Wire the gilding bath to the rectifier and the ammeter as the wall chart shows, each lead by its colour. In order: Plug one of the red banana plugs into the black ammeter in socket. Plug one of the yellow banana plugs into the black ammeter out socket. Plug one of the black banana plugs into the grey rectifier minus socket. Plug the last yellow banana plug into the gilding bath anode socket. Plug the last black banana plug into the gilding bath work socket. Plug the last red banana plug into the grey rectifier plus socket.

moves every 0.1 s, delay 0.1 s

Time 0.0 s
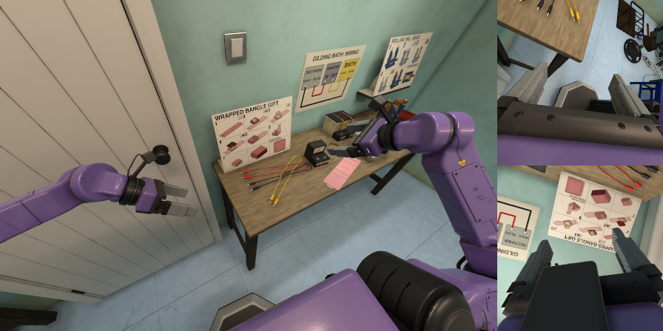C546 R571581358467561572432538437094e623601262 L458605316571567521554467423094e373558235

hold
B500500498
B500500492
B500500483
B500500475
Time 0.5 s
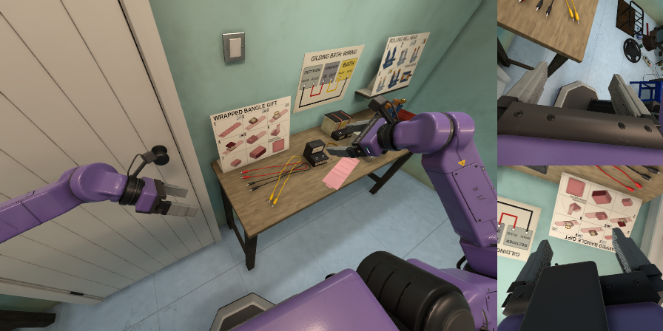C546 R571581358467561572432538437094e624601262 L458605316571567522554467423094e373558235

R502500500 B500500467
L501500500 B500500459
R501500499 L501500500 B500500451
R501500499 B500500445
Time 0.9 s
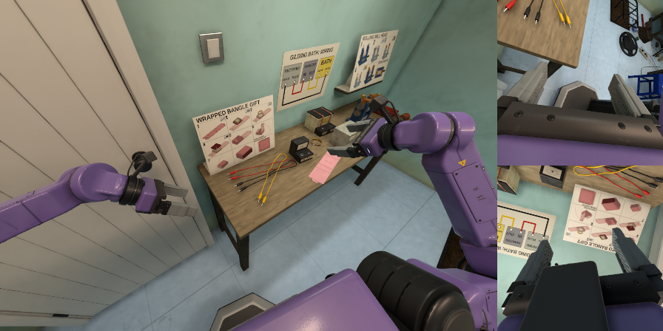C546 R572581357467561572432538437094e623601262 L458605316571567521554467423094e373558235

B500500439
L501500500 B500500434
B500500428
B500500424
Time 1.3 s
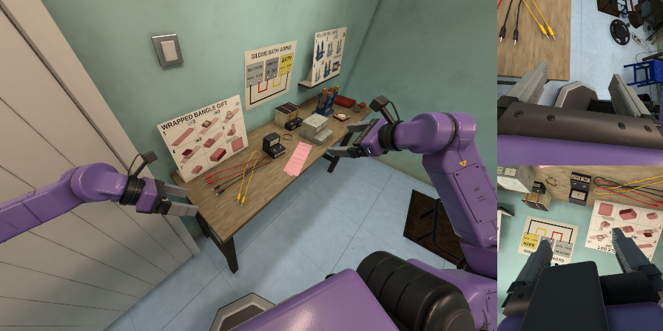C546 R572581357467561572432538437094e622601266 L458605316571567521554467423094e373558231

B500500420
R501500499 B500500418
B500500416
B500500414
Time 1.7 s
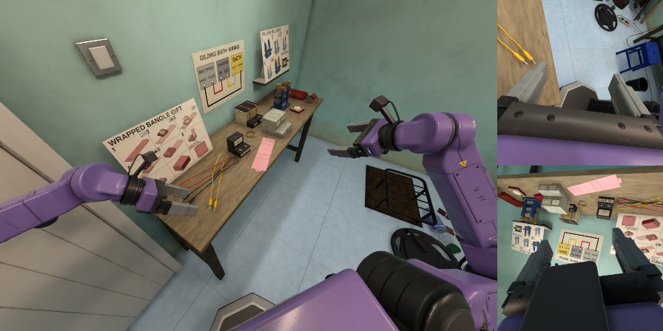C546 R572581357467561572432538437094e623601262 L458605316571567521554467423094e373558235

B500500414
B500500414
B500500416
B500500418
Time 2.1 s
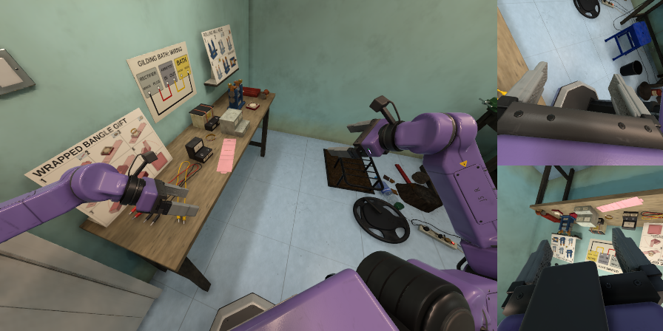C546 R572581357467561572432538437094e622601265 L458605316571567521554467423094e373557231

B500500421
B500500425
B500500429
B500500434
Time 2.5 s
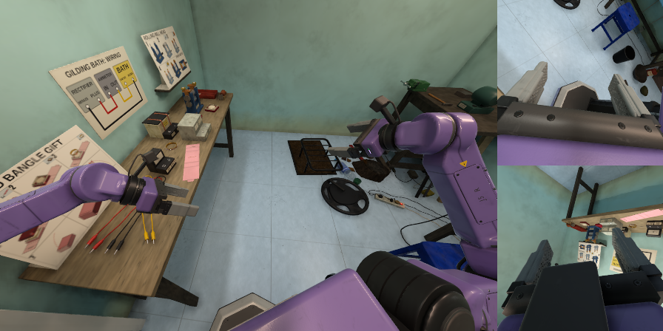C546 R572581357467561572432538437094e623601262 L458605316571567521554467423094e373557235

R499499500 B500500440
B500500447
B500500454
R499500500 B500500461
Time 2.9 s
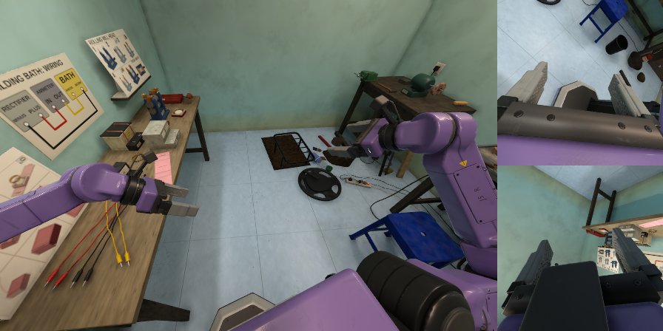C546 R572581357467561572432538437094e623601264 L458605316571567521554467423094e373557233

B500500469
R499500501 L499500500 B500500477
B500500486
R498500501 L498500499 B500500494
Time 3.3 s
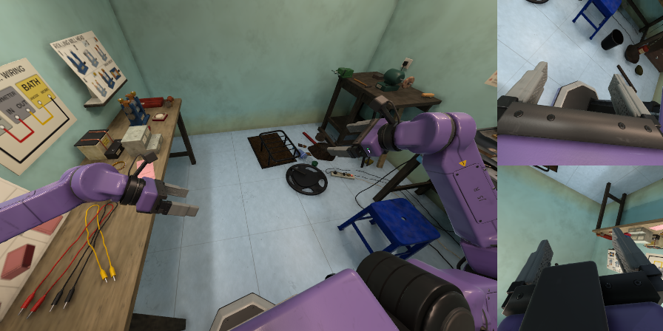C546 R572581357467561572432538437094e623601262 L458605316571567521554467423094e373558235

B505500499
B514500500
L499500502 B524500500
B534500501
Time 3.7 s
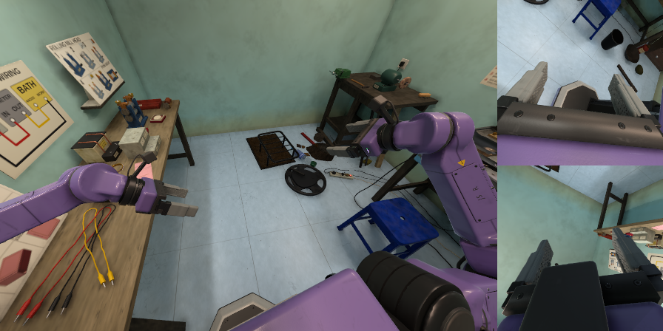C546 R571581358467561572432538437094e623601264 L458605316571567522554468422094e373558236

B544500501
B553500501
B560500501
B565500501
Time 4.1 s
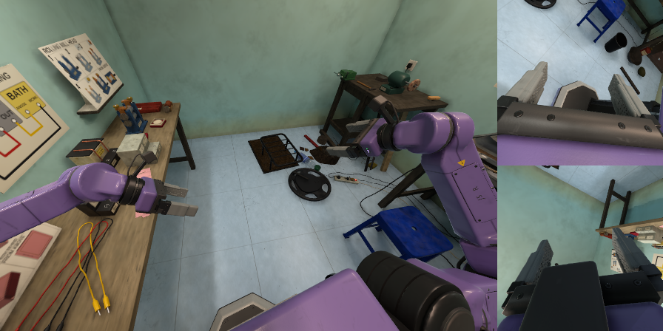C546 R571581358467561572432538437094e624601260 L458605316571567522554467423094e374558232

B568500501
B570500501
B570500501
B568500500
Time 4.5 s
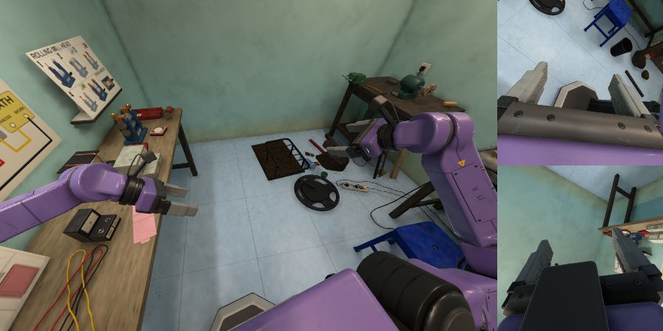C546 R571581358467561572432538437094e623601262 L458605316571567521554467423094e373558235

B565500500
B560500500
B553500501
B545500501
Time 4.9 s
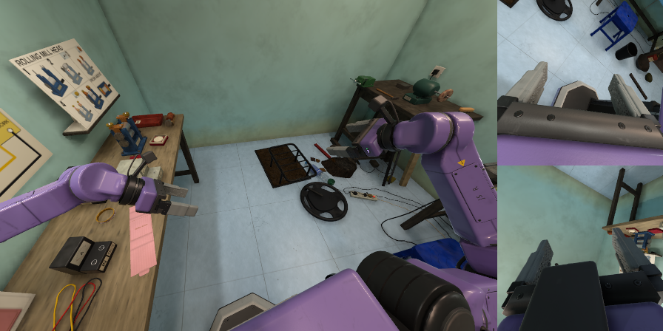C547 R571581357467561572432538437094e624601259 L458605316571567521554467423094e374557232

B536500501
B526500500
B515500500
B505500501
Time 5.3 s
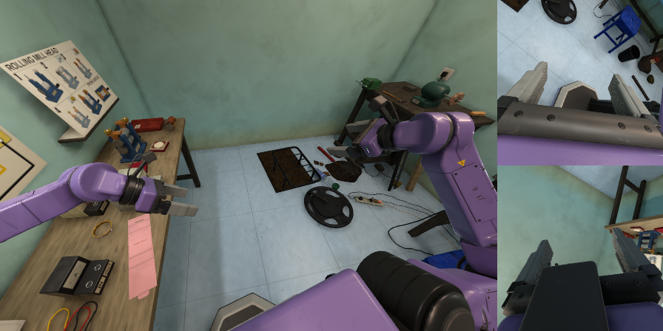C547 R572581357467561572432538437094e624600262 L458605316571567521554467423094e373557234

B500500506
R501498497 B499500515
B500500526
R498500502 L498501501 B500500535
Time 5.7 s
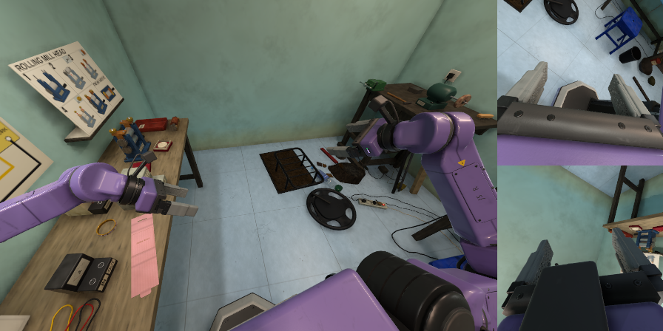C546 R571581358467561572432538437094e624601261 L458605316571567522554467423094e373558237

B500500543
B500500551
R499499499 B500500558
B500500565
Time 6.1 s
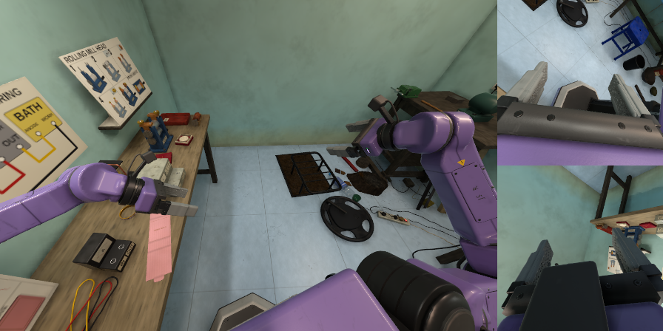C546 R571581358467561572432538437094e624600260 L457605316571567522554467423094e373558238

L499500500 B500500570
B500500575
B500500579
R499500499 B500500582
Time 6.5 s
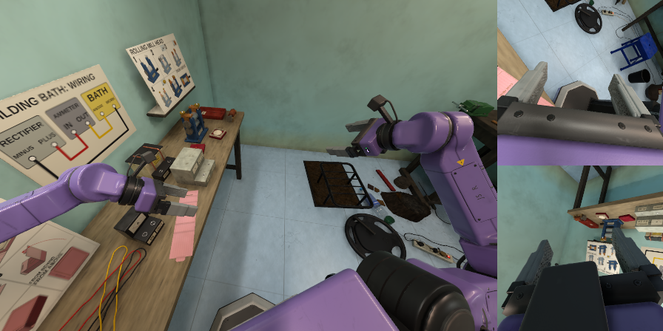C546 R571581358467561572432538437094e625600259 L457605316571567521554467423094e373558238

B500500584
B500500585
B500500585
B500500583
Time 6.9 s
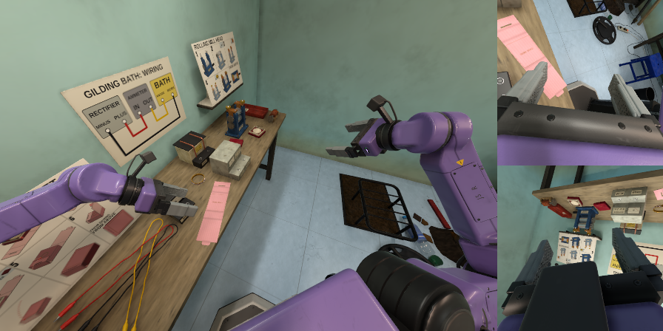C546 R571581358467561572432538437094e625600259 L457605316571567521554467423094e374558238

L500500499 B500500580
B500500577
B500500573
B500500567
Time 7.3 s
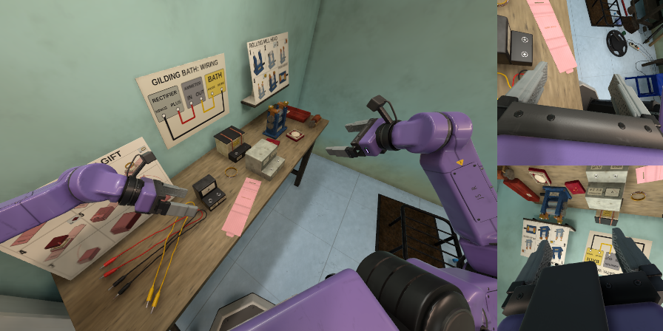C546 R571581358467561572432538437094e624600260 L457605316571567521554467423094e373558238

B500500561
R501500500 B500500554
B500500546
R502500499 B500500537
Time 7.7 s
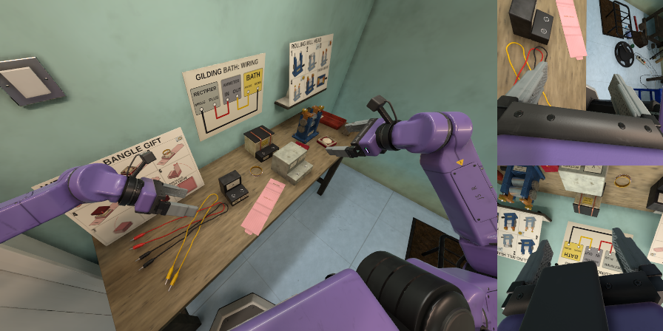C546 R571581358467561572432538437094e624600263 L457605316571567522554467423094e373558234

B500500528
L501500501 B500500519
B500500510
R501500500 L502500501
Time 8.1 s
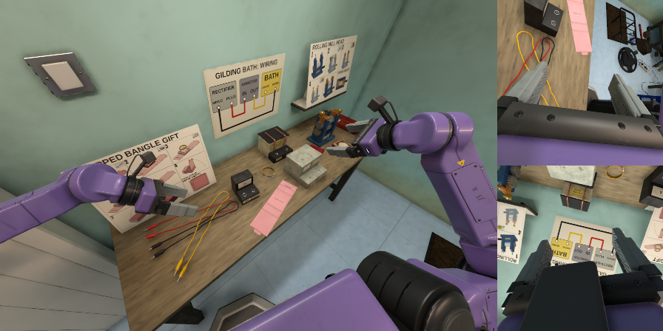C546 R571581358467561572432538437094e623601262 L458605316571567522554467423094e373558235

hold
hold
hold
hold
R477504496498495500460 L486492495500496500500
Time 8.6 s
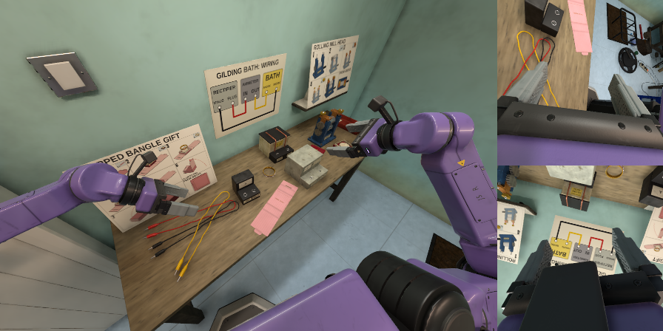C546 R571581358467561572432538437094e623601262 L458605316571567522554467423094e373558235

R454509492497490501460 L472484491500492500500
R435513489496486501460 L461477487500488500500
R430513487496484502474 L458476486500487500500
R430513487495484502500 L457476486500487500500
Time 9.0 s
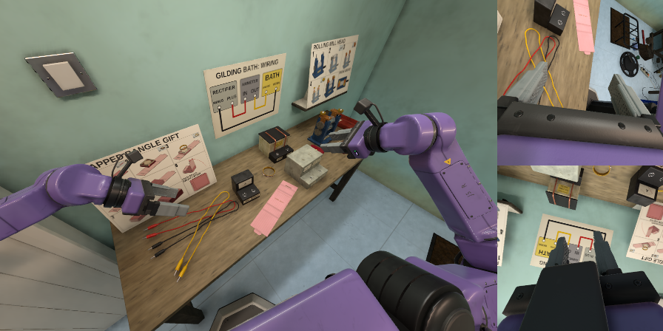C546 R556584355459563566439535429028e624597268 L449600313569567528561468428094e370559222

R431514488495484502500 L458476487499487500500
R431514488495484502500 L459475487499487500500
R430514487495484502500 L458475486499488500500
R430514486495484502500 L457476486500488500500
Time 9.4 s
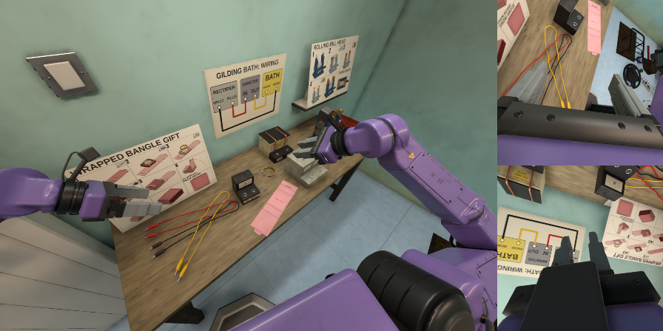C546 R533589351447566553453530417028e623587280 L434592309564567539572467438094e369563208

R431514486495484502500 L457476486500488500500
R432514487495484502500 L458476486500487500500
R432514487495484502500 L460476487499488500500
R432514487495484503500 L471483490499491500500
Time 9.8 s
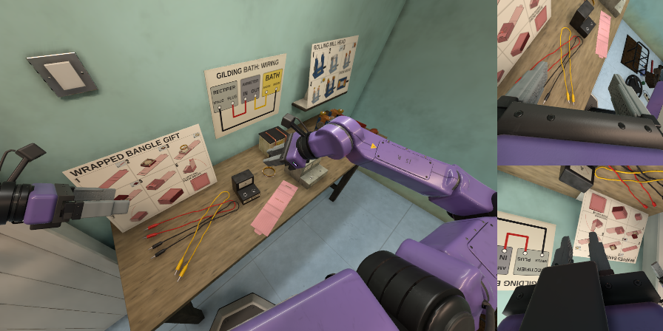C546 R509593347437568538469524408028e618569294 L420583304558566548580467449094e369569198

R432515487495484503500
R432515487495484503500e453464543
R432515487495484502500e448474543
R432515487496484503500e444483541
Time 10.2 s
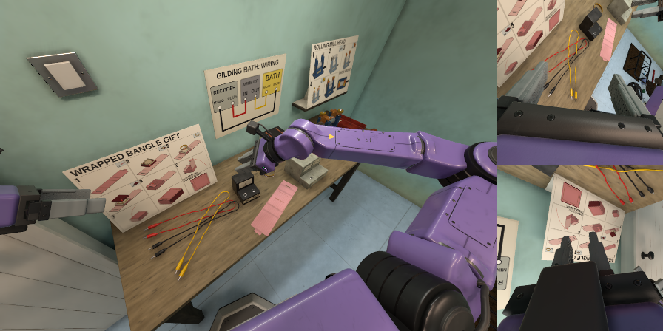C546 R486599343430568522486517403028e603555309 L415580302555567551583467455094e370570196

R432515486496484503500
R432515486496484503500
R433515486495484503500
R433516486495484503500
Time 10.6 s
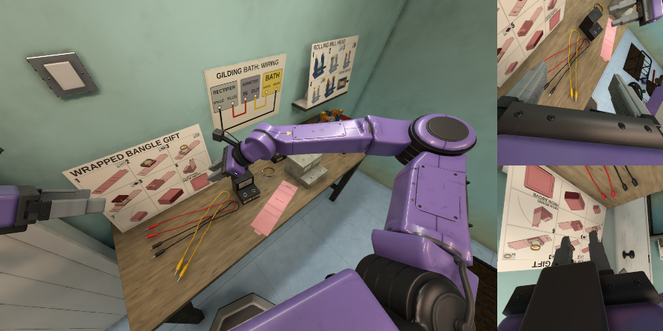C546 R463604339427568505504512401028e582553321 L415580302555567551583467455094e370570196

R434517487495485503500
R434518487495485502500
R434519487495485502500
R435520486495484503500
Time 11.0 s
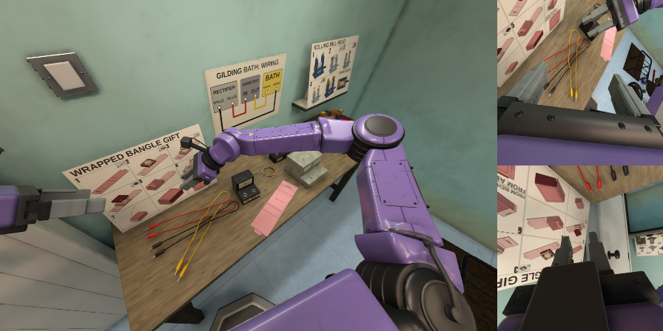C546 R438611334426566485524505403028e560562329 L415580302555567551583467455094e370570196

R437523487495484503500
R441529488495485503500
R448532489496486503500
R465525492497490502500
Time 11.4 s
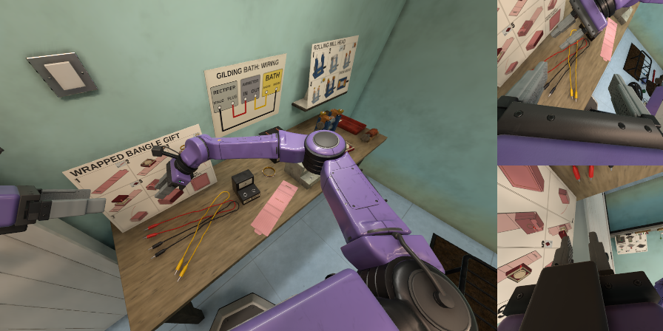C546 R418620330429563468542501409028e538575328 L415580302555567550583467455094e370570196

hold
R495504499
hold
hold
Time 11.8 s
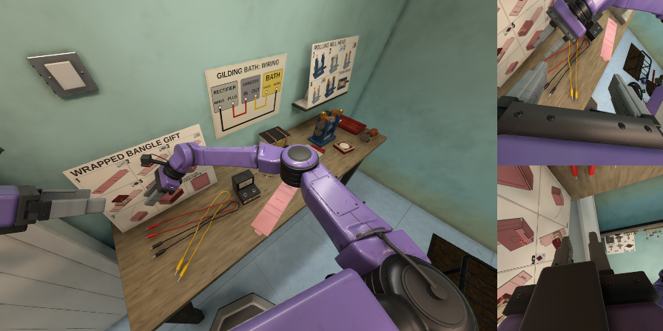C546 R413623329430562464546500411028e532579327 L415580302555567550583467455094e370570196

hold
R499502500
R497508499500499501500
R492518497501498501500e491520495
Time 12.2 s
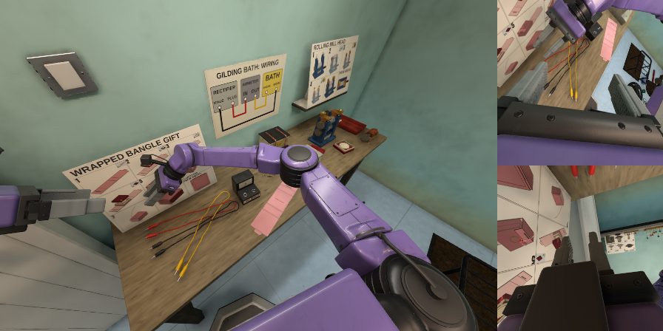C546 R413624329430562464546500411028e532580327 L415580302555567550583467455094e370570196

R488532495501498502500e486537491
R486545495e484548486
R488552495500500500500e484552481
R493550494e486547481
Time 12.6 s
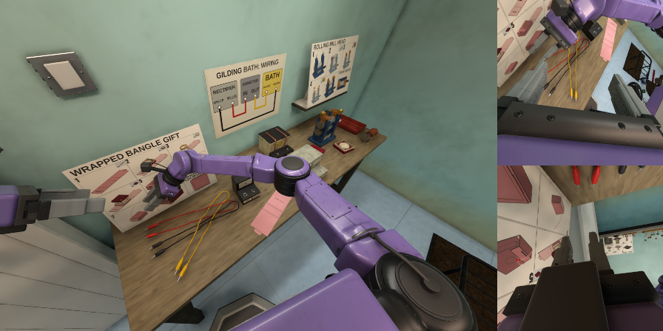C546 R409635327430561462548501412028e527594323 L415580302555567551583467455094e370570196

R497538495499501499500e491533485
R499522497e496517491
R500509499e498506497
Re499501500
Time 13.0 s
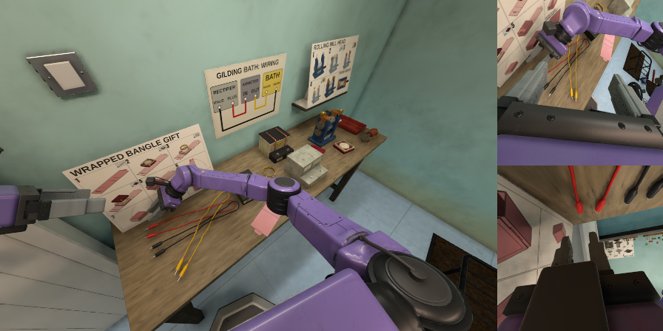C546 R408647326430561462548500412028e524602318 L415580302555567551583467455094e370570196

hold
hold
hold
R494515494500499499500
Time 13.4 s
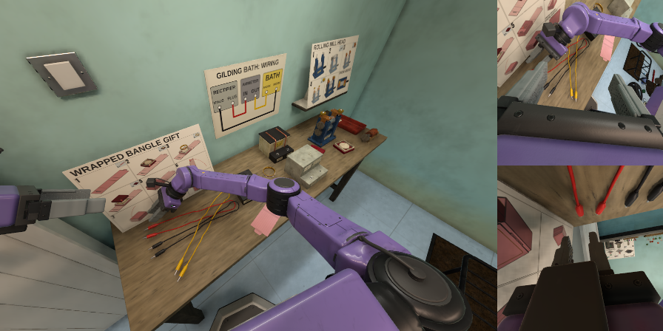C546 R408647326430561462548500412028e524602319 L415580302555567550583467455094e370570196

R489530488
R488536487
R491531492
R496518497
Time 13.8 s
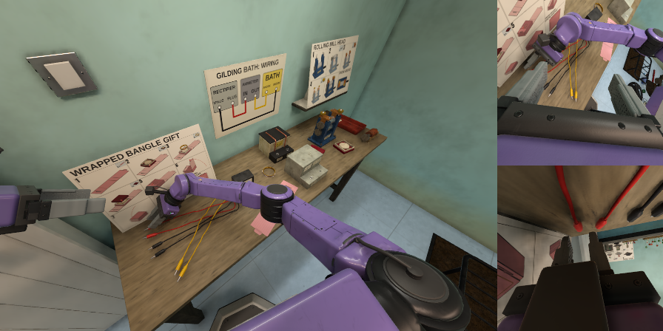C546 R404658322431562461549499413028e519606314 L415580302555567551583467455094e370570197

hold
hold
R501500500501500500472
R500500500
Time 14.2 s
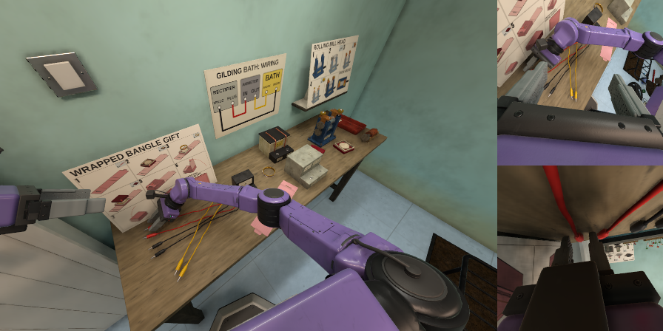C546 R404659322431562462548500413012e518606312 L415580302555567551583467455094e370570196

hold
R500500500
hold
hold
R506487503506496498500
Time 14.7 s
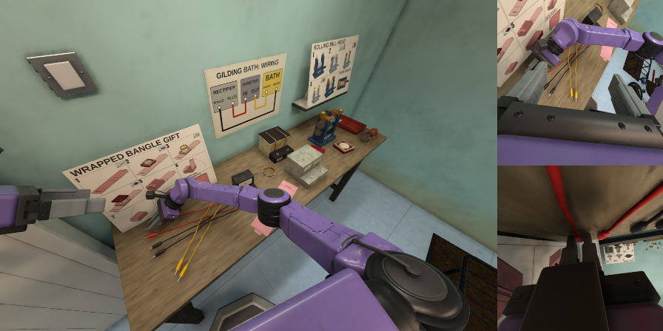C546 R404660322431562462548500413012e518606313 L415580302555567551583467455094e370570196

R512474506512491495500
R520463509517488494500
R527461509519487493500
R533461510519486493500
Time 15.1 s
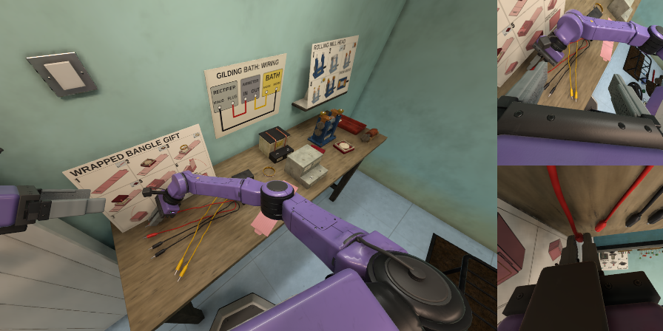C546 R408651324438570465557510418012e523598319 L415580302555567551583467455094e370570196

R538462511519486492500
R542464513519486492500
R546466513519486492500
R550467514519486492500
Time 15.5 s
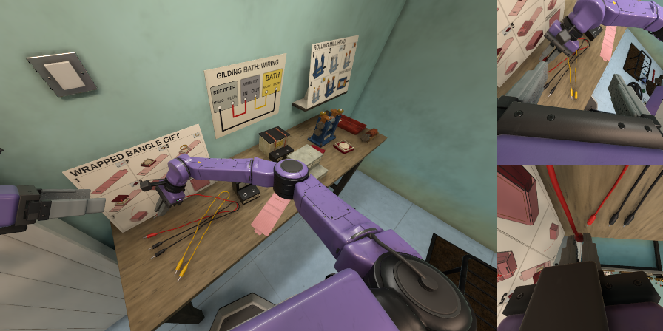C546 R423637329450583475571523434012e533584327 L415580302555567550583467455094e370570196

R553469514518486492500
R555471515519486492500
R557474515519486492500
R558477516519486492500
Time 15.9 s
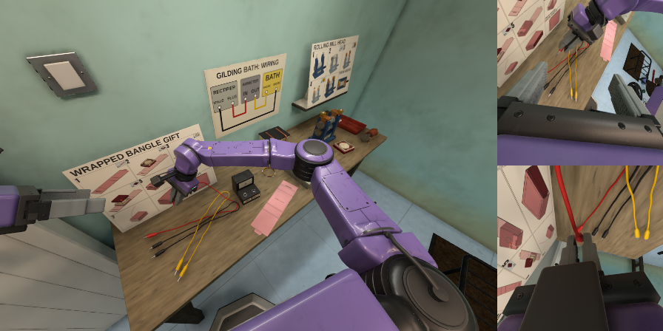C546 R441627334460591488583530452012e546572330 L415580302555567550583467455094e370570196

R558479516519486492500
R558483516519486492500
R558486516519486492500e543479494
R556490516519487492500
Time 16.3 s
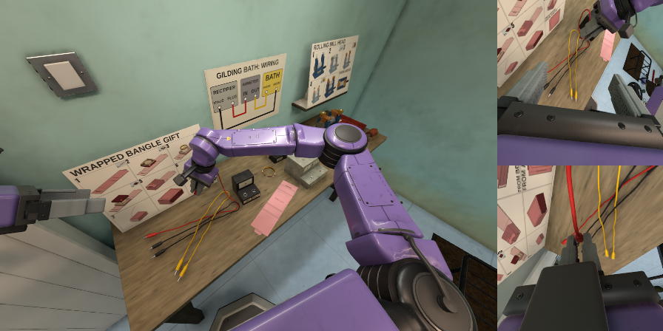C546 R461620339469595504591531474012e561562329 L415580302555567550583467455094e370570196

R555494516519487492500
R552498515519487492500
R549502515519486492500
R545508514519486492500
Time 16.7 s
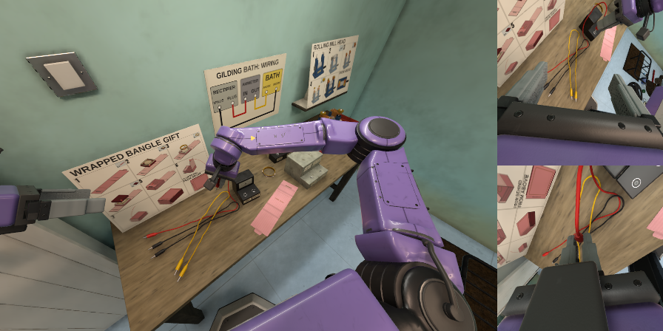C546 R479619344475594521596527495012e576558325 L415580302555567550583467455094e370570196

R541512514519487492500
R536518513519487492500
R531522513519487492500
R525529512519487492500e517509495
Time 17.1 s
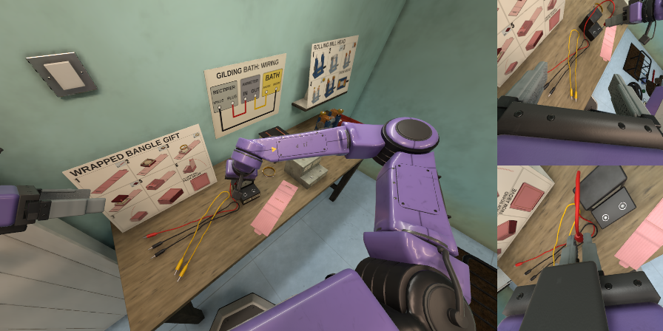C546 R490623348478591536597518513012e585558321 L415580302555567550583467455094e370570196

R519534511519487493500e509514499
R511541509519487493500
R504543507518487494500
R500532504513490496500
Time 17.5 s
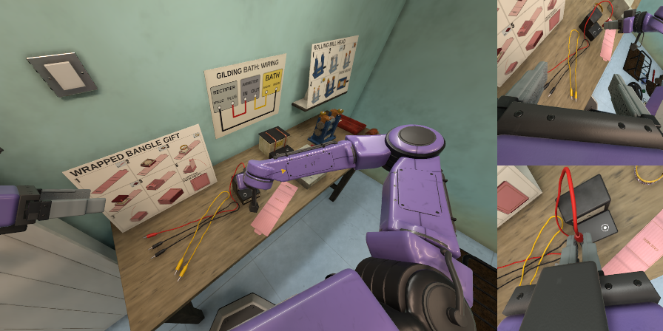C546 R496638353479581554594503533012e586563322 L415580302555567551583467455094e369570196

R499517501507495498500
R500505500
hold
hold
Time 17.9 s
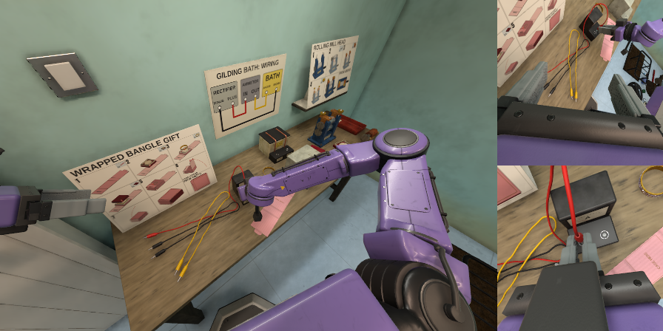C546 R496642353478578558593499537012e585564323 L415581302555567551583467455094e370570196

hold
R500505500
R501509499
R501512499
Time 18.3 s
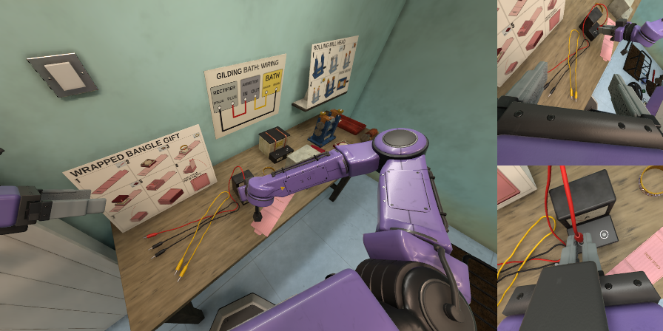C546 R497644353478578558593499537012e585565323 L415581302555567551583467455094e370570196

R501511499
R500508500
hold
hold
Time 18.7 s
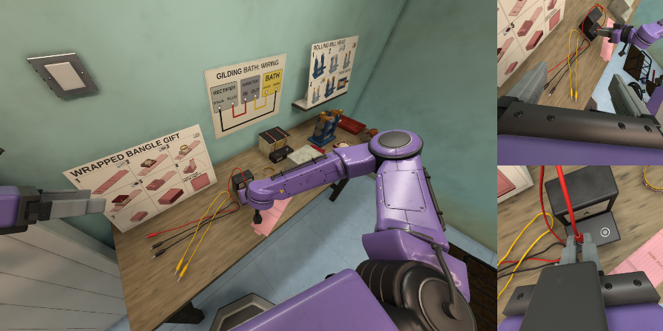C546 R497646353478578558593499537012e584566324 L415581302555567551583467455094e370570197

hold
R500505500
R500510500
R500513501
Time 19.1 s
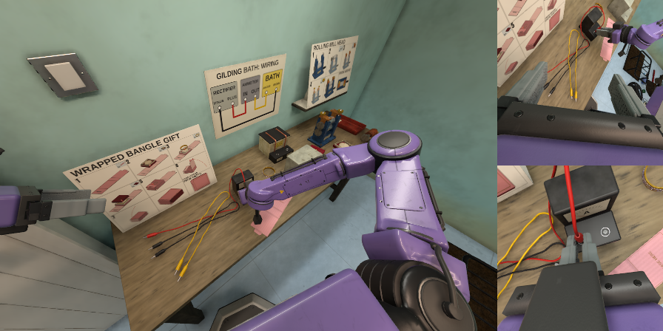C546 R497647353478578558593499537012e584566324 L415581302555567551583467455094e370570197

R500512501
R500511501
R500509501
R500502501
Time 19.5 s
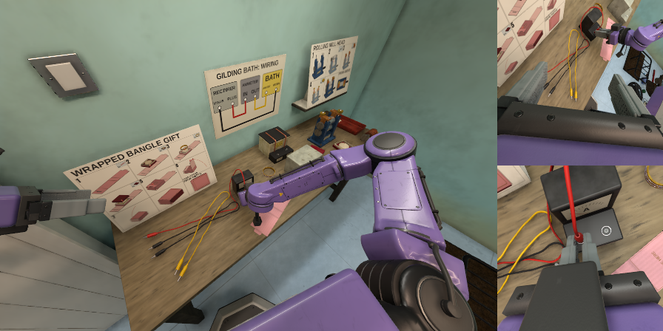C546 R496649353477578559593499537012e583567325 L415581302555567551583467455094e370571197

R501498501
R501497501
hold
R500497500
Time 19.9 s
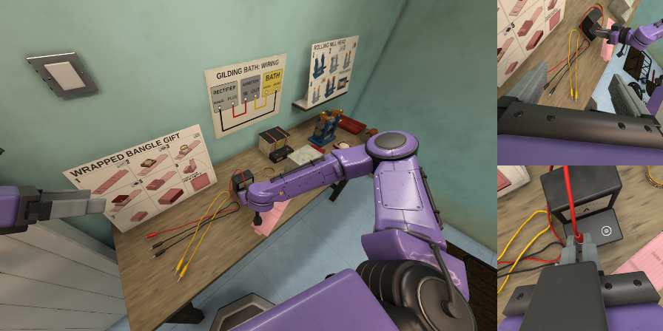C546 R497649352478579557593499537012e584567324 L415581302555567550583467455094e370570196

hold
hold
hold
R500498500501500500516
hold
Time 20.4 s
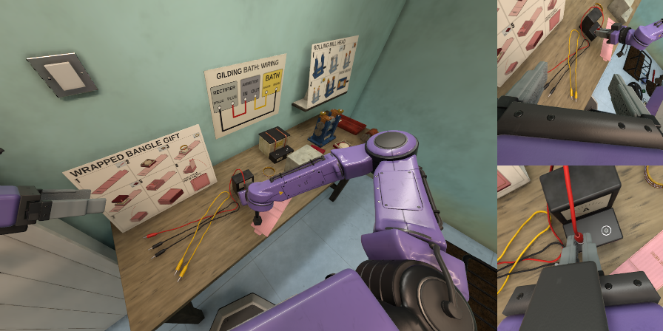C546 R497649353478579558593499537012e583567324 L415581302555567550583467455094e370570196

R500499499500500500500
hold
R502496496
R505488487e511497495
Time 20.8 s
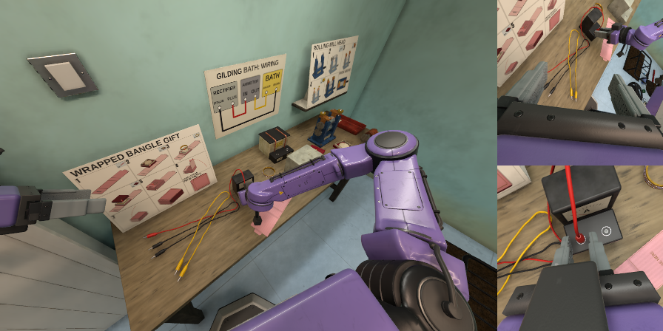C546 R497648352478579558593499537028e583566324 L415581302555567550583467455094e370570196

R506483481496501499500
R503483480489503498500
R496486481482505498500
R489490479478506497500
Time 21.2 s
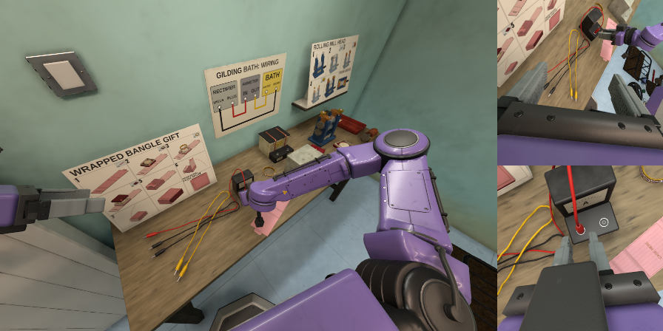C546 R498642347480582553594500535028e586563323 L415580302555567551583467455094e369570197

R481492475476507497500
R475493471476506497500
R469495468476506497500
R465497465476506497500
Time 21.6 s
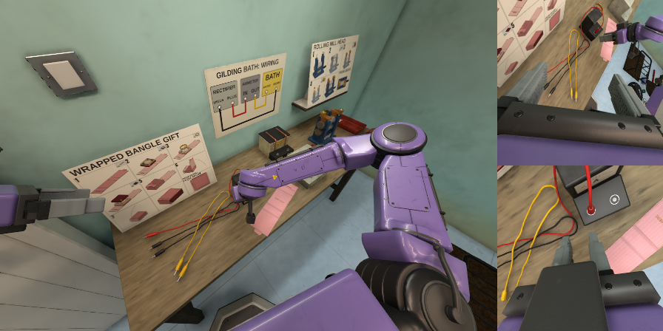C546 R492640338486594530596506527028e577561325 L415580302555567551583467455094e370570196

R461499463476506497500e459509512
R458500461476506497500e457513511
R456502460476506498500e455517509
R455503459476507498500e456521507
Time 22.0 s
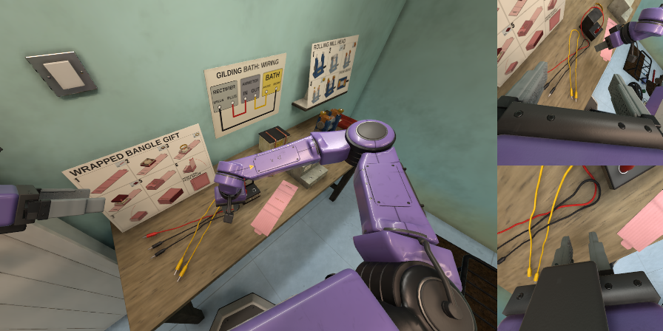C546 R478639326491600503598508518028e562564329 L415580302555567550583467455094e370570196

R454504459476507498500e455523504
R454505460476507498500
R455507461476506498500
R457508463476506498500
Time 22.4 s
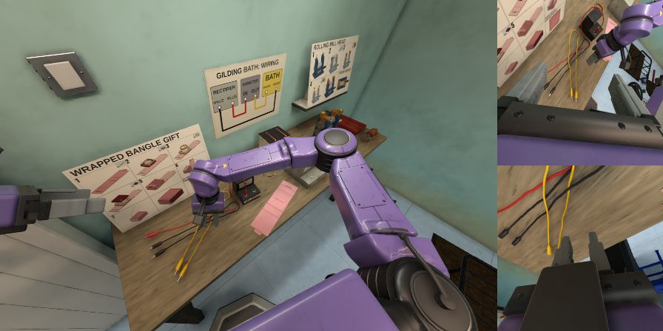C546 R463641312493597476599509507028e547572330 L415580302555567551583467455094e370570196

R460509466476506498500
R463509469477507498500
R467510472477507497500
R472511476477507498500
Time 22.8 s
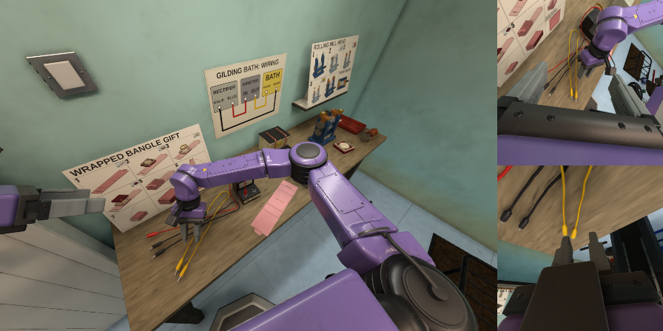C546 R448644299494585448600505497028e534582327 L415580302555567551583467455094e370570196

R478512481477507498500
R485513486477507498500
R491511491481505498500
R496507496488503499500
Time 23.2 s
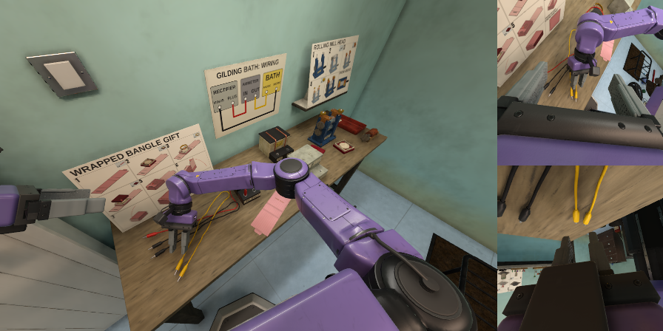C546 R441648294491568428599500488028e528592323 L415580302555567551583467455094e370570196

hold
hold
hold
R500513490500493500493
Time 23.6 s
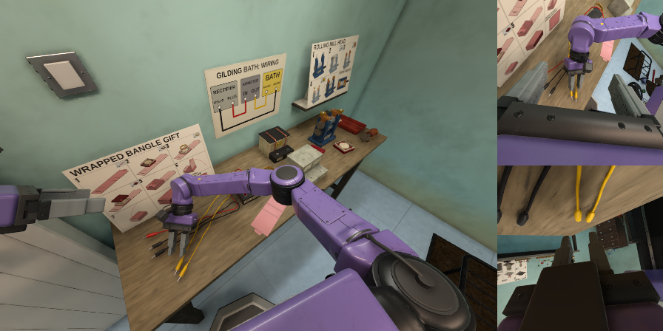C546 R441649293491565425599500487028e527594323 L415580302555567551583467455094e370570196

R501526482500487500500
R500532480500487500500
R500528487
R500518495
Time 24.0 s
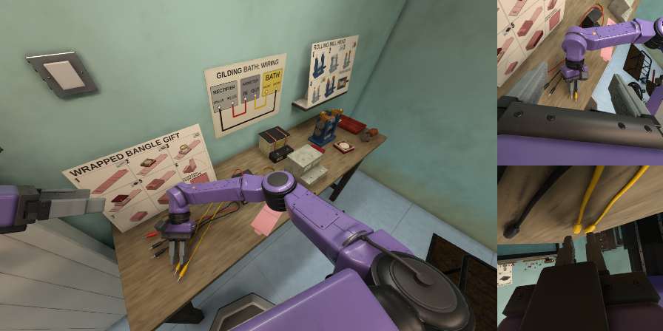C546 R441658288500565424600499500021e521597318 L415580302555567551583467455094e370570197

hold
hold
R500501500500500500479
hold
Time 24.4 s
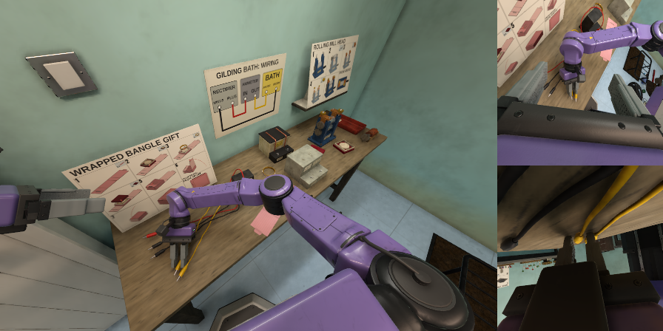C546 R441660288500565424600500500012e520598318 L415580302555567550583467455094e370570196

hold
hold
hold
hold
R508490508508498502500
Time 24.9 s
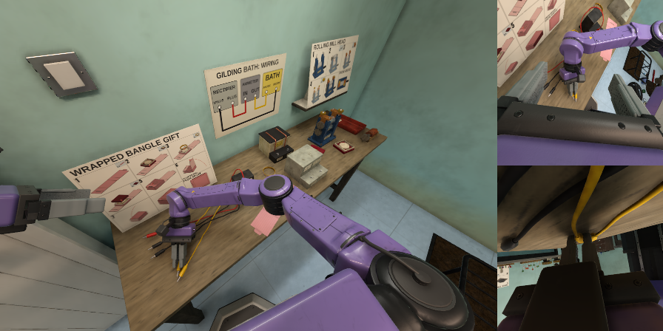C546 R441659288500565424600500500011e520598318 L415580302555567551583467455094e370570196

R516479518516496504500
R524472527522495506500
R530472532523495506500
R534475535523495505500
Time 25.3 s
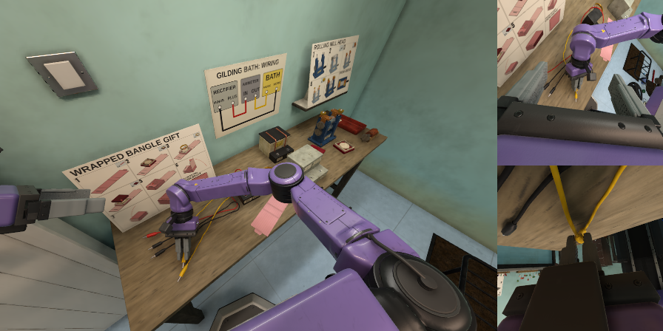C546 R448652295499580440600505505013e530588325 L415580302555567551583467455094e370570196

R536477538523494505500
R538480541523494505500
R540481543523494505500
R543483544523495505500
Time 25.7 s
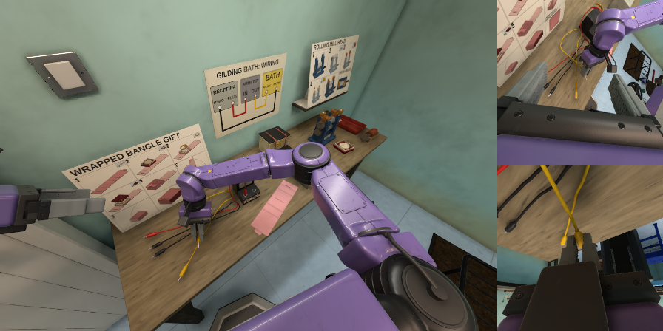C546 R462644311496594466598510515012e545576330 L415580302555567551583467455094e370570196

R544484544523495505500
R544486545524495504500
R544487545524494504500
R544489545524495505500
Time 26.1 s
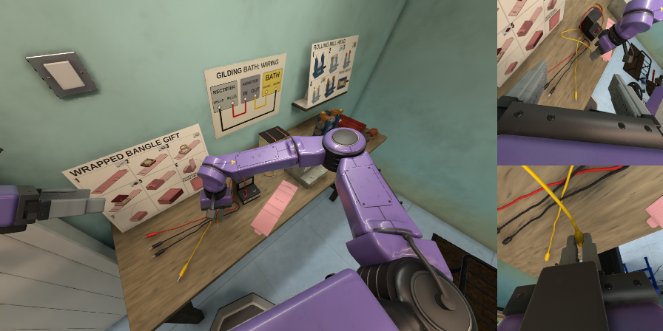C546 R477639326491599493597510523012e562567330 L415580302555567551583467455094e370570196

R543491545523495505500
R542493544523495505500
R541495543524495505500
R539498541524495505500
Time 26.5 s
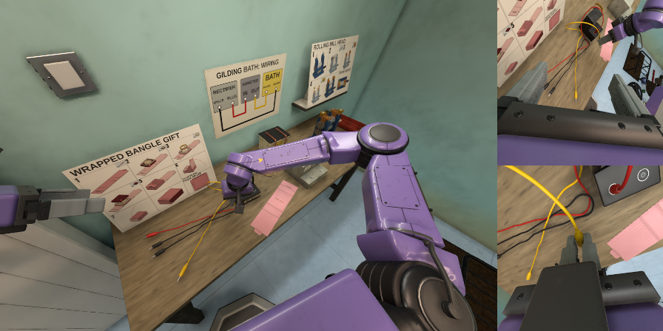C546 R490637339485597517595510531012e579562325 L415580302555567550583467455094e370570196

R537500539524495505500e544507481
R533502536524495505500e540513481
R530505534524495505500
R523511530524495505500
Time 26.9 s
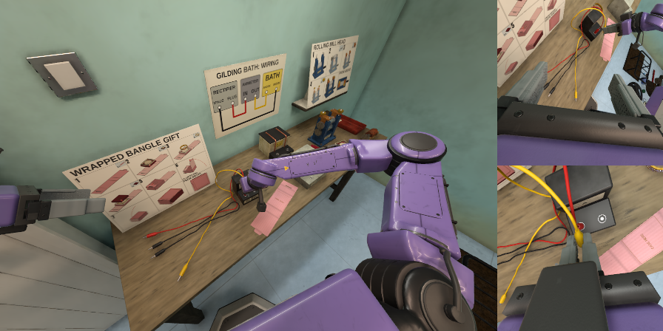C546 R503638353476586545592505540012e594566318 L415580302555567550583467455094e370570196

R517515525522495505500
R509513515516496504500
hold
R501502502
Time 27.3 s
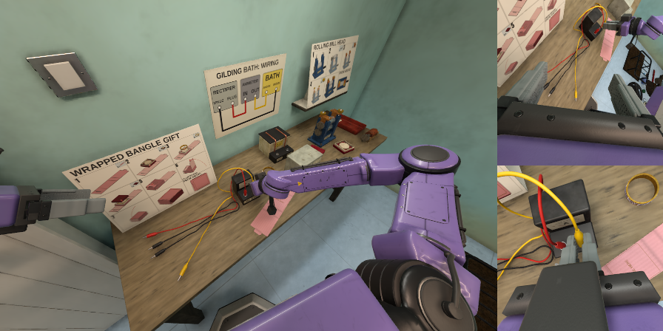C546 R506642358470576558590502544012e600570315 L415580302555567550583467455094e370570196

hold
hold
hold
hold
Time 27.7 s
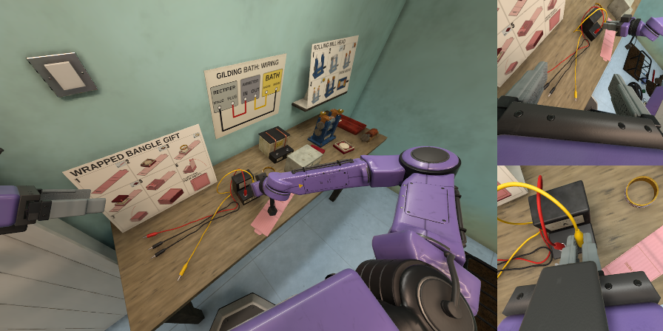C546 R506642358470576558590501544012e600571315 L415580302555567550583467455094e370570196

hold
hold
hold
hold
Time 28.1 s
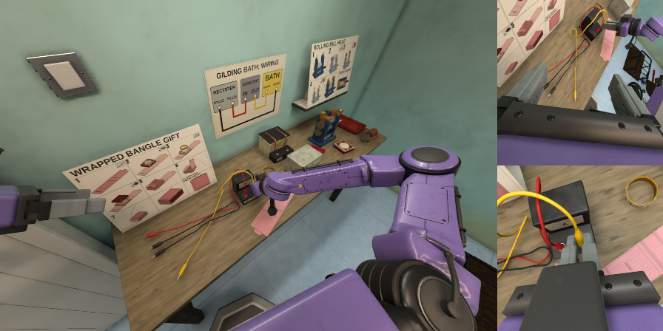C546 R506642358470576558590501544012e600571315 L415580302555567551583467455094e370570196

hold
hold
hold
hold
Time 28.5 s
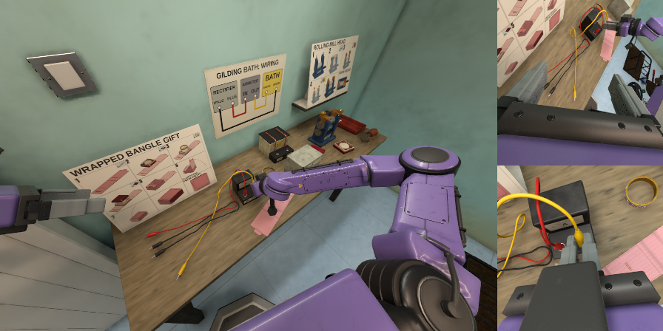C546 R506642358470576558590501544012e600571315 L415580302555567550583467455094e370570196

hold
R501501499507501503500
R501501498515501506500
R502503498520501509500
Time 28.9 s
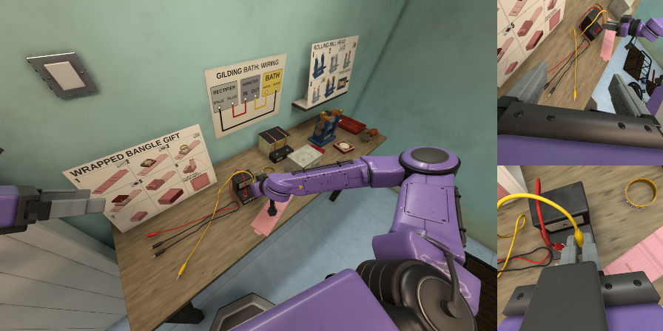C546 R506642358468569565590500543012e601572314 L415580302555567550583467455094e370570196

R500502499522500510500
R500503501523500511500
R498504502522500510500
R498504502516500508500
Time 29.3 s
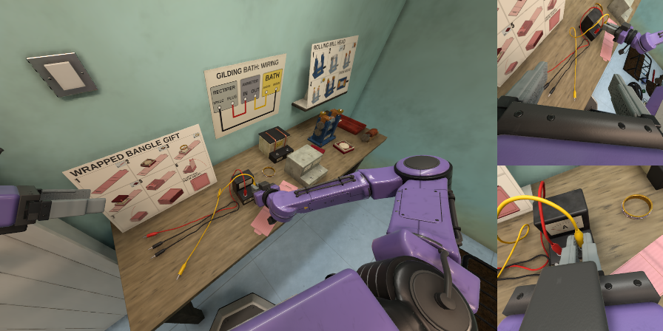C546 R506644358462546580590500543012e601578314 L415580302555567550583467455094e370570196

R499504501e499510501
R500506500e500507500
R500508500e500507500
R500506500e499503501
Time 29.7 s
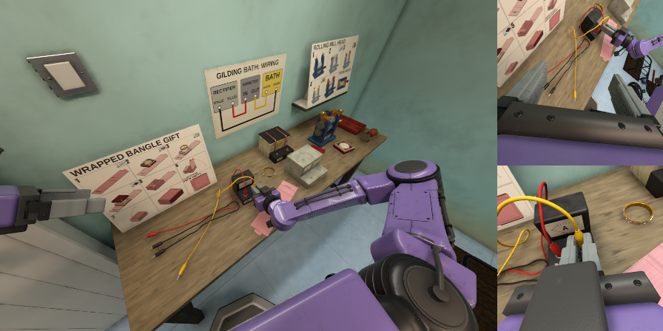C546 R506646359461541582590500543012e600581315 L415580302555567551583467455094e370570196

R500504500
hold
hold
hold
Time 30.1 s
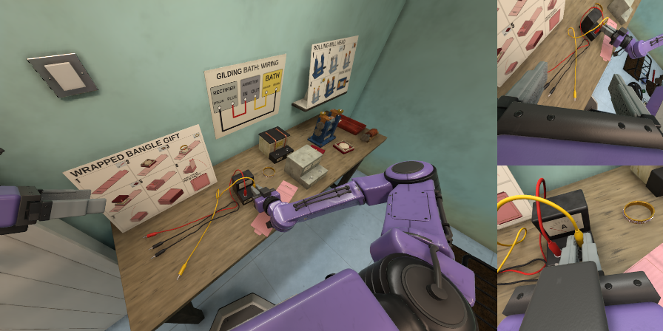C546 R506647359461541582590500543012e600582315 L415581302555567551583467455094e370570196

R500505499
R500510500
R500513500
R500513500
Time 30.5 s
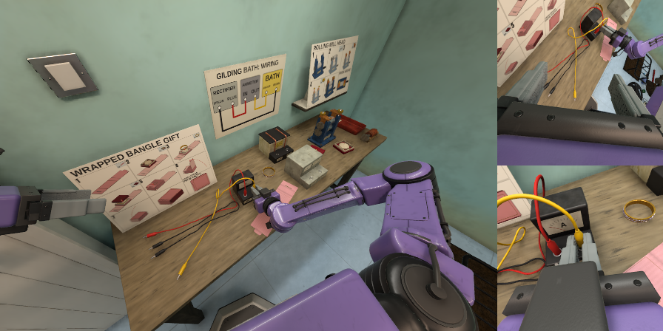C546 R506648359460540583590500543012e599582316 L415581302555567551583467455094e370571197

R500511500
hold
R500503500498499499500
R500499500
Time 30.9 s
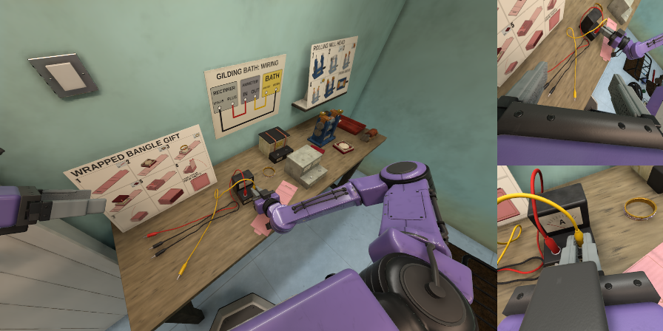C546 R506649359460540583590500543012e599583316 L415581302555567551583467455094e370571197

R500498500
hold
hold
R500498499
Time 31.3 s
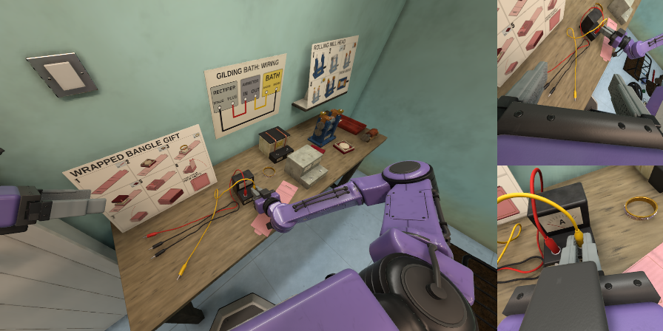C546 R506649358460542582590500544012e599582315 L415581302555567550583467455094e370570196

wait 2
R500498499500500500514
R500498499500500500512
hold
R501500500
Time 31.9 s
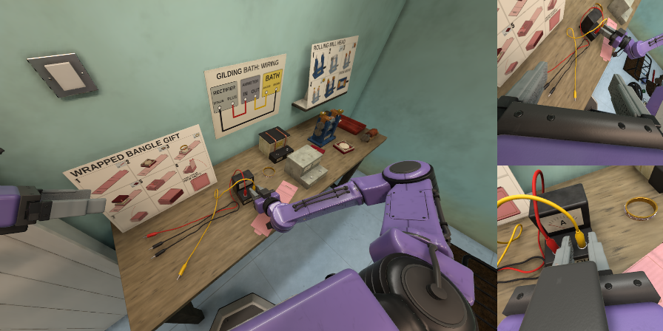C546 R506649359460542582590500544024e599582315 L415581302555567551583467455094e370570196

R504498495
R509494484
R511491478497502501500
R508493481490505503500
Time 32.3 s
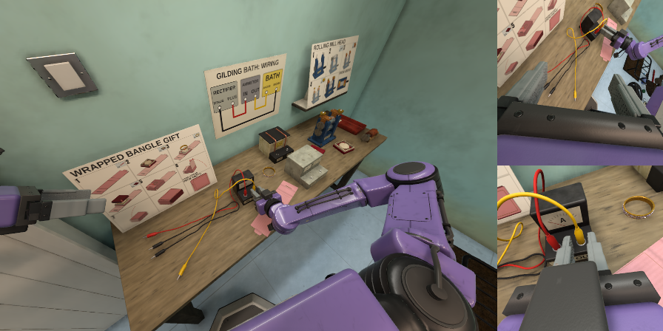C546 R508647354461543581590501543024e602581313 L415581302555567550583467455094e370570196

R503495489483507505500
R500497494479509505500
R498498494478509506500
R496498492478509506500
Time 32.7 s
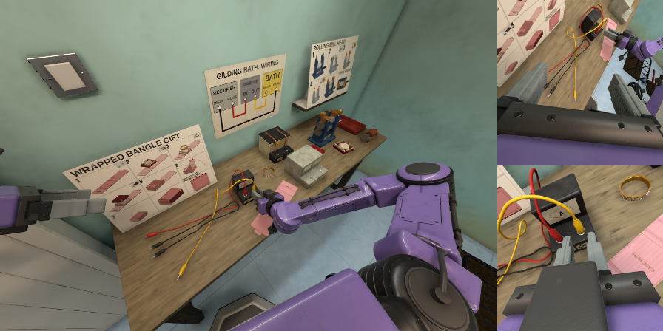C546 R509646351465559573594516531024e604578311 L415581302555567550583467455094e370570196

R494497491478509506500e498494502
R492497490478509505500e496495505
R489497489478509505500
R486497487478509505500
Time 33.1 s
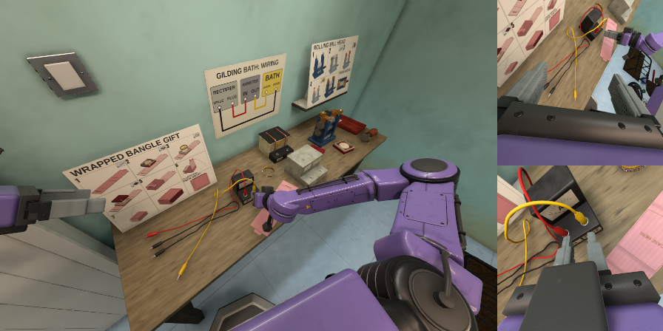C546 R506645348468573561595527517024e603576313 L415580302555567551583467455094e370570196

R483497486478509506500
R480497484478509506500
R476498483478509506500
R473498481478509506500
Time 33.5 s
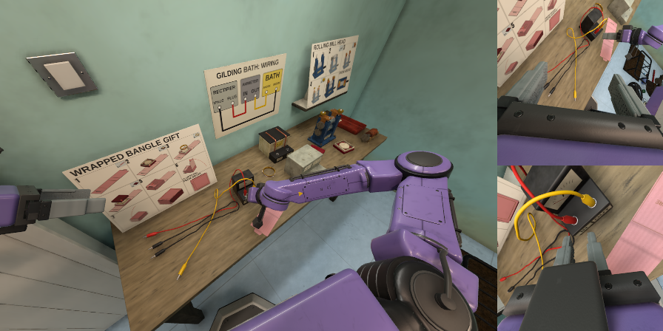C546 R500644343468584544593536498024e598574317 L415580302555567551583467455094e370570196

R469498480478509506500
R466498478478509506500
R462498477478509506500
R459499475478508506500e467510516
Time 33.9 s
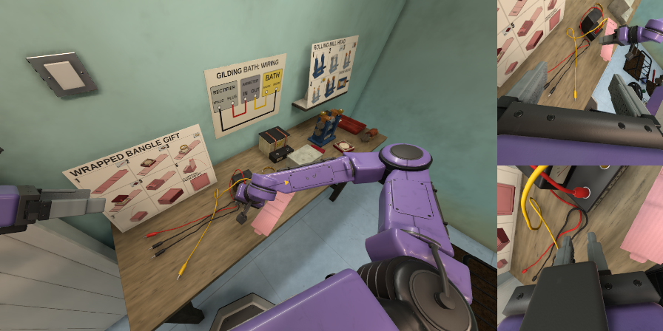C546 R489643336466591525589539478024e589573322 L415580302555567551583467455094e370570196

R455499474478508506500
R452500473478509506500
R449500472478509506500
R446501471478509506500
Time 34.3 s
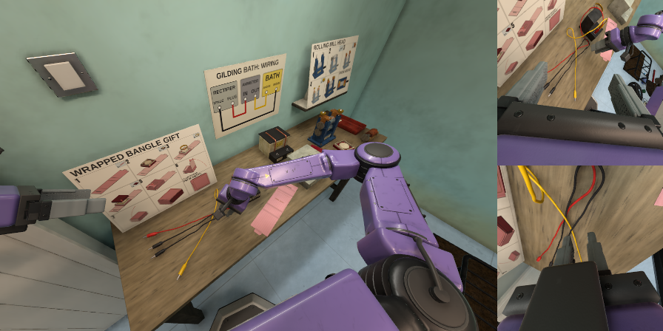C546 R470643325461592502583536456024e576578327 L415580302555567550583467455094e370570196

R444501471478509506500
R443502471479509506500
R443502471479509507500e459527502
R443503471479509507500e459532498
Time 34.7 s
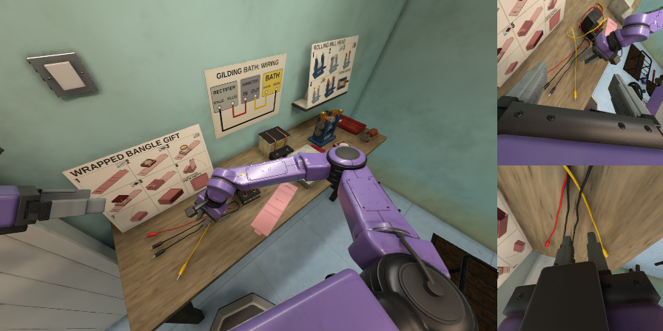C546 R453644316455588486576529442024e561584330 L415580302555567550583467455094e370570196

R445504473478509507500
R447505475478509506500
R452507477478509506500
R457508479479510507500
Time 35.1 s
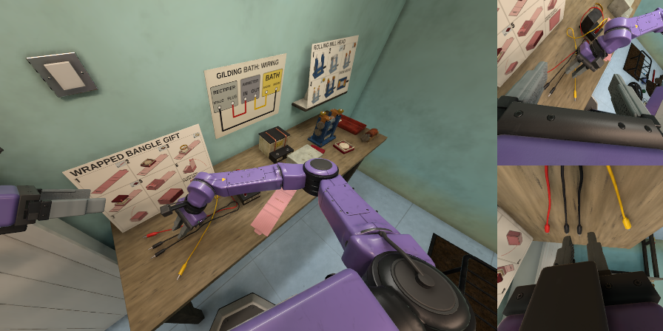C546 R435645307447579468567516428024e547595328 L415580302555567550583467455094e370570196

R465510484479510507500
R474511488479510507500
R484510493483508505500
R492507497490505503500
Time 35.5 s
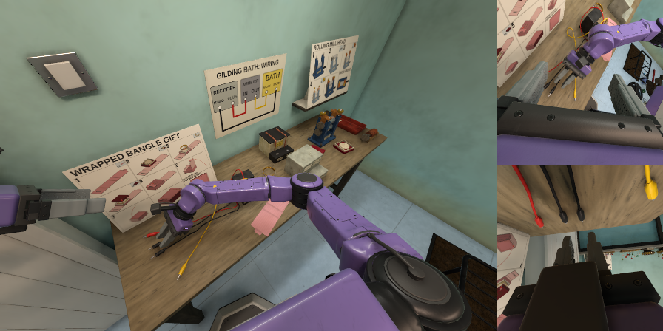C546 R424648302438565457558502419024e542606323 L415580302555567550583467455094e370570196

R497504500496502502500
R500501500
hold
hold
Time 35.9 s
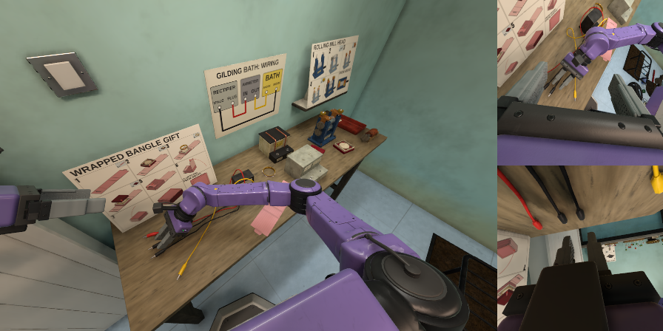C546 R424649302436563456557500418024e542608322 L415580302555567551583467455094e370570196

R494513493500498500500
R489525486500496500500
R488532485
R492528491
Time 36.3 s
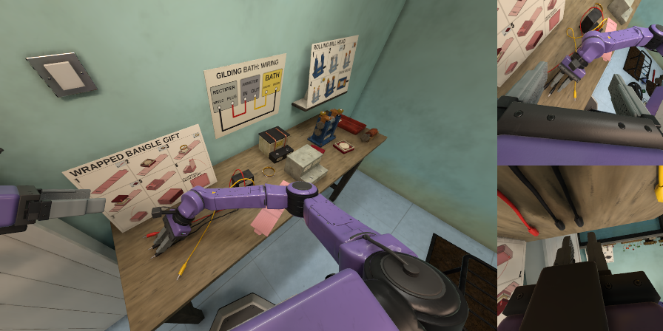C546 R421657299438563453560499420024e538610320 L415580302555567551583467455094e370570196

R497519496
hold
hold
R500500500500500500476
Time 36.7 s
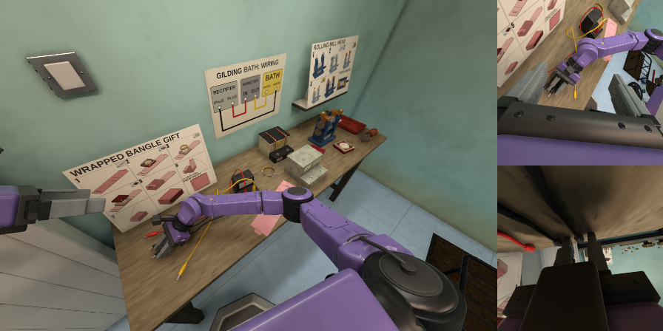C546 R420660298438563453560500420024e537612318 L415580302555567550583467455094e370570196

hold
hold
hold
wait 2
R514484508505498498500
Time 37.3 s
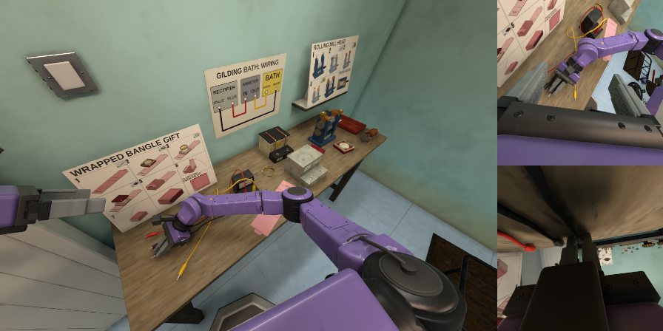C546 R420660298438563453560499420012e537612318 L415580302555567551583467455094e370570196

R529468515510495496500
R543458523514493494500
R550459524514492493500
R554464526514492492500
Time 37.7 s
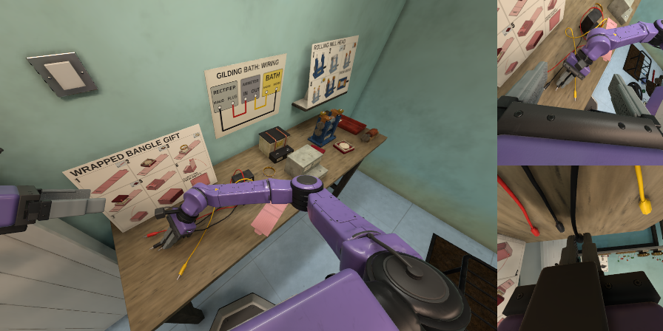C546 R432648304444572459564507424012e546601326 L415580302555567551583467455094e370570196

R555468526514492492500
R556471527514492492500
R557473527514492492500
R558475527514492492500
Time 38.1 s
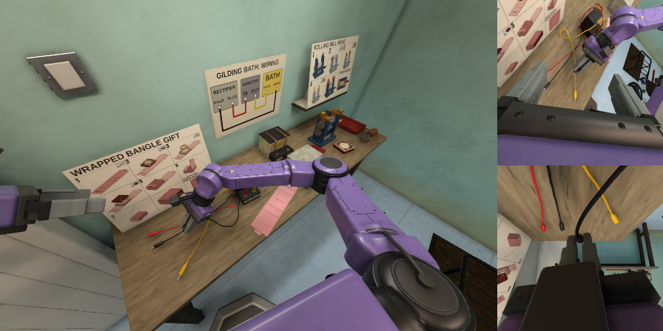C546 R453637314455584469573514433012e560588329 L415580302555567550583467455094e370570196

R558477527514492492500e540470498
R558478527514492492500e539472495
R559480527514493492500e540474492
R559481527514493492500e539476489
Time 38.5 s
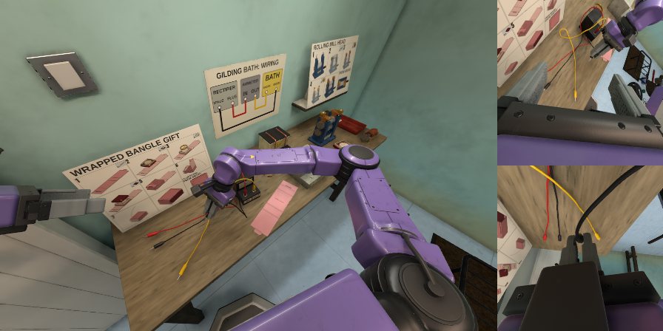C546 R473629323464591480579518442012e574578328 L415580302555567550583467455094e370570196

R560482527515492492500
R560484527515492491500
R560486527515492492500
R559487527514493492500
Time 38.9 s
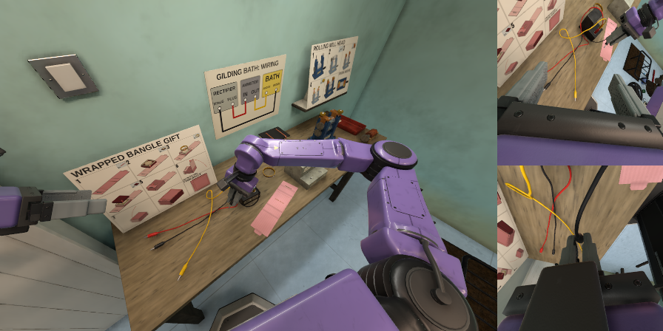C546 R491626332473596492585520451012e588572322 L415581302555567551583467455094e370571196

R559488528514493492500
R560489528514493492500
R560490528515493492500
R560492528515492492500e535503469
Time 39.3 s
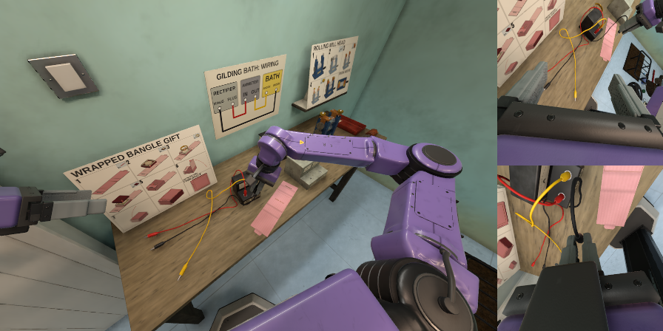C546 R513622342482598508591520463012e602569313 L415581302555567550583467455094e370571196

R560494528515493491500e533506468
R560496528514493491500e532511467
R560497528514493492500
R560499528514493492500
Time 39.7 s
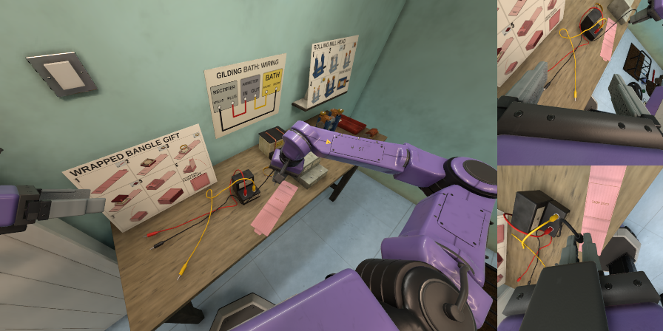C546 R531619350488597522595518473012e613571302 L415580302555567550583467455094e370570196

R560502529515493492500
R559504529515493492500
R558508529515493492500
R557512529515493492500
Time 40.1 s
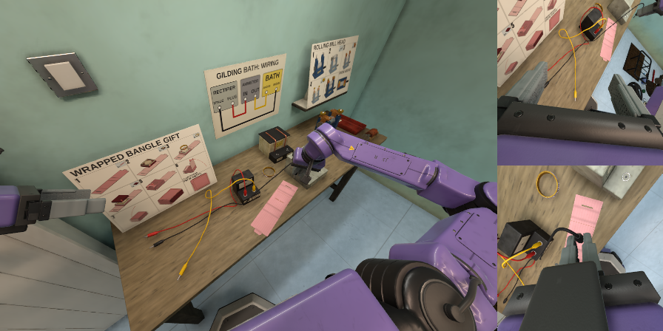C546 R553621361494592539598512486012e621576289 L415580302555567550583467455094e370570196

R556518530515493492500
R552526530515493492500
R546534529515493492500
R533545526515493493500
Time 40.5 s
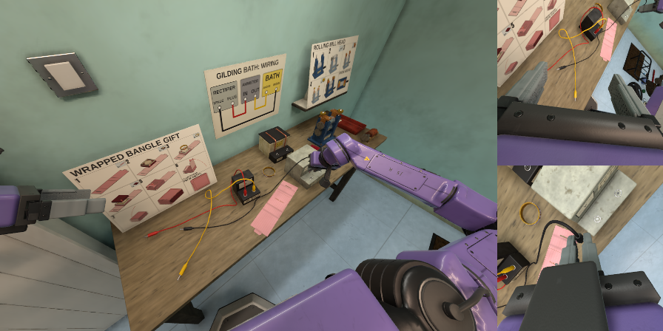C546 R569629370498585552600506495012e625580278 L415580302555567551583467455094e370570196

R521551522514493493500
R510540513510495495500
hold
hold
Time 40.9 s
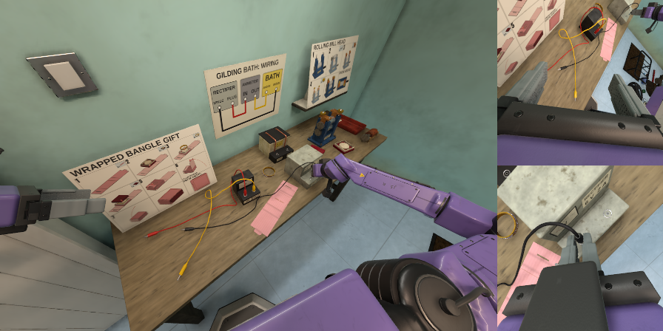C546 R574642376500578562600499501012e625581277 L415580302555567550583467455094e370570196

hold
hold
hold
R499505501
R498508501
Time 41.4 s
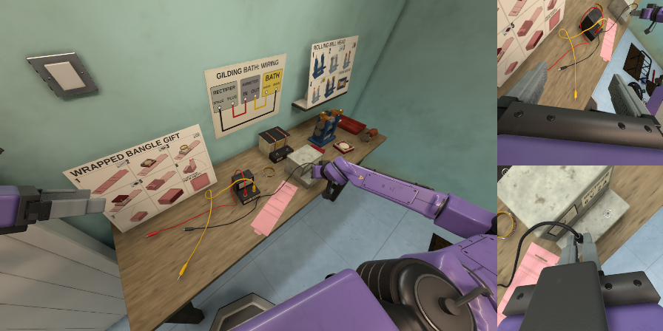C546 R574643376500578563600499501012e625581277 L415580302555567550583467455094e370570196

R498511501
R499511501
R500508500500499500500
hold
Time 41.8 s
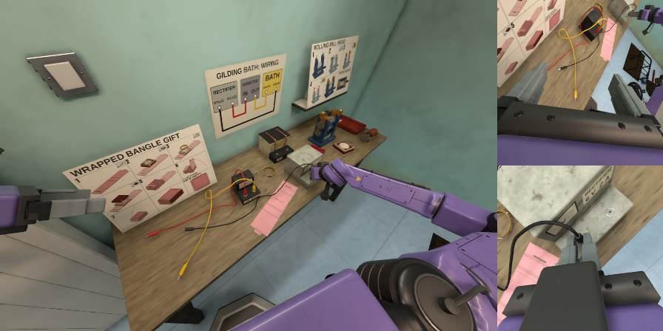C546 R574646376500578563600499501012e625581279 L415580302555567551583467455094e370570196

hold
hold
R500506500
R500510500
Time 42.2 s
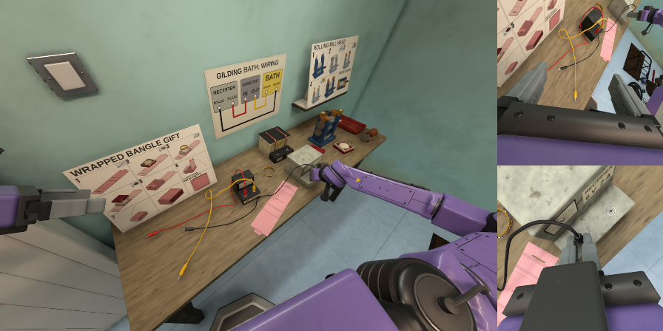C546 R574647376499578563600499502012e625581279 L415580302555567551583467455094e370570196

R500513500
R500512500
R500512500
hold
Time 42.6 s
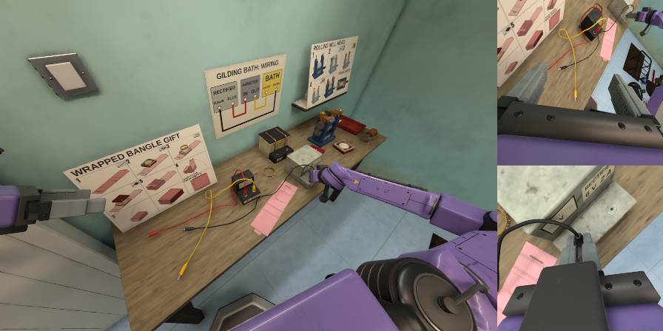C546 R574649377499577564600499502012e624581280 L415580302555567551583467455094e370570197

R500503500
R500499500 L500500501
R500498500
L500500501
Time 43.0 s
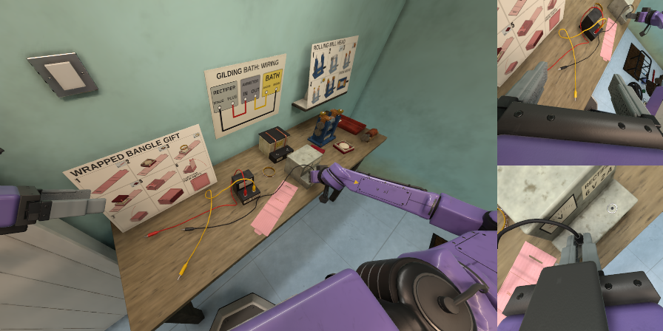C546 R574649376499578563600499502012e624581279 L414580302555567550583467455094e370570196

hold
hold
R500498500500500500516
hold
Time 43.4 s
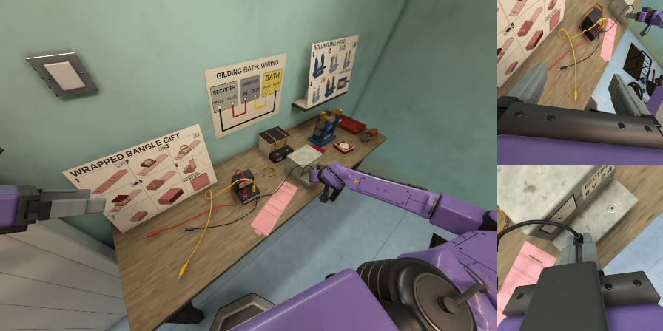C546 R574649376499578562600499502017e624581279 L414580302555567550583467455094e370570196

hold
hold
R500499498
R500492490
R499482481499501500500
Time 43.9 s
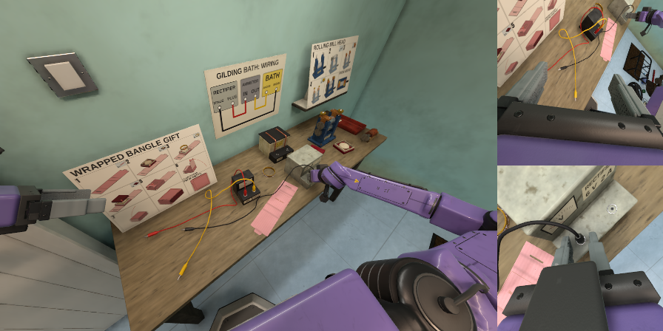C546 R574649376499578562600499502028e625581278 L414580302555567550583467455094e370570196

R492468472494502501500
R483459467487502502500
R469459464482503503500
R458465463479503504500
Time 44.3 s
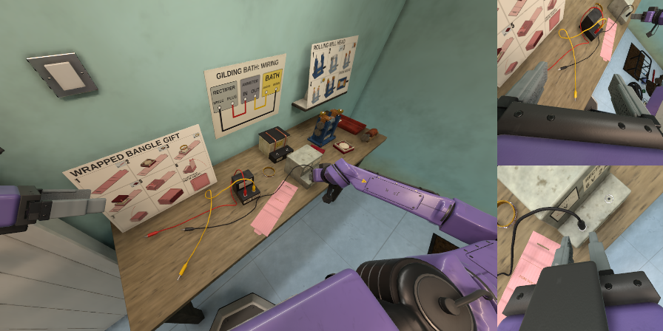C546 R569636365499585553600502499028e626581274 L414580302555567551583467455094e369570197

R450473462479503504500
R446478462478503503500
R443483461478503503500
R441486462478503503500
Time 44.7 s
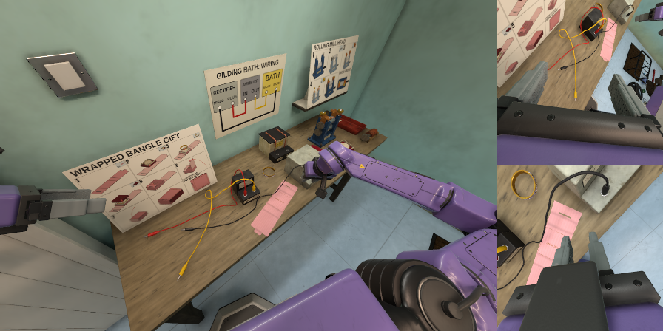C546 R554629354497594534600505495028e622577286 L414580302555567550583467455094e370570196

R440490463479503504500
R440492464479503504500
R440494464479503504500e466485545
R439496464479503504500e462490544
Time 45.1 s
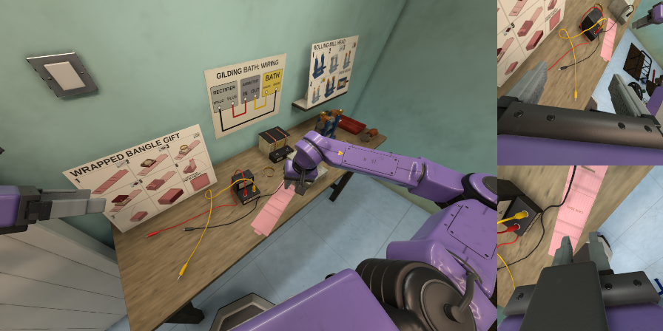C546 R534625342494599511599507490028e612571302 L414580302555567551583467455094e370570196

R438498464478503504500
R438499465478503504500
R438501465479503504500
R438503465479503504500
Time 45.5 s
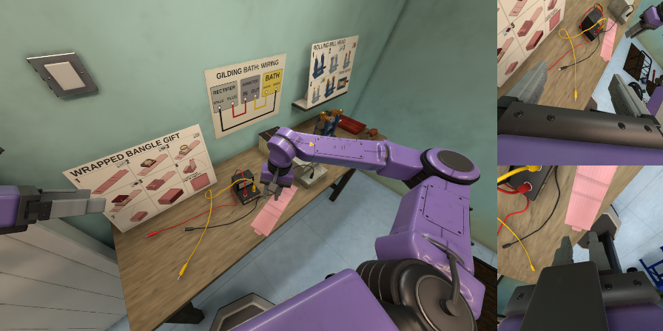C546 R511624328490598483598507484028e598569316 L415581302555567551583467455094e370570196

R438504465479504504500
R439506465479504504500
R439508465479504505500
R439510465479504505500e452526518 Le500500501
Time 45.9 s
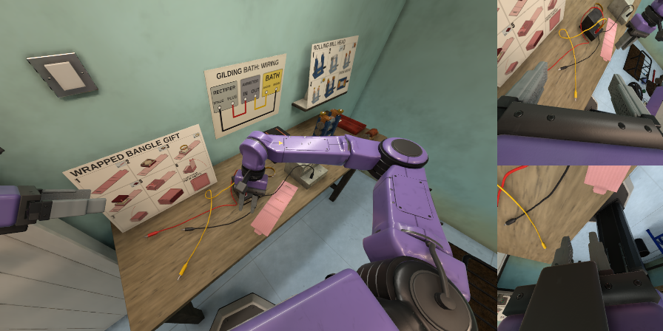C546 R490626317485591461597506478028e582573326 L415581302555567551583467455094e370570196

R439511466479504505500e451531514
R439513466479504505500
R439516466479504505500
R440519466479504505500
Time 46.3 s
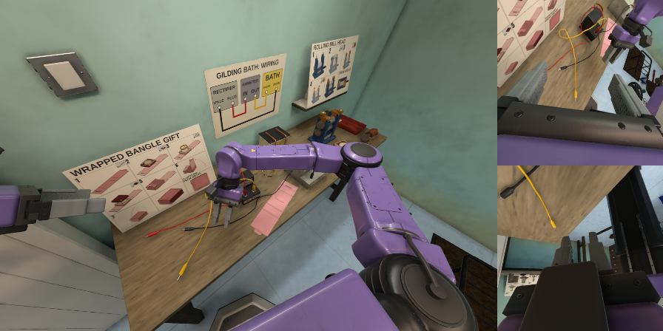C546 R472630307480580443596505473028e565583330 L415580302555567550583467455094e370570196

R443524466479504504500
R446529467479504504500
R452538469479504504500
R461543473481504504500
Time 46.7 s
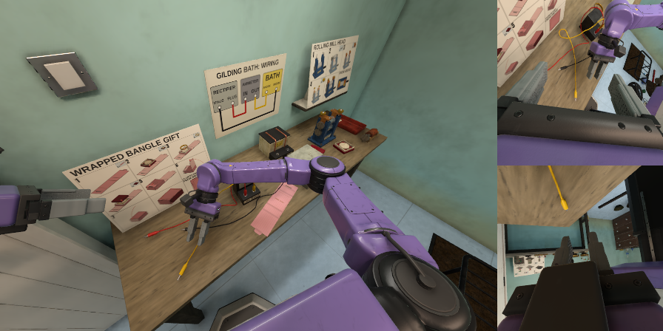C546 R453638296475563426595502469028e549596327 L415580302555567551583467455094e370570196

R475534481486503503500
R488519490
hold
R499502499
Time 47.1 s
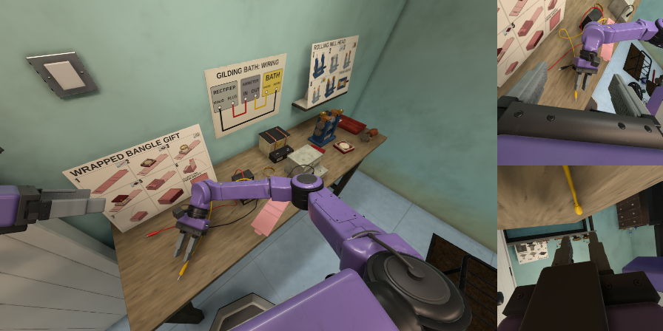C546 R445648290471550418594499466028e543605324 L415580302555567550583467455094e370570196

hold
hold
R499513491
R499526483500499500500
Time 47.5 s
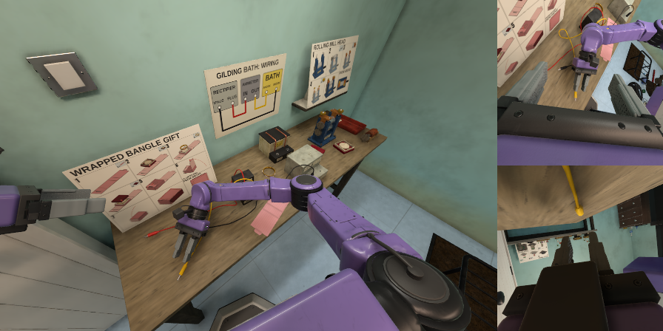C546 R445650288471550418594499466028e543605323 L415580302555567550583467455094e370570196

R499532482
R499528488
R499518495
hold
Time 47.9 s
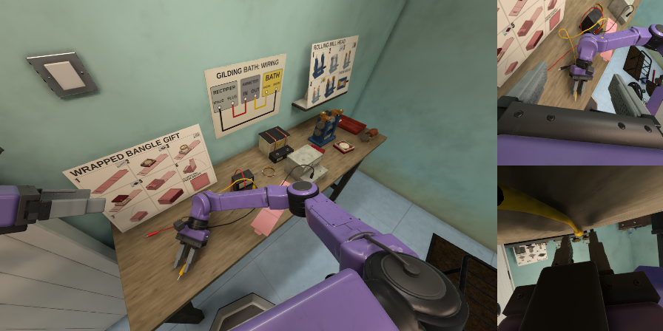C546 R445659284471550418594499467028e541610321 L415580302555567551583467455094e370570196

hold
R500500500500500501472
hold
R500500500500500500500
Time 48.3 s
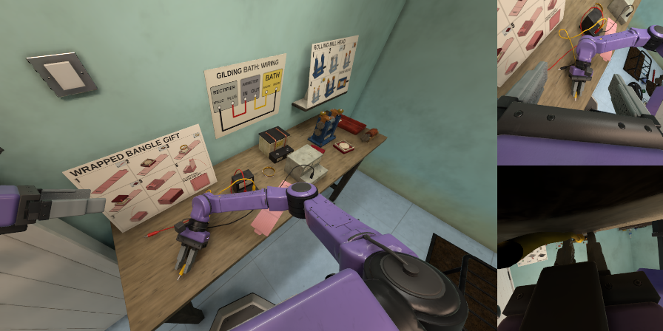C546 R444660284471550418594500467012e541610321 L415580302555567551583467455094e370570196

hold
hold
hold
R509481504505499499500
R518462509510498498500
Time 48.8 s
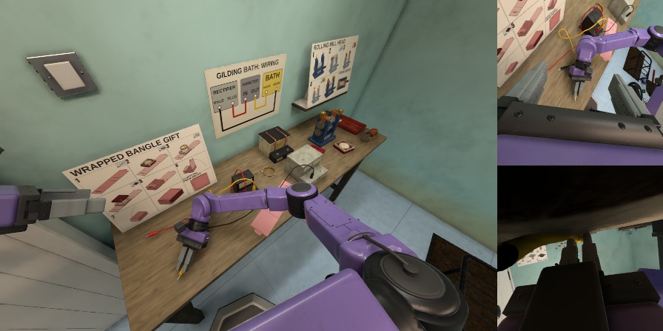C546 R445659285472551419594500467012e542609321 L415580302555567551583467455094e370570196

R526448517514498498500
R531447521514498497500
R534450526514497497500
R536454530514497497500
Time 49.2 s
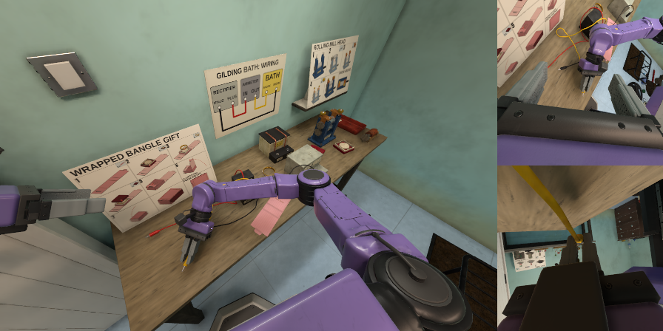C546 R455641291474564428595503469012e552596328 L414580302555567551583467455094e370570196

R537458535514497497500
R538462538514497497500
R540465541514497496500
R541468543515497496500
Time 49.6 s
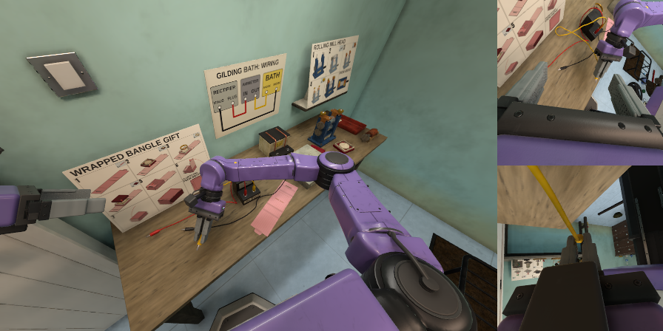C546 R466629302478575437596505472012e563582330 L414580302555567551583467455094e370570196

R541471546515498496500
R542474548515498497500
R542477550514498497500
R543479552514497497500
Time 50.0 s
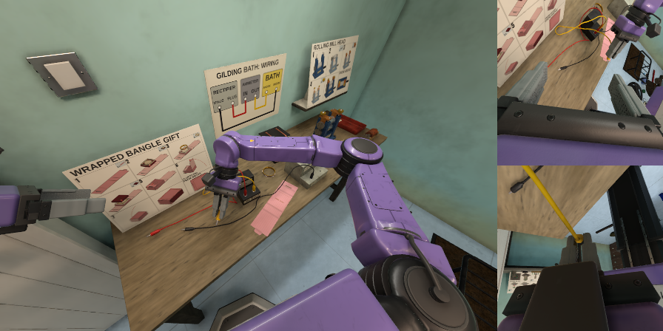C546 R480619317482585451597506475012e573572328 L415580302555567551583467455094e370570196

R543483553514497496500
R543485554515498496500
R542488554515498496500
R542490555515498496500
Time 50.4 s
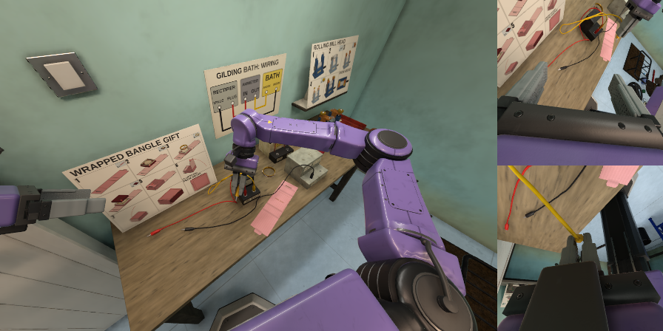C546 R496613337487593467597507479012e581565325 L415580302555567551583467455094e370570196

R542492556515498496500
R541495557515498497500
R540498557515498497500
R539500556515497497500e510499495
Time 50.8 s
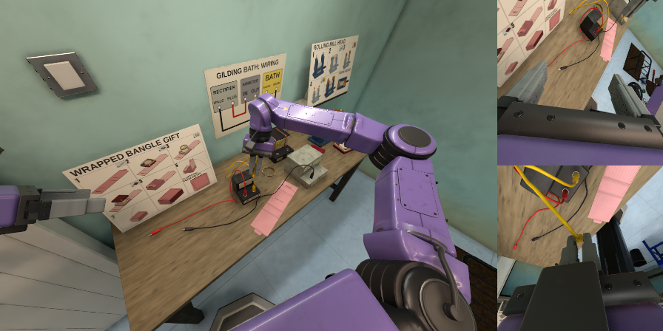C546 R510611356490598483598507482012e586561322 L414580302555567551583467455094e370570196

R538502556515497496500
R537505556515498496500
R536508555516498496500
R534511555516498497500
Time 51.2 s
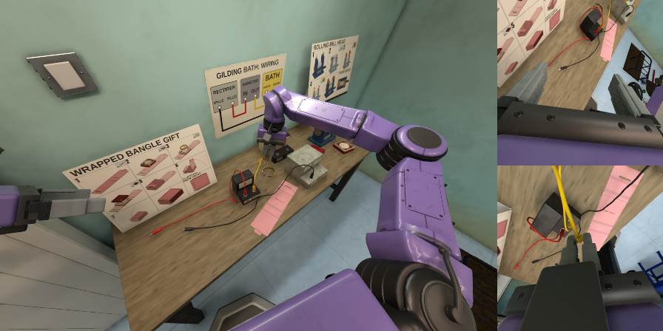C546 R522612375494600500599506486012e589561320 L414580302555567551583467455094e370570196

R532514553516498497500
R531516552515498497500
R528520551515498497500
R526522550515498497500
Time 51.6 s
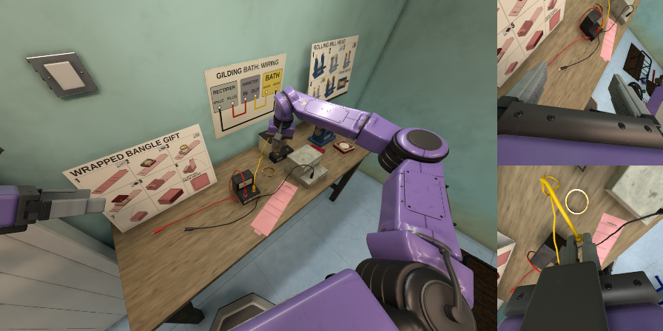C546 R531617391497599515599505489012e590564321 L414580302555567551583467455094e370570196

R522527547516498497500
R519530544516498497500
R514534540516498497500
R509538537515498497500
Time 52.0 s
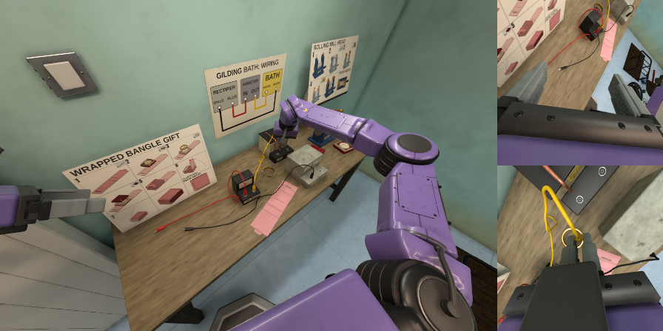C546 R539627408500594533600503492012e588568322 L414580302555567551583467455094e370570196

R503543532515497497500
R498544526515498497500e493524505
R497533516511498498500
hold
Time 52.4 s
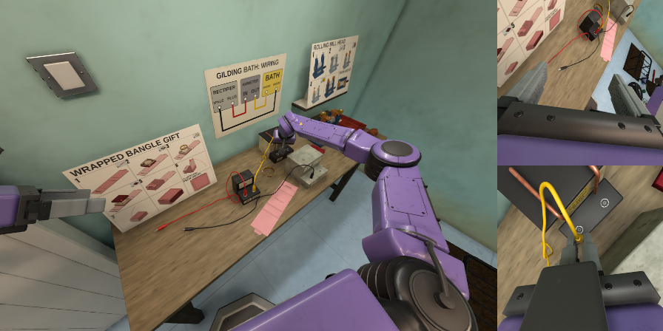C546 R540640417502588547600501494012e586575324 L414580302555567551583467455094e370570196

hold
hold
hold
hold
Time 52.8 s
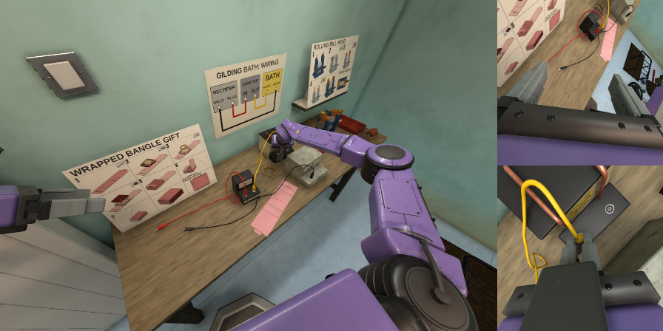C546 R539642418502587550600500495012e586576324 L414580302555567551583467455094e370570197

hold
R500504500
R499508501
R499511501
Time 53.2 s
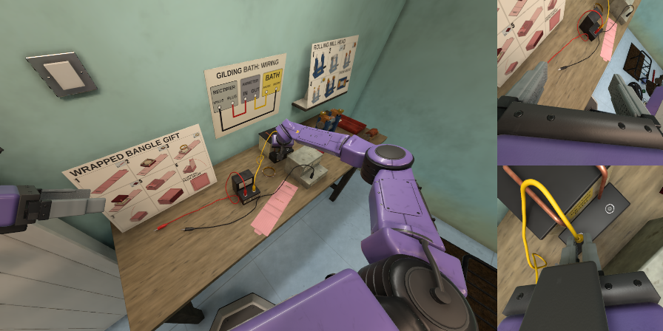C546 R539643418502587550600500495012e585577324 L414580302555567551583467455094e370570196

R500511501
hold
R500504500
hold
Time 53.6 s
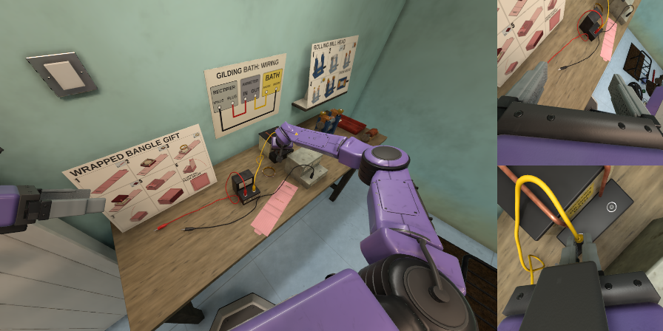C546 R539646418502587550600500495012e585578324 L414580302555567551583467455094e370570197

hold
hold
R500506500
R500510500
R500513500
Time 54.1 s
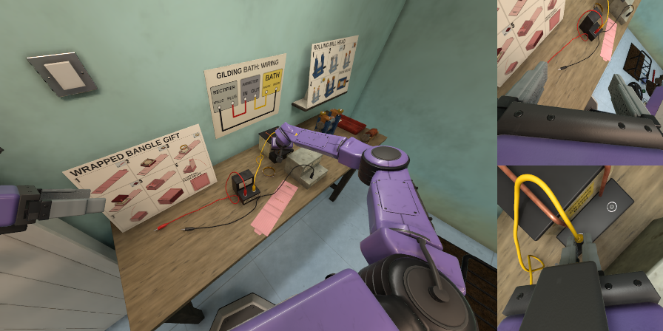C546 R539647418502587550600500495012e585578325 L414580302555567551583467455094e370570197

R500513500
R500512500
hold
R500504500
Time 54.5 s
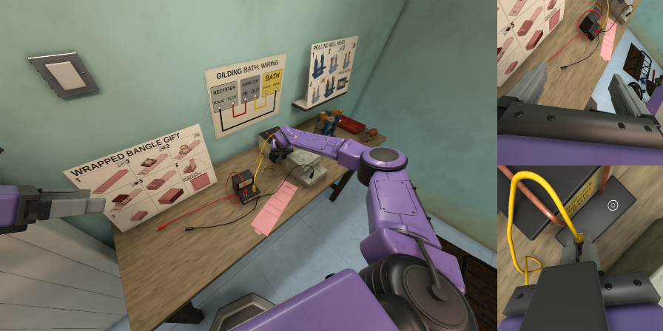C546 R539649419502586551600500495012e585579325 L414580302555567551583467454094e370570197

R500499500
R500498500
hold
hold
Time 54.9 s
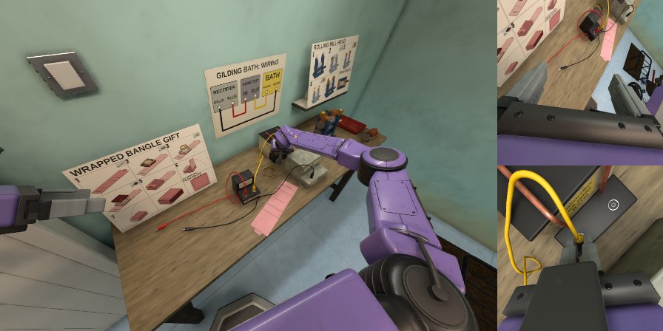C546 R539649418502587550600500495012e585578324 L414580302555567550583467455094e370570196

L500499499
hold
hold
R500498500500500500516
hold
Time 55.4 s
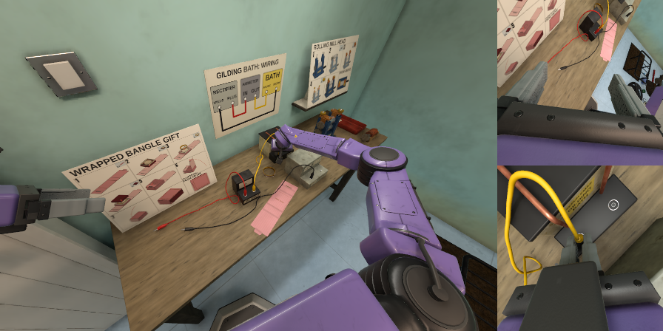C546 R539649418502587549600500495017e584578324 L414580302555567550583467455094e370570196

hold
hold
R500496495
R499487488
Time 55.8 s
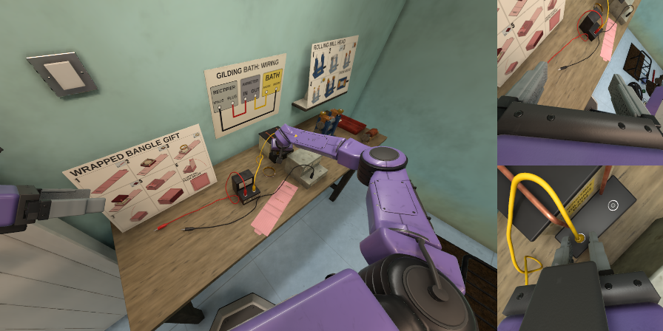C546 R539648417502587549600500495028e585578324 L415580302555567550583467455094e370570196

R497475480498503502500
R494465476493507507500
R488462473489511511500
R482464470486512513500
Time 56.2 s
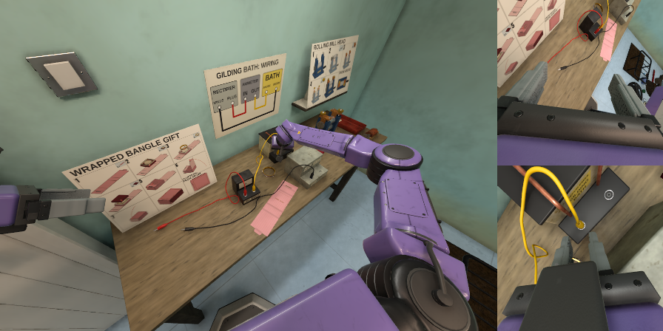C546 R537638410500590544599506489028e589573322 L414580302555567551583467455094e370570197

R475469467485513514500
R470473463484513514500
R464477459484514514500e499495500
R461481456484513514500e500499500
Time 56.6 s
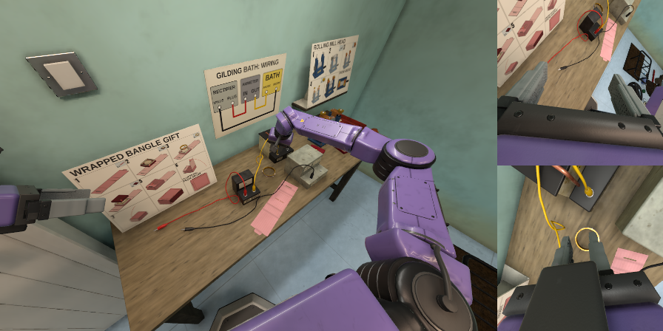C546 R528628398490595529594518471028e590570321 L415580302555567550583467455094e370570196

R458485454485513514500
R456488454485513514500
R455492452485513514500
R453494452484513515500
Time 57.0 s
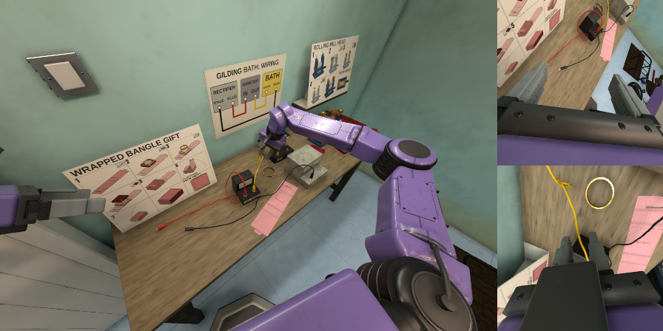C546 R513624383478596516584527453028e590570321 L414580302555567550583467455094e370570196

R451497451484513515500
R450499451484514515500
R449502450485514514500
R449503451485513514500
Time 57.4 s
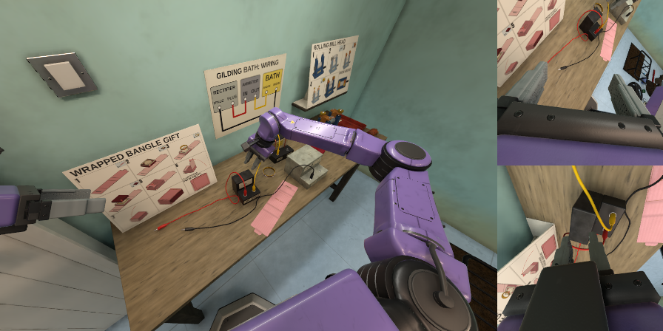C546 R497623366464593503570530436028e589573322 L414580302555567550583467455094e370570196

R449505451485513515500e493519504 Le500500501
R449507452484513515500
R450510453484513515500
R451511454485513515500
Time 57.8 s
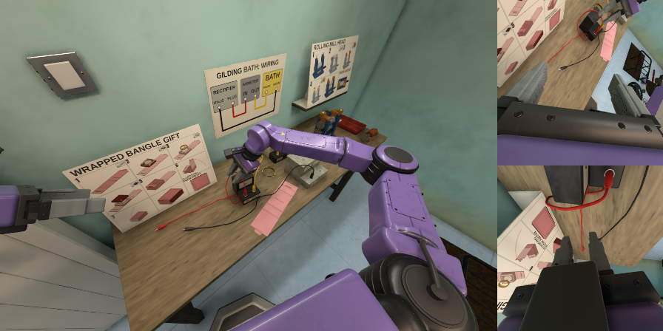C546 R478626348447584494553527419028e586579323 L414580302555567550583467455094e370570196

R452514456485514515500
R452516457485514515500
R454519459485514515500
R456521462485513515500e486532500
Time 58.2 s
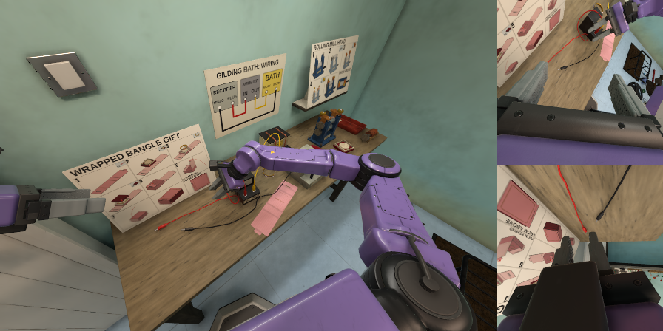C546 R463631336434575490537521409028e582586325 L415580302555567550583467455094e370570197

R460524465485513515500e487536497
R463527469485514515500e487540494
R467532473485514515500
R472537479485514515500
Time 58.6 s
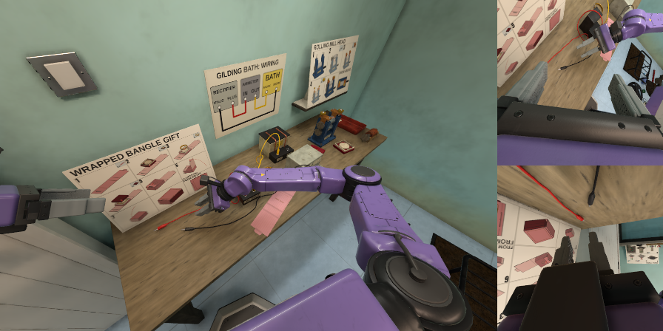C546 R449641324420559490517507402028e577599323 L415580302555567550583467455094e370570197

R480533486488511513500
R489521493
R496509497497503504500
hold
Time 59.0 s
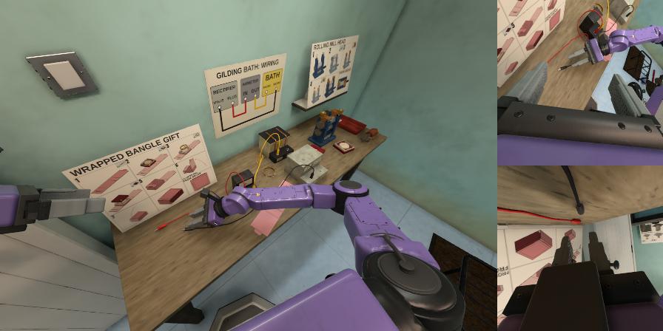C546 R445648322414551492509500400028e575608320 L414580302555567550583467455094e370570196

hold
hold
R492513497
R485526494
R485532493
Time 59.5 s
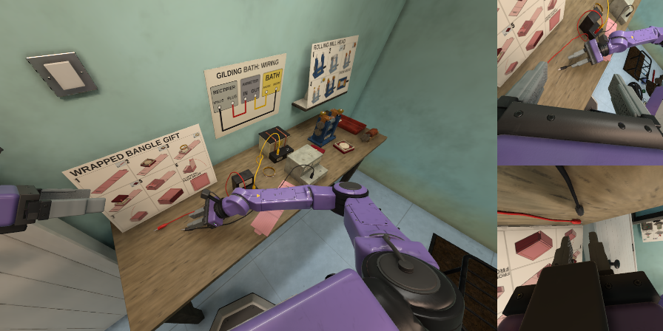C546 R443652321414550492509500400028e573610320 L414580302555567551583467455094e369570197

R490528496
R496518499
hold
hold
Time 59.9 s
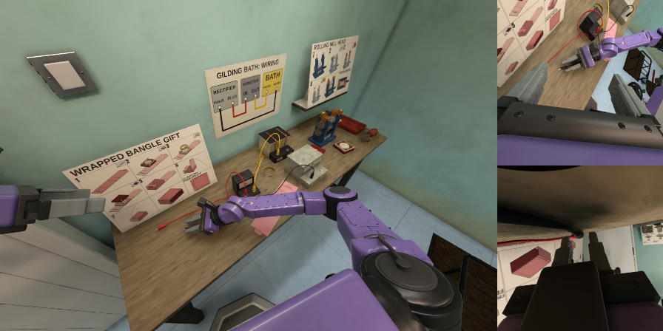C546 R441659320414550492509500400028e570613319 L415580302555567550583467455094e370570196

R500500500500500500472
hold
hold
R500500500
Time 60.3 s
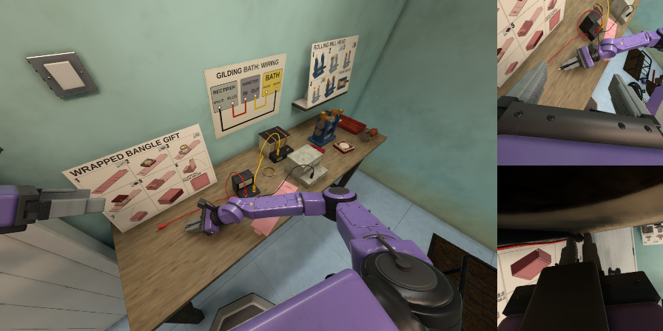C546 R441659320414550492509500400012e570613319 L415580302555567551583467455094e370570196

hold
hold
R515483495504497497500
R529467490507493493500
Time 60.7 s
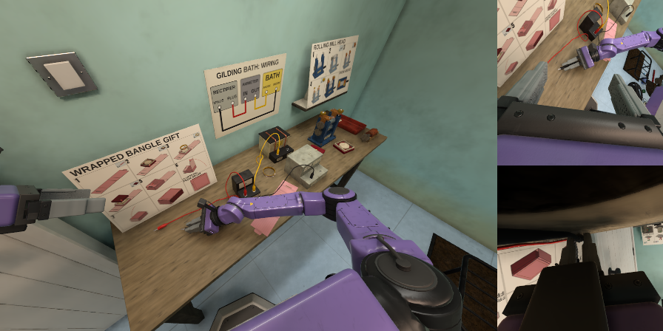C546 R441659319414551492510500400012e571613319 L415580302555567550583467455094e370570196

R542454490510491490500e535462508
R547452492510490489500e536457506
R550454497511490488500e537456502
R552456502511489488500e537456498
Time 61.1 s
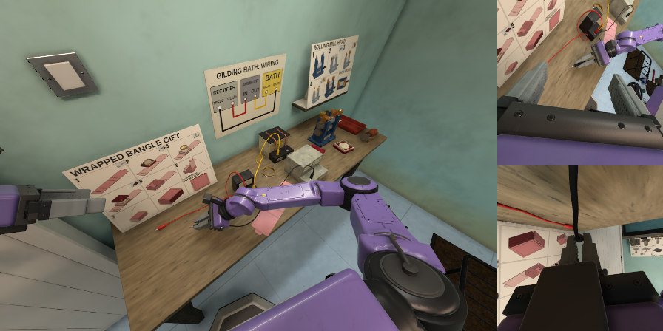C546 R459641317423563491522512403012e583599321 L414580302555567551583467455094e370570196

R553459508510489488500e537458493
R554461512510489488500e536463488
R554464518510490488500
R554467522511490488500
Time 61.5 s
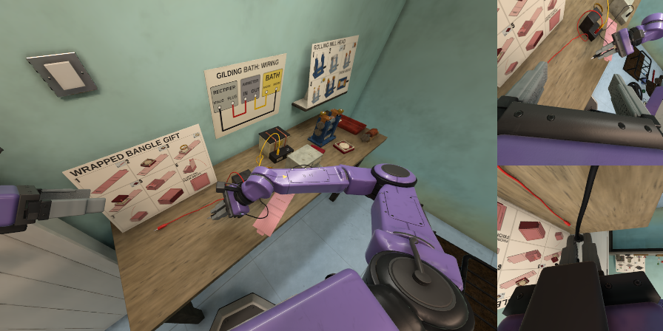C546 R477628322433574491535520409012e595586317 L414580302555567551583467455094e370570196

R554470526511490488500
R554473529510490488500
R553475532510490488500
R552478535510490488500
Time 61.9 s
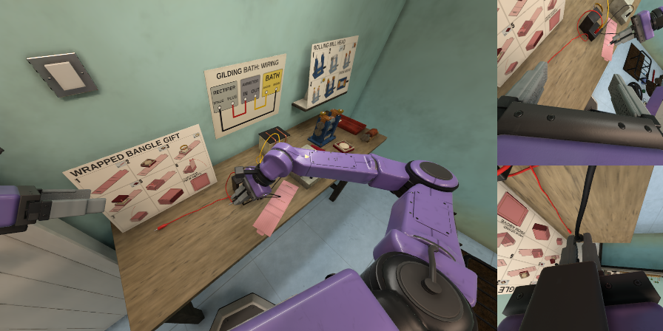C546 R495619332445583494548526416012e605578311 L414580302555567551583467455094e370570196

R551481538511490488500
R551484540511490487500
R550486542511490487500
R548488544510490488500
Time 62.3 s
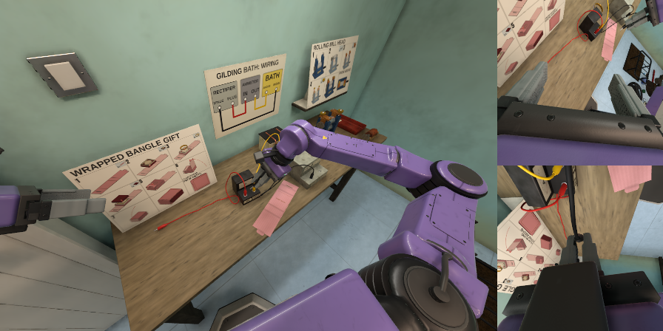C546 R510614343456590499560528425012e609574307 L414580302555567551583467455094e370570196

R547491546510490488500
R546493547511490488500e500498500
R544496548511490488500
R543498549511490488500
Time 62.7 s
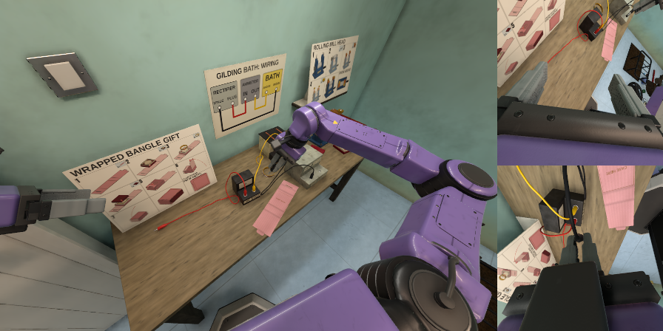C546 R526611359468595506572528436012e610573306 L414580302555567551583467455094e370570196

R541500550511490488500
R540503551512491487500
R538506552512491488500
R537508554512490488500
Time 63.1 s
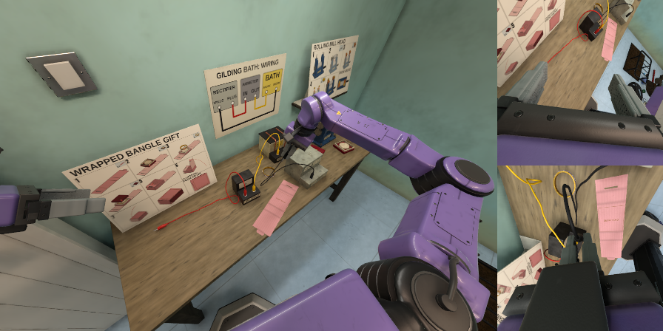C546 R541612378481597516583525450012e608572308 L414580302555567551583467455094e370570196

R534511554511490488500
R532514555511490488500
R529518555512491488500
R526522555512490488500
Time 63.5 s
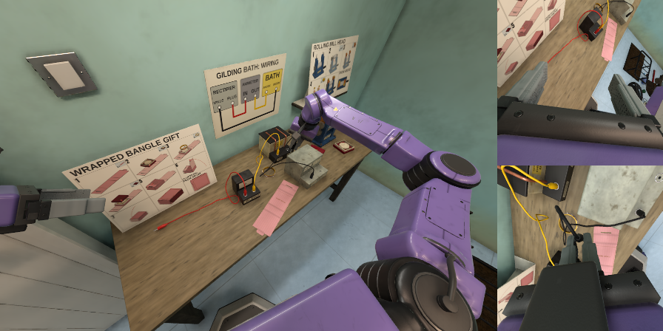C546 R550616395490596525590519462012e603571312 L414580302555567551583467455094e370570196

R522527555512490488500e481510516
R517531555512490488500
R511536553512491488500
R504541550512491488500
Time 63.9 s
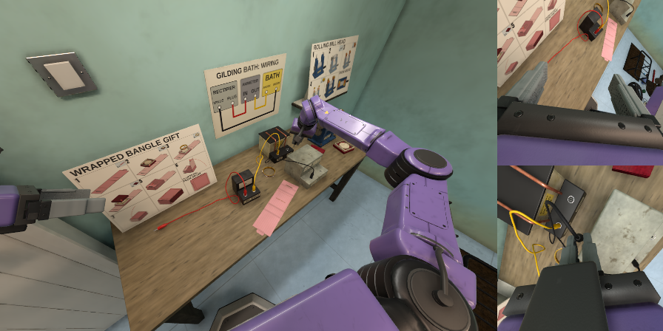C546 R557628415501592538597509475012e595574318 L414580302555567551583467455094e370570196

R496545545512490488500
R490546539512490489500
R490534526509493492500
R493519513
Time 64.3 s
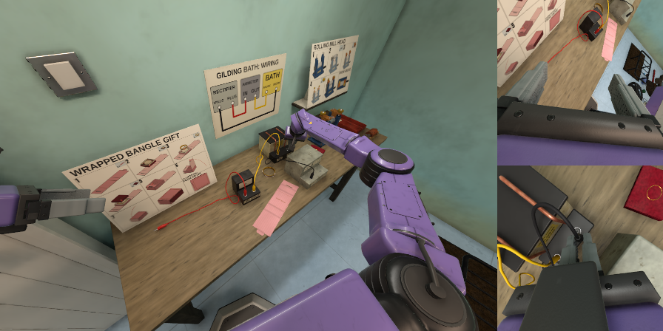C546 R555641427507587548599500485012e585580324 L414580302555567551583467455094e370570196

hold
hold
R500500499
hold
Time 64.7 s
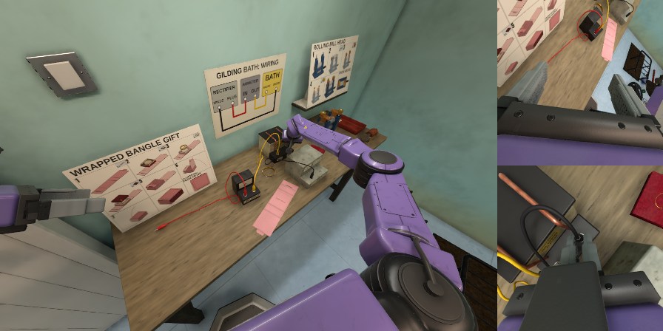C546 R554643428508586550599499486012e584581325 L414580302555567551583467455094e370570197

R500502500500501500500
R499505501502504500500
R499508500502504500500
R499511500502503500500
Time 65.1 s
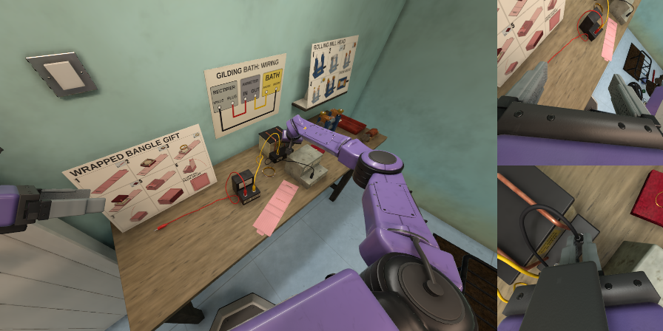C546 R554644428509585551598500483012e583582325 L414580302555567551583467455094e370570197

R500509500
R501506500
hold
hold
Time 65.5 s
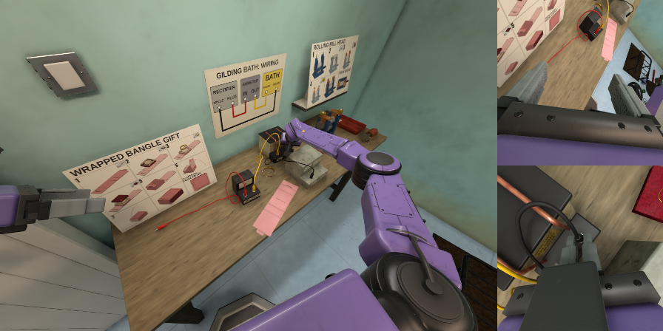C546 R554646428510585552598500482012e583583325 L414580302555567551583467455094e370570197

R500506500
R500510500
R500513500
R500513500
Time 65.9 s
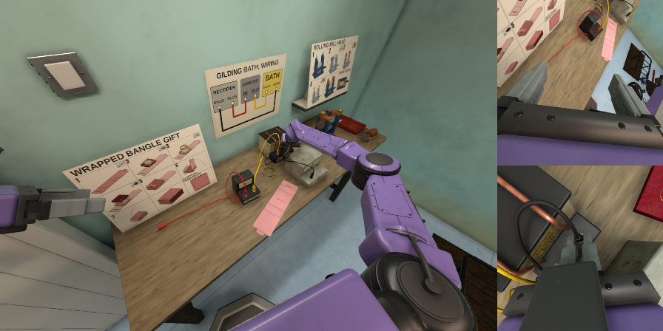C546 R554648428510585552598500482012e583584325 L415580302555567551583467455094e370570197

R500512500
hold
R500504500
R500499500
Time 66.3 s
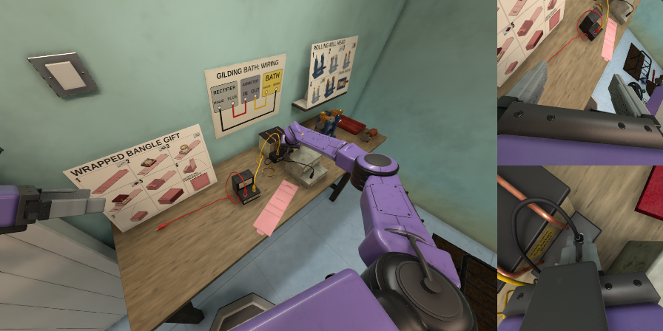C546 R554649428510584553598500482012e583584325 L415580302555567551583467455094e370570197

R500498500
hold
hold
hold
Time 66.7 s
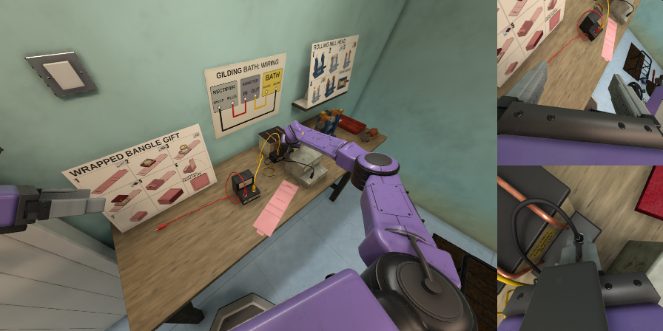C546 R554649428510585551598500482012e583584325 L414580302555567550583467455094e370570196

R500498500500500500516
hold
hold
hold
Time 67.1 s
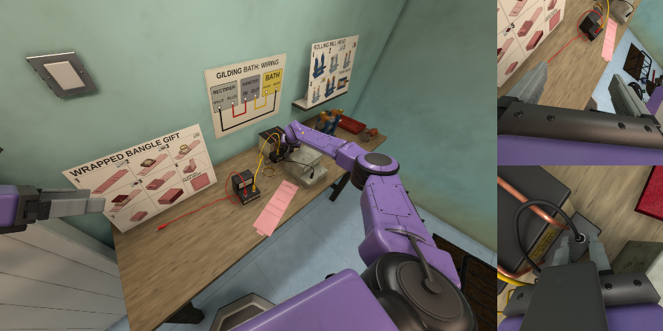C546 R554648428510585551598500482028e583584325 L415580302555567551583467455094e370570197

R500495495
R498487487
R497472479498502501500
R498457475494504504500e521482490
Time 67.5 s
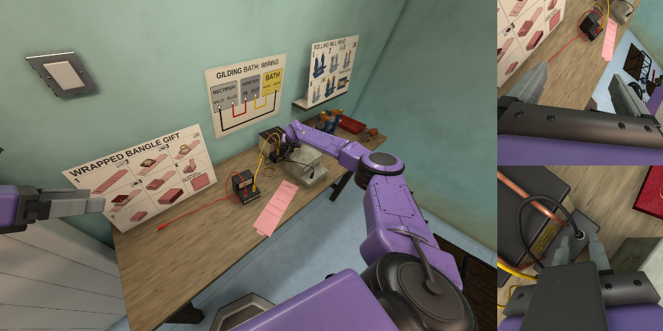C546 R553643423510586551598500481028e587581323 L414580302555567550583467455094e370570196

R496447471490505506500e518480492
R491446466488506508500
R482451461487506508500
R473458458487507508500
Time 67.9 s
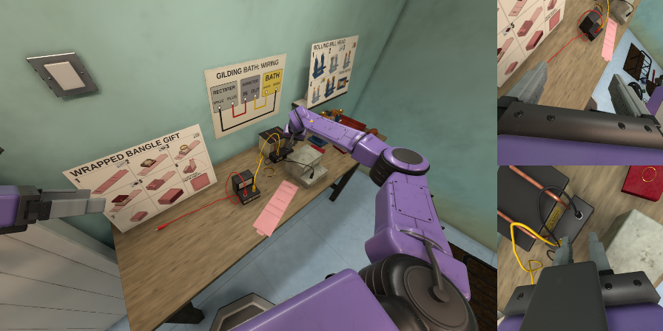C546 R550625412505592539596506474028e593574320 L414580302555567550583467455094e370570196

R465466455486507508500
R459473454486507509500
R454480455486506509500
R451486456487506508500
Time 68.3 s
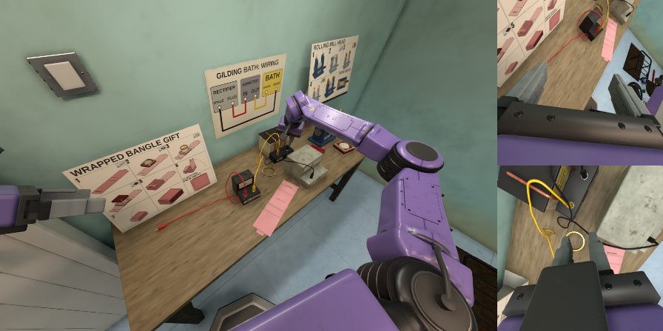C546 R536616397497597524593511465028e593569320 L415580302555567550583467455094e370570196

R449490457487506508500
R447492457487507508500e484500509
R446495458487507509500
R445498459487507509500
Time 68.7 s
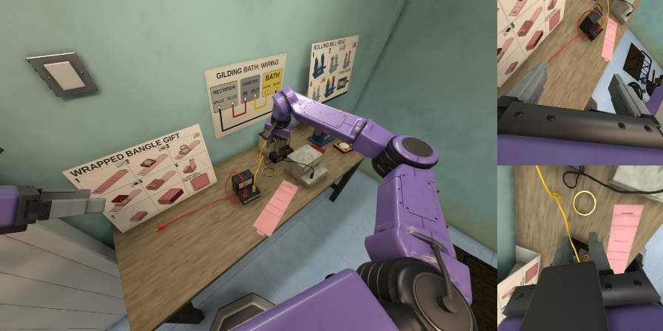C546 R518614382490599511589514456028e588569322 L415580302555567550583467455094e370570197

R445500460487506509500
R444501461487506508500
R444502462487506508500
R443504463487507508500
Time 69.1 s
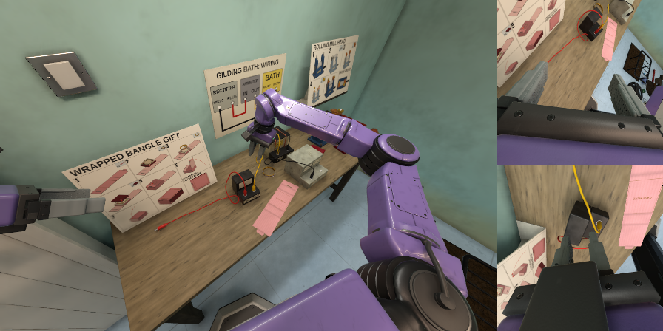C546 R501614371482598499584515448028e581570326 L414580302555567551583467455094e370570197

R444505464487507509500e476517509
R443507464487507509500
R443508465488506509500
R443510465488506509500
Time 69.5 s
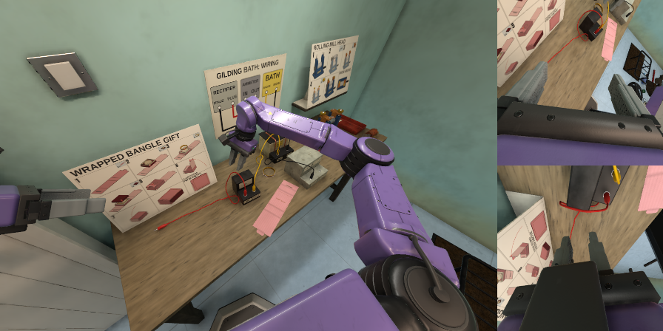C546 R480617357471594485578514439028e572576329 L414580302555567550583467455094e370570196

R443511466488506509500
R443512467487507509500
R442514468487507509500
R442515468488507509500
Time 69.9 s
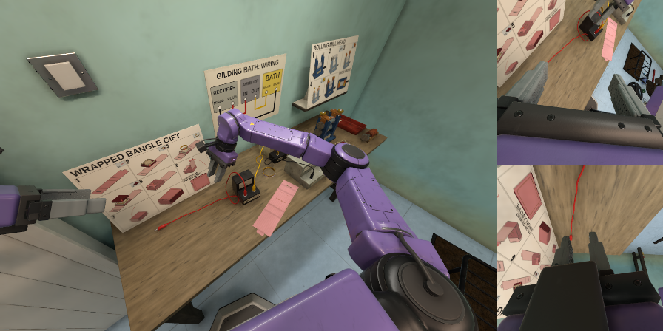C546 R463620347461589475572512432028e561582330 L415580302555567550583467455094e370570196

R442517469488507509500
R443519470488507509500e466532494
R444522471488507509500
R444525472488507509500
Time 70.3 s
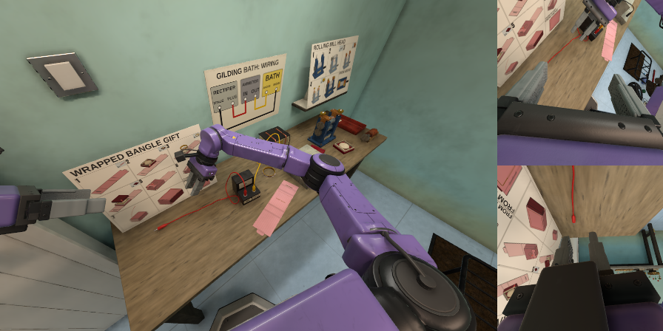C546 R441627335450579465565508424028e549592329 L415580302555567551583467455094e370570196

R446529474488507509500
R447534476488507509500
R452541480488507509500
R458548485488507509500
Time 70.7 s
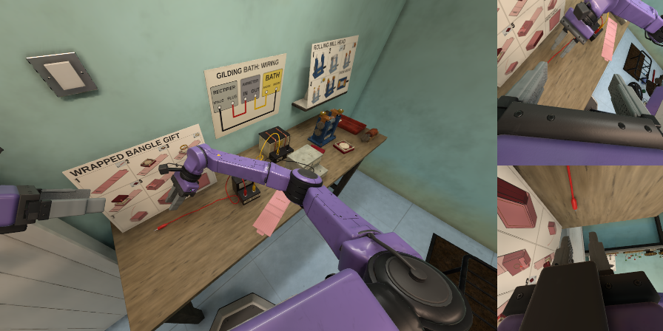C546 R425637328441569459559503419028e537602323 L415580302555567551583467455094e370570197

R469543490491506508500
R483529495495504505500
hold
hold
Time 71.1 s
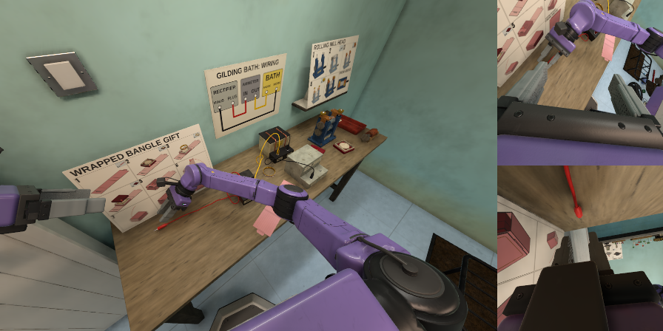C546 R417648325435562456555499417028e531610318 L415580302555567550583467455094e370570196

hold
R500500501
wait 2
R493513494
R488526488500499500500
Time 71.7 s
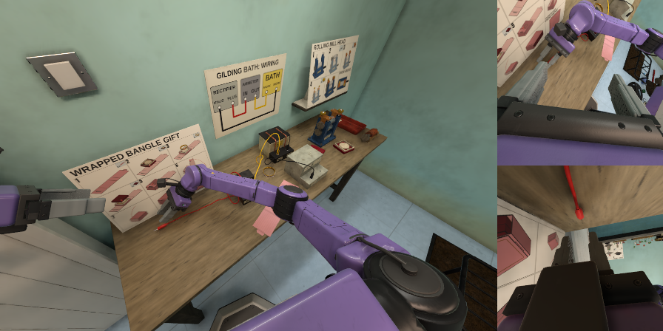C546 R417648325434562457555500416028e530610317 L415580302555567550583467455094e370570196

R487533487
R491529491
R496518496
hold
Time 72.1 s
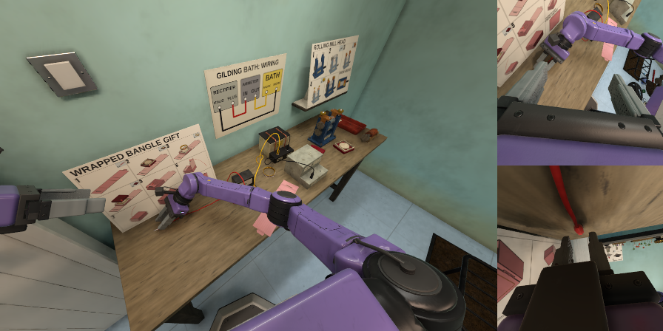C546 R413659322435562456556500417028e525613313 L415580302555567551583467455094e370570197

hold
R500501500500500500472
hold
hold
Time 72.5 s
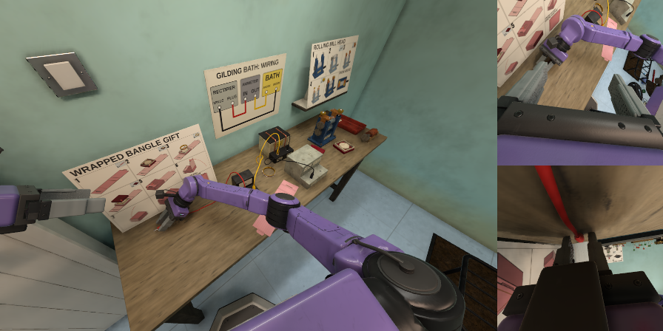C546 R413660322435562456556500417012e525613313 L414580302555567551583467455094e370570196

hold
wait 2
R512483500504498498500
R525466501508496496500
R537453503511494494500
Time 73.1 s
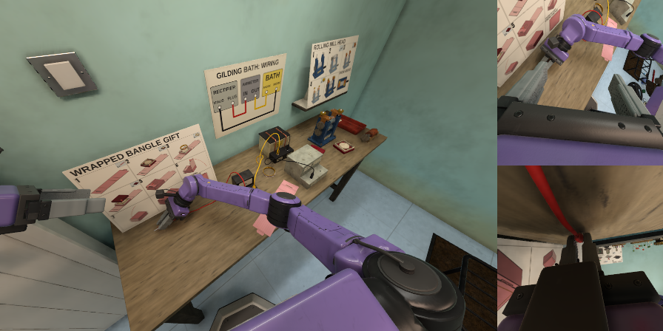C546 R416655322436564458557502418012e530611316 L415580302555567550583467455094e370570196

R544452504511494493500
R548455506511493493500
R551458508511493493500e540472520
R554462510511493493500e540471517
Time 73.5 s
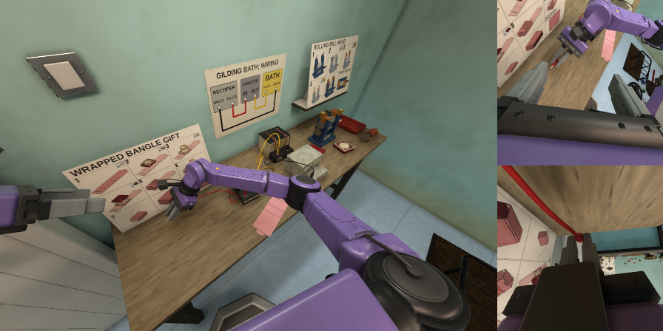C546 R431640324444574463563509423012e544602325 L415580302555567551583467455094e370570196

R556464512511494492500e541472513
R559467514512494492500
R560468515512494492500
R562471516512493492500
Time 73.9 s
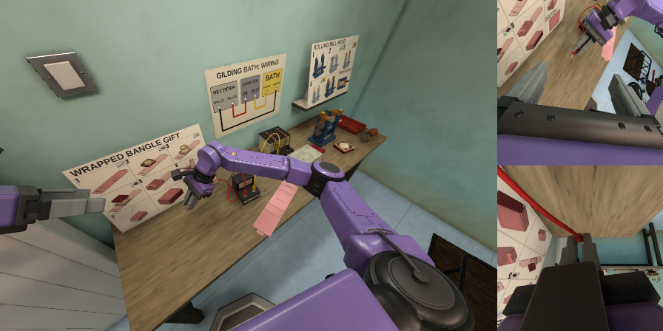C546 R453627329454584472569514429012e558593329 L414580302555567550583467455094e370570196

R563474517511493492500
R564476519511493493500
R565479520511494493500
R566481520511494492500
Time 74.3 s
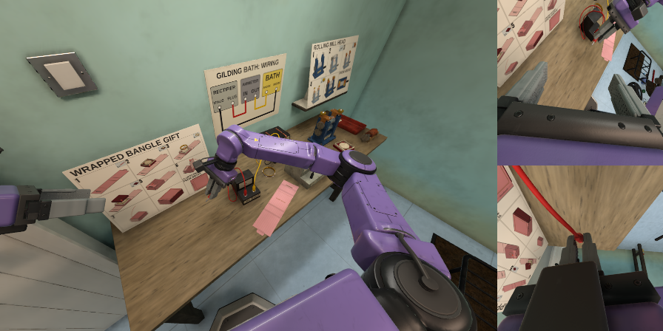C546 R472620334462590480575517436012e574583328 L415580302555567550583467455094e370570196

R567483520512494492500e544480485
R567484521512494492500
R567486522512494492500
R568488523511494492500
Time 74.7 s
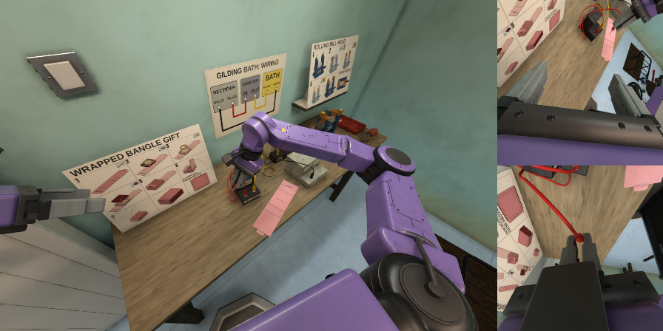C546 R495615341470595491580519444012e590576322 L414580302555567550583467455094e370570196

R568490523511494492500
R567493524511494492500
R566494524512494492500
R566497524512494492500
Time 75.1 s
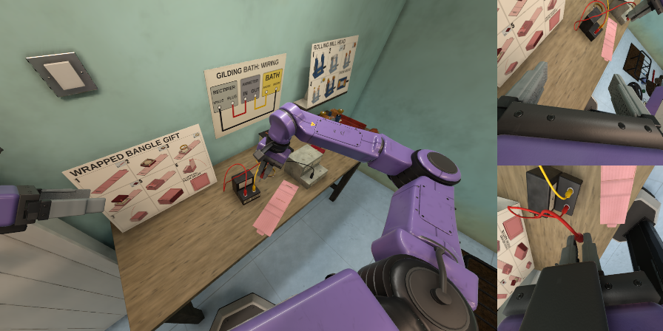C546 R517612349479598502586519452012e603573312 L414580302555567550583467455094e370570196

R565498524512494492500
R564500525512494493500
R563502525512494493500
R562505525512494492500
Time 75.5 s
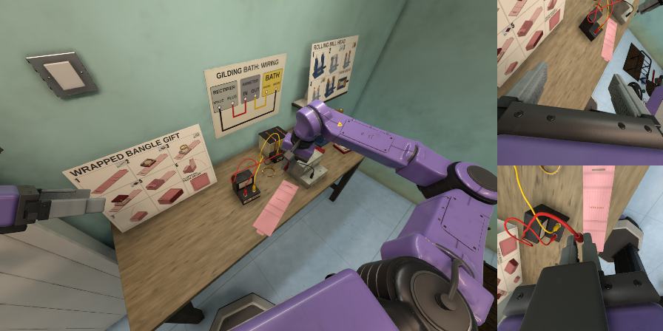C546 R539612357486598514590519461012e614573301 L414580302555567550583467455094e370570196

R560507525512494492500
R558509525512494492500
R556511525512494493500
R554513525512494493500
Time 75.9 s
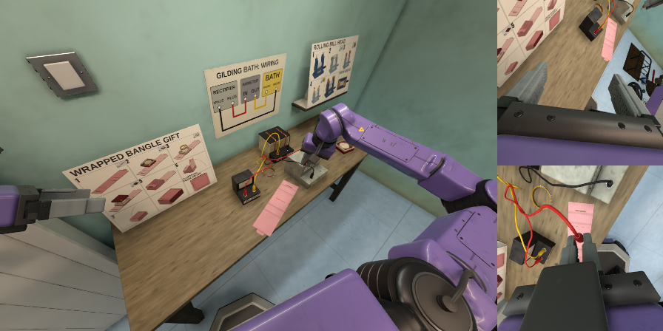C546 R559615366493596527594515470012e620575291 L414580302555567550583467455094e370570196

R551515525512494493500
R548518524512494492500
R544521524512494493500e508501481
R540525524512495493500e507500483
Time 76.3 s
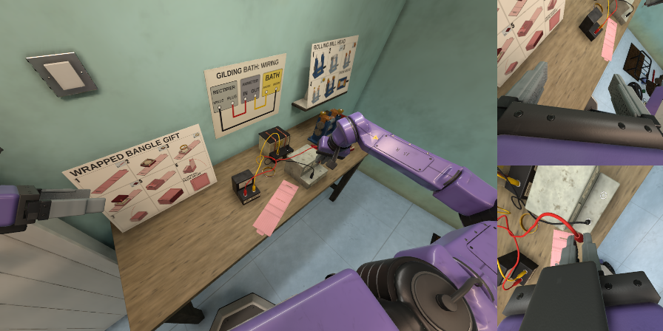C546 R576621374498592539597511479012e623577283 L414580302555567551583467455094e370570196

R536528524513495493500e506500487
R530533523513494493500e503501491
R523537522513494493500
R513541521512494493500
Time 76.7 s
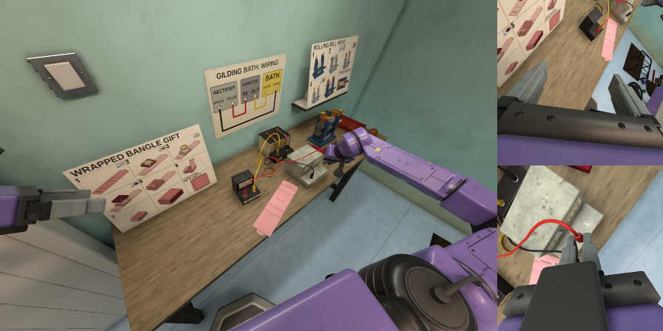C546 R587632382502585552599505487012e624577280 L414580302555567551583467455094e370570196

R505543518511495494500
R499531512508496496500
R498517505
hold
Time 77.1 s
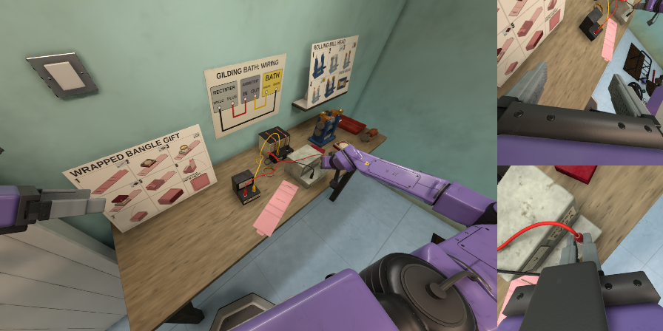C546 R588643387504579561600500492012e624578282 L414580302555567550583467455094e370570196

hold
hold
hold
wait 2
R499500500
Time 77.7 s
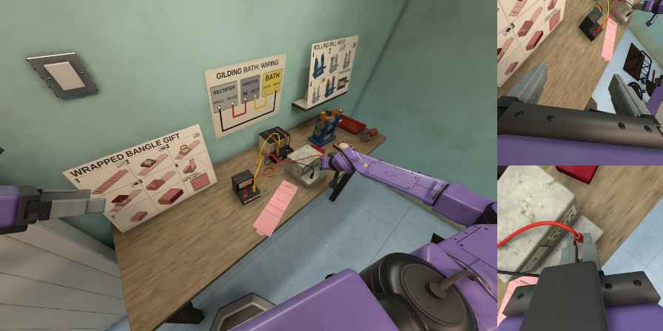C546 R588643387504579561600500492012e624578282 L414580302555567551583467455094e370570196

hold
R499500501
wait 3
R500503499
R501506499501500499500
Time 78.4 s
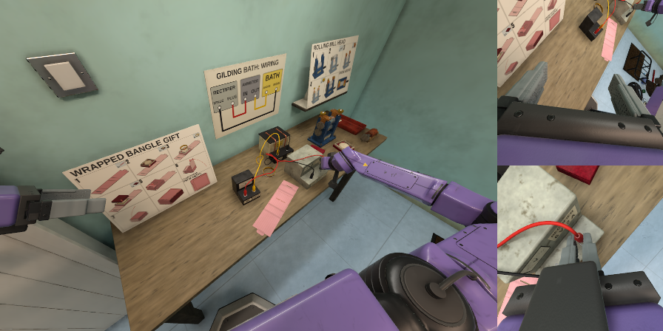C546 R588643387504579561600500492012e623578282 L414580302555567550583467455094e370570196

R501510499
R500510499
R500507500
hold
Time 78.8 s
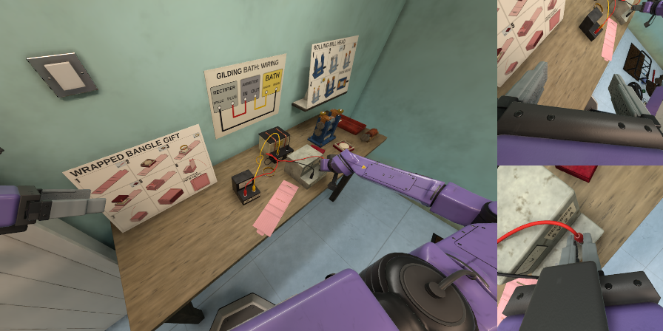C546 R588646387505578562600499492012e623578283 L414580302555567551583467455094e370570196

hold
hold
R500506500
R499510500
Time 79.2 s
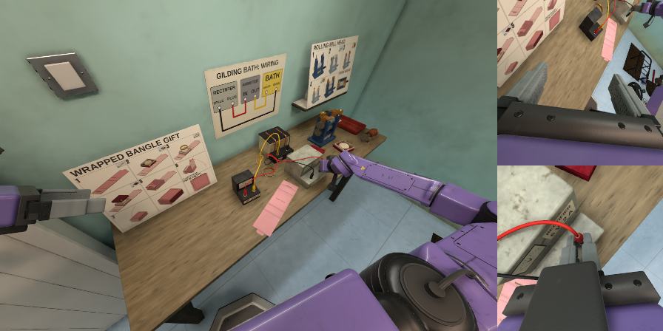C546 R588647387505578562600500492012e623578283 L414580302555567551583467455094e370570197

R499513500 L500500500
R499513500
R499511500
hold
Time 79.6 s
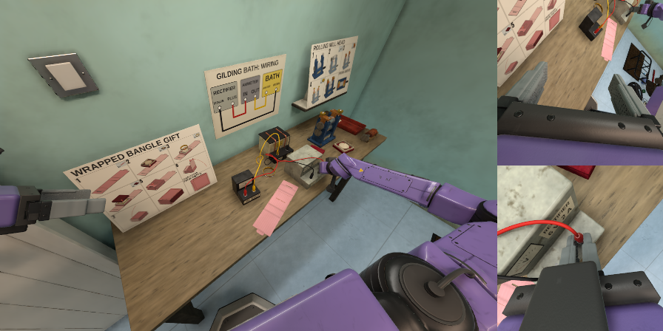C546 R588650387506578563600499492012e623578284 L415580302555567551583467455094e370570197

R499503501
R499498500
hold
hold
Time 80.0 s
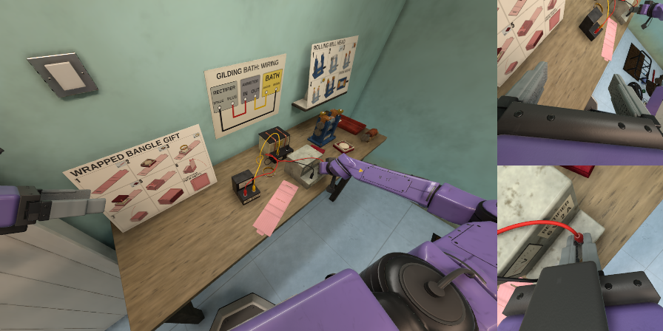C546 R588650387505579561600499492012e623578283 L414580302555567550583467455094e369570196

R500497500
hold
hold
hold
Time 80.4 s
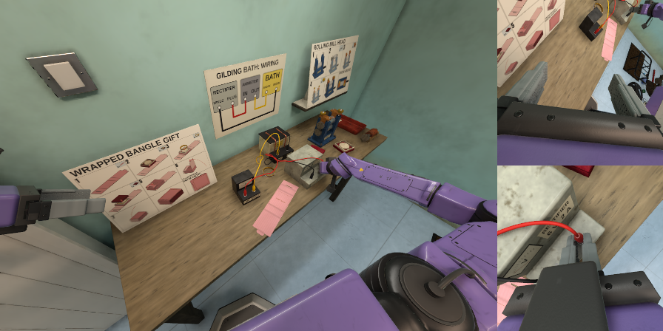C546 R588650387505579561600500493012e623578283 L414580302555567550583467455094e369570196

R499498500501500500516
hold
R500499499500500500500
hold
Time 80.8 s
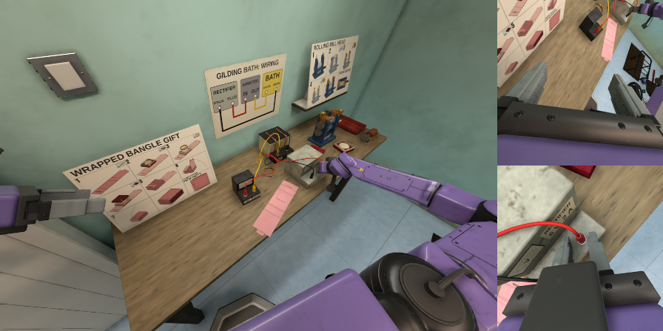C546 R588649387505579562600500493028e623578284 L415580302555567551583467455094e370570196

R500495494
R499486484
R498475472500500500510
R498467465
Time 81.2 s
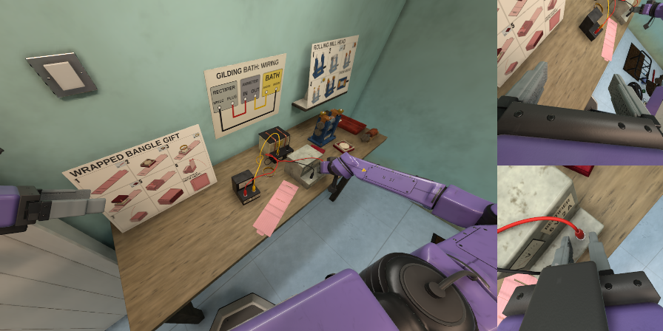C546 R588644381505579562600500493038e625578279 L414580302555567550583467455094e370570196

R497462461500500500511
R497458459e508494458
R497456457500500500511e505493456 Le500500499
R497455456
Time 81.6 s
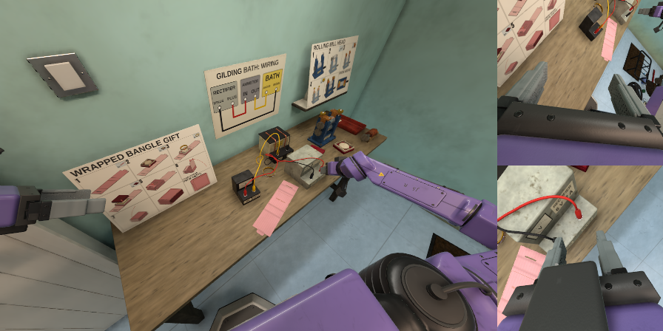C546 R587630367505578562600500492060e627576264 L414581302555567550583467455094e370570196

R497463463
R498477478
hold
hold
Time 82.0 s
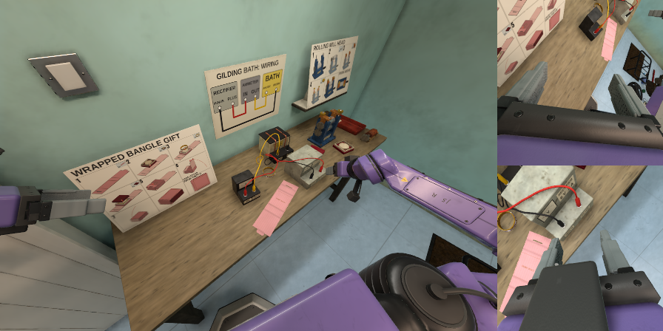C546 R586622360505578562600500493060e628575255 L415581302555567551583467455094e370571197

hold
hold
hold
hold
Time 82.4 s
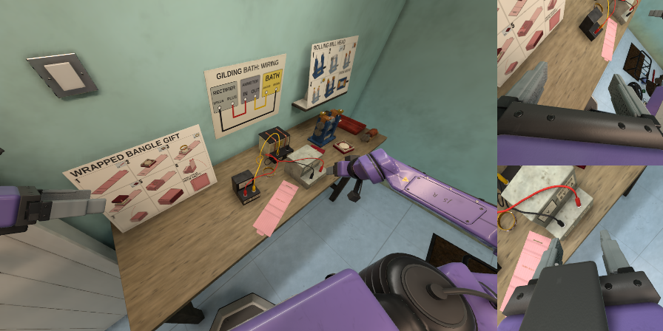C546 R586622360505578562600500493060e628575255 L414581302555567551583467455094e370571196

hold
hold
hold
L500500500
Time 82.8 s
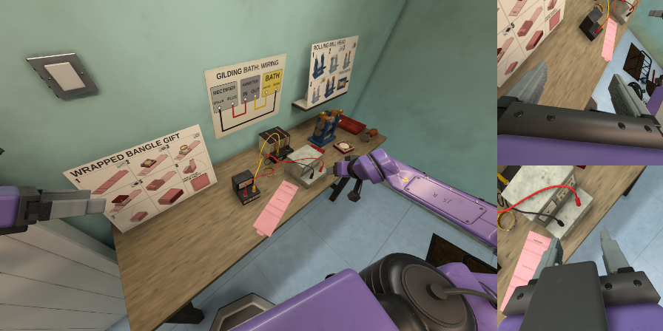C546 R586622360505579562600500493060e628575254 L414581302555567550583467455094e370571196

hold
hold
hold
hold
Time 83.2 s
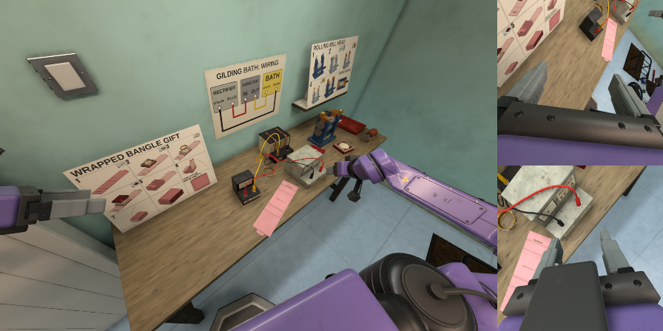C546 R586622360505579562600500493060e628575254 L414581302555567551583467455094e370570196

done
